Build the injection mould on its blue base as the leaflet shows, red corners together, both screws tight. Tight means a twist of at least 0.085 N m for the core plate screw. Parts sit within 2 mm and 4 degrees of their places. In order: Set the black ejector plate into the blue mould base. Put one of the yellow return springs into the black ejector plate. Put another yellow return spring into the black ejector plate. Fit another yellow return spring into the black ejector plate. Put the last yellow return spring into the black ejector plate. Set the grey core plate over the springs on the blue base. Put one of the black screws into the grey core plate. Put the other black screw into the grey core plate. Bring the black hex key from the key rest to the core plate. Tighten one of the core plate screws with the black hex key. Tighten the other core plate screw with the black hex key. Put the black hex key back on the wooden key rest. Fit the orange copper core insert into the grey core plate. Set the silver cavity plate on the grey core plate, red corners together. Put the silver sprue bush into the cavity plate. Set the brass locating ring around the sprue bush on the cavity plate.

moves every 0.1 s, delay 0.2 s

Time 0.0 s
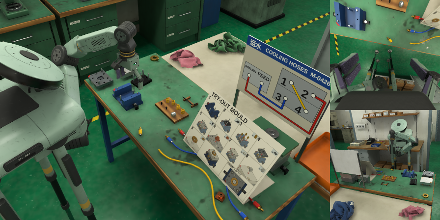C543 R461694509500600500573500431120e387676535

hold
B501498503
B503494512
B506488525
B510482538
B513477548
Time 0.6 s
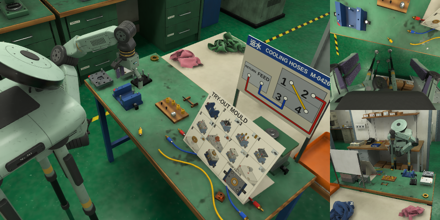C543 R461694511500600500574500433120e386676535

B515473558
B517470564
B520467572
B521465575
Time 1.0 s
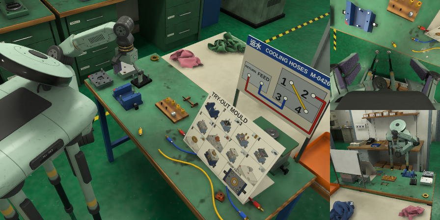C543 R458694522500600500583500445120e381676535

B521465576
B521465576
B520467572
B518469567
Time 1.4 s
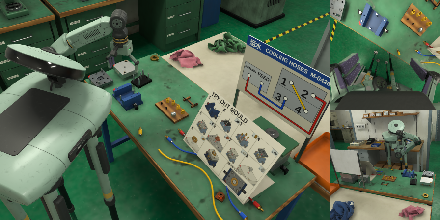C543 R451694537500600500593500464120e373677533

B516472560
B513477550
B510482540
B507487528
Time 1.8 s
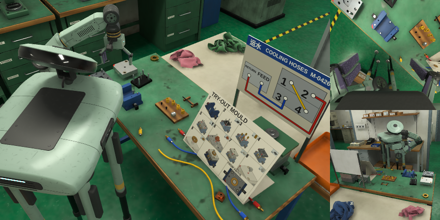C543 R442694550500600500598500483120e366677530

B504493516
hold
hold
hold
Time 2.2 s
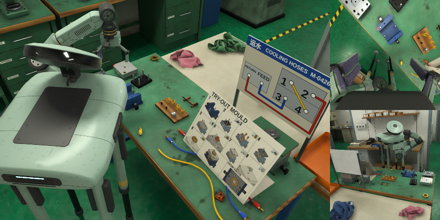C543 R438694554500600500600500490120e363677529

hold
hold
hold
R504506508500497500500
R508514517500493500500
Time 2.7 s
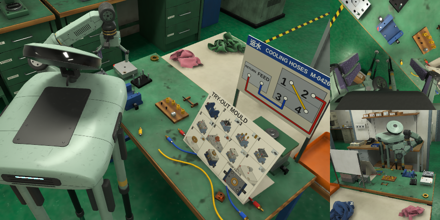C543 R437694554500600500599500490120e363676529

R513524527500489500500
R516530536500486500500e511512523
R519534541500484500500e514515528
R521537544501483499500e516514527
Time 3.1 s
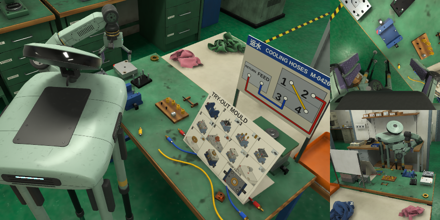C543 R441699560500600500600500499120e365677531

R521538545501482500500e517520531
R521537545501482500500e519521530
R522538545501482499500
R522538545502482499500
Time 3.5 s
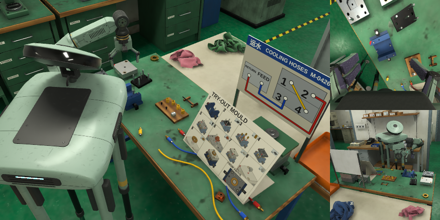C543 R449714578500600499597501524120e372684544

R521537544502482500500
R520538543501482500500
R517539538501483499500
R513538530502486499500
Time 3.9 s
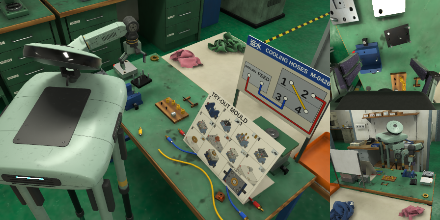C543 R459730596499600499588501548120e382690554

R508532518502489499500
R504523508501492500500
R502512502
hold
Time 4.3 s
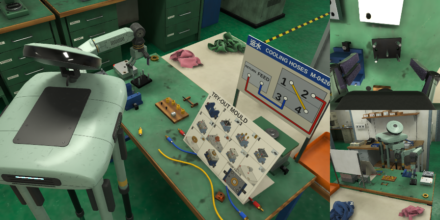C543 R464746609500600499576501565120e390697560

hold
hold
hold
hold
hold
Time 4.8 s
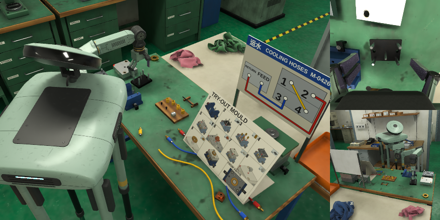C543 R465749609500600500574500568120e390698560

R500508501
R501517501500500499500
R501527501
R500530501
R500530500
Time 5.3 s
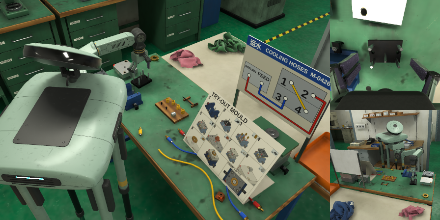C543 R465753610501600500573500568120e389699561

R500526500
R501521500
R500514500
R500507500
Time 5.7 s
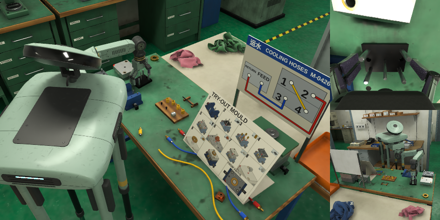C543 R465765610501600500573500568120e388705562

R500502500
hold
R500500500500500500476
hold
hold
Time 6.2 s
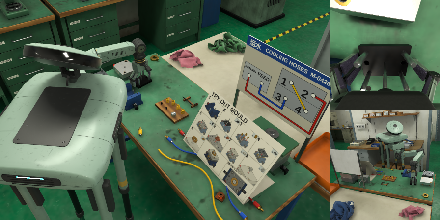C543 R465768610501600500573500568120e388707563

hold
hold
hold
hold
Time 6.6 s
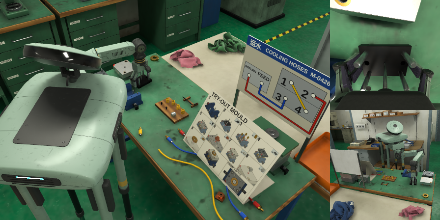C543 R465768610501600500573500568108e388707563

hold
hold
hold
R500488500
R499474498
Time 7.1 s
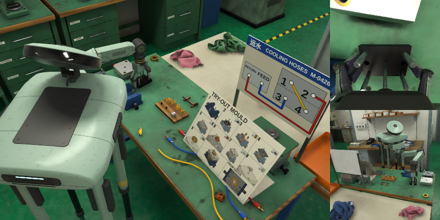C543 R465768610500600500574500568108e388707563

R496457490501502499500
R491447478501503500500
R485454463501504500500
R480469451500504500500e467489479
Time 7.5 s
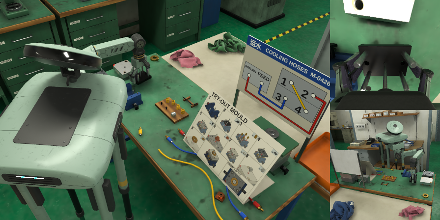C543 R464757607501600500575499566108e387703561

R476483444499504500500e461503480
R475491445499504500500e463505479
R477497447499504500500e467502477
R479501451498504500500e471502478
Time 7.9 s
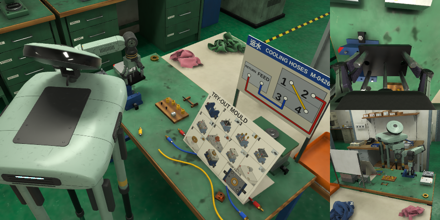C543 R455747587501600501578498562108e374698553

R486507467498503500500e481504486
R493511482499502501500e490505494
R497507493e495504498
Re498501499
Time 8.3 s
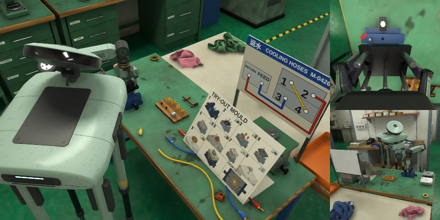C543 R447749570501600500582499558108e361699545

R500496500
hold
hold
hold
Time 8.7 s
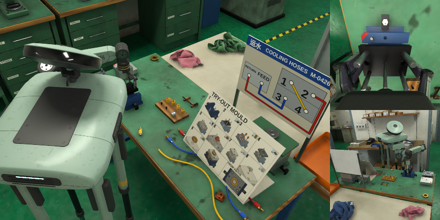C543 R447751569500600500582500558108e360701544

hold
R500500499
R501504499
R500508499
R500510499
R500513500
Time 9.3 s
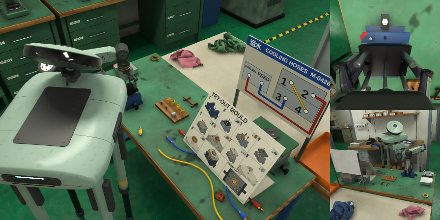C543 R447753569500600500582500558108e360701545

R500516500
R500517500
R500513499
R501506499
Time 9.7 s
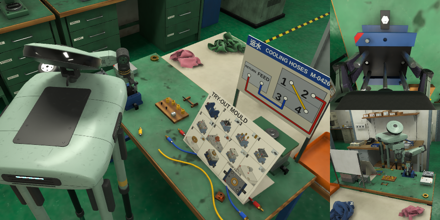C543 R447760569500600500582500558108e360704546

hold
hold
R500501500500500500512
hold
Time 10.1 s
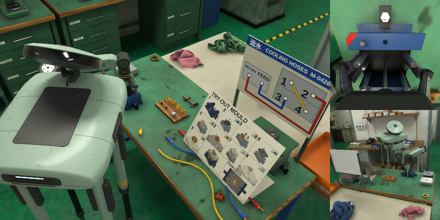C543 R447764569500600500582500558108e359706546

hold
hold
hold
hold
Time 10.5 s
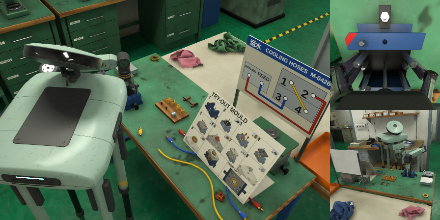C543 R447765569500600500582500557119e359707546

R500493500
R500482500
R501467499500500500460
R502453499500500500460
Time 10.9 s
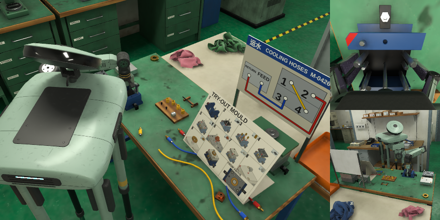C543 R447764569500600500582500558120e359706546

R508444499500500500460
R518443497500500500460
R531449495500500500460e531467507
R543457492500500500460e541475516
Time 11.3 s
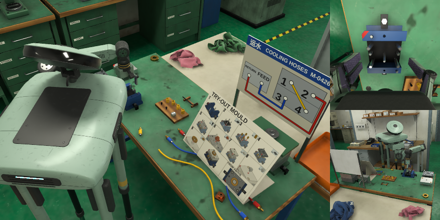C543 R448745568501600500582499558110e362698545

R552470490499500500460e549489525
R558482490499500500460e555493526
R561494490500500500460e559502528
R562502489501500500465e558503523
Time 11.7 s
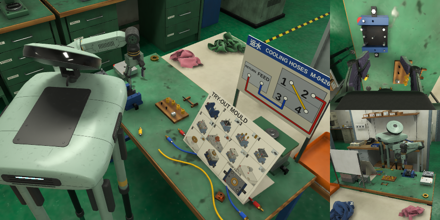C543 R465727565501600500582499557074e378688551

R559514490
R554527490
R544539492
R529546495
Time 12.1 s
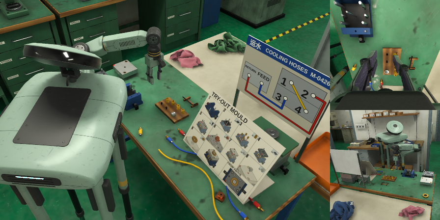C543 R490727560500600500582500557038e403688559

R516544498
R506532500
R501519500
R500508500500500499500
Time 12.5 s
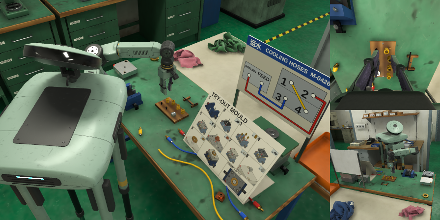C543 R504744557500600500582500557030e415694563

hold
hold
hold
hold
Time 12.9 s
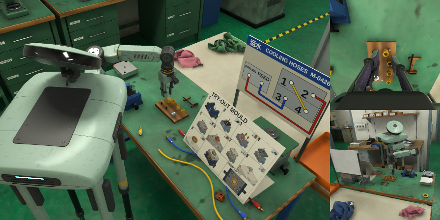C543 R504749557501600500582499557030e414696564

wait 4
R501509500
R502517501
R502519501
R500515500
R500509499
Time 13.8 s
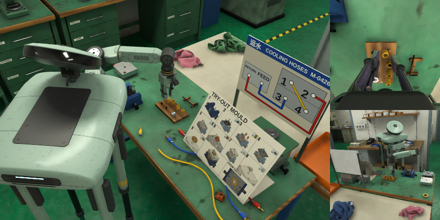C543 R505753558501600500582500557030e414698565

hold
hold
R500500500500500500483
hold
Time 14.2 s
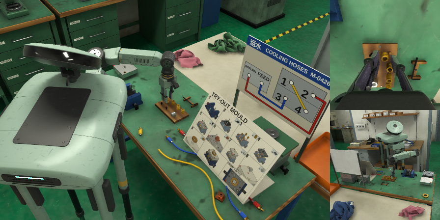C543 R505757558501600500582499557030e415700566

hold
hold
hold
hold
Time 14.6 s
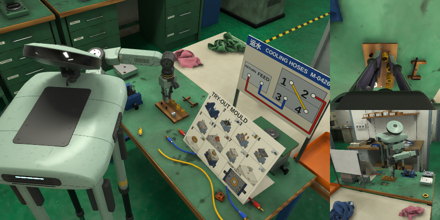C543 R505757558501600500582499557018e415700566

R500500500500500500492
hold
hold
hold
R500500500500500500504
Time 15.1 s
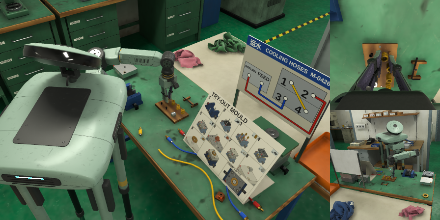C543 R505757558501600500582499557018e415700566

hold
hold
R500489500
R497478501
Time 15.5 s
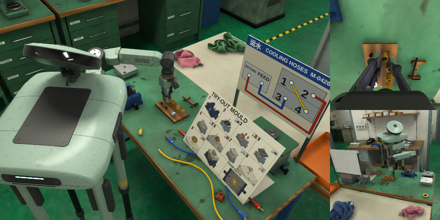C543 R505757558501600500582499557018e415700566

R485470506
R471470512
R458478516
R450488519
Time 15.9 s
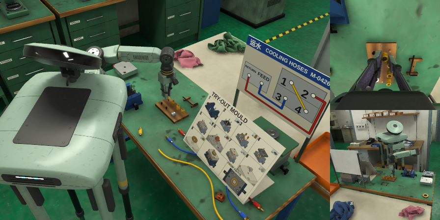C543 R502750559501600500582499557018e412697564

R446492521
R446492521
R447492520
R446492520
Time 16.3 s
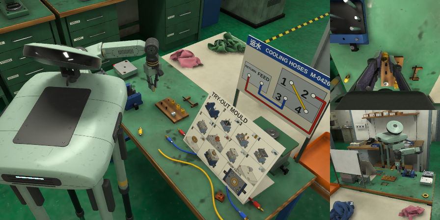C543 R483742567501600500582499557018e393696561

R451493519
R457495517
R469501512
R482506507
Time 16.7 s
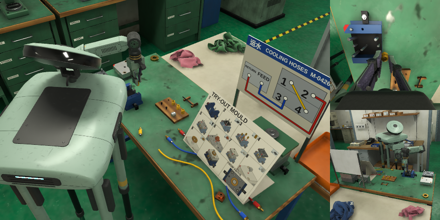C543 R461739575501600500582499557018e375699554

R492506504
hold
hold
hold
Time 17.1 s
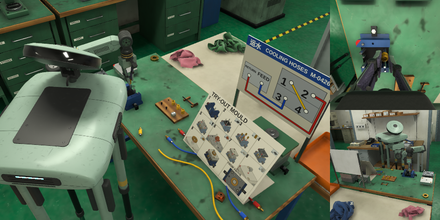C543 R451740579501600500582499557018e368702551

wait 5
R500503499
R500506499
R500508500
R500509500
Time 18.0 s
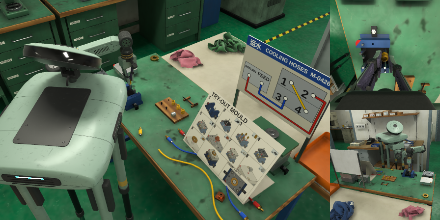C543 R451741579501600500582499557018e368702551

R500512499
R500515500
R500516500
R500514500
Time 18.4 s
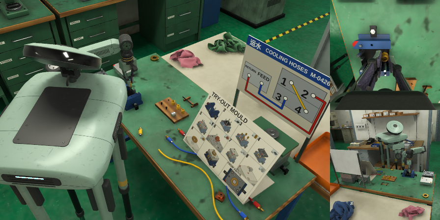C543 R451746579501600500582499557018e367704552

R500508499
hold
hold
R500500500500500500510
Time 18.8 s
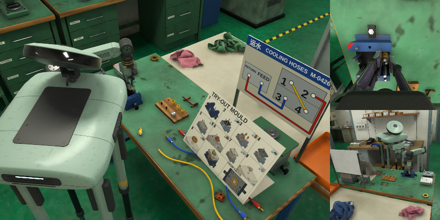C543 R451751579501600500582499557018e367707552

R500500500500500500509
hold
hold
R500498500
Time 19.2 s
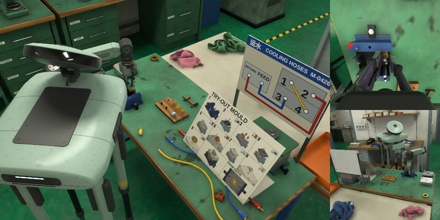C543 R451751579501600500582499557024e366707552

R500489500
R503480499500500500503
R517477493
R533480486
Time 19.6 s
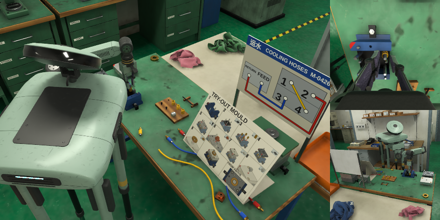C543 R451748579501600500582499558027e367706552

R545489482
R550496480
R552500478
R553500478500500500500
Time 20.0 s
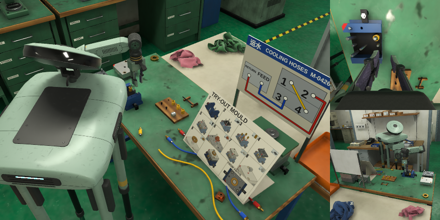C543 R466741573500600500582499557030e377700556

R552500478
R552500478
R553501478
R550503479e550502507
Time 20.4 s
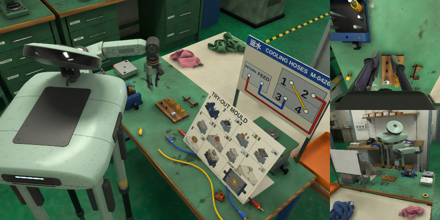C543 R488741563500600500582500558030e397695561

R544511482e545514509
R536519485e536516507
R522521491
R508517497
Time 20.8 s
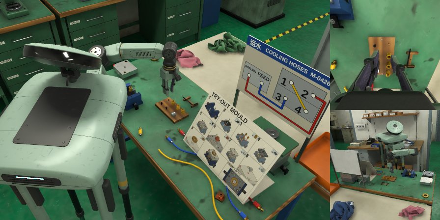C543 R508744554499600500582500557030e418695564

R502510500
hold
hold
hold
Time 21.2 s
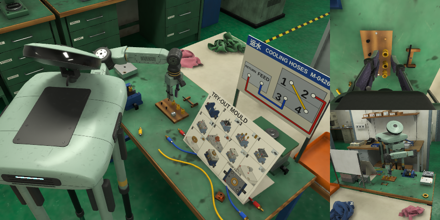C543 R512750552500600500582500558030e424699565

hold
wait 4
R500508499
R501516499
R501519499
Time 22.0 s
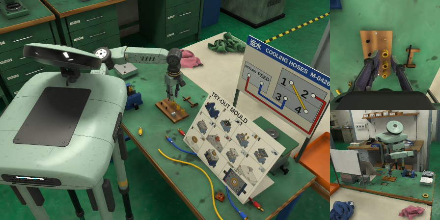C543 R512750553500600500582500557030e423699565

R500515500499500500500
R500509500
R500503500500500500500
hold
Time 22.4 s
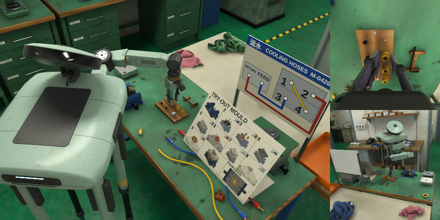C543 R512757552500600499582500558030e423702566

R500499500500500500483
hold
hold
hold
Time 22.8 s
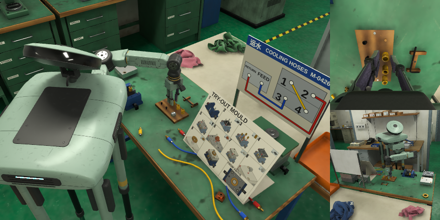C543 R513757552500600500582500558026e424703566

hold
hold
R500500500500500500492
hold
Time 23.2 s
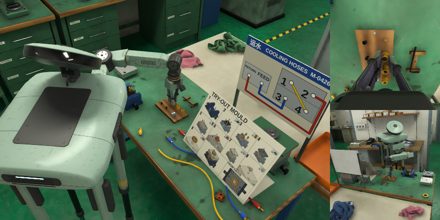C543 R513757552500600499582500558018e424703566

hold
hold
R500500500500500500504
hold
hold
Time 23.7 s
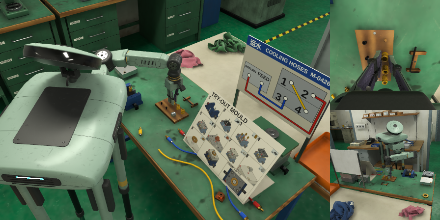C543 R513757552500600499582500558018e424703566

R500489500
R498477500
R486467498
R473464497
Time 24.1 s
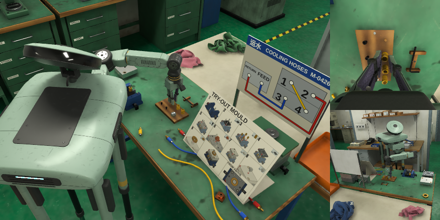C543 R513756552500600499582500557018e424702566

R458471497
R448480496
R443489497
R441494499
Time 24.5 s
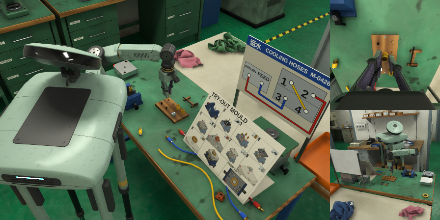C543 R502742551501600500582499557018e413696564

R441498502
R440499504
R440500507
R442499511e446504471
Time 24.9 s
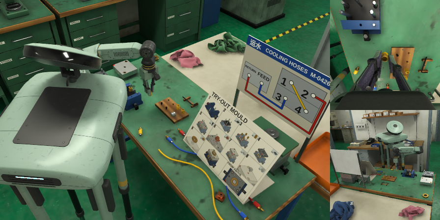C543 R478738551501600500582499557018e390698560

R442499517e448500465
R446499521e455495462
R453500525e466499469
R462500525e478504480
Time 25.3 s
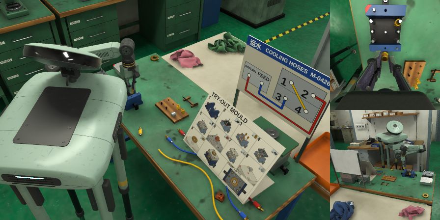C543 R453738556501600500582500557018e366701549

R474504520500500501500e487500485
R486508513e493492487
R495506506e498491492
hold
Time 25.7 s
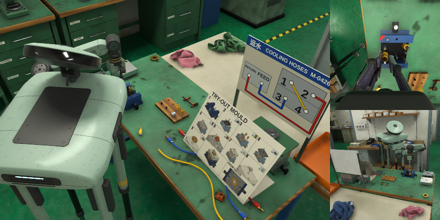C543 R437738566500600499582500557018e354701539

hold
hold
hold
hold
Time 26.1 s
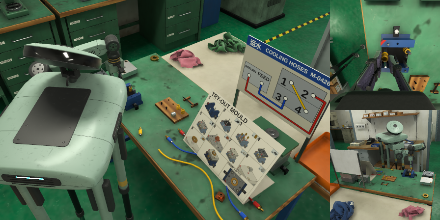C543 R435740568500600499582501557018e353699537

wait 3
R501504501
R502507501
R502509501
R500509500
R500512500
R500515500
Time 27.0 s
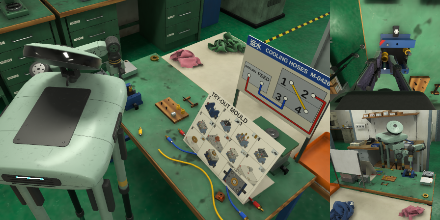C543 R436742568500600499582501557018e354700538

R500517500
R500515500
R500509500
hold
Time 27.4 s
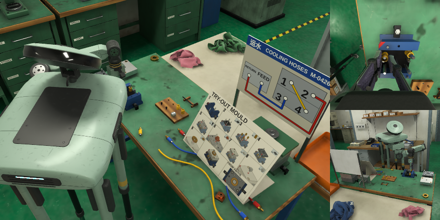C543 R436748568500600499582501557018e353703538

hold
R500500500500500500510
R500500500500500500509
hold
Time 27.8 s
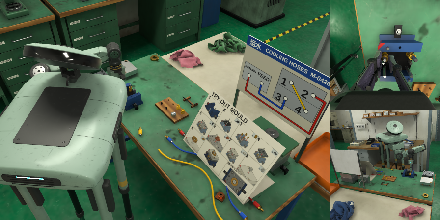C543 R436751568500600499582500558018e352704538

hold
R500498500
R500489500
R502479499500500500503
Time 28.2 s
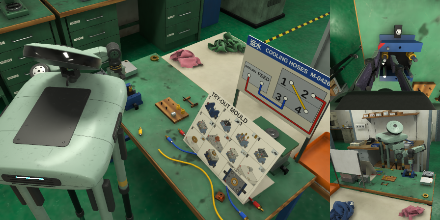C543 R436751568500600499582500558027e352704538

R513473496
R526471493
R540480489
R549492486
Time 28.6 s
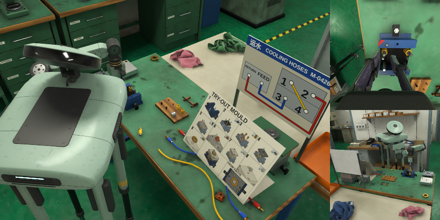C543 R438743568500600499582500558030e355700539

R555499485
R556501485e547495531
R555501485e548500529
R554501485e551505528
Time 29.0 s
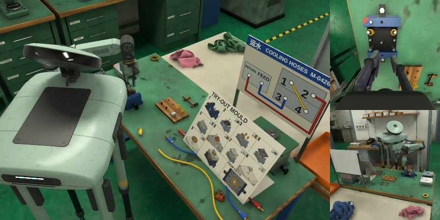C543 R458738562499600499582501557030e370692548

R556500484e554506525
R556500484e555500518
R556500484e554494510
R554500485e555502510
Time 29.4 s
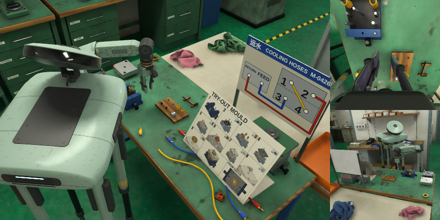C543 R481738555499600499582501558030e393693559

R555504485501500499500e557511510
R553510486e554511506
R544519488
R532525491
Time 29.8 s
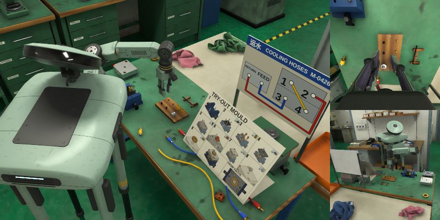C543 R504738548499600499582501558030e417693563

R518525496
R506518499
R501510500
hold
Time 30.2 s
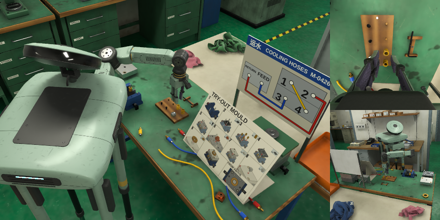C543 R519747543499600500582501558030e432697564

hold
hold
hold
hold
hold
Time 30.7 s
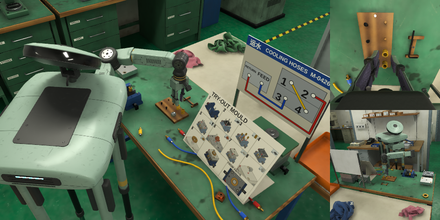C543 R519750543500600500582500558030e432698564

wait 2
R500509500
R501517499
R501519499500500499500
R500514500
R499508500
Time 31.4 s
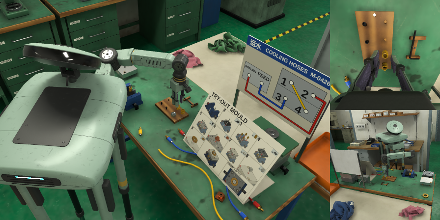C543 R519753543500600500582500558030e432700565

hold
R500500500
R500499500500500500483
R500500500
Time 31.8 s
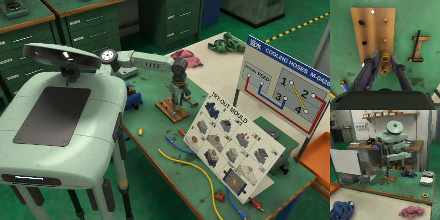C543 R519757543501600500582499558030e431702565

hold
hold
hold
hold
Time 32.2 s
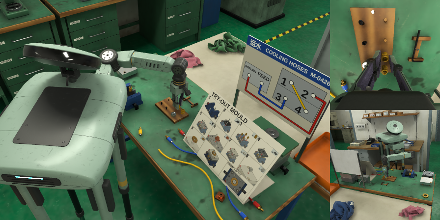C543 R519757543501600500582499558019e431702565

R500500500500500500492
hold
hold
hold
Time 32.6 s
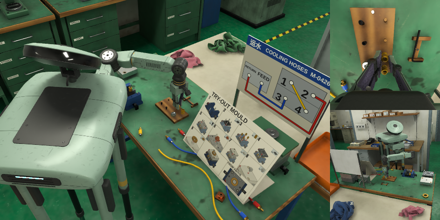C543 R519757543501600500582499558018e431702565

R500500500500500500504
hold
hold
R500490500
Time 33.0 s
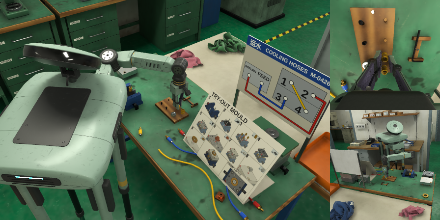C543 R519757543501600500582499558018e431702565

R498479501
R488470505
R475470510
R462477515
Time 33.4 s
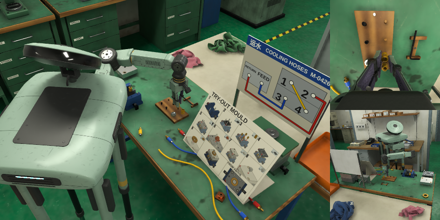C543 R518752544501600500582499557018e431700565

R453487518
R450493520
R449494521
R448494521
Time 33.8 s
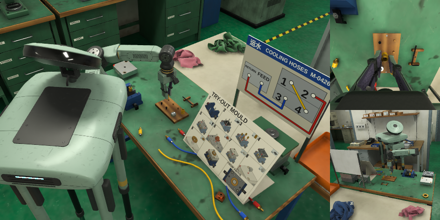C543 R501743550502600500582499558018e415697565

R449495520
R448495521
R450495520
R453495519e459504483
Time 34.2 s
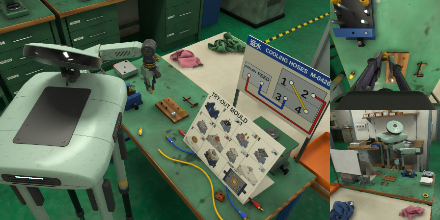C543 R480741560502600500582499558018e393700562

R460497516e465493479
R472502511e475493483
R484506506
R494505503
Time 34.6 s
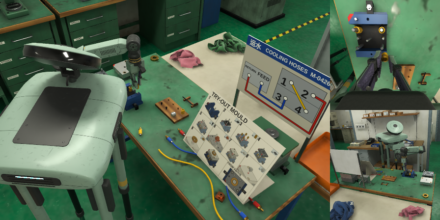C543 R461739567501600500582499558018e375701555

R498502501
hold
hold
hold
hold
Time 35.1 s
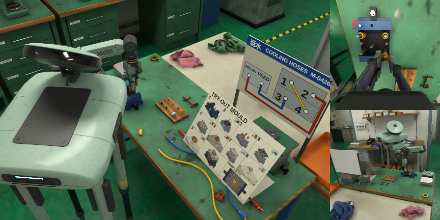C543 R459741568501600500582499558018e372701553

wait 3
R501503501
R501506501
R501508500
R500509500
R500512500
R500515500
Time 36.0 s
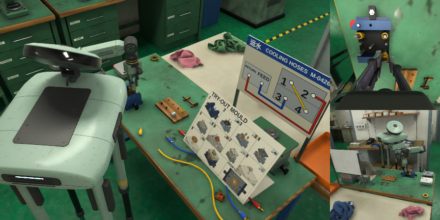C543 R459743569501600500582499558018e372702554

R500516500
R500514500
R500508499
hold
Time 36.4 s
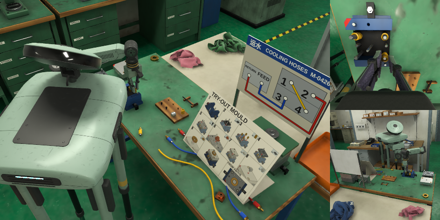C543 R459749569501600500582499558018e371705554

R500500500
hold
R500500500500500500510
R500500500500500500509
hold
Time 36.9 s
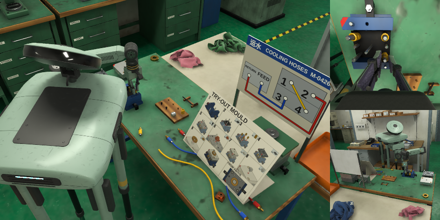C543 R459751569501600500582499558018e371706554

hold
R500498500
R501488500
R505479498500500500503
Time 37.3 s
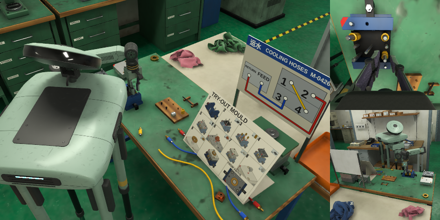C543 R459751569501600500582499558027e371706554

R521479489
R538486481
R550493476
R553498474
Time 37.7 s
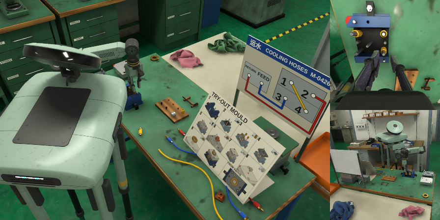C543 R462744567501600500582499558030e374702555

R553500473
R555500472
R555500473e558501512
R555500473e560506510
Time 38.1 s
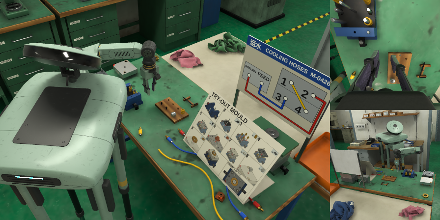C543 R484742556500600500582500558030e395695561

R554500473e559501503
R553501473e557496497
R548507476
R540513480
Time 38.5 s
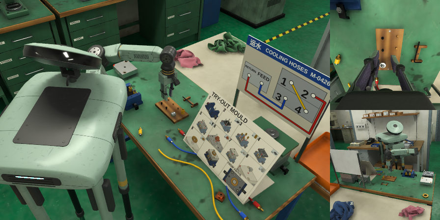C543 R507742544500600500582500558030e420695564

R526517488
R512517495
R503511500
R500505500500500500500
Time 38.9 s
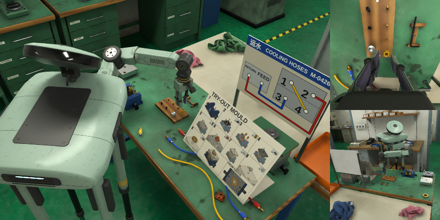C543 R524747534500600500582500558030e438695561

hold
hold
hold
hold
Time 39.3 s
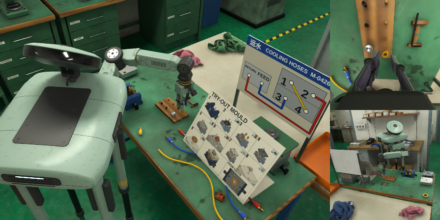C543 R525750534500600500582500558030e439697562

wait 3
R501508500
R501516500
R501519500
R500515500
hold
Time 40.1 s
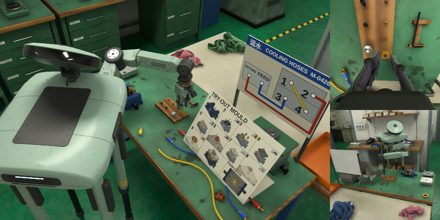C543 R525753534500600500582500558030e439698562

R500502500
hold
R500500500500500500483
hold
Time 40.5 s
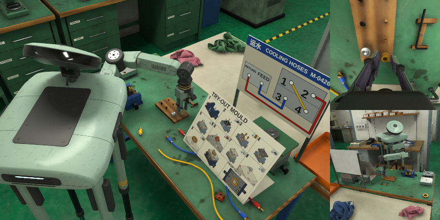C543 R525757534500600500582500558030e439700563

R500500500
hold
hold
hold
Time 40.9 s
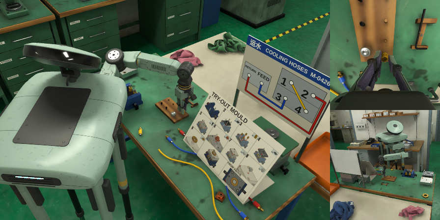C543 R525757534500600500582500558018e439700563

R500500500500500500493
hold
hold
R500500500500500500504
hold
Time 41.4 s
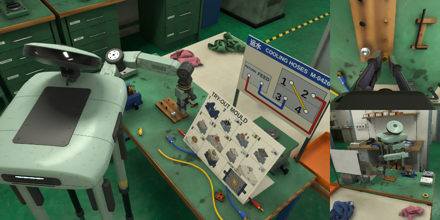C543 R525757534500600500582500558018e439700563

hold
R500489500
R497477501
R483470504
R468471508
R454479513
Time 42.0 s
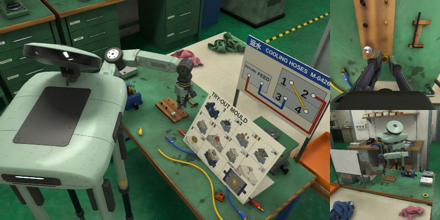C543 R524751535500600500582500558018e439698562

R446489515
R441494516
R441495515
R442496515
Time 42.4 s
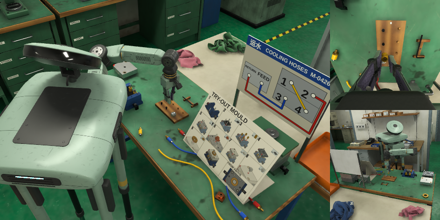C543 R504743540501600501582499558018e420694564

R443496515
R442495516
R442495515
R443496515e446509477
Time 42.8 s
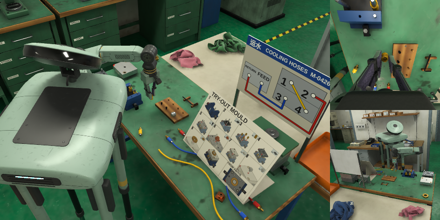C543 R479741547501600501582499558018e395698562

R444496515e447501469
R447496514e452502468
R453497513e458495465
R468502509e473495474
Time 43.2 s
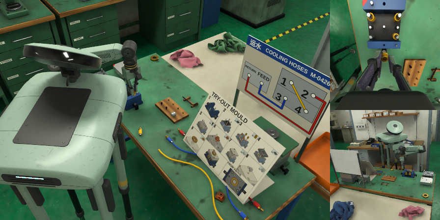C543 R455739554501600500582499558018e371701553

R480507505e484501485
R492506502e493504495
R498502501
hold
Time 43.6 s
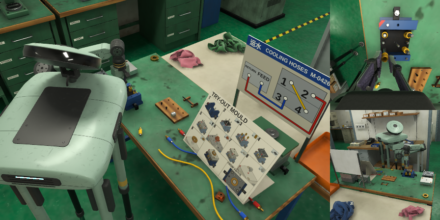C543 R443740557500600500582500558018e357701542

hold
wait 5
R500503501
R500507501
R500508501
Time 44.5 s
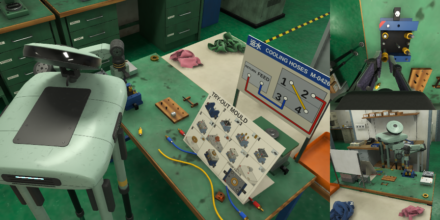C543 R443740558500600500582500558018e357702542

R500509500
R500512500
R500515500
R500516500
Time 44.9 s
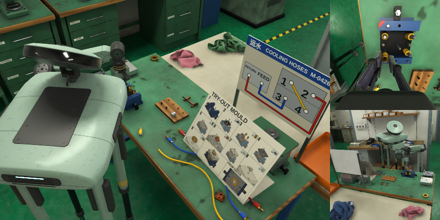C543 R443744558500600500582500558018e357703542

R500514500
R500509500
hold
hold
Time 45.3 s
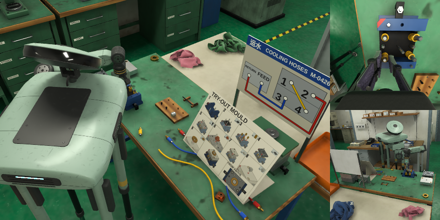C543 R443750558500600500582500558018e356706543

hold
R500499500500500500510
R500500500500500500509
R500500500
hold
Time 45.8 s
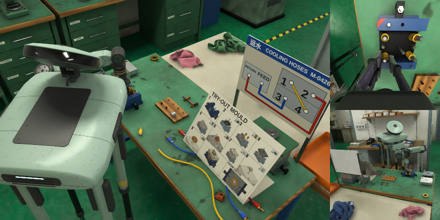C543 R443751558500600500582500558020e356707543

hold
hold
R499494500
R497484501
R486479505500500500540e493491488
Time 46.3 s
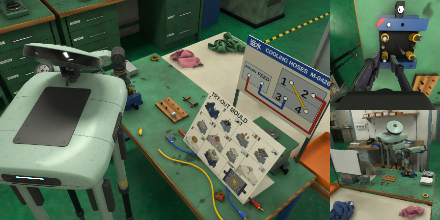C543 R443750558500600500582500558027e356707543

R468481511500500500540e481488472
R455488518499500500540e474495466
R449494525500500500540e475493462
R450500531500500500540e481497469
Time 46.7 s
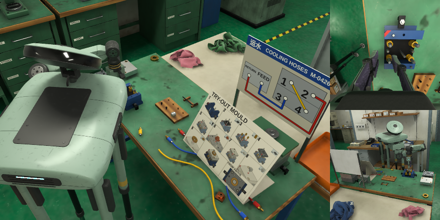C543 R434743561500600500582500558039e352703537

R453501537500500501540e488503482
R459501542500500501540e495504494
R465501547500500501540e503492500
R472500552501500501540e509491510
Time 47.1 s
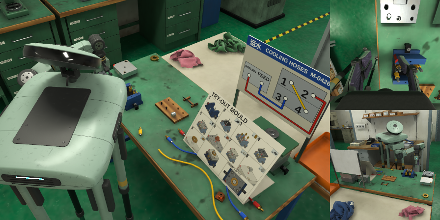C543 R414742576501600499582500558074e343703525

R479501556501500501533e514497521
R487507554
R492515549
R497520536
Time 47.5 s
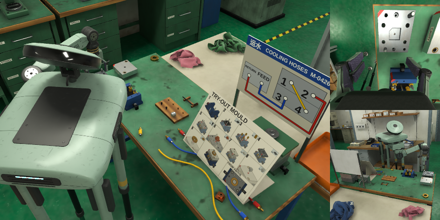C543 R403742598500600499582500558109e346701529

R500521519
R501516507
R501507502
hold
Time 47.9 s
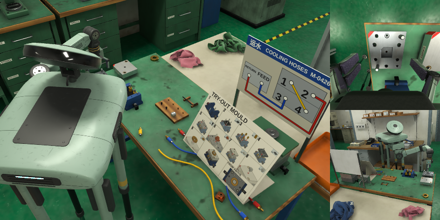C543 R401750610500600499582501558120e351705537

hold
hold
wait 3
R502510500500501499500
R503521501
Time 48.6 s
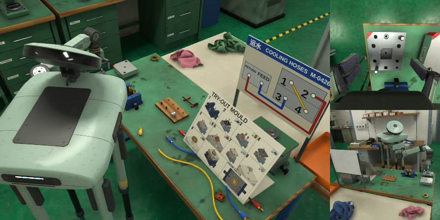C543 R402751610500600500582500558120e351706538

R502529501
R502530501
R501526499
R500518500
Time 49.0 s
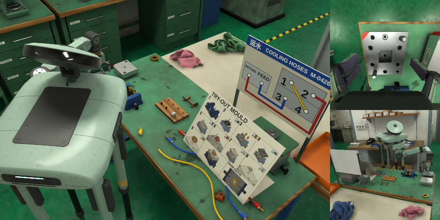C543 R403758611501600500582500557120e350710538

R500509500
R500503500
hold
R499500500500500500476
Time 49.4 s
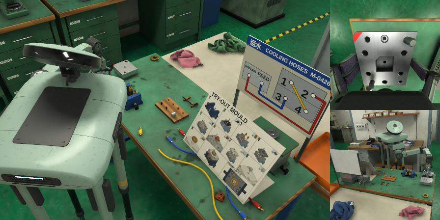C543 R403767611501600500582500557120e349714538

hold
hold
hold
hold
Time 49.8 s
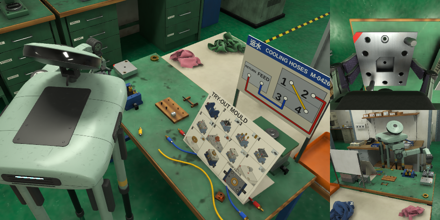C543 R403767611501600500582500557111e349714538

hold
hold
hold
hold
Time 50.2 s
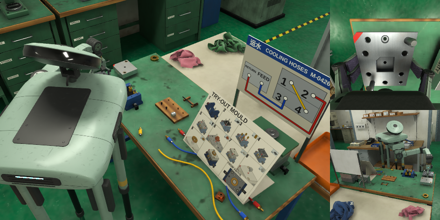C543 R403767611501600500582500557110e349714538

hold
R501489500
R501477499
R506460496
R512444489
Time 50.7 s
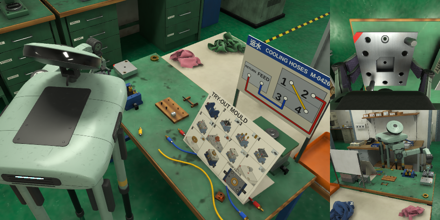C543 R403766611501600499582500557110e349714538

R522446480
R530459471
R537474465
R540481463
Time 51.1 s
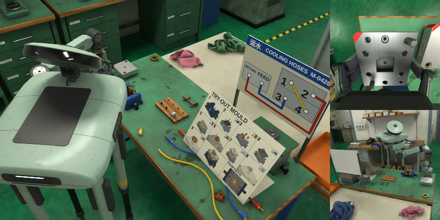C543 R408749606501600500582500557110e351705537

R542487462
R541492462
R543494460
R542494461
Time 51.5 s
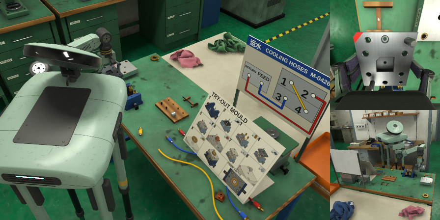C543 R423743591500600500582500557110e353699537

R539494464500501499500e514488507
R532495470e512491507
R522500479e509504511
R513503489e504514513
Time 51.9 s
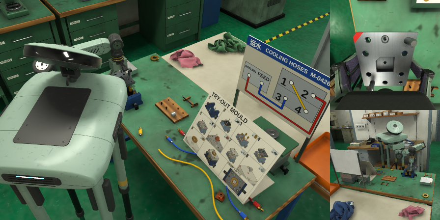C543 R441743574500600500582500557110e358695539

R506501496
hold
R500494499
hold
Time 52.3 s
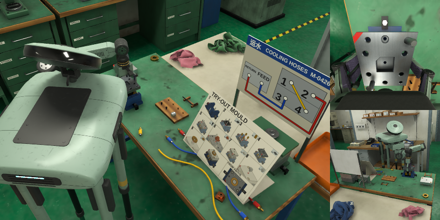C543 R447745569501600500583500556110e361698544

hold
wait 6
R500493499
hold
hold
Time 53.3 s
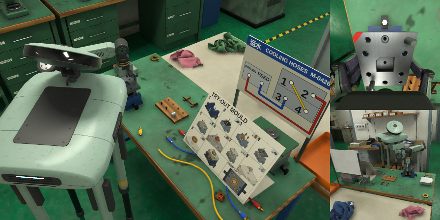C543 R447745568501600500583499556110e361698544

hold
R500498499
R500503500
R500505500500500501500
R500505500
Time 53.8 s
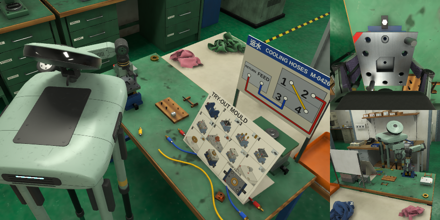C543 R447746568501600500583499557110e361698544

R500505499
R499507498
R499507499
R500506499
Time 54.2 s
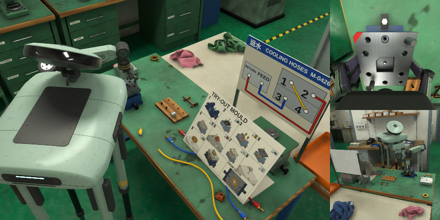C543 R447751569500600500582500557110e361700545

R500501499
hold
hold
R500501499500500500510
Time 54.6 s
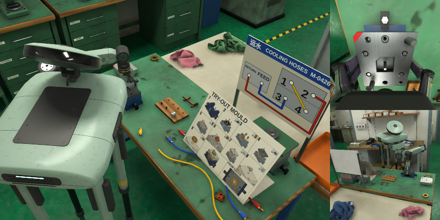C543 R447755568500600500582500557110e360702545

hold
hold
hold
hold
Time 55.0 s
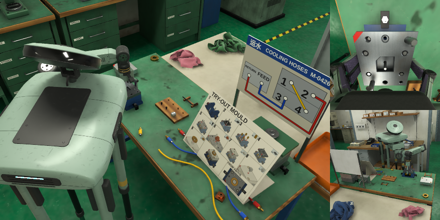C543 R447755568500600500582500557116e360702545

hold
R500494500
R500482500
R502467500500501500460
R506455498500502500460
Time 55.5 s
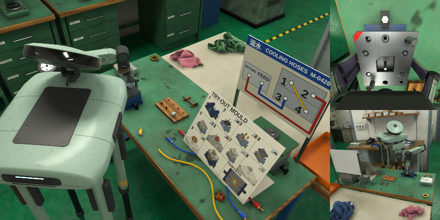C543 R447755568500600500582500557120e360702545

R517452495500502500460
R531455491500502500460
R543467488500503501460
R553480485500503501460e548491526
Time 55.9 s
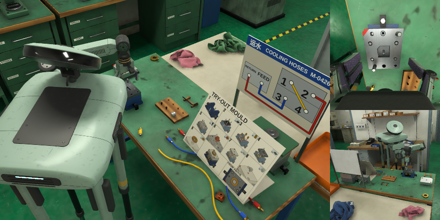C543 R450737567501600500583499555110e365694545

R557494483500503500460e551498528
R558505483500503499460e553508529
R556516484500502499460e551512526
R549530486500502499460
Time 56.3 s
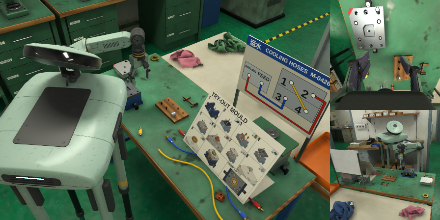C543 R471728561500600500586500552074e384688553

R538540490500503499464
R524545493
R512541496500502499500
R505532498
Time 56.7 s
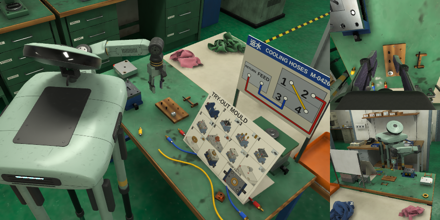C543 R492739555500600500588500548038e403693562

R501518500
R500507500
R500502500
hold
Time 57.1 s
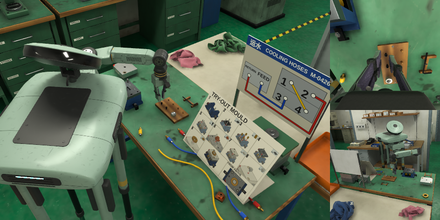C543 R495752553500600500588500547020e406699565

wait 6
R500500501
hold
hold
hold
R501508501
R501515502500501501500
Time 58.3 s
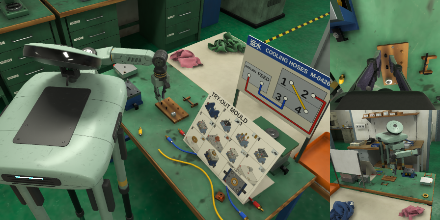C543 R495753554500600500588500547020e405699565

R501517502
R500513501
R500508499
hold
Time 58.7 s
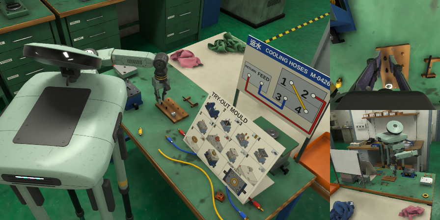C543 R496758554499600500589501546020e406701566

hold
R500499501500500499488
hold
R500500500
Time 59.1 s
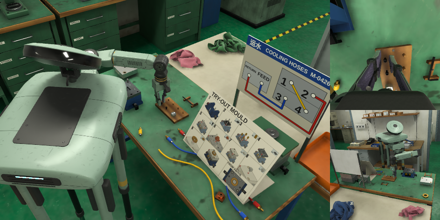C543 R495760554499600500589501546020e406702566

hold
R500500500500500500497
hold
hold
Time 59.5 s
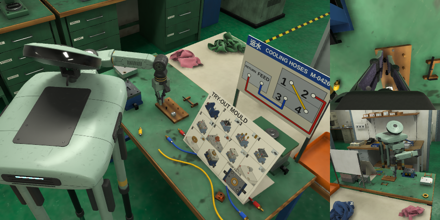C543 R495760554500600500589500546009e406702566

hold
R500490500
R498478500500499500500
R490466501500498500500
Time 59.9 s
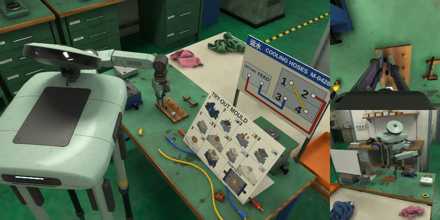C543 R495759554500600500589500546009e406702566

R478463502500497501500
R464468503500497501500
R452478504500497500500
R446487505500497500500
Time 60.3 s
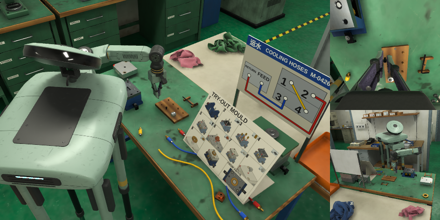C543 R489745555500600500587500549009e401697563

R443492506500496501500
R448495505499497501500
R454497504499497501500
R465502503
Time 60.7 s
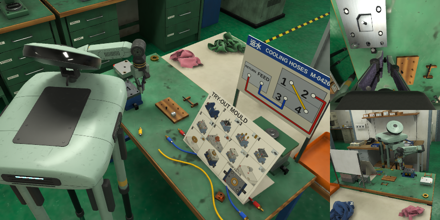C543 R467740558501600501585499553009e380697556

R479507502
R492507501500499501500
R497503501
hold
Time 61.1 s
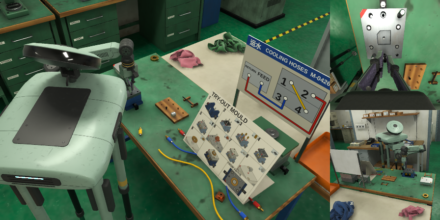C543 R454741559500600500583500555009e367701550

hold
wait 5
R500503500
R500506500
R500508500
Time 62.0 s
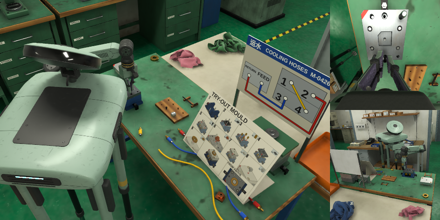C543 R454741559500600500583500556009e367701550

R500508500
R500509500
R500509500
R500506500
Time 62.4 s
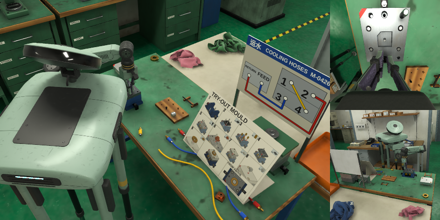C543 R454744559500600500583500556009e366703550

hold
hold
hold
R500500500500500500507
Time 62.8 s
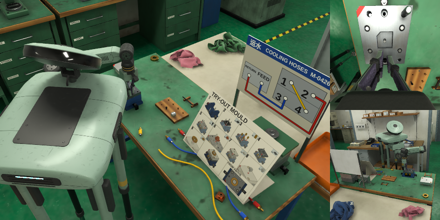C543 R454746559500600500583500556009e366704550

hold
hold
hold
R500494500
R500485500
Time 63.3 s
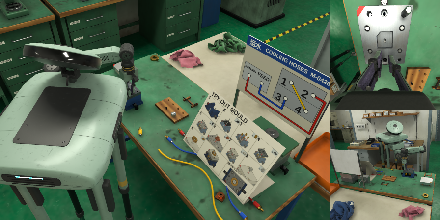C543 R454746559500600500583500556016e366704550

R507481498500501500504
R520483494500502500500
R535491490500503500500
R545501488500503500500
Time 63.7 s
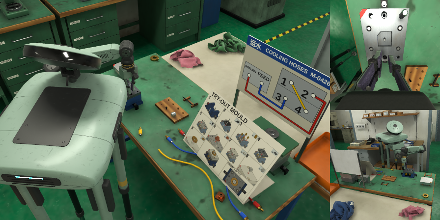C543 R455741559500600500583500555016e367701550

R550508486499504500500
R552510485500504499500
R552510485500504499500
R553510485500504499500
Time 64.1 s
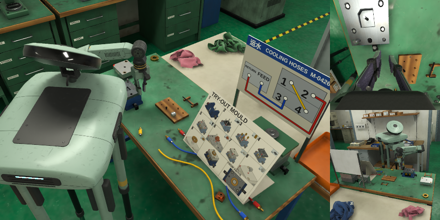C543 R472741554499600500586501551020e384696557

R548513487500504499500e548504512
R540517489500503499500e542516513
R529518492500502499500e530519511
R516518496500502499500
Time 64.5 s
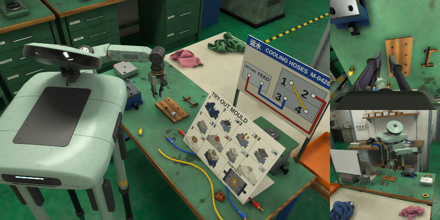C543 R494745547499600500589501546020e406695563

R506513498
R501506500
hold
hold
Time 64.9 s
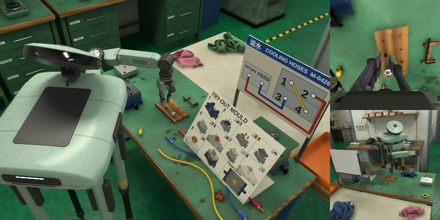C543 R502752545500600499590501544020e415701566

hold
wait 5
R500508500501500500500
R501516501
R501518501
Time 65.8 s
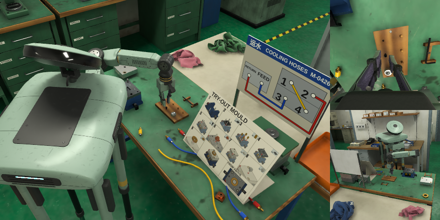C543 R502753545500600499590500544020e414701566

R500514501
R500508500
hold
hold
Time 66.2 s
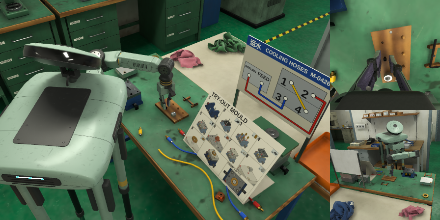C543 R502759545500600500590500544020e415703567

R500500500500500500487
hold
hold
hold
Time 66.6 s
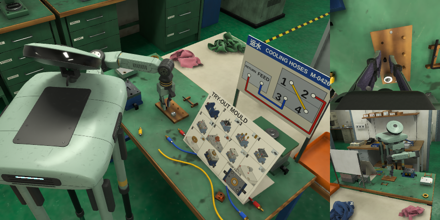C543 R502760545500600500590500544018e414704567

hold
hold
R500499500500500500497
hold
R500500500
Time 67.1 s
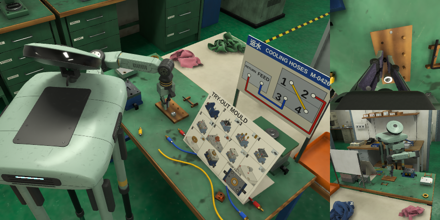C543 R502760545500600500590500544009e414704567

hold
hold
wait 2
R500490500
R499478500
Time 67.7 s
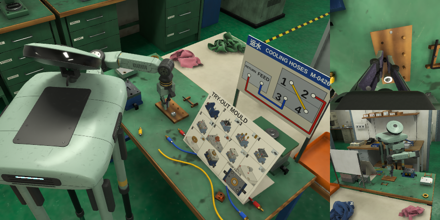C543 R502760545500600500590500544009e414704567

R493465503500499500500
R486459508500498500500
R473462515500497500500
R462471521500497500500
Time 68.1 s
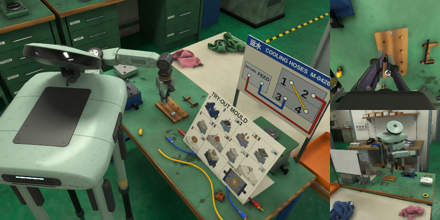C543 R500749546501600500590499545009e413700566

R455482525500497500500
R452490526500497501500
R450496527500497501500
R450499527500497501500
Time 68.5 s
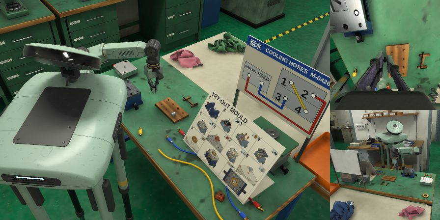C543 R484738555501600501588499548009e398697563

R451500527e456503481
R451500527500498501500e457497476
R451500526500497501500e462501477
R450501527500497501500e465505478
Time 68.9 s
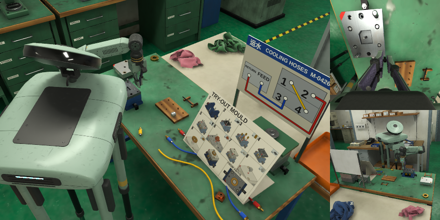C543 R463737567501600501586499551009e379700557

R455502524500497500500e470498476
R463504520e477494478
R476508513501498501500
R487511508
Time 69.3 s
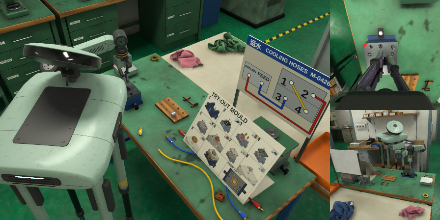C543 R444738578501600500583499555009e363701547

R495508503
R499503500500500500500
hold
hold
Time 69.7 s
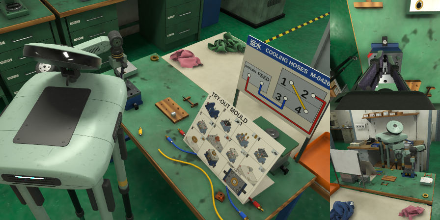C543 R438741581500600501583499556009e359701543

hold
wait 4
R500503500
R501506500
R501508500
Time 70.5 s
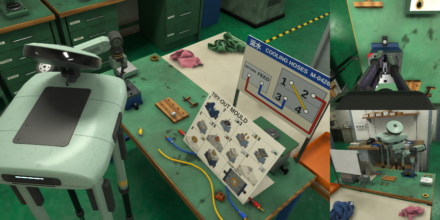C543 R439741581500600501583499556009e359702543

R500508500
R499508500
R500508500
R500506500
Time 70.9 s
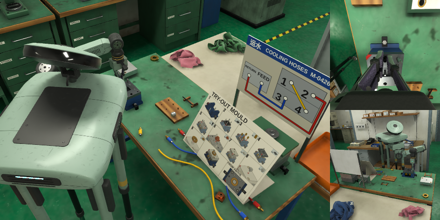C543 R439744581500600501583499556009e358703544

hold
hold
hold
R500500500500500500507
hold
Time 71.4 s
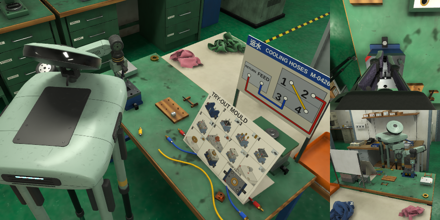C543 R439746581500600501583499556009e358704544

hold
hold
R501494500
R501483500
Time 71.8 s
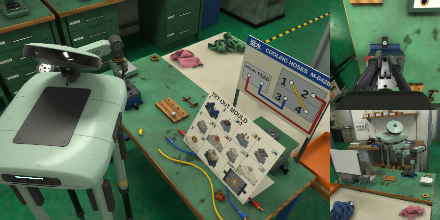C543 R439746581500600501583499556016e358704544

R510476498500500500504
R527476494
R543483491
R553491489
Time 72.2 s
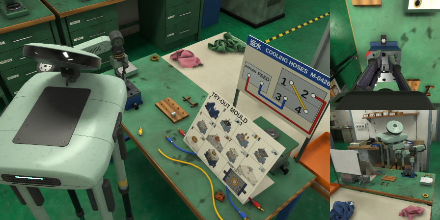C543 R442739580501600501583499556019e360701544

R555498488500499500500
R556500488
R557500488
R557500488
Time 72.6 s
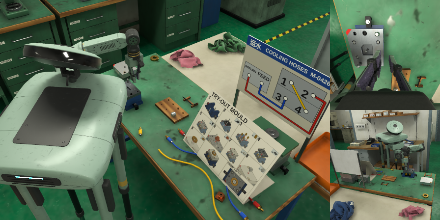C543 R464736575500600501582500557020e375694552

R557500488e552505520
R556500488e553508518
R556501488
R558501487
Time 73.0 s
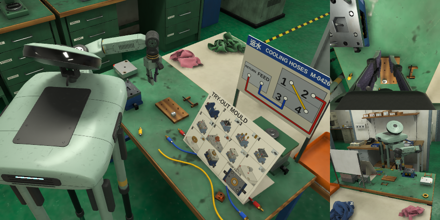C543 R488736569500600500582500557020e397692560

R557502488
R557505488500500499500
R555512489
R551521490
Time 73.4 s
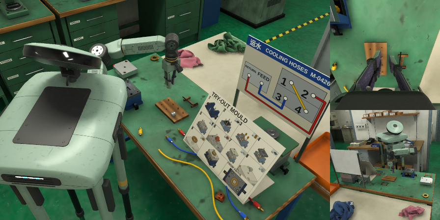C543 R512736563499600500582500557020e420692563

R542529491
R530536494
R516534498
R506525500500499499500
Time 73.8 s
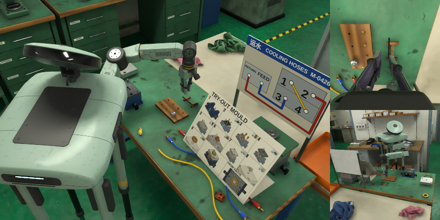C543 R532746558499600500582501557020e441696561

R502515500
R500506500
hold
hold
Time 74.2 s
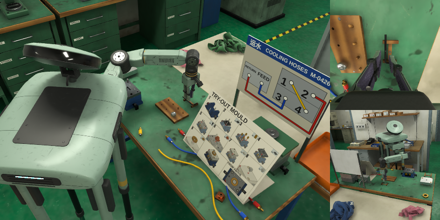C543 R535755558500600500582500558020e445701562

hold
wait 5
R501507500
R501514500
R501518500500501500500
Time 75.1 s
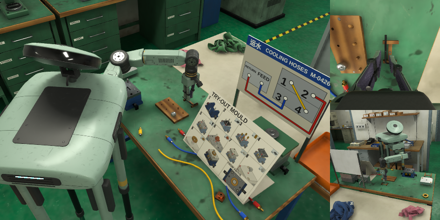C543 R535755558500600500582500558020e445702562

R501516501
R501512500
R500510500
R500506500
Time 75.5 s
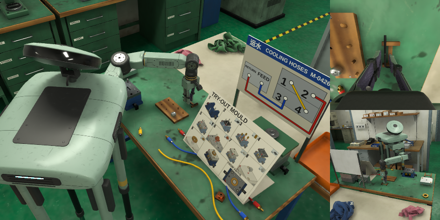C543 R535762558500600500582500557020e445705563

hold
R500500500
R500500500500500500480
hold
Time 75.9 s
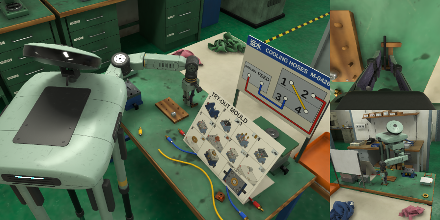C543 R535764558500600500582500557020e445706563

hold
hold
hold
hold
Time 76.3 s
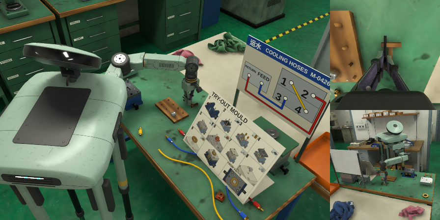C543 R535764558500600500582500557006e445706563

hold
hold
hold
hold
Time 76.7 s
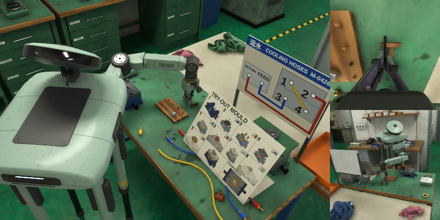C543 R535764558500600500582500557005e445706563

R500488500500499499500
R499476500501497497500
R492465502502492489500
R484461504502486480500
R471465507501482475500
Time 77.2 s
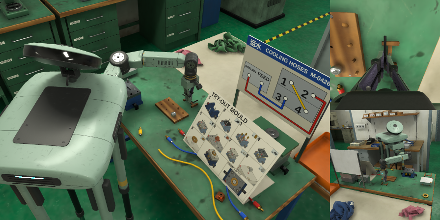C543 R535758558504600501580496560005e444703563

R462473508500482474500
R456481509498483474500
R454487509496484474500
R454490509495485474500
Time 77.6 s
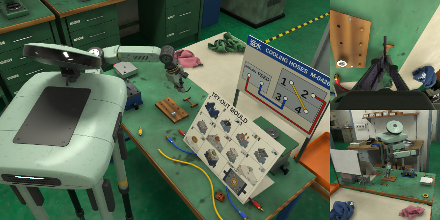C543 R522744562538592508556470577005e414699565

R453491509494486473500
R453491509492487473500
R453491510491488473500
R452491510490489472500
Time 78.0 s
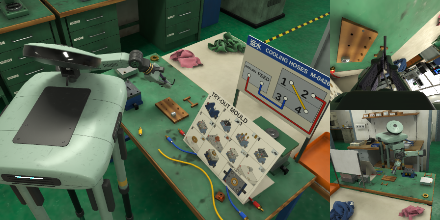C543 R502740566568572513524461589005e376712559

R452490509490491472500
R452490509489492472500
R452490510488493472500
R453491510488496472500
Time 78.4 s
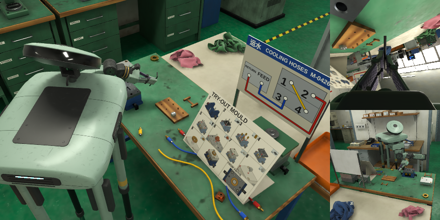C543 R482735570590541517495471596005e349742540

R452491510488497473500
R450491510491499480500
R448492510494500488500
R449493510497501494500
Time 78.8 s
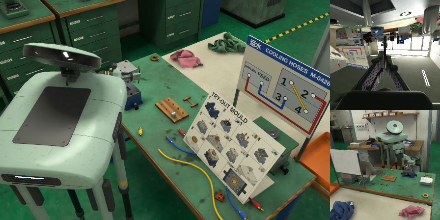C543 R461731574598507520480494598005e346776514

R456495509
R468500507
R481506504
R493506502
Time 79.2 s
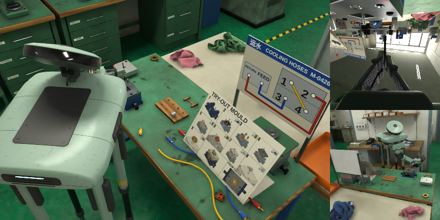C543 R440728579598499520480499598005e349785504

hold
hold
hold
hold
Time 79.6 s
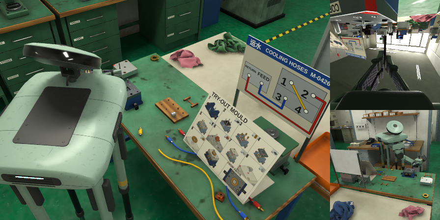C543 R437729579598500519481499598005e349786502

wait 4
R500505500499493500500
R500510499499486500500
R500511497499485500500
R499510497500487500500
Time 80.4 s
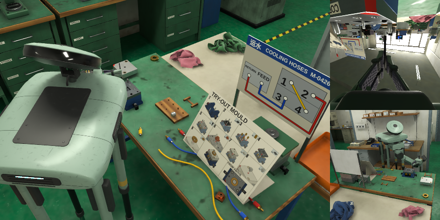C543 R437730580597500523477500597005e349786501

R499509499500493500500
R500508500
R500507500
R500505500
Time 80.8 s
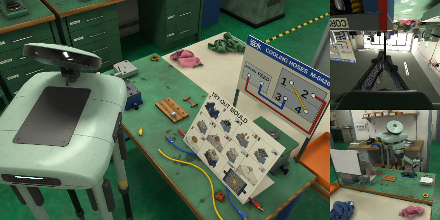C543 R437735579592500540460500592005e350791490

R500503500
hold
hold
R500501500500500500522
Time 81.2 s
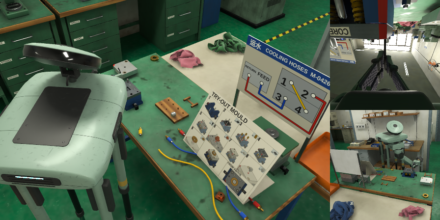C543 R437737579592500540460500592005e352792489

hold
hold
hold
hold
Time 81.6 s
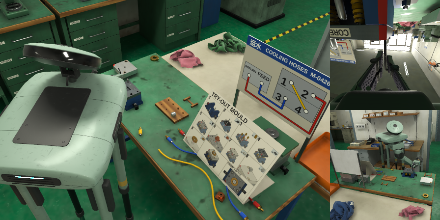C543 R437737579592500540460500592013e352792489

hold
R499499499
R493494496
R486489493501500502500
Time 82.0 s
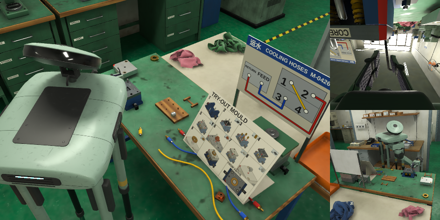C543 R437737579592500540460500592028e352792489

R486487494504500510500
R491487497507502520500
R497487499509504527500
R500488500511506530500
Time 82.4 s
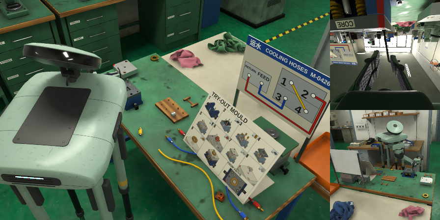C543 R432733576592507540461493592028e348788488

R501489501511508531500
R501489501510509530500
R501489501509512530500
R502489502508514529500
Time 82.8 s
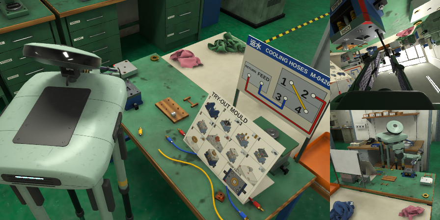C543 R432728577585541535480464591028e334762500

R502489503507516529500
R503489503506517528500
R504489503505518528500
R504491505503519527500
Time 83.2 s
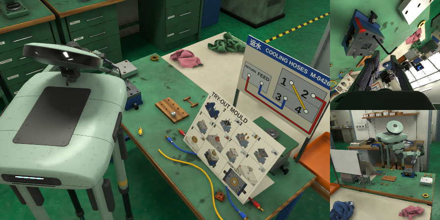C543 R433723577567570525518452586028e333735514

R505493506501521526500
R507494507500522525500
R508495507498524524500
R508498508496524524500
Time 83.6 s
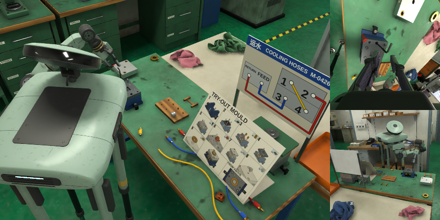C543 R435719579541591512559464572028e342713529

R506503507494524522500
R505506505494521519500
R503504503496513512500
R501502501499505505500
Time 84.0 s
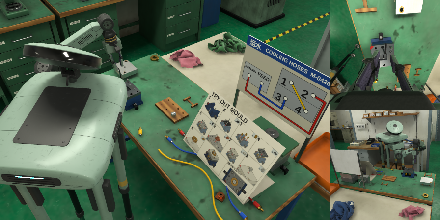C543 R438719582510599497588492547028e359699542

hold
hold
hold
hold
hold
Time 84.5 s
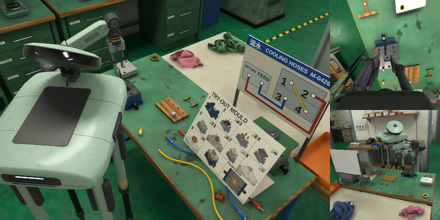C543 R438720583502600494592500539028e365696546

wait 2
R499508504496499499488e499497497
R498516506493498498500e498495495
R498523504495498498500e495503497
R501526499e492510499
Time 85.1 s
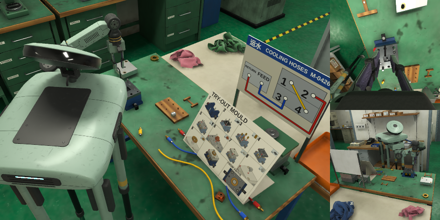C543 R438722584503600491591501540025e365696546

R502523497
R501517498
R500509499
hold
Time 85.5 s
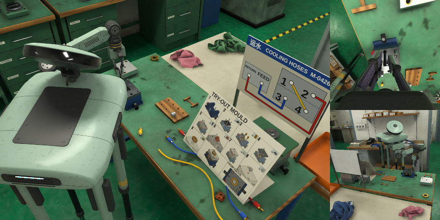C543 R438732583505599488591501541016e362698545

hold
R500500500500500500484
R500500500
hold
hold
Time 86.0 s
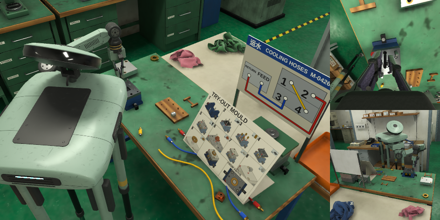C543 R438733583505599488591501541016e362699545

hold
hold
hold
hold
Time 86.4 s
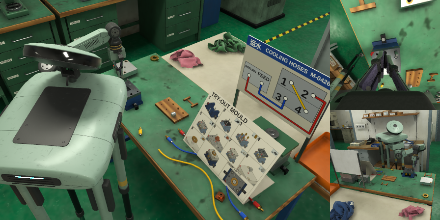C543 R438733583505599488591501541004e362699545

hold
hold
R502499496506500502500
R503498493512500505500
R503495494510500504500
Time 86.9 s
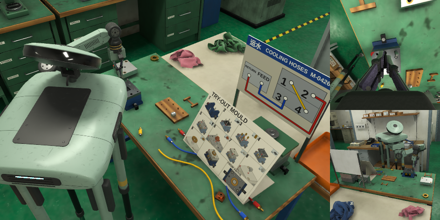C543 R438733583505599488591501541004e362699545

R501492497503497501500
R501488499500479500500
R502486498500459500500
R504485495500448500500e504480490
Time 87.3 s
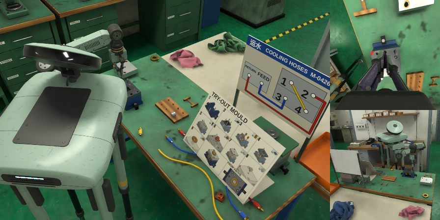C543 R439731581500600500590500543004e361695542

R505487492500447499500e504492497
R508490490500446499500e504496500
R509492488500446500500e504496501
R510494487499447500500e504497502
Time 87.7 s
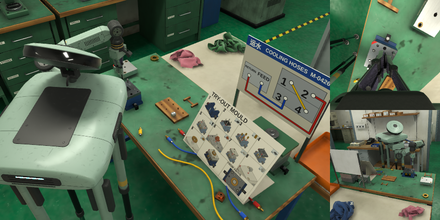C543 R440726579500600500543500590004e363688539

R510497487499445500500e504498503
R510498487500446500500e504497501
R510499487500446500500e503499502
R510499486500446500500e504500503
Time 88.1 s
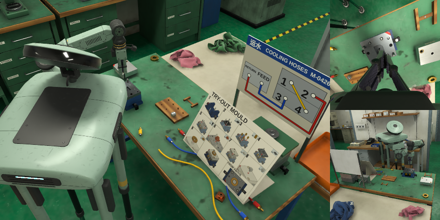C543 R444723574500600500466500594004e364686540

R510500486499445500500e504501504
R511500487500445500500e504502506
R511500487500445500500e504501505
R510500487500445500500e505501505
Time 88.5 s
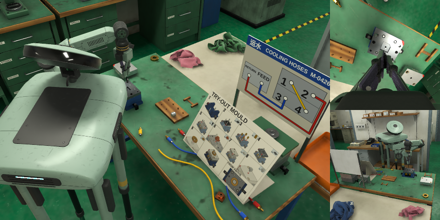C543 R448723568500600500409500542004e366686540

R510500487500446499500e504498502
R511501486500445499500e505498503
R510503487499445500500e505498503
R508506490499448500500e504503505
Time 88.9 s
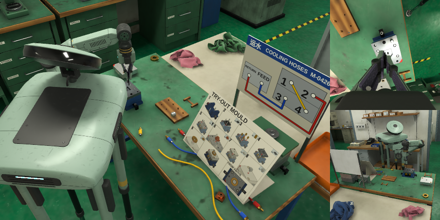C543 R453723562500600500407500464004e368686542

R505509493500454500500e501498499
R503507496500471500500
R501502499500489500500
hold
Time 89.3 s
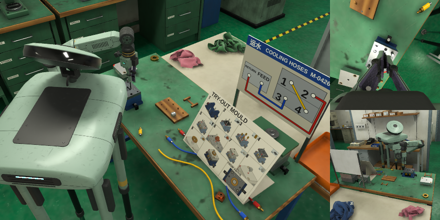C543 R456725558500600500456500410004e370685543

hold
hold
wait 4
R499505499500510500500
R498510498500519500500
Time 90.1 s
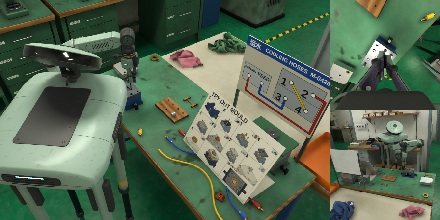C543 R457726557500600500465500406004e370684542

R498512498500523500500
R499510498500521500500
R499508499500513500500
R500507500
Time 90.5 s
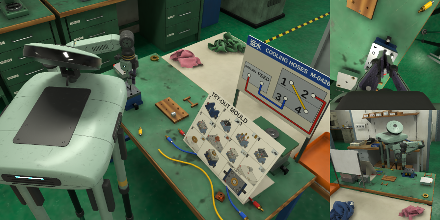C543 R456729557500600500445500416004e369689545

R500506500
R500504500
R500503500e499505502
R500503500
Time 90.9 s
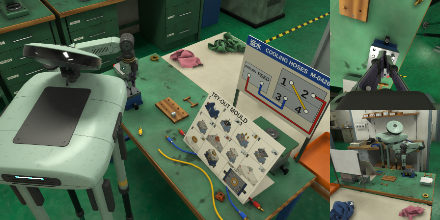C543 R456732557500600500436500423004e368692546

hold
hold
R498500499499525500500
R497500498499549500500e501519511
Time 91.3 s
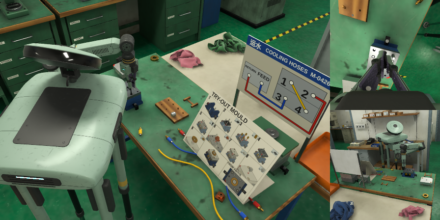C543 R456733557500600500436500423004e368693547

R497500498500558500500e501516509
R497500499500559501500e500507504
R496500500500560501500e499502500
R496500500499560501500e497499498
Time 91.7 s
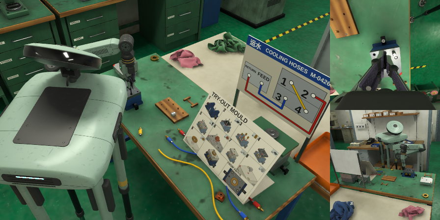C543 R455733556501600500405501470004e369699550

R496500501500560501500e497498497
R497501502500560501500e499501500
R498501503500561501500e499502501
R498501503500561501500e499499499
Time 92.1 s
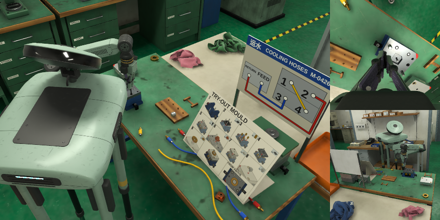C543 R454733556500600500416500554004e368699550

R499500503500561500500e498497497
R500500503500560500500e501500500
R501500503500560501500e501500501
R501500503500560501500e501499500
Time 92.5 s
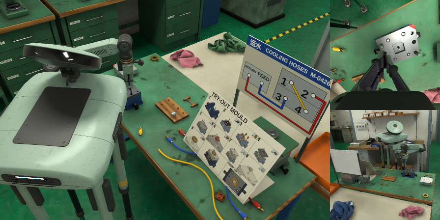C543 R453733557500600501489499599004e367699549

R502500503500560500500e500497499
R502501502499560500500e500499500
R503501501500560500500e501498500
R503501501500560500500e503502502
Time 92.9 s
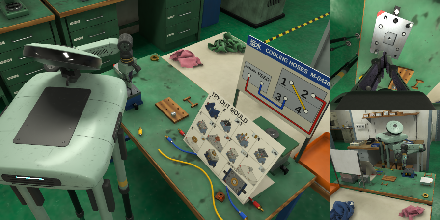C543 R453733559500600501571499571004e368699550

R503501500500560501500e503500502
R503501499499560501500e503500502
R503501498500561500500e503504504
R503501498500560500500e503504504
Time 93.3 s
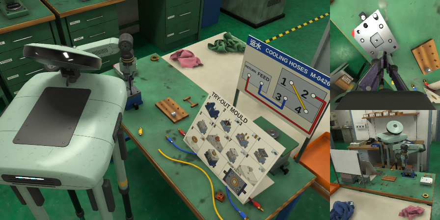C543 R455733559501600501600499491004e369699550

R503501497500560500500e505512509
R502500497500555501500e504508506
R501497498500535500500e501499500
R500494499499509500500
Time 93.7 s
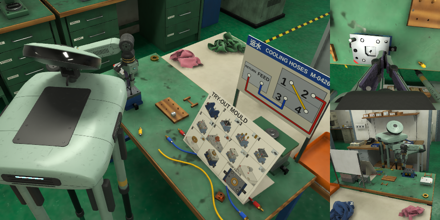C543 R456733558501600501555500416004e370701552

R499493501500478500500
R499496503500453500500
R498498503500442499500
R497499502500440499500e494478482
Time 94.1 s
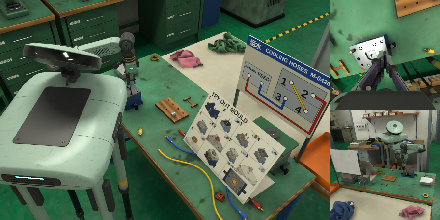C543 R456732558500600500540500408004e370699551

R497499501500439500500e496486488
R497499501500439500500e497495495
R497498500500441499500e497501499
R496498500500440499500e497503500
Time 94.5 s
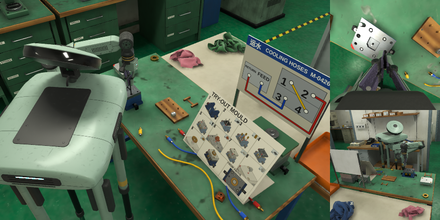C543 R455731559500600501596500472004e368689544

R496499499500439500500e498497496
R497499498500440500500e499495495
R498499497500439500500e499498498
R499499497500440500500e499498498
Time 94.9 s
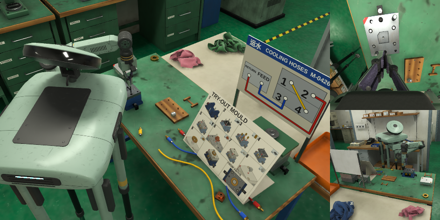C543 R454730559500600501583499556004e367689543

R499499497500440500500e500498498
R500498497500440500500e499498498
R501498497500439499500e500498499
R502499497500439499500e501499500
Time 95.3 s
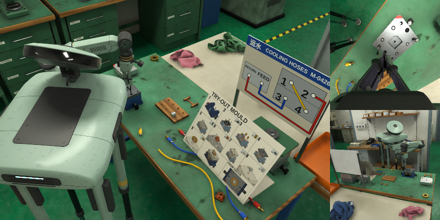C543 R453730558499600501509499600004e366688542

R502499497500439500500e501500501
R502499497500439500500e502500502
R503498498500439500500e502500502
R504498499500439500500e503500502
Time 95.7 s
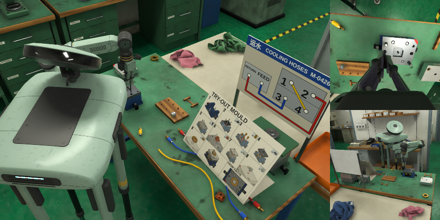C543 R453729557500600500428500570004e366687542

R504499500500440500500e503503504
R503499501500440499500e502504505
R503499501500438499500e501500501
R503499501500444500500e502501503
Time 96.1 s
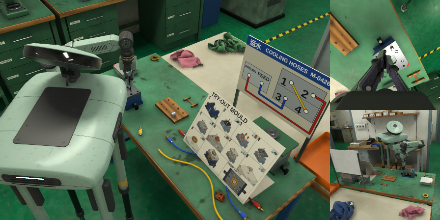C543 R455729556500600500401500489004e368687543

R502499501500463500500e502505505
R501499501500487500500
hold
hold
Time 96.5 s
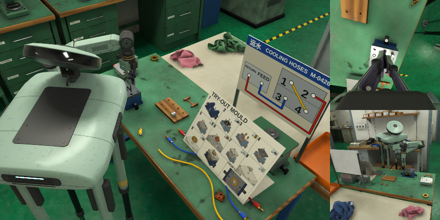C543 R456728556501600500435500424004e369688544

R499508500
R499514500500500501500
R500512500
R501507500
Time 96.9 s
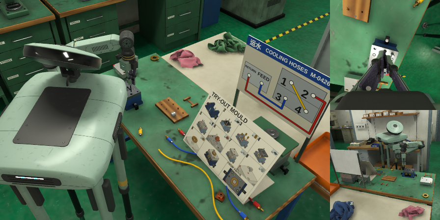C543 R456729556500600500437500423004e369689545

R500504500
R499503500500504500500
R498502499500525500500
R497501498500547500500e503529518
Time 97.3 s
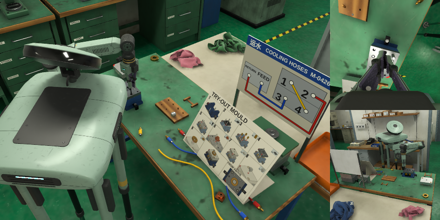C543 R456733557500600500437500423004e368690545

R497501498499557501500e502523514
R497501499499561501500e500508504
R496501499500561501500e498505501
R496501500500560500500e497505500
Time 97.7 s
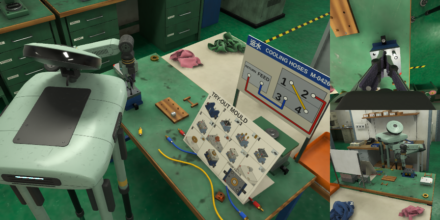C543 R455733556500600501405500468004e369698550

R496501501499561501500e497502499
R497501502499561501500e498501499
R497501502500561501500e499500499
R498501503500560501500e499498498
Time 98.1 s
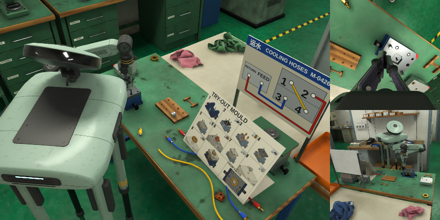C543 R454733556501600501415500553004e367699550

R499501503500561501500e500500500
R500501503500559501500e501501501
R500501503500560501500e500498499
R501501503499560500500e500495498
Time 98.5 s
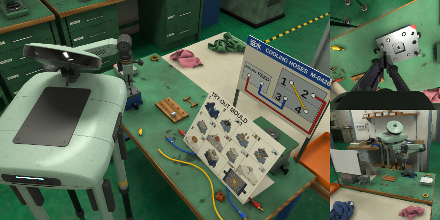C543 R453733557501600501487499599004e367700549

R502501503499560500500e502500502
R503501502500560501500e504500503
R503501501500560501500e503498501
R503501501500559500500e502498500
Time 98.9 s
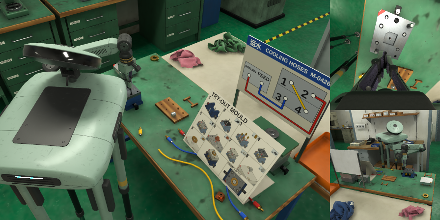C543 R453733559501600500569499573004e367699549

R503501500499560500500e503503504
R504501499500561500500e504503504
R503501499500560500500e503500502
R503501498500560500500e505505505
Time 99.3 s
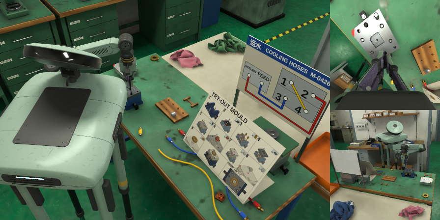C543 R455733559501600500600499493004e369699550

R503501497500561501500e504504505
R502500497500556501500e505508507
R501497498500536500500
R500494499499510500500
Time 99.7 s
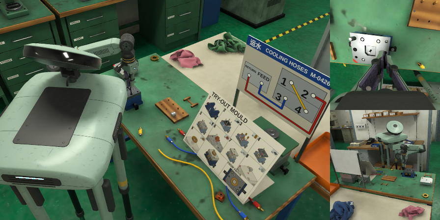C543 R456733559500600500558500418004e370701552

R500494501499477500500
R499496503500452500500e492472482
R498498503500442499500e491474481
R497498502501439499500
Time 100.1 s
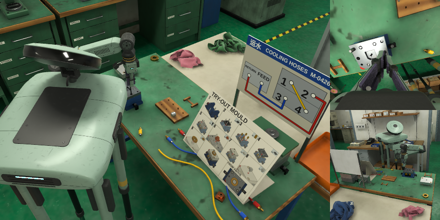C543 R456732558500600499543500410004e371700552

R497499501500440500500e494484486
R496499501500439500500e496495494
R496499501500440499500e496498495
R497499499500440500500e497496495
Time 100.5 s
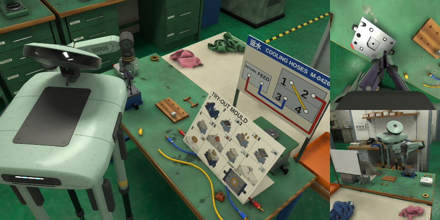C543 R455731559500600500597500474004e368690545

R497498498500439500500e498499497
R497498498500439500500e497499497
R497499498500439500500e497499497
R498499497500440500500e498495495
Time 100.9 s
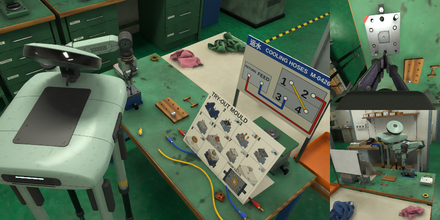C543 R454731559500600500581499558004e367689543

R500499496500439500500e499495496
R500499496500439500500e500498499
R501499497500439500500e500500501
R501499497500440499500e501501501
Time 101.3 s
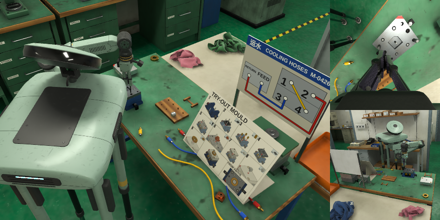C543 R453730558500600500506500600004e366687541

R502498497500440500500e501499500
R503498497500440500500e503502504
R503498498500440500500e504501504
R503499500500440500500e503499502
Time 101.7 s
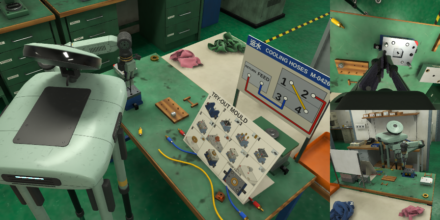C543 R453730556500600500426500567004e366687542

R504499500500440500500e503498501
R504499501500439500500e504501504
R503499502500439500500e503504506
R503499502500443500500e502497500
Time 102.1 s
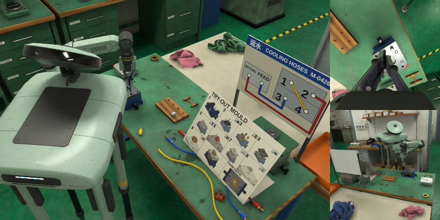C543 R455729556500600500401500485004e368687543

R502499501500465500500
R501499500500487500500
hold
hold
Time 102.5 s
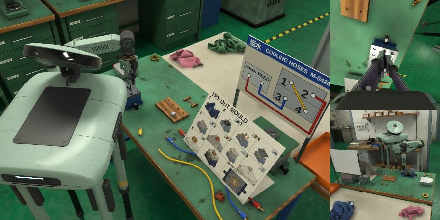C543 R456729557499600500437499422004e369686543

R500507500501499500500
R500513500502499500500e498511507
R500512501e499513508
R500507501e500507504
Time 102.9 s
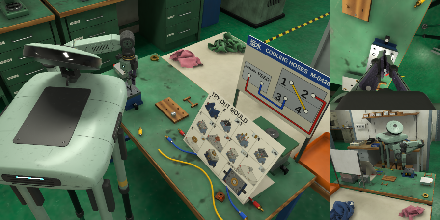C543 R456730557500600500439500420004e369686543

R500504500
R500502500500504500500
R499501499500524500500
R498501498500547501500
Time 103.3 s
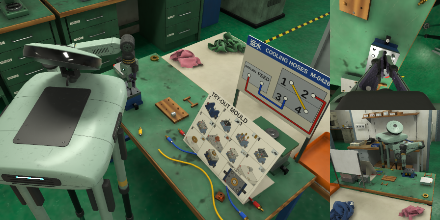C543 R456733557500600501440501420004e368690545

R497501498500558501500
R496501499500559501500e499516507
R496501500500559500500e496505499
R496501500500560501500e495502498
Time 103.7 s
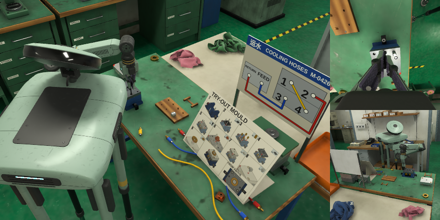C543 R455734556500600502406500466004e369698550

R496501501500560501500e497504500
R497501502500561501500e497503499
R497501503500559501500e497499497
R498501503500559501500e499502500
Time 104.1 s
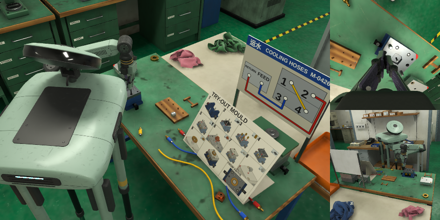C543 R454734556501600502414500551004e367700550

R498501503500560501500e500503501
R499501504500560501500e501499500
R500501504501560501500e501495498
R501501504501560501500e501493498
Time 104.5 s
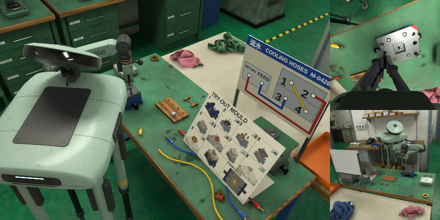C543 R453734557502600501485500599004e366701550

R502501503501561501500e503497501
R502501503501559501500e504498502
R503501502501560501500e504500503
R503501501500560501500e504497502
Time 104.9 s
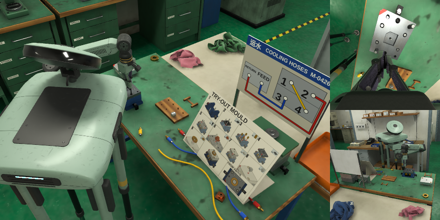C543 R453734559502600499566499575004e367700549

R503501501500562501500e504498502
R503501500500561500500e505502504
R503501499500560500500e504501503
R503501498500559501500e504498502
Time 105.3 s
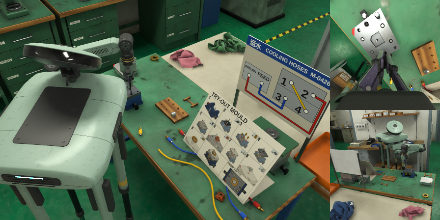C543 R455734560500600499600500496004e369699550

R503501497501561501500e505504505
R502500497500557501500
R501497498500537500500
R500494500500509500500
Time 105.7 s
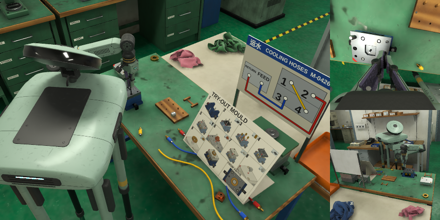C543 R456734559499600500561500421004e370700552

R499494501500477500500e495482490
R498496502500453500500e491471482
R497498503500441499500e491474481
R497499502500441499500
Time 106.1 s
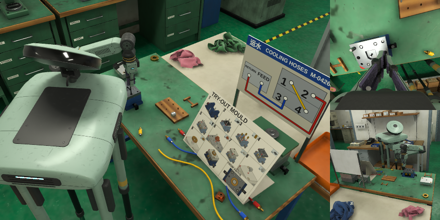C543 R456732559499600500545500411004e372701553

R497499501500441499500e494482484
R497498500500440499500e495487488
R497498500500439499500e495495493
R497499499500440499500e496501497
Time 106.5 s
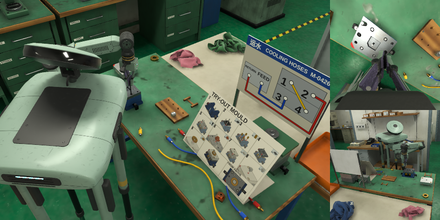C543 R455731559500600499597500477004e368690545

R497499498500440499500e496501497
R497499498499440500500e497499497
R498498498499439500500e498496495
R498499498500440500500e498497496
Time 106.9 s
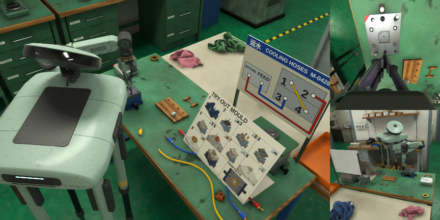C543 R454731559502600500579499561004e366689543

R499499497500440500500e498499498
R500499496500440499500e499500499
R501499496500439499500e500499499
R501498497500440500500e501497499
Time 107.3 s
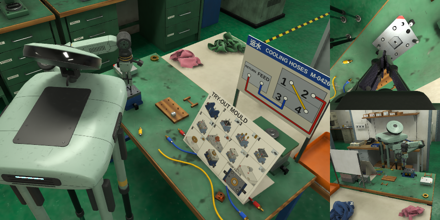C543 R453730558501600501503499600004e365688541

R502498497500439500500e503496500
R503499498500439499500e504501504
R504499499500441499500e504502505
R503499499500440500500e505500504
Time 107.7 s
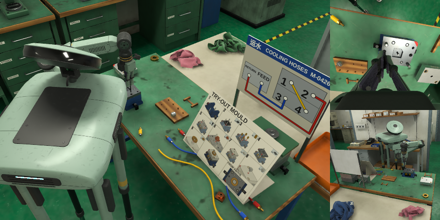C543 R453730557501600502423500564004e366687541

R503498500500439500500e505499503
R503498501500441499500e505503506
R503499502500439499500e505504507
R503499502500443500500e504499503
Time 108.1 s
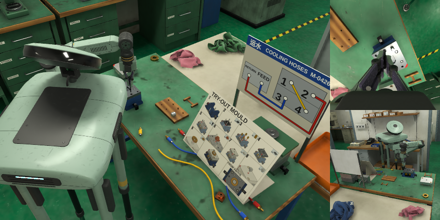C543 R455729556500600502402500482004e367687543

R502500501500464500500
R501499500500486500500
hold
R500500500
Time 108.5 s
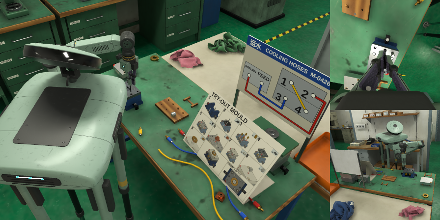C543 R456729557499600501440500420004e369687544

R500502500
R500507500499501499500
R501512500
R500512500
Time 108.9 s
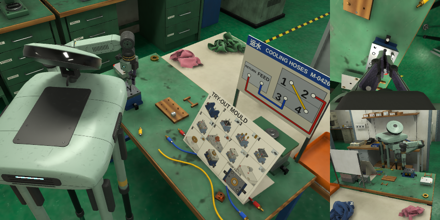C543 R456729557499600501442500419004e369687544

R500508500
R500504499
R500502499500504500500
R499501499500525500500e500518511
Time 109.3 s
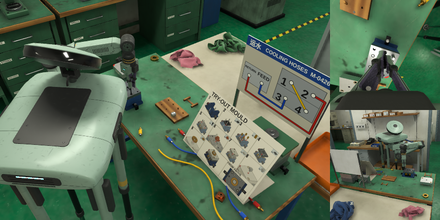C543 R456733557500600500441500419004e368689544

R498501498500547500500
R497501499500557500500e501528516
R497501499500560500500e500518509
R496501500500560500500e498508502
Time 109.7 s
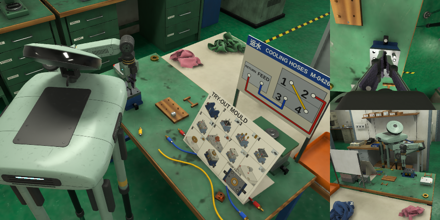C543 R456734556500600501417501445004e368695548

R496501500500560500500e496501497
R497501501500561500500e497503499
R497501502500562501500e498503500
R498501503500562501500e499503501
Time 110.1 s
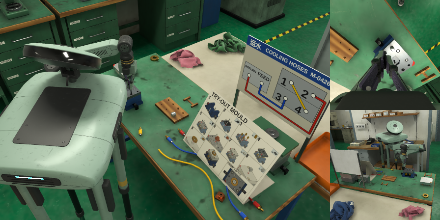C543 R454734556501600501404501528004e367700550

R498501503500561500500e498502499
R499501503500560500500e498499498
R500501504501560500500e499497498
R501501504501560500500e500497499
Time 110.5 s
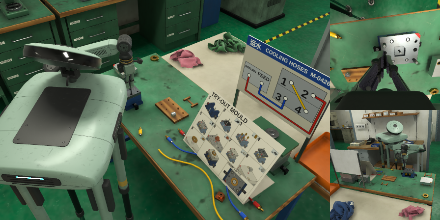C543 R453734557501600500463501593004e367701550

R501501504500561500500e501496499
R502501503500560500500e502499501
R503501503501561500500e503499502
R503501502501560500500e503496500
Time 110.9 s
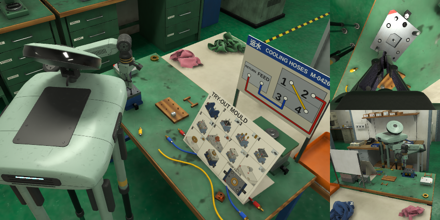C543 R453734559501600499548500588004e367700549

R503501501501561500500e503498501
R503501500501561500500e504502504
R504501500501561500500e504500503
R504501499500561500500e503499502
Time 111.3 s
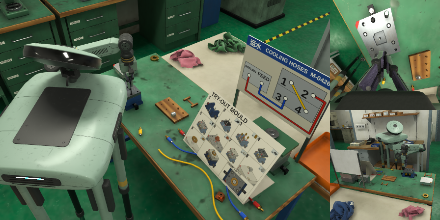C543 R454734559501600499599500517004e368699550

R503501498500560500500e504504504
R503501498500560500500e504505505
R502500497500557500500e503508506
R501497498500535499500
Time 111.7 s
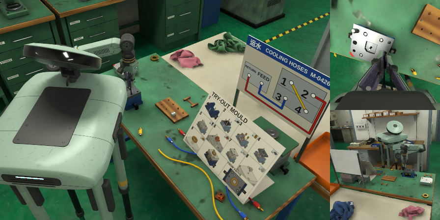C543 R456734559500600499575500434004e370700552

R500494499500510499500
R500494501500478500500
R499497503500453500500e493472482
R498498503500441500500e492473481
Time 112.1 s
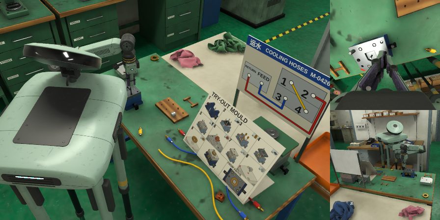C543 R456733558500600499532499405004e371702553

R496498502500439499500
R496499501500439499500e494486487
R496499501499440500500e496495494
R497499500499439500500e497500498
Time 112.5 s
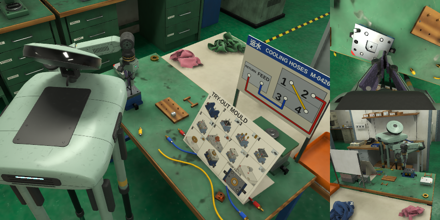C543 R455732559500600499589500454004e368691546

R497499499500440500500e497497495
R497498498500440500500e497497495
R497498498500440500500e497501498
R498499498499440500500e497499497
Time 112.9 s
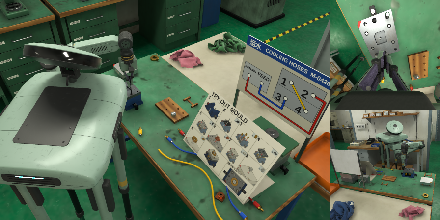C543 R454731559501600499591499540004e367689544

R498499497499440500500e498497496
R499498497500440500500e498498497
R500499497500440500500e499499498
R501499497500439500500e500499500
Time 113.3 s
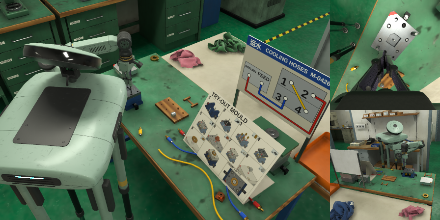C543 R453731558501600499526500596004e365688542

R502499496500439500500e501500501
R502498497500440500500e502500502
R503499498499439500500e503500502
R503498498499440500500e503498501
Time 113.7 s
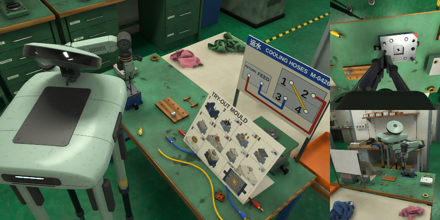C543 R453730557501600501443500582004e365688542

R503499499500440500500e504501504
R504498500500439500500e504502505
R504499501500439500500e504500504
R503499501500438500500e504502505
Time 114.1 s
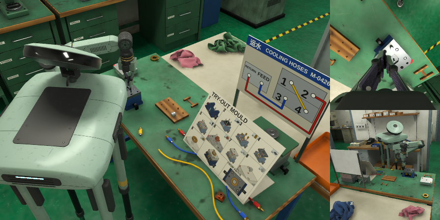C543 R454730556501600501400501507004e367688543

R502499502500444500500e503499502
R502499502500463500500e502499501
hold
hold
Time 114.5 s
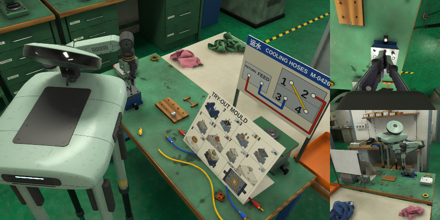C543 R456729557500600501430500429004e369688544

R500500500500500500500
R500501500
R500507499
R499512499500499500500
R499511500
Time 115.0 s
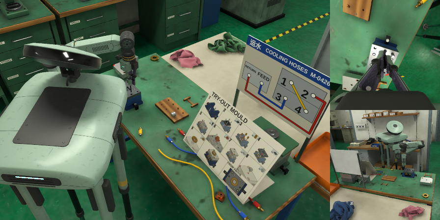C543 R456729557500600501440500420004e369688544

R500507500
R500504500
R500503500
hold
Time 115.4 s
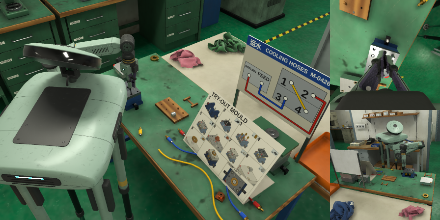C543 R456733557500600501441500420004e368689544

hold
R499500499500524500500
R498500498500547500500
R497501498500557500500
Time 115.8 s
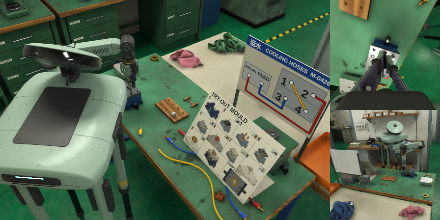C543 R456734557500600501440500420004e368689544

R497501499500557501500e501518510
R497501499500557501500e498505501
R497501500500557501500e496500497
R497500501500557500500e496500497
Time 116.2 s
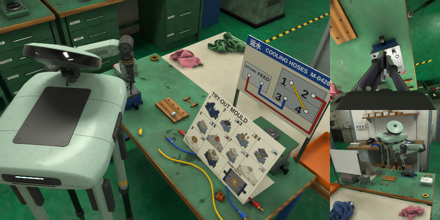C543 R455734556500600501402501482004e368699550

R497500502499558500500e497503499
R497500502500557500500e497502499
R498500502500557500500e497498497
R499500503500557501500e499498499
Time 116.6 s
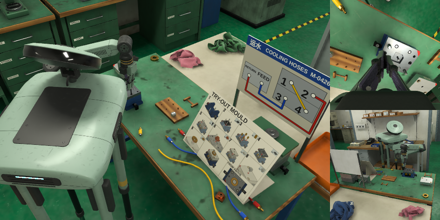C543 R454734556501600501421501562004e367700549

R499500503500557501500e500499500
R500501503500557500500e500502501
R500501503500557500500e500500500
R501501503500556500500e503499501
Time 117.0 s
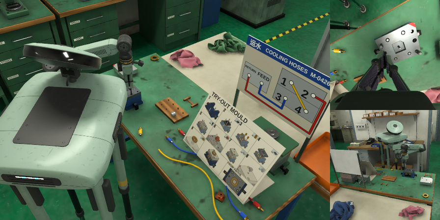C543 R453734558501600500493500600004e366699549

R502501503500558501500e503501503
R503501502500557500500e504500503
R503501501500557500500e503499502
R503501500501557500500e504501503
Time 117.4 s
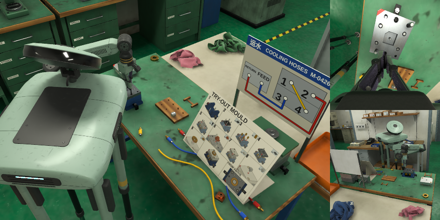C543 R453734559501600499570500571004e367700550

R503501500500557500500e504501503
R503501500500558500500e503498501
R503501499500557500500e503500502
R503501498500557500500e504503504
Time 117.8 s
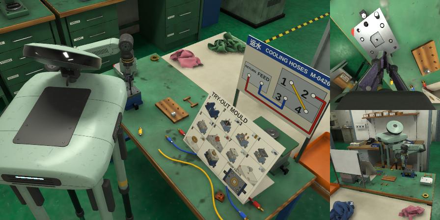C543 R455734559500600500600500495004e369700551

R503501498500554500500e506510508
R502501498500535500500
R501501499500515500500
hold
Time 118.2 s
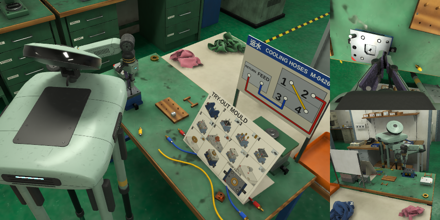C543 R456734559500600499566499425004e370701552

hold
R499501500500493500500
R499500500500486500500
R499497500500488500500
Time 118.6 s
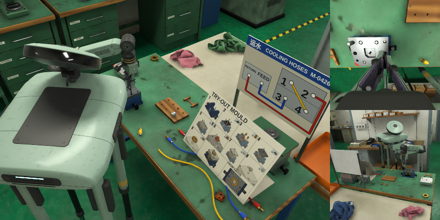C543 R456734559500600499556499417004e371702553

R500493500500491500500
R500490500500476500500
R499489501500455500500e496470482
R498489502500446500500e496468479
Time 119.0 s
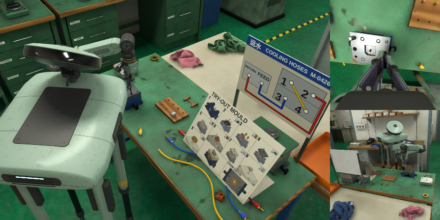C543 R456733559500600499569500427004e370700552

R498489503500444500500e498479486
R497490505500443500500e499493494
R495491506501443500500e499499498
R494492507501443500500e498494494
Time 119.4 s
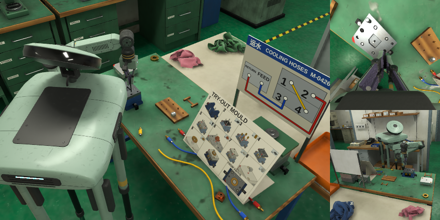C543 R455728559500600499600500491004e369688545

R494493508500444500500e498494494
R494495508500443500500e498498497
R494497508500444500500e498498497
R493497508501443500500e498497496
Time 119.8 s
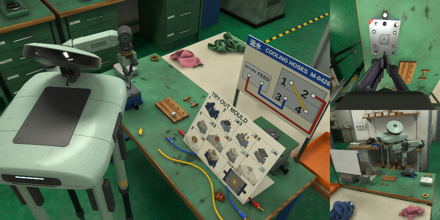C543 R453725562500600500573500568004e368687543

R493497509501443500500e498501498
R493498509500442500500e498503500
R493499509500443500500e498500499
R493499509501444501500e498498498
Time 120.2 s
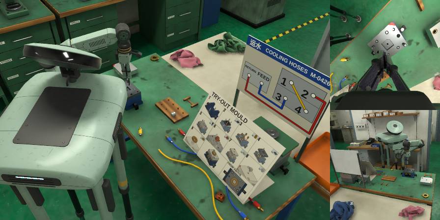C543 R450723566500600500498500600004e367686541

R493499509501443500500e498498497
R493499509500442500500e498498496
R493500509500442500500e498500497
R493500509501444500500e498504501
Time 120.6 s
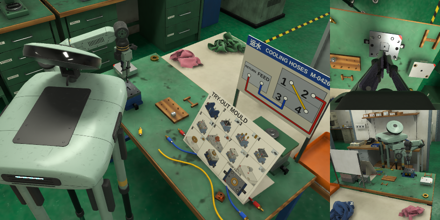C543 R447723570499600500425499566004e366686541

R493500509501444500500e497500498
R493500510501443500500e498498497
R493501509501442500500e498502499
R494502509501443500500e498500498
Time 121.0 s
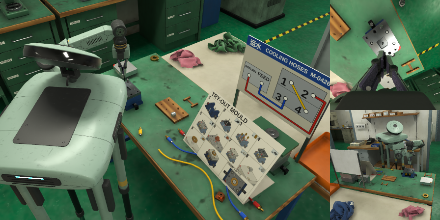C543 R444723574500600500401500489004e365686540

R494503509500442500500e498499498
R495506506500443500500e498501499
R497508504501449500500e497501498
R498506502501467500500e498499497
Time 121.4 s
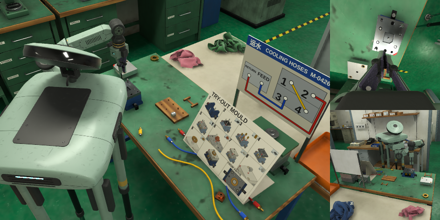C543 R442724578499600500443500418004e364686539

R499501501500487500500
R500500500
hold
hold
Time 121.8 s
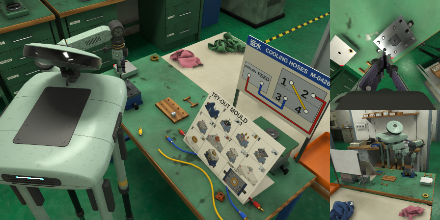C543 R441726579499600500489500401004e363686538

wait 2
R501505500500498499500
R501509501500497499500
R501511501500497500500
R501510500500497500500
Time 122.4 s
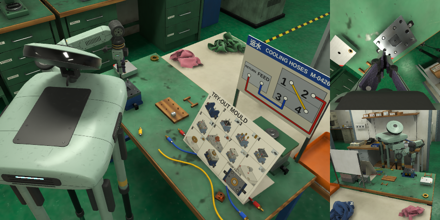C543 R441727579500600500490500400004e363686538

R501508500
R500507500
R499506500
R500504500
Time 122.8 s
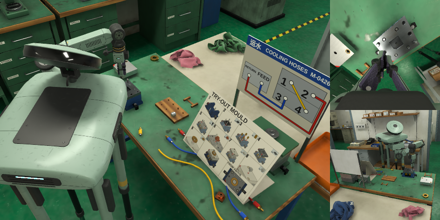C543 R442731579500600500494500400004e363687539

R500502500
R500503500
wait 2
R500496500
R500488500
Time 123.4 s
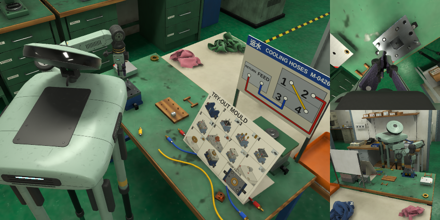C543 R441732579500600500494500400004e362688539

R500483500
R500484500
R500491500
R500497500
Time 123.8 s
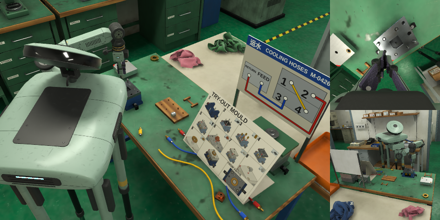C543 R441728579500600500494500400004e363686538

hold
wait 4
R500505500500501501500
R500510500500502501500
R500511500500502501500
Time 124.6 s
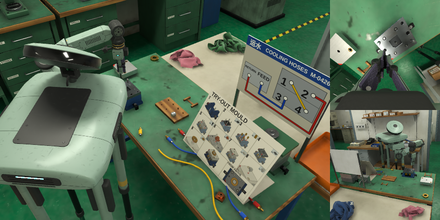C543 R441726579500600500494500400004e364685538

R500510500
R500509500500501500500
R500507500
R500505500e498505502
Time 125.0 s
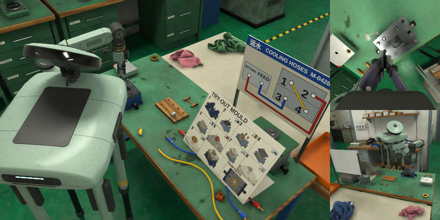C543 R441730579498600500492500400004e363686539

R500504500e499505503
R500503500
R500502500
hold
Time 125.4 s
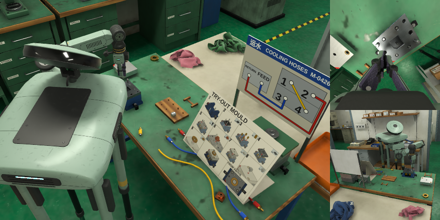C543 R441733579499600500491500400004e363688539

hold
hold
R500500499500523500500
R499500497500546500500
R499501497500555500500
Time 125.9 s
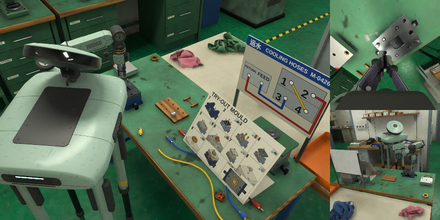C543 R441733579499600500491500400004e363689540

R498501498499555500500
R497501498499557500500e498513505
R497501498500557500500e497504499
R497501499500556500500e497502498
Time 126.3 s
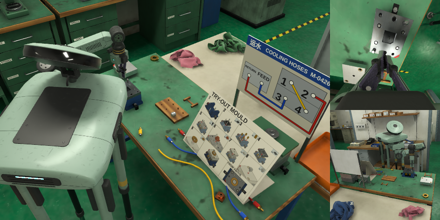C543 R441733578499600501427500431004e362697544

R497501500500556501500e497500497
R497501501499557501500e498502499
R497501501500557500500e497502498
R497501502500557500500e498500498
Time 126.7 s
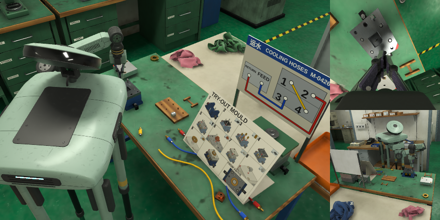C543 R439733578500600502400500507004e360699543

R497500502500555500500e499503500
R498500503500556501500e500500500
R499500503500557501500e501500501
R499500503500557501500e501499501
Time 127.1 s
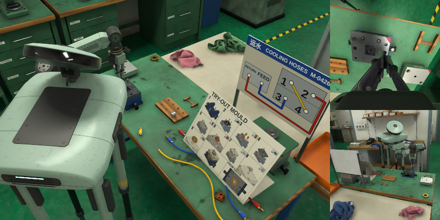C543 R438733578501600501438500578004e359700543

R500500503500555500500e501499500
R500500504500556500500e502501502
R501500503500557501500e502498501
R502500503500556501500e503498502
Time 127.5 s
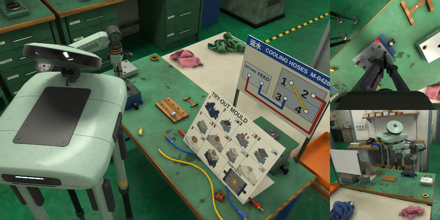C543 R438733580501600500515499599004e359699543

R502501502500555501500e503498502
R503501502500555500500e503497501
R503501501500556500500e503500503
R503500501500557501500e504501504
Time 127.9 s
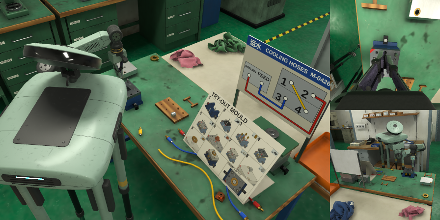C543 R439733581500600500583500555004e361699544

R503500500500556501500e503502504
R503500499500557500500e503501503
R503500499500553500500e502500502
R502497499500533500500
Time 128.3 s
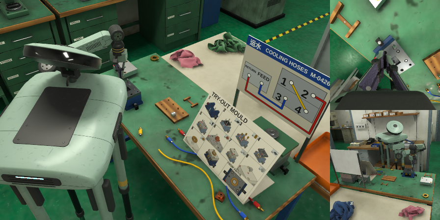C543 R440733581499600499597500477004e362699545

R500494500500508500500
R499494501500477500500
R498496501500453500500
R497498501500442499500
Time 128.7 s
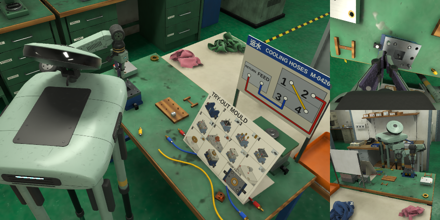C543 R441732581499600500575500434004e363699546

R496499500501441499500
R496499500501441500500e497490490
R497498499500439500500e497497495
R497499499500441499500e497499496
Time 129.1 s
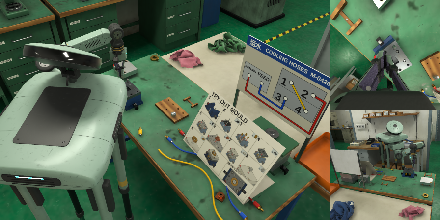C543 R440731581500600499600500504004e362691540

R497499498500439499500e496501497
R498499497500439499500e497497495
R499499497500439500500e498496495
R500498496500439500500e499499498
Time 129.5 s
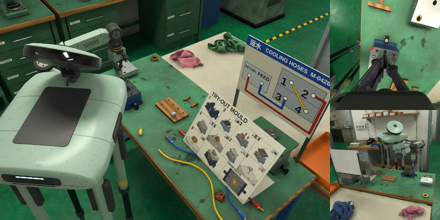C543 R438731581501600500560500580004e360690538

R500498496500439500500e499498497
R501498497500439500500e499498498
R501499497500439500500e500501501
R502499497501439500500e501502502
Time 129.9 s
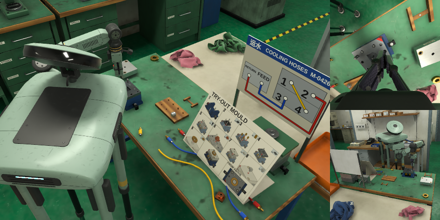C543 R438730579501600501476500597004e360688537

R503499498501440500500e502497500
R504498499500440500500e503497501
R504498499500439499500e503501504
R503499500500440499500e503504506
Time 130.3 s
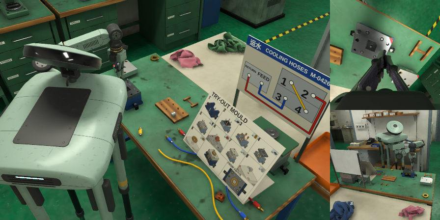C543 R439730578500600502409499543004e360688537

R503499501500439500500e504502506
R503499502500439500500e505497503
R503499502500439500500e503500503
R502499503501439500500e504497501
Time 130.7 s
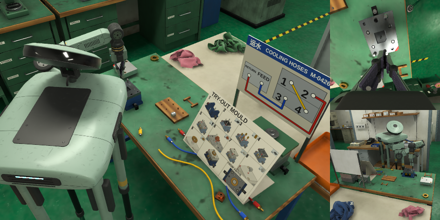C543 R440729578499600501410500456004e362689539

R501499503501444500500e504493498
R501499502500465500500
R500499500500486500500
R500500500
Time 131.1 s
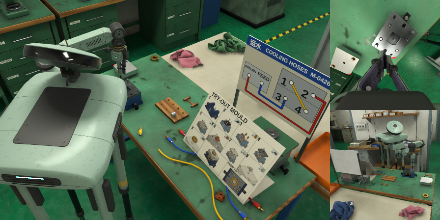C543 R441729579498600501475500403004e363687539

hold
R500501500500500499500
R500507500
R500512500e496509503
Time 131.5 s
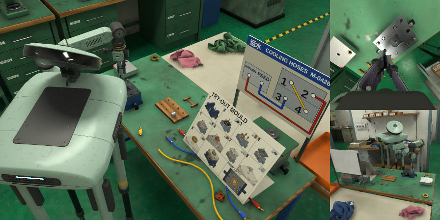C543 R441728579498600500487500401004e364686538

R500511500
R500507500
R500504500
R500503500500503499500
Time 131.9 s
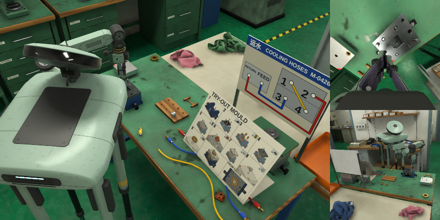C543 R441732579499600500487500401004e363688539

R500502499500522499500
R499500498500544500500
R499500497500555500500
R498500497500557500500
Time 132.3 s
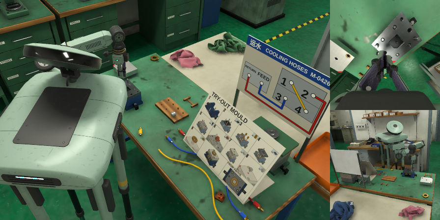C543 R441733579500600500475500403004e362690540

R498500498500555500500e498514506
R497500499500556500500e497503499
R497500499500557500500e497501498
R497500500500556500500e497498496
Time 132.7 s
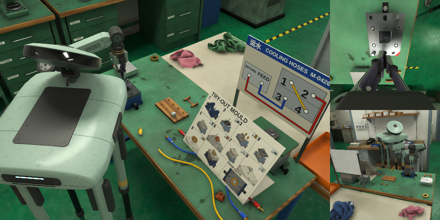C543 R440733578500600501413500451004e361699544

R497500501500556500500e498501498
R497500501500556500500e498502499
R497500502501556500500e498500498
R498500502501556500500e498503500
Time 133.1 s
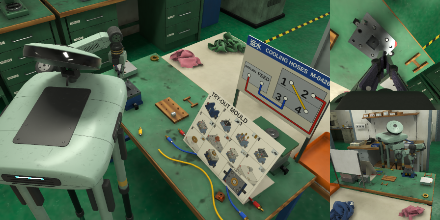C543 R439733578501600501405500531004e360699543

R499500503501556500500e499500499
R499500503500557500500e500502501
R499500503500557500500e501500501
R500500503501556500500e501498500
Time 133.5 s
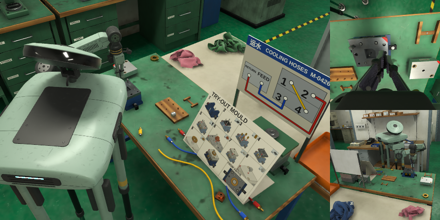C543 R438733579501600501458500591004e359700543

R501500503501555500500e502500502
R501500503501557500500e503498501
R502500503500556500500e503499502
R503500503500555500500e504499503
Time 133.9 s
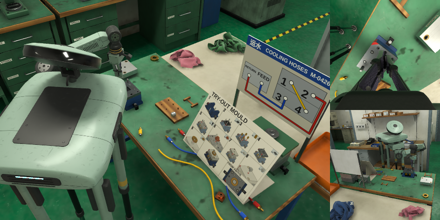C543 R438733580502600500539499592004e359700543

R503500502501555500500e504502505
R503500501501557500500e503501503
R504500501501557500500e503497501
R504500500501556500500e503499502
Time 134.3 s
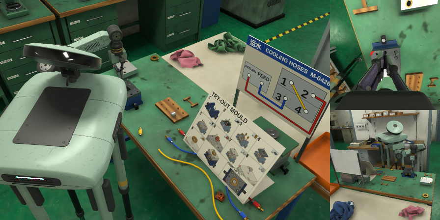C543 R439733581501600499594500535004e361700544

R503500499501557500500e502501502
R503500499500553500500e501502502
R502497499500532500500
R501494500500509499500
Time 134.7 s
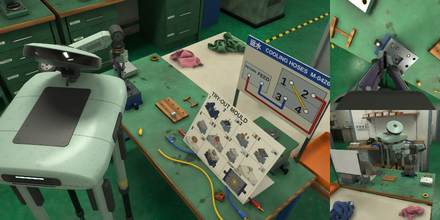C543 R440734581500600499588500453004e362699545

R499493501500478499500
R497497501500453500500
R496499501500441500500
R496499500500439499500
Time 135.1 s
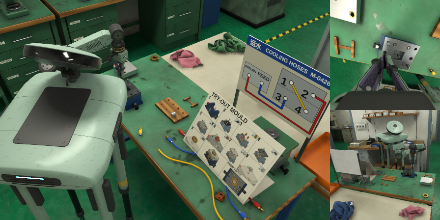C543 R441732581500600499580499440004e362698545

R496498500500439499500e498488490
R497498499500440500500e498496495
R497499499499440500500e498499497
R497499498499439500500e497501498
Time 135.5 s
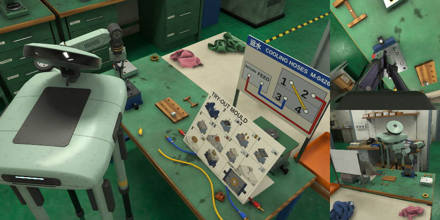C543 R439731581501600500597499524004e361690539

R498499497500439499500e497501498
R499499497500441500500e497497495
R499498497500440500500e499497496
R500498496500439500500e499501499
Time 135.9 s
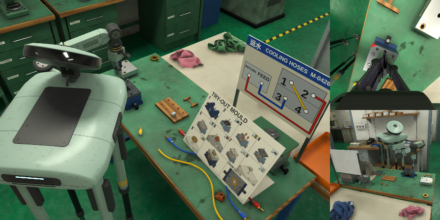C543 R438731580502600500543499590004e360690538

R501499496500439500500e499499499
R502499497499440499500e500497499
R502499498500439499500e501499500
R502499498500440500500e502498500
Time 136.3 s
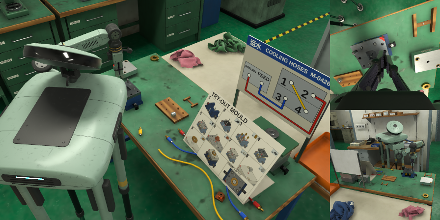C543 R438730579501600501457499590004e360689537

R503498498500440500500e503498502
R504498499499439500500e503500504
R504499500500439500500e503504506
R503499501500439500500e504503505
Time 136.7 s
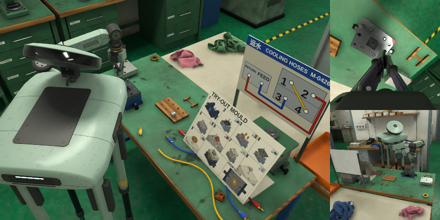C543 R439729578500600501403500524004e360688537

R503498502500439500500e504499503
R503498502500439500500e504498503
R502499502500440500500e503495500
R501499503500443499500e503499502
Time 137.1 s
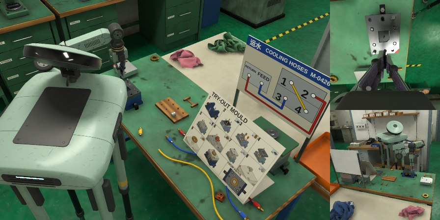C543 R440729578500600501421500439004e362689539

R501499502500464499500e501503503
hold
hold
R500500500500500500500
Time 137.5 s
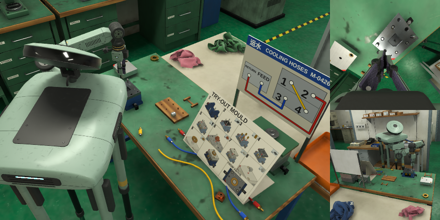C543 R441728579500600500482500402004e363688540

R500501500
R499507500
R499512500500500501500
R500512500
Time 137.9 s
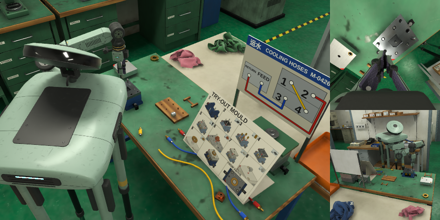C543 R441729579500600500484500401004e363689540

R501507500
R500504500
R499502500500503500500
R499501499499522500500
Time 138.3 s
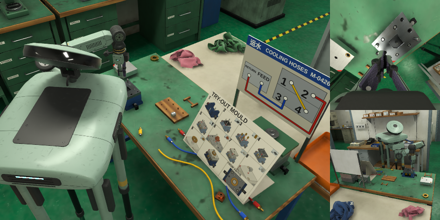C543 R441733579499600500484500401004e362690540

R499501497499544500500e498523512
R498501497500554500500
R498501497500556500500e498514506
R497500498499555500500e498505501
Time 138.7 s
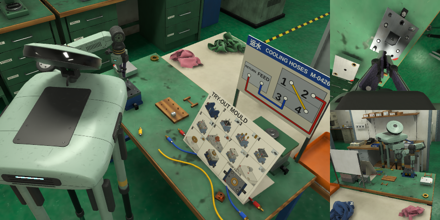C543 R441733579499600501445500417004e362694542

R497500498499557501500e498501499
R497500499499556501500e497499497
R497500499499557501500e497502499
R496500500499556500500e497501498
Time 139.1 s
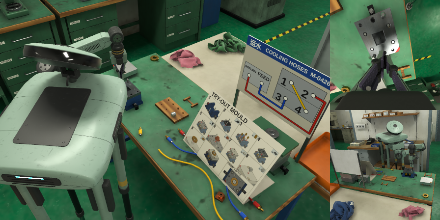C543 R440734578500600501401500483004e361699544

R496501501499557500500e497502498
R497501502500557500500e498501498
R498500502500556501500e499500499
R498500503500556501500e500502501
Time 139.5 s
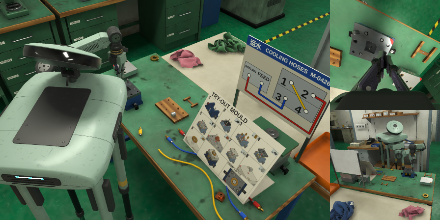C543 R438734578501600501421500562004e359699543

R499500503500556500500e500499500
R500500503500556500500e501500501
R500500503500556500500e502499501
R501500503500556500500e502499501
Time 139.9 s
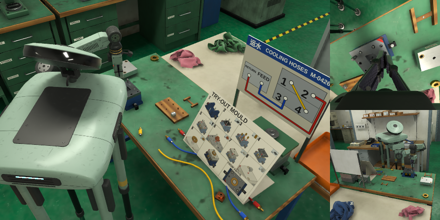C543 R438734579501600500491500600004e359700543

R502500503499555500500e502501503
R502500502500557500500e503498502
R503500502500556500500e503499502
R503500501500557500500e503499502
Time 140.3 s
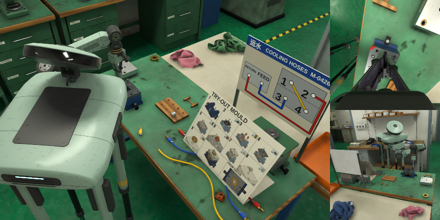C543 R438734581501600500567500574004e360700544

R503500501499556500500e503502504
R503501500499557500500e503501503
R503500499500556500500e503497501
R503500498500556500500e502500502
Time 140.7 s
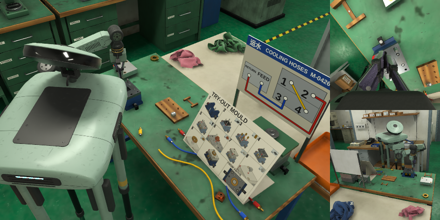C543 R439734581500600499600500500004e361699545

R503500498500552500500
R502497499499533500500
R500494500500508500500
R499493500500477500500e499485492
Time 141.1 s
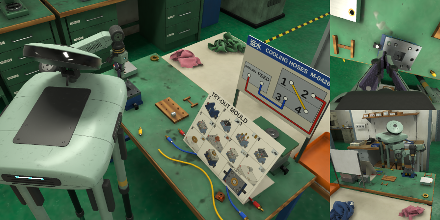C543 R441734581500600499572500431004e362701546

R497496501500453500500e497477486
R497499502500442500500e497481487
R497499501501441500500
R496499500501439500500
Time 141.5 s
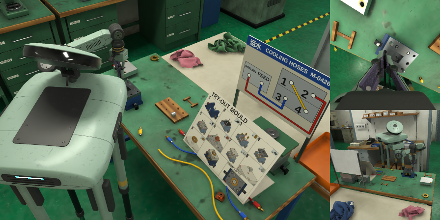C543 R440732581500600499594500465004e362696544

R496498499500439500500e497489490
R497498498500439499500e496502497
R497499498500439499500e497499496
R497499497500439500500e498497495
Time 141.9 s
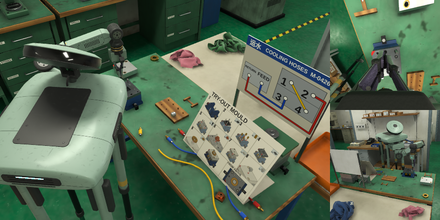C543 R439731581500600499586500551004e361689539

R499498497500440500500e498499498
R500499497500440500500e499498497
R500499497500439500500e499497497
R501498496500438500500e500499499
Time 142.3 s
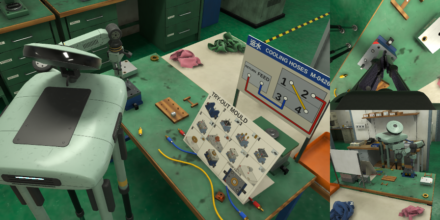C543 R438731580501600500516500599004e360689537

R501498497500439500500e500502502
R502499497500439500500e501500501
R503499498500439500500e502498500
R503499498500440500500e503498502
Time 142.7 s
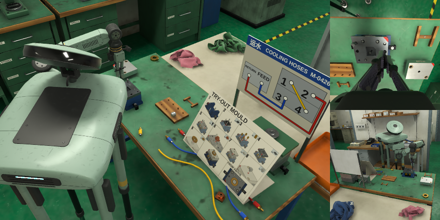C543 R438730578500600500432500574004e360689537

R503499499500440500500e503501504
R503499500500440500500e503500503
R504499501500439500500e504499503
R504498502500438500500e504501505
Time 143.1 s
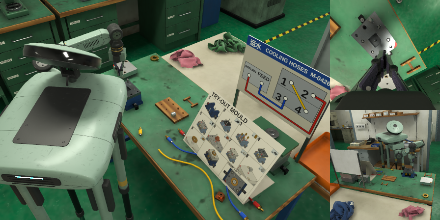C543 R439730578500600500400500495004e361688538

R503498502501440500500e504499503
R502499503500440500500e503502504
R501499503500444500500e503495499
R501499502500465500500
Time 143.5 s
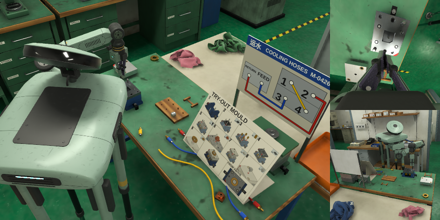C543 R441729578499600500442500418004e362688539

R500499500
R500500500500498500500
hold
R500501500
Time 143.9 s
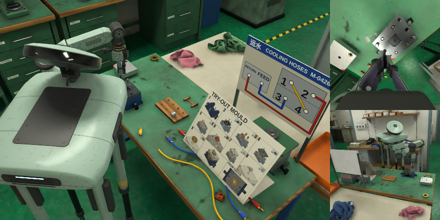C543 R441729579499600500481500402004e363686538

R500507499
R500513500
R500512501
R500507500
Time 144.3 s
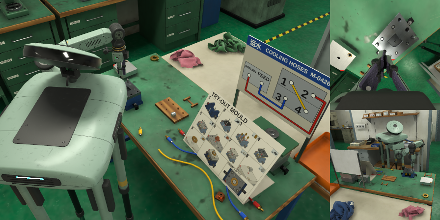C543 R441731579499600500481500402004e363686538

R500504499
R500502500500504500500
R500501499500523500500
R499500498500543500500e497522512
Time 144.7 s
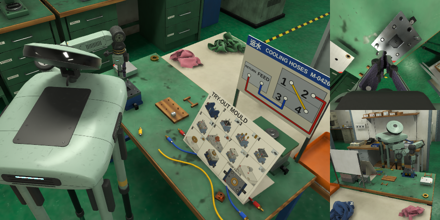C543 R441734579499600500481500402004e362688539

R498500497500554500500
R498501497499556500500
R497501498499557500500e498514506
R497501499500556500500e498507501
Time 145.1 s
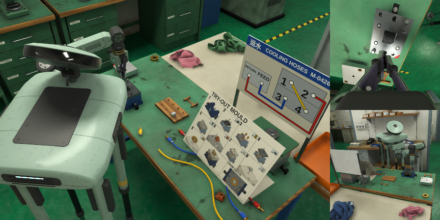C543 R441734578499600501427500432004e361695542

R497501499500557500500e497502498
R497501500500555501500e497499497
R497500501500556501500e498502499
R497500501500557500500e498501498
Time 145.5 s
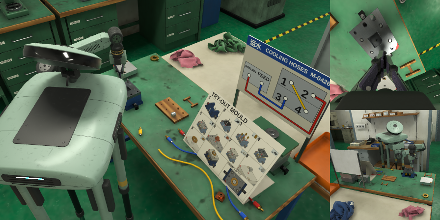C543 R439734578500600501400500508004e360699544

R497500502499557500500e498502499
R498501502500556500500e499500499
R498501503500556501500e499499499
R499501503500557501500e500501501
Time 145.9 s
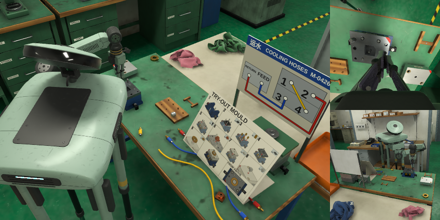C543 R438734578501600501438500578004e359700543

R500501503500555501500e501499501
R500501503500557500500e502500502
R501501503500556500500e502499501
R501501503500556500500e503498501
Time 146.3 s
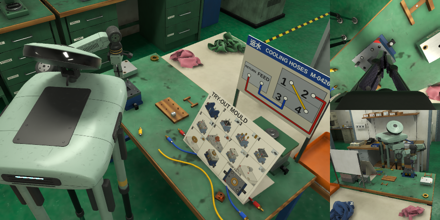C543 R438734580501600500516499599004e359700543

R502501503500555501500e503500503
R503501502500557500500e503498502
R503501501500556500500e504501504
R503501501500556500500e503500503
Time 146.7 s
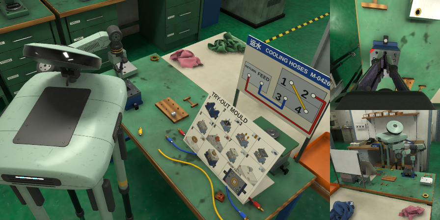C543 R439734581501600499583500555004e360700544

R503501500500556500500e504500503
R504501499500556500500e503499502
R503501499500556500500e504506506
R503500498500552500500
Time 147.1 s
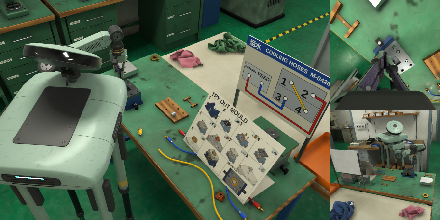C543 R440734581500600499597500476004e361699545

R502497499500533500500
R501494500500509500500
R499493501500478500500
R497496501500453500500
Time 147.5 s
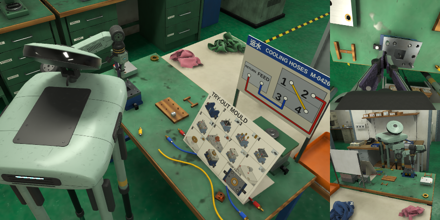C543 R441733581499600499567500426004e363703548

R496499501500442500500e495475483
R497499501500439499500e496479485
R497498500501439499500
R497499500500440500500e497488489
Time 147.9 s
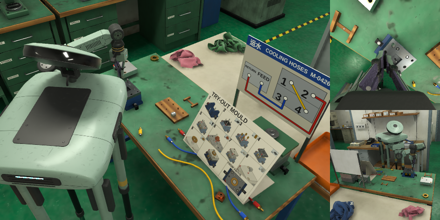C543 R440732581500600499599500484004e362696544

R497498498500440500500e497493492
R497499498500440500500e497499496
R497499497500439500500e497498495
R498499497500440500500e498496495
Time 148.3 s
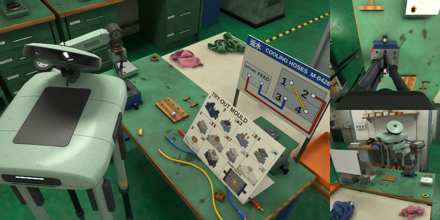C543 R438731581501600500575500566004e361690539

R499498497500439500500e498498497
R500498497500440500500e498501499
R501499497500439500500e499498498
R502499497500439500500e500497498
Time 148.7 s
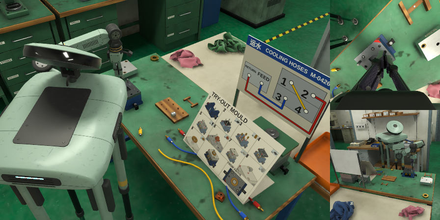C543 R438731579501600500497500600004e360689537

R502498497500438500500e501499500
R502498497500439500500e501502502
R503499498500440500500e502498501
R504499499501439500500e503498502
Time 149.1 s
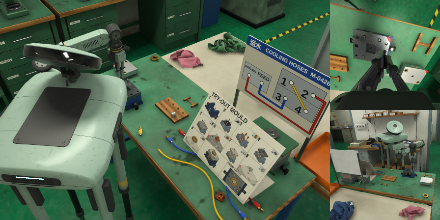C543 R438730578500600501420500560004e360689537

R504499500501440500500e503502505
R503499501500439500500e503502505
R503499502500439500500e504500504
R503499502500439500500e504500503
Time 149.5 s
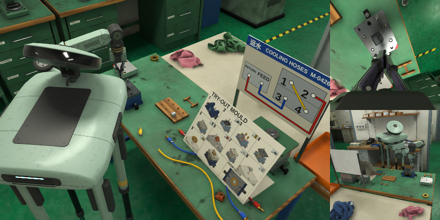C543 R440730578500600501403500476004e361689538

R502498502500438500500e504498502
R502498502500444500500e502500503
R501499502500464500500
R501500501500487500500
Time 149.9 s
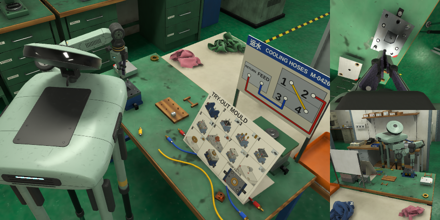C543 R441729579499600500457499410004e363688539

R500500500
hold
R500501500
R500507500
R500512500501500499500
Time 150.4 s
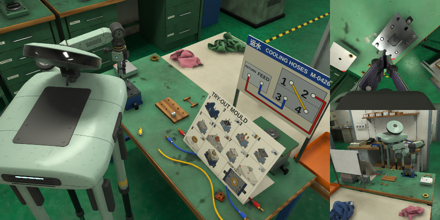C543 R441729579499600500478499403004e363688540

R500511500
R500507500e498507502
R500504500
R500503500
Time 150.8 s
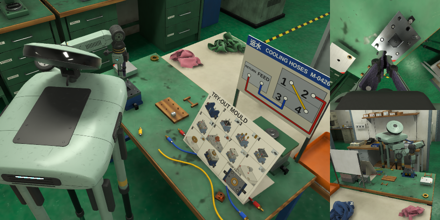C543 R441733579500600501478501403004e362689540

hold
hold
R500500500
hold
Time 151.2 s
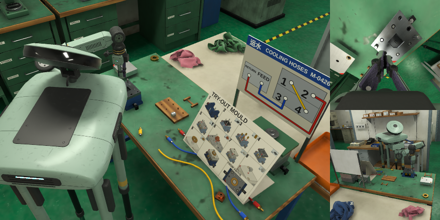C543 R441734579499600501478501403004e362691540

R500500500500504500500
R499500499500524500500
R499500497500547500500
R498500497500558501500
R497500498500561501500e498516507
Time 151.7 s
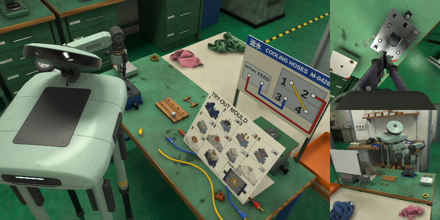C543 R441734579500600501456501410004e361693541

R497500499500560500500e497507501
R497500499500561500500e496503498
R497500500500560501500e497499497
R496500500500560501500e497501498
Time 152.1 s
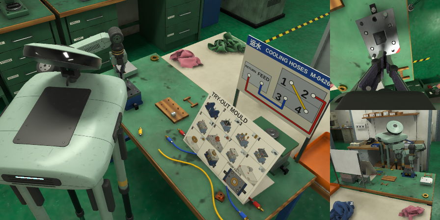C543 R440734578500600501402501478004e360699544

R496500501500561501500e497502498
R497500502500561500500e498501498
R498500503500560501500e499502500
R498500503500561501500e500499500
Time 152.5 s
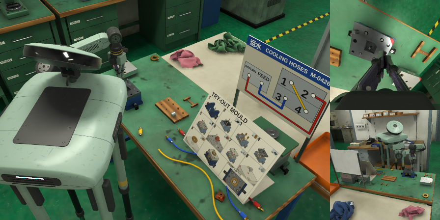C543 R438734578501600502421500562004e359700543

R499500503501561501500e500496498
R499500503501561501500e500497499
R500500504500560501500e502498501
R501500504500560501500e503498502
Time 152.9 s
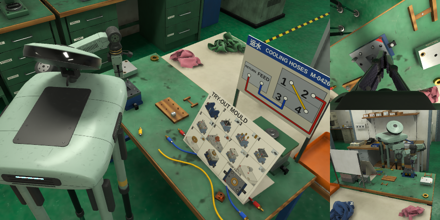C543 R438734579501600501498499600004e359700543

R502500503500560501500e503503504
R503500502501561500500e502500502
R503500502500561500500e503501503
R503500501500560500500e503500503
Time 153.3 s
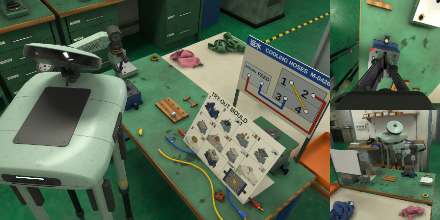C543 R438734581501600500577499564004e360700544

R504500500500560500500e503500503
R504500500500557500500e503498502
R502501500500537500500e502500502
R501501500500515500500
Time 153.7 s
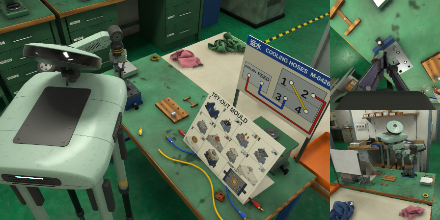C543 R440734581501600499599499483004e361700545

hold
hold
R499500500501493500500
R499501500501486500522
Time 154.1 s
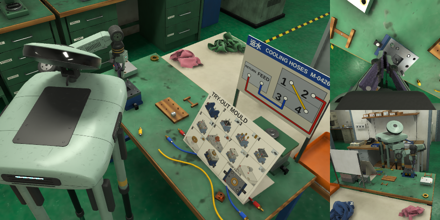C543 R440734581501600499593499462004e362700545

R499501500500488500500
R500500500
hold
hold
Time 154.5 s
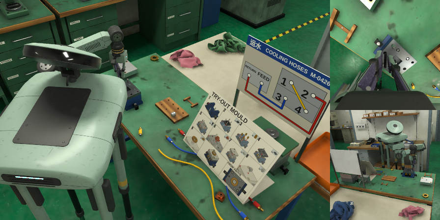C543 R440734581501600499597499475017e361699544

hold
R500498500
R500489500
R500478500
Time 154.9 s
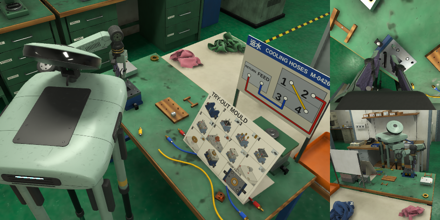C543 R440734581501600499597499475028e361698544

R500470500
R499468500499498498500
R495479500497489490500
R491493501493480483500
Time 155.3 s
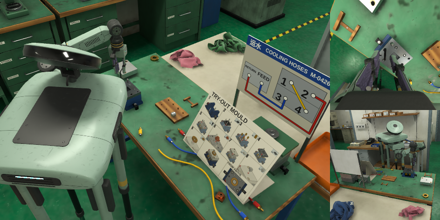C543 R440724581501600499597499476028e363695544

R490501502490477479500
R491503502489476478500e471527482
R491505501487477479500
R491506501485477479500
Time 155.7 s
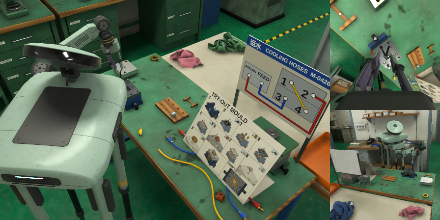C543 R437721582527596492596474504028e356700540

R493507502482478480500
R494508501481480480500
R496509501480482481500
R496510500478483481500e486534484
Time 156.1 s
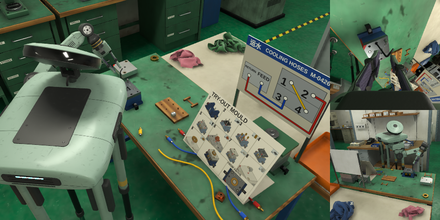C543 R433723582557581485577454543028e345713533

R497510501476484481500
R498510500475485482500
R499510500474488483500
R499511500473490482500
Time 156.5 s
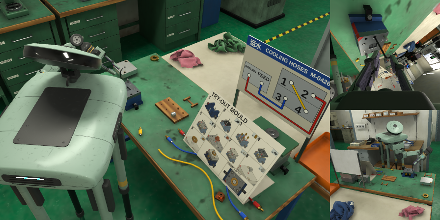C543 R432727582580556479550456575028e339728526

R499511501473491482500
R499510500473493483500
R500509500472496484500e502531489
R500509500473498485500
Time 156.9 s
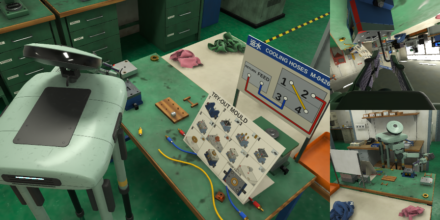C543 R431732583594524476529481594028e337745521

R500506501484499490500
R500503500
R500500499499500500500
hold
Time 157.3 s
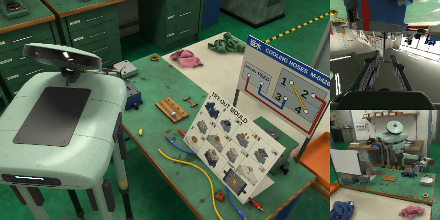C543 R431735583597499475525506597028e338757517

R500500500
hold
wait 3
R506506498503502499490
R511511496505503499500
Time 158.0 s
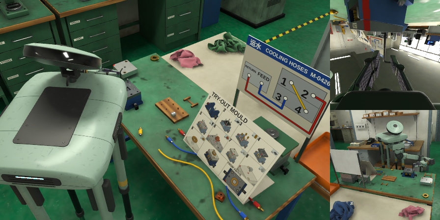C543 R431735583597500475525507597028e338757517

R514509495
R512502496
R507500498
R503500500
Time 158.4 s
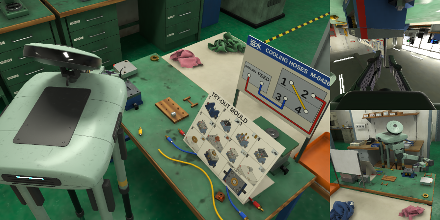C543 R435738581596500472528502596018e340760518

hold
R500500500501500500482
hold
hold
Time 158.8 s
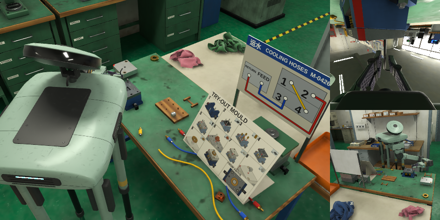C543 R437738581596500472528502596018e340760519

hold
hold
R500500500
hold
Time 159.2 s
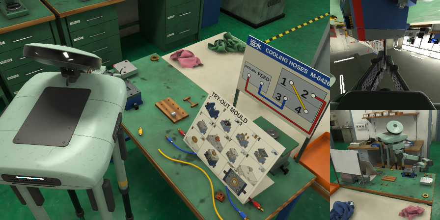C543 R437738581596500472528502596006e340760519

hold
hold
hold
R500492500
R501484500
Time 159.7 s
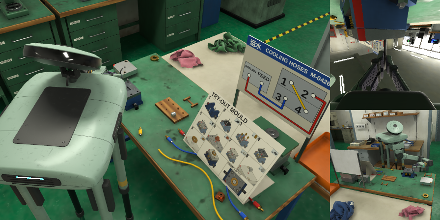C543 R437738580596500472528502596005e340760519

R509476498504500505500
R519474496508501510500e496463514
R536481492512501514500e499456519
R551492489514501517500e503452522
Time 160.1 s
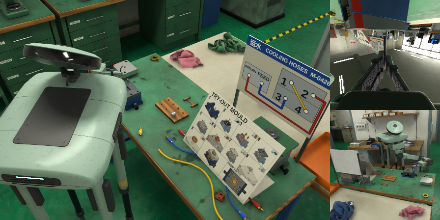C543 R438732580596503472528500596005e340756520

R557499488515502518500e509450526
R556501488515502518500e517445529
R558502488515503519500e525440532
R558502488514504519500e533438532
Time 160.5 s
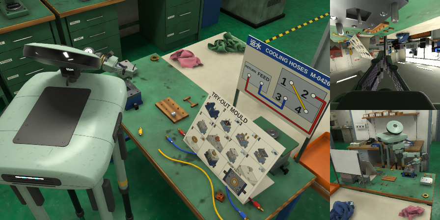C543 R457727576591531473532489594005e342735530

R558501488514505519500e543434531
R557502488514505519500
R556502489513506519500e560451529
R558504488513507519500e569472535
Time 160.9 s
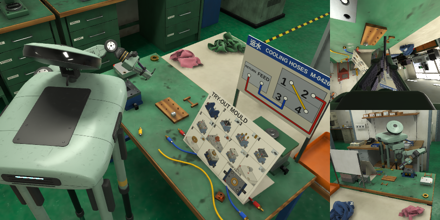C543 R482728570577560477543479588005e356709544

R557508489513507519500e576491538
R555511490512507519500e582502535
R554516489511507520500e589510530
R552524490511508520500e590507518
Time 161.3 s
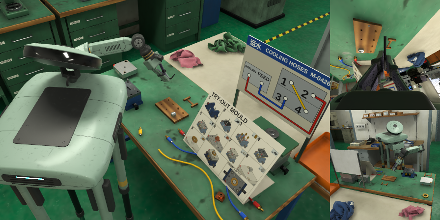C543 R506730565555582484558477578005e385696557

R546534491510508520500e585509508
R539541492509509521500e579510500
R527545495508508519500
R515543498506507516500
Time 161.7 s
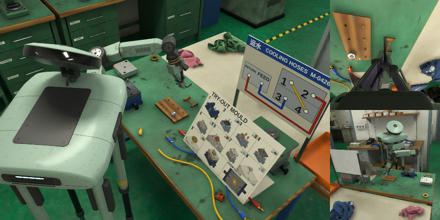C543 R527739560527596492572485567005e422699565

R506533500504505511500
R502522500503503508500
R500511500
hold
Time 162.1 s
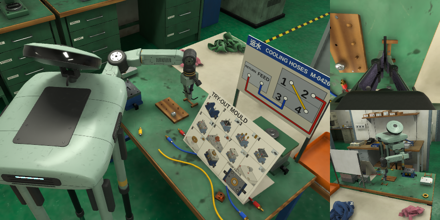C543 R535756558504600500581497558005e443702563

hold
hold
hold
hold
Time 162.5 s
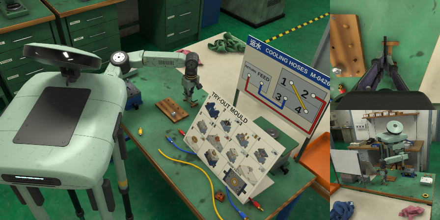C543 R535759558501600501582499557005e444703562

hold
R500507500500501501500
R500513500499501502500
R500514501
R500510501
R500506500
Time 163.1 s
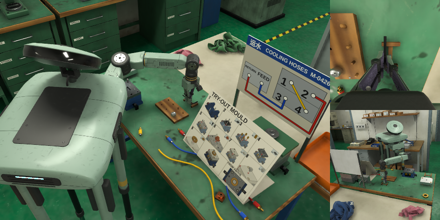C543 R535762558499600500582501557005e445704563

hold
hold
hold
R500500500500500500511
hold
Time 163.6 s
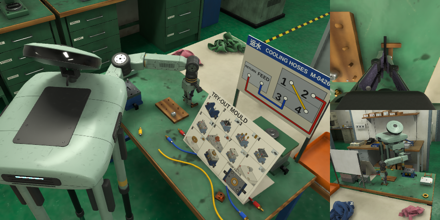C543 R535764558499600500582501557005e445706563

hold
hold
hold
hold
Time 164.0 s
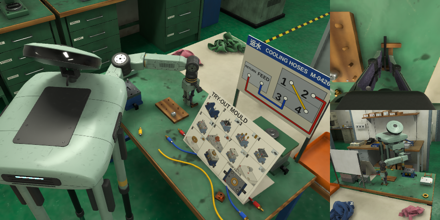C543 R535764558499600500582501557017e445706563

R499494499
R499482499500502500500
R494474490500507500500
R486472473500513500500
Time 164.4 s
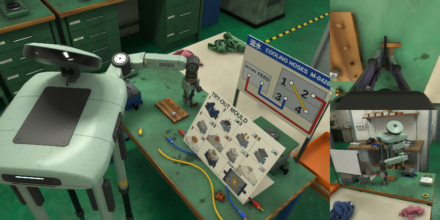C543 R535763558499600500583501556017e445705563

R479476459500518500521
R474483450500520500500
R473492447499520501500
R473496445499521501500
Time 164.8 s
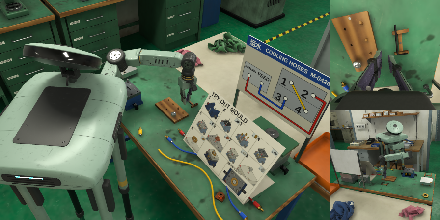C543 R528752546500600501592500538020e441700562

R474498444499521501500
R475499444499520501500
R476500442499521501500
R478500442499521501500
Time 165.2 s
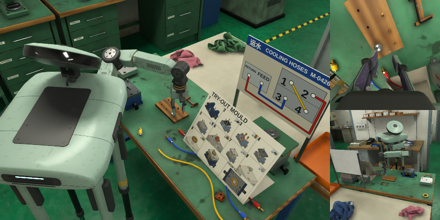C543 R516750523500600501600500510038e436697563

R479501441499521501500
R481501440499521501500e528505494
R483500439499521501500e539513492
R487500440499520500500e543508487
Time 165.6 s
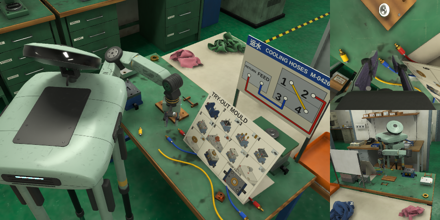C543 R507750499500600502598501479038e440696561

R490500440499520500500
R492500439499520501500
R497501440499520501500
R502500438498521500500e553504461
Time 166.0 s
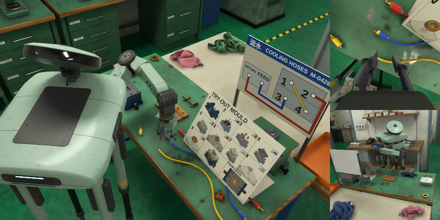C543 R501750473500600502587501451038e458697554

R508500439498521500500e555515457
R514500440499521500500e552513451
R522500444499520500500
R529500447499520500500
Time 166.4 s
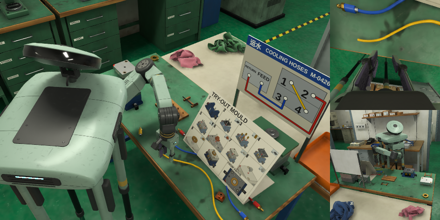C543 R502750448499600501568501427038e480698537

R538501452499520500500
R546500458499521499500
R551500464499521499500e518504457
R553500472499520499500e513503461
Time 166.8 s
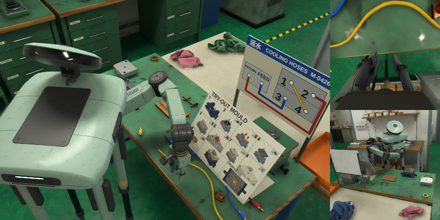C543 R515750426498600501544501410038e495701515

R558500477499520498500
R561500483499520498500
R557502488499519499500
R549506493500516499500
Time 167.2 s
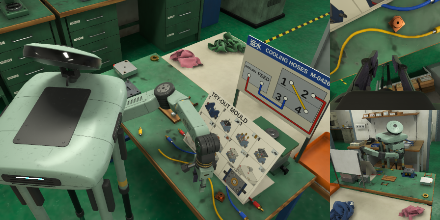C543 R537750413499600500515501401038e502703497

R536510496500513498500
R520511499499508498500
R509509501499504498500
R504504502
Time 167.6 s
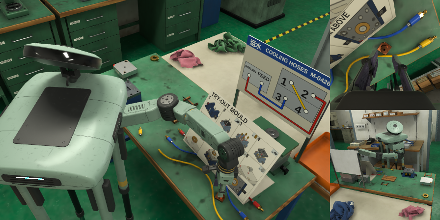C543 R555753410498600500493500400038e504707483

hold
hold
hold
hold
hold
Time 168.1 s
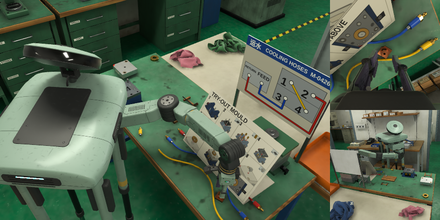C543 R556754410500600500491500400038e505709483

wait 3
R501510500
R501519501501500500500
R501521501
R501516500
R500509500
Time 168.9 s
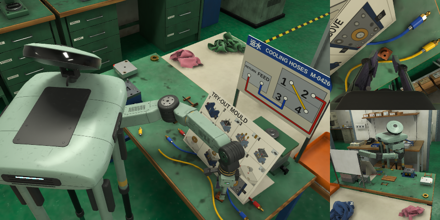C543 R556758410500600500491500400038e505710483

hold
hold
R500500500500500500481
hold
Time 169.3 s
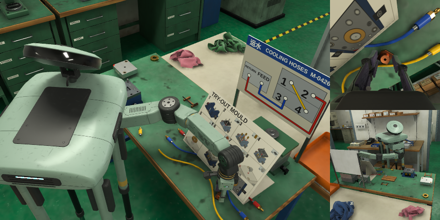C543 R557763410500600501491501400038e506712484

hold
hold
hold
hold
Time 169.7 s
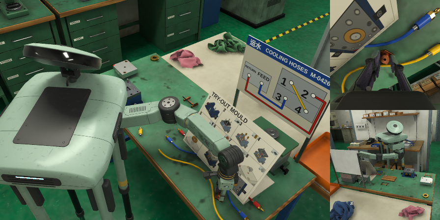C543 R557763410500600501491501400025e506712484

hold
R500500500500500500492
hold
hold
hold
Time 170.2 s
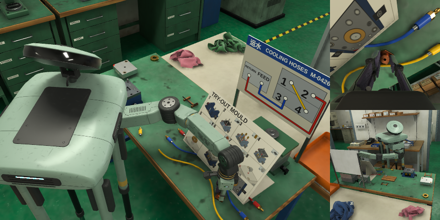C543 R557763410500600501491501400025e506712484

hold
R500488500500499500500
R499474501500496500500
R496458505500489500500
R491451512500482500500
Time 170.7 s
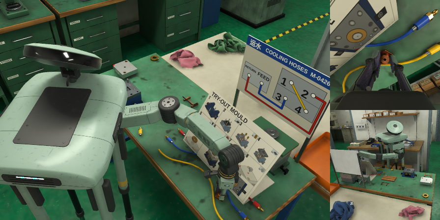C543 R557760410500600501493501400024e505712484

R482451525500477500500
R475460535500477500500
R470470543500476500500
R467481547500476501500
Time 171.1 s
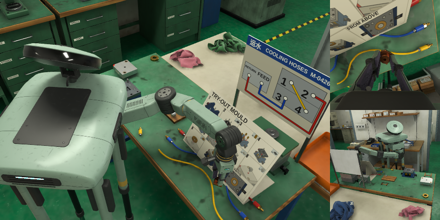C543 R551740418501600500520500402024e502702488

R465489550500476501500
R464494550500476501500
R464497550500476502500
R464499551500476502500
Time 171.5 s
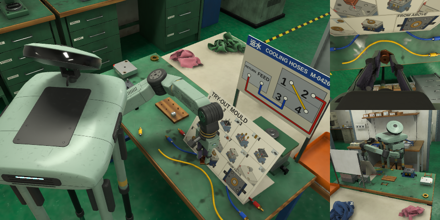C543 R538733438501600500552499414024e494694511

R464500551500476501500
R464500551500476501500
R464499551500476501500
R464500551500476501500
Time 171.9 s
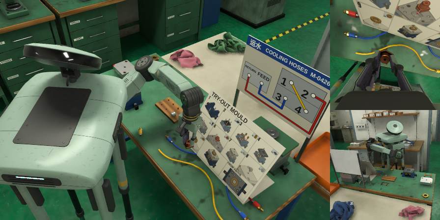C543 R523732459501600500578499438024e480691533

R464500550500476501500
R464500551500476501500
R464500551500476501500
R463500551500475501500
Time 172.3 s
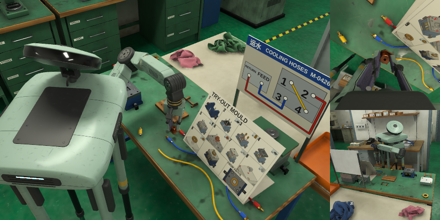C543 R508732481501600500595499469024e458691551

R464499550500476501500
R465499550500477501500
R464500552500476501500
R464500552500475501500
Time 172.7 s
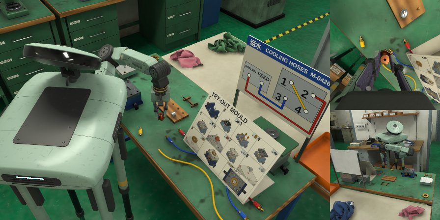C543 R493732502501600500600499504024e432693562

R464500550501476501500
R465499550501477501500e437502490
R464499550500477501500e436496482
R464499550500476500500e443500480
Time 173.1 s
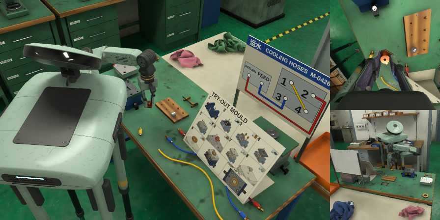C543 R478732524500600500592500539024e405699564

R464500551501475500500e450506481
R464500551501476500500e455495474
R465499550500477501500e460491473
R465499549501477500500e469497478
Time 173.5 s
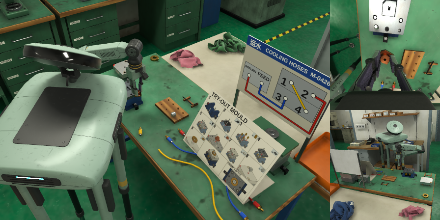C543 R463732546500600499573500568024e380699557

R470505542501479500500
R476510534501482500500
R487512520501488500500
R495511509500493500500
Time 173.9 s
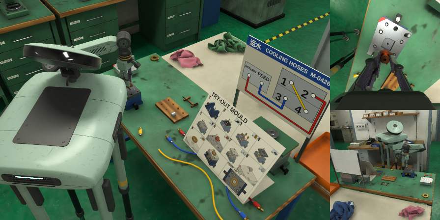C543 R450733565500600499548500588024e366698548

R499507502
hold
hold
hold
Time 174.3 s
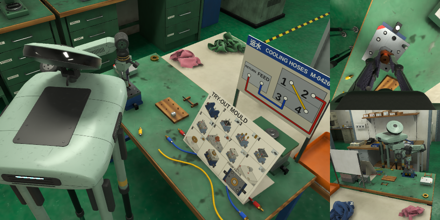C543 R448737569500600500539500592024e363701547

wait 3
R500504500
R499508499
R499509499
R499508500
R500509500
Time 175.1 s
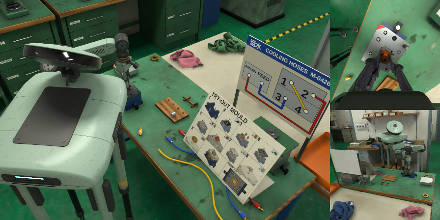C543 R448739569500600500540500592024e363701547

R500511500
R500511500
R500510500
R501509499
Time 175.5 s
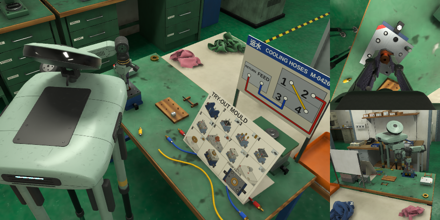C543 R447743569500600500540500592024e362703547

R501503499500500500500
hold
hold
R501501500500500500511
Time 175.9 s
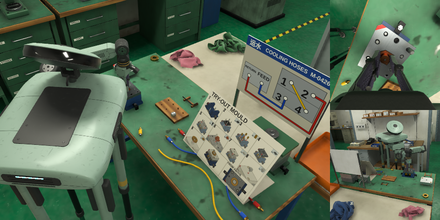C543 R447746569500600500540500592024e362705547

hold
hold
hold
hold
hold
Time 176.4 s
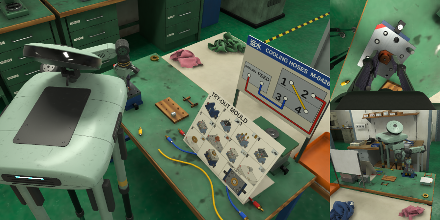C543 R448746569500600500540500592035e362705548

R500494500
R499482500500501500500
R498474510500504500540
R496473528500507500540e509490503
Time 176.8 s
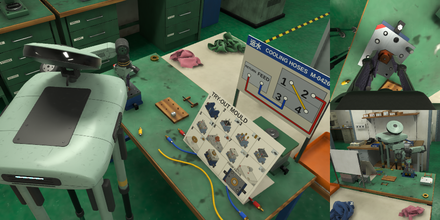C543 R447744569500600500540500592035e362704547

R494481545500510500540e511485502
R492491556500512500540e513490506
R491497560500512500540
R490500563501512501540
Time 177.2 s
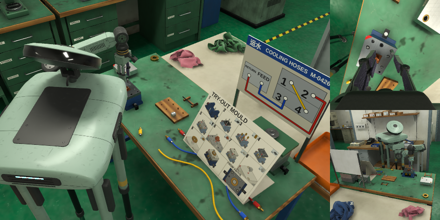C543 R446734582500600500550500586050e365699548

R490502562502512501540
R490504561501512500540
R491510561501512500539
R492518559502512500500
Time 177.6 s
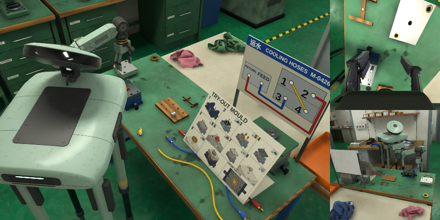C543 R442734608500600499565501576086e374701554

R493527550502511500500
R494536539502511501500
R496537525502509501500
R498531513502506500500
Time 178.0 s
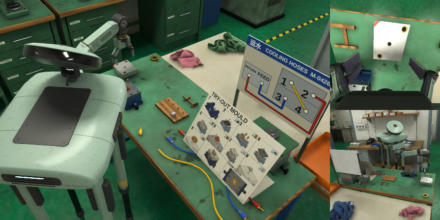C543 R439743631501600499577501564120e385705562

R499519504502504500500
R500509501
R500502500
R500500500
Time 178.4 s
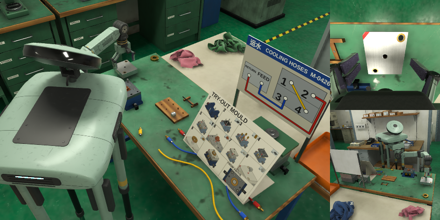C543 R438754636500600500582500557120e387712564

hold
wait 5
R500508500499500500500
R500515500
R500521500
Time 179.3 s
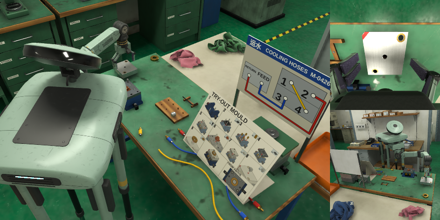C543 R438754636500600501582500557120e387712564

R500520500500499500500
R500517500
R500513500
R499508500
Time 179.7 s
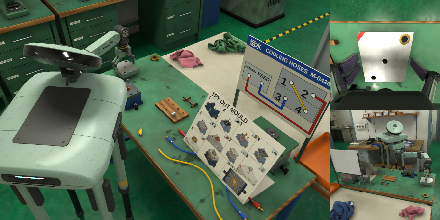C543 R438761636500600500582500558120e386716564

hold
hold
R501499500500500500476
hold
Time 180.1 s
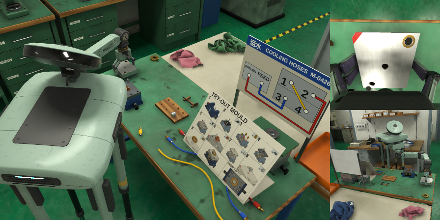C543 R438765636500600500582500558120e385717564

hold
hold
hold
R500501500
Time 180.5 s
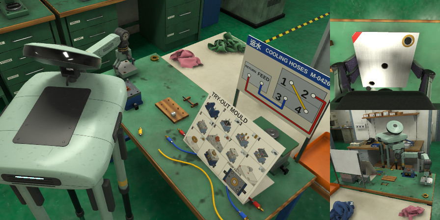C543 R438765636500600500581500558110e385717564

hold
hold
hold
hold
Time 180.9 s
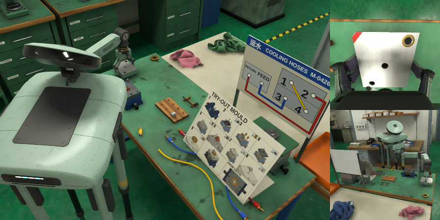C543 R438765636500600500582500558110e385717564

R500489500
R500475498
R502456492
R503442482
R505446467e488465485
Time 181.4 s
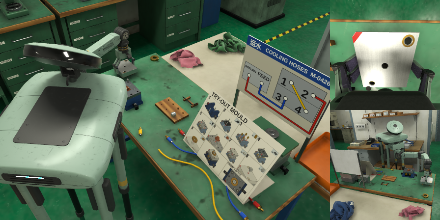C543 R438762636500600499582501558110e385716564

R507460455e480470481
R508472446e474479479
R509480441e474486480
R509488439e475491481
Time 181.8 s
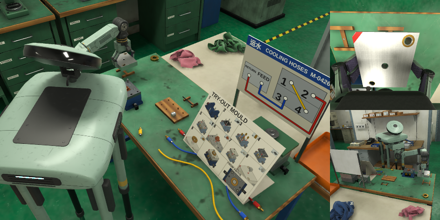C543 R440742623500600500581500558110e380703559

R509493438e478493482
R509495438e481493483
R509496440e484493485
R509497443e488493487
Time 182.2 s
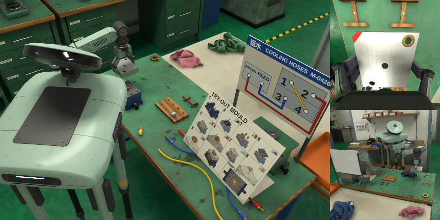C543 R444738598500600501581500558110e369699551

R508499448e490494489
R505503465e494498494
R503506480e496502498
R502504492e498503500
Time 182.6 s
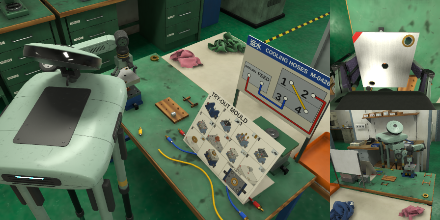C543 R447738574499600501581500558110e363696545

Re500501500
hold
hold
hold
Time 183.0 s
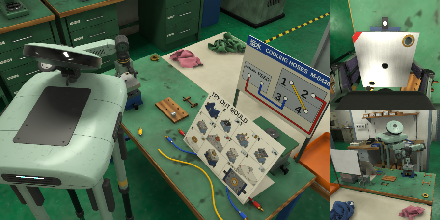C543 R447741569500600500582500558110e362697544

R500497500
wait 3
R499500499
R499504499
R499507499
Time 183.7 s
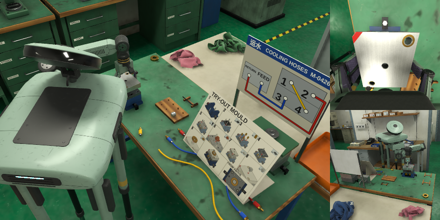C543 R448741569500600500582500558110e362697544

R500507499
R500509499
R500510500
R500506500
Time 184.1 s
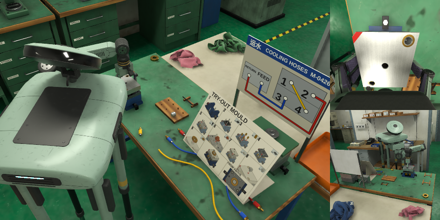C543 R447745568500600500582500558110e362699545

hold
R500497499
hold
R500501499500500500510
hold
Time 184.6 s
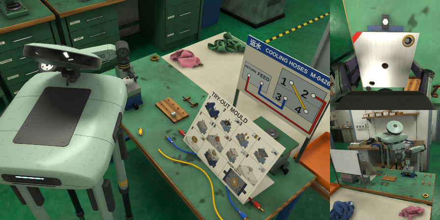C543 R447748568500600500582500558110e361701545

hold
hold
R500498500
R500488500
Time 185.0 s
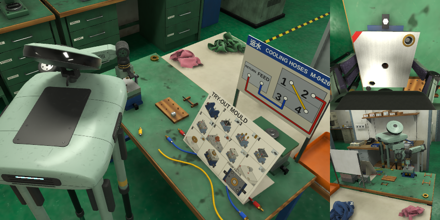C543 R447749568500600500582500558120e361701545

R502477499500500500460
R510467494500500500460
R521463488500500500460e520473502
R536473480500500500460e530474509
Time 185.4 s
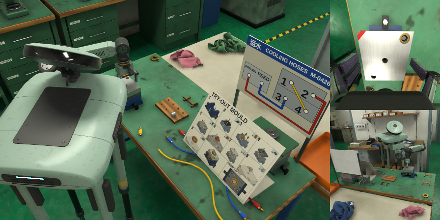C543 R448742568500600500581500558119e362699545

R547487474500500500460e539491523
R552497470500500500460e545496526
R554500469500500500460e550500527
R552500470500500500460e551500523
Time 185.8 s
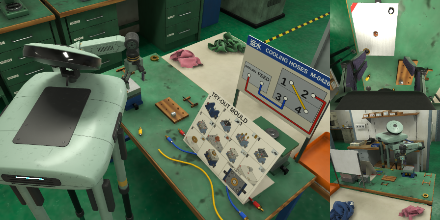C543 R464732558500600500581500558089e374690549

R553500470499501499465e554499519
R553502470e557505518
R552506470500500499500e557504513
R551515471e556507509
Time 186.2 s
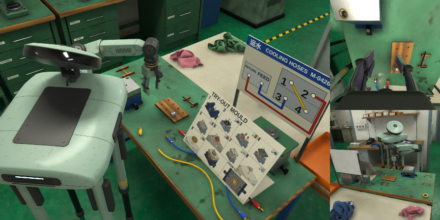C543 R486732545499600500582501557052e396689559

R547522473e553516509
R536532480e542520508
R524537487
R513532493
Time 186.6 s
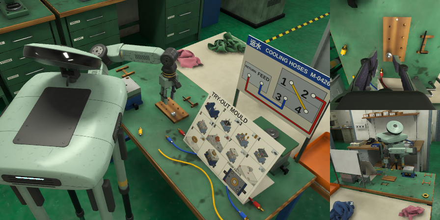C543 R507739533499600500582501558040e421693563

R505522498
R500512500
hold
R500500500500500499500
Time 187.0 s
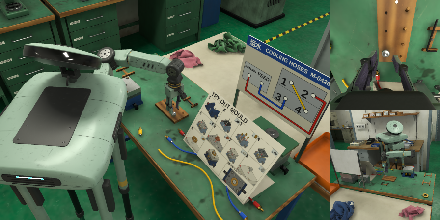C543 R512751530499600500582501558040e429698564

hold
hold
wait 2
R500510501
R501519502
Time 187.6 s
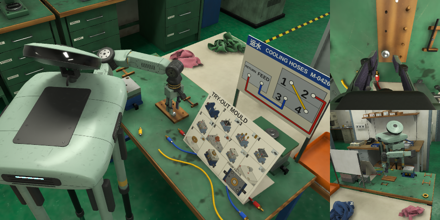C543 R512752530500600500582500558040e429699565

R501521501
R501516500500501500500
R500510500
hold
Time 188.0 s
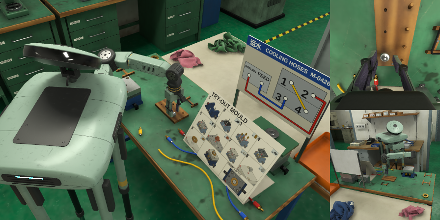C543 R512758530500600500582500558040e429702566

hold
R500500500500500500481
R500500500
hold
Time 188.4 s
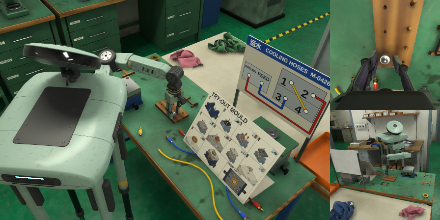C543 R512760530500600500582500557040e429703566

hold
hold
hold
hold
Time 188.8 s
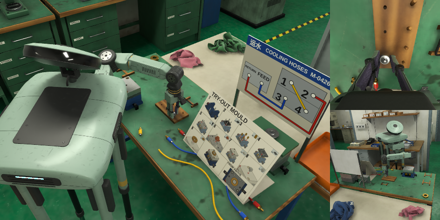C543 R512760530500600500582500557027e429703566

R500500500500500500491
hold
hold
hold
hold
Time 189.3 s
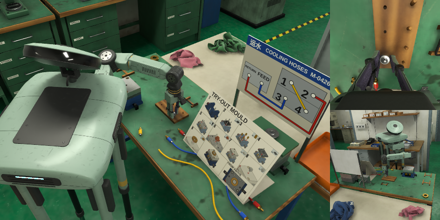C543 R512760530500600500582500557026e429703566

R500489500
R499476500
R495462503
R489455507
R477454513
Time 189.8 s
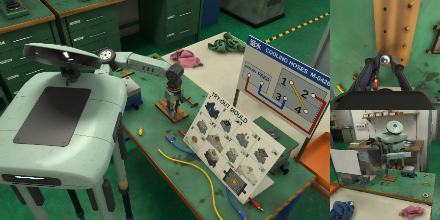C543 R512756530500600500582500557026e429701565

R467461518
R458469524
R453478527
R450487529
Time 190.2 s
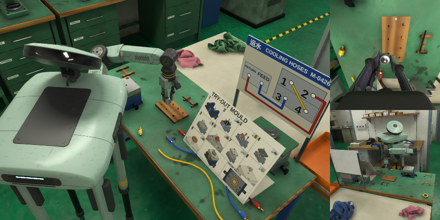C543 R503737535501600500582499557026e419694564

R449493529
R449497529e450510491
R448499530e447502483
R448500530e448498477
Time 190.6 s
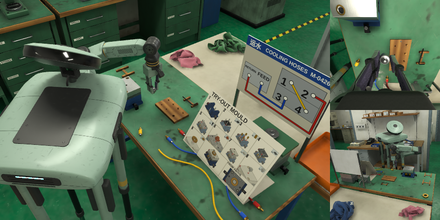C543 R483730547501600500582499557026e398697563

R449500529e452497474
R450500528e458500475
R455501525e464495473
R468506518e475497480
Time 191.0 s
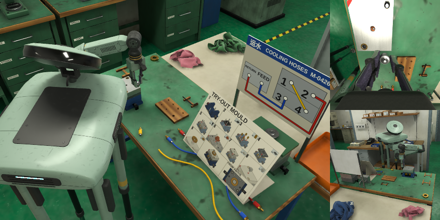C543 R462730560501600499582500557026e376698554

R481510511e486503490
R493508505e494504497
R498503502
hold
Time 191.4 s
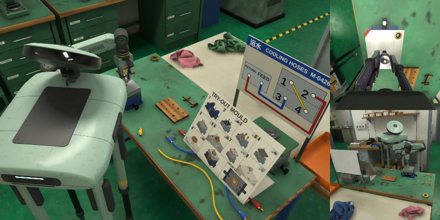C543 R448732568500600500582500557026e364698546

hold
hold
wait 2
R501503499
R501506498
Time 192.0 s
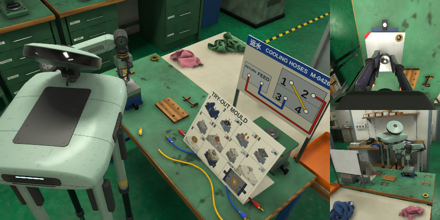C543 R447733569500600500582500557026e364698546

R501507498
R500507500
R500508500
R500510500
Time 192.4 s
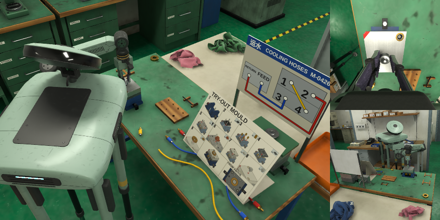C543 R447735568500600500582500557026e363699546

R500507500
hold
hold
R500501499500500500512
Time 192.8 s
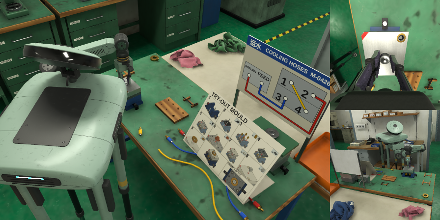C543 R447738569500600500582500557026e363701547

hold
R500500500
hold
R500494500
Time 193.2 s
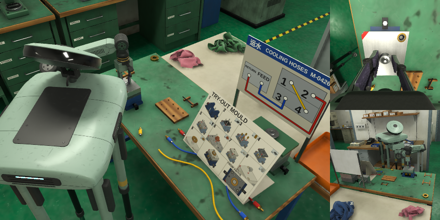C543 R447739568500600500582500557037e363701547

R500484500
R500477500
R500477500
R500483500
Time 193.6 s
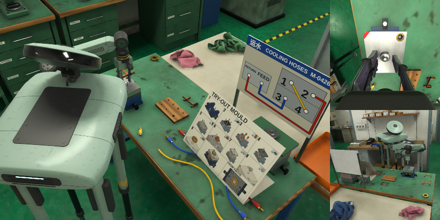C543 R447734568500600500582500557038e363699546

hold
hold
hold
R500500500
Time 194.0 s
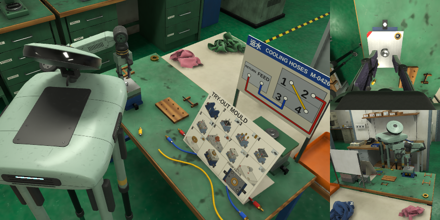C543 R447728568500600500582500557038e365696546

hold
B503503500
B509508500
B517513500
B524518500
B530523500
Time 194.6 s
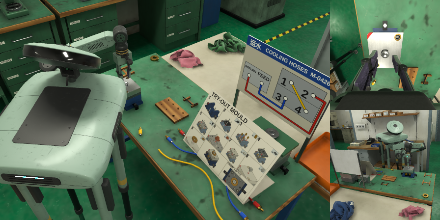C543 R446728570500600500582500557038e364696548

B535528500
B540532501
B545535501
B549538501
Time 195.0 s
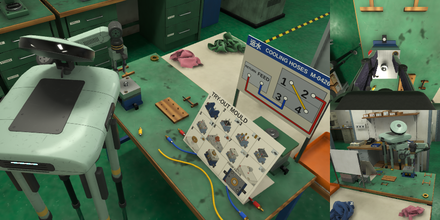C543 R438728583500600500582500557038e355696561

B551540500
B553542500
B555544500
B556544501
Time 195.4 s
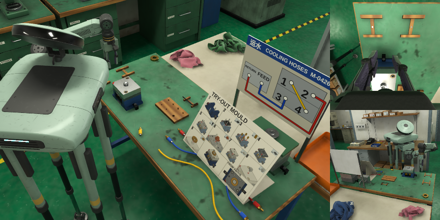C543 R424728605500600500582500557038e341696582

B556544501
B554542501
B551540500
B548538500
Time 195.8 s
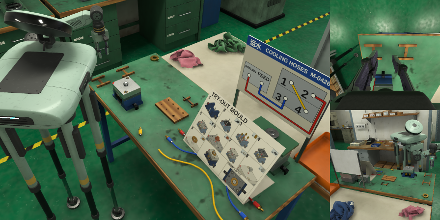C543 R407729631500600500582500557038e325696608

B545536500
B540531501
B535527501
B528522500
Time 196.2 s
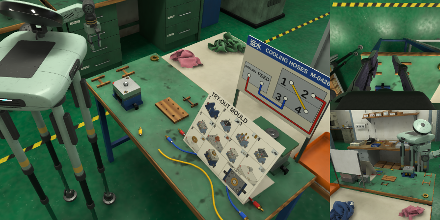C543 R393729653500600500582500557038e311696630

B522517500
B515512500
B509507500
hold
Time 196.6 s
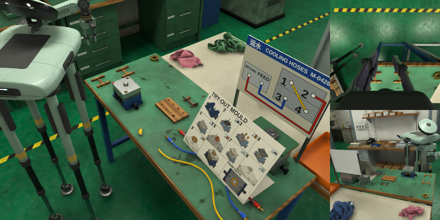C543 R384728666500600500582500557038e302696643

hold
hold
hold
hold
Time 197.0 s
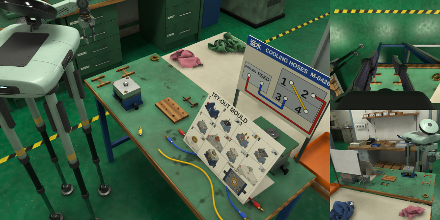C543 R383728669500600500582500557038e300696646

R506492500
R514486501500500500534
R532495502
R549507504
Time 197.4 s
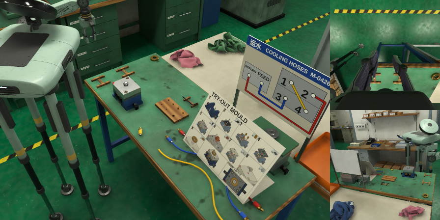C543 R384726669500600500582500558038e301695646

R557515504
R560516504
R561516504
R561516504
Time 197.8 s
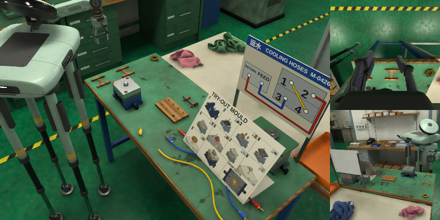C543 R405729670499600499582501557063e316691654

R562516505
R561516505
R560516504
R561517504
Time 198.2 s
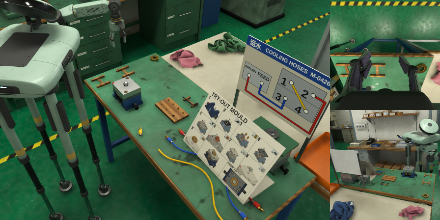C543 R431736671499600499582501557072e340691661

R562517505
R561516505
R561516504
R559517504
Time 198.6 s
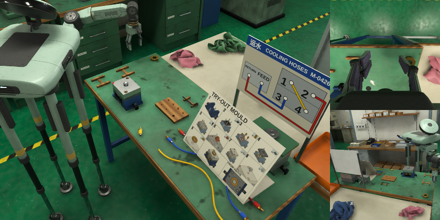C543 R456743673499600499582501558072e365695663

R553523504
R543527504
R526525503
R511519501
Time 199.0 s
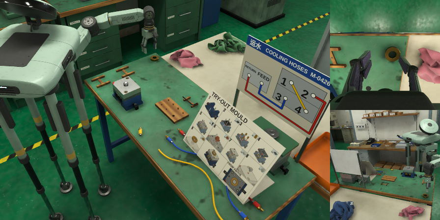C543 R480751674499600499582502558072e390702658

R503511501
hold
R500501500
hold
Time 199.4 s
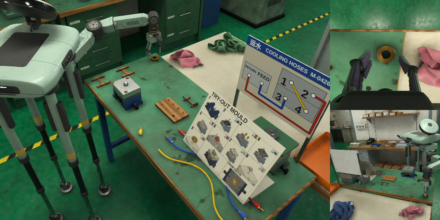C543 R485758674500600500582500558072e397706656

hold
hold
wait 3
R501509501
R502517501
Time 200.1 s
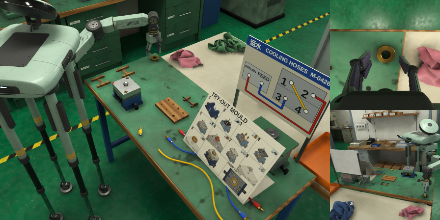C543 R485758674500600500582500557072e396706656

R502520501
R501515500
R500509500
hold
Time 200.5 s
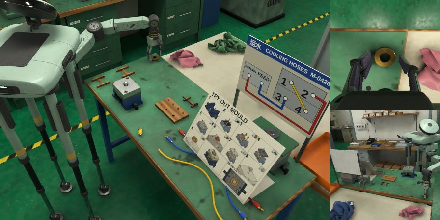C543 R485764674500600500582500557072e397709657

hold
R500500500501500499478
hold
R500500500500500500500
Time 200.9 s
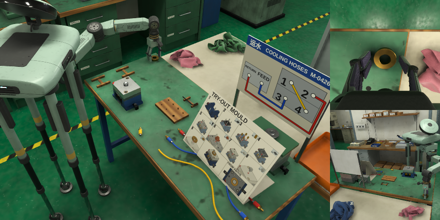C543 R485765674500600500582500557072e397710657

hold
hold
R500500500
hold
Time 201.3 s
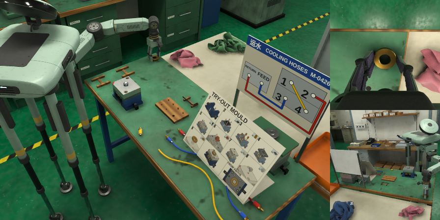C543 R485765674500600500582499557057e396710658

hold
R500500500500500500490
hold
hold
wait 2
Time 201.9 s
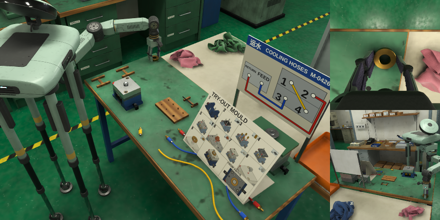C543 R485765674500600500582499557057e396710658

R500488500
R499473498
R497457491
R494449482
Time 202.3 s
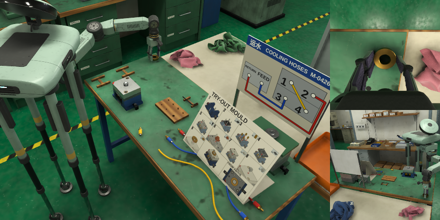C543 R485763674500600500582500558057e396709657

R489452468
R485462456
R482472447
R480481444
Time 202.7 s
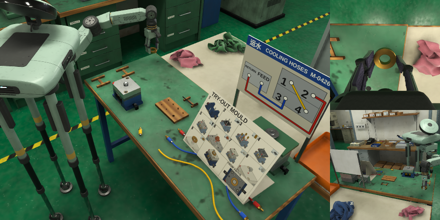C543 R482743664501600501582499558057e394700655

R480489441e486491502
R480492441e492497502
R480494440
R479495440e499500500
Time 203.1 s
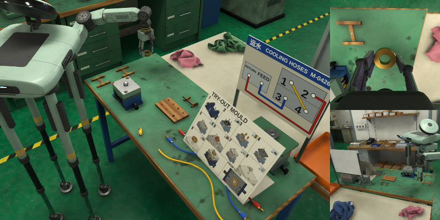C543 R473736640501600501582499557057e386692656

R479496439e505504500
R480496439e507500497
R480495440e509493493
R480495440e517501493
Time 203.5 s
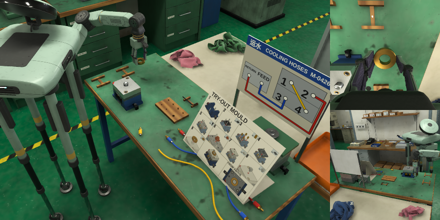C543 R464734615501600501582499557057e385692656

R480495439e521502491
R480496439e522497487
R480495442e527500485
R482497446e528501484
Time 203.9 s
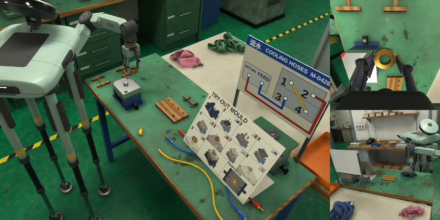C543 R455732590501600501582499557057e391691652

R487503460e520499487
R492508474
R496507487
hold
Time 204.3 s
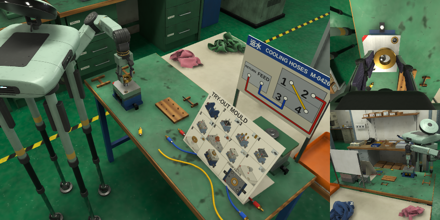C543 R448732570500600501582499557057e400689646

hold
hold
hold
hold
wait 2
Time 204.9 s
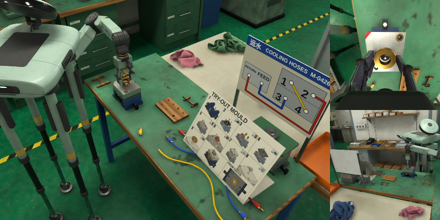C543 R447733569500600500582500557057e402689645

hold
R501502500
R501505500
R501506500
R500506500
R500507500
R500509500
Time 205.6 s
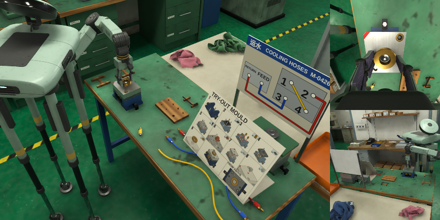C543 R447735569500600500582500557057e402690645

hold
hold
hold
R500501500500500500513
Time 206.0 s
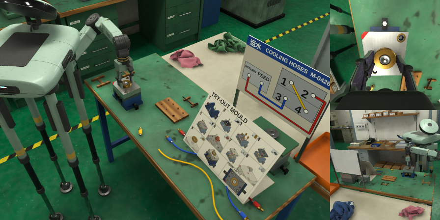C543 R447738569500600500582500557057e402691646

hold
hold
hold
hold
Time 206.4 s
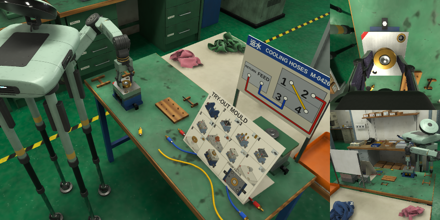C543 R447739569500600500582500557066e402691646

hold
R500496500
R500488500
R500478500500500500540
R500471500500500500540
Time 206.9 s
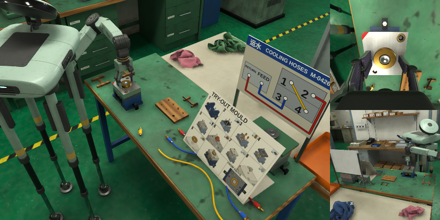C543 R447737569500600500582500557070e402691646

R500467499500500500540
R500465499500500500540
R500470500501500500538
R500477500
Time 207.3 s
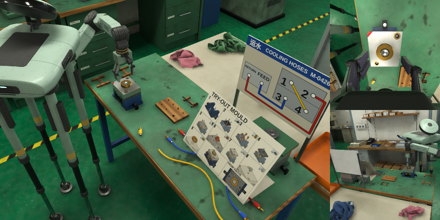C543 R447725568500600500582500557086e401686643

R500486500500500500500
hold
hold
R500500500
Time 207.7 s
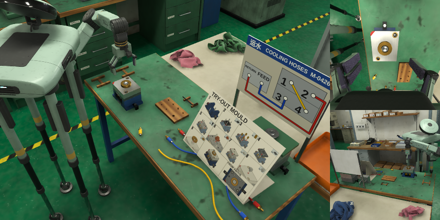C543 R447716568501600500582499557120e400682641

R500500500
hold
hold
hold
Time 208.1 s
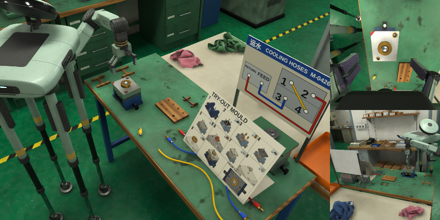C543 R447716568501600500582499557120e400682641

hold
hold
hold
hold
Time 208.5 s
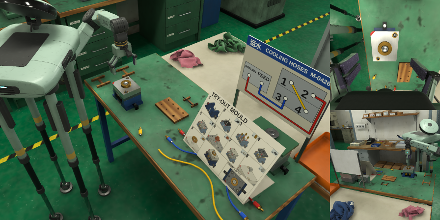C543 R447716568501600500582499557120e400682641

done
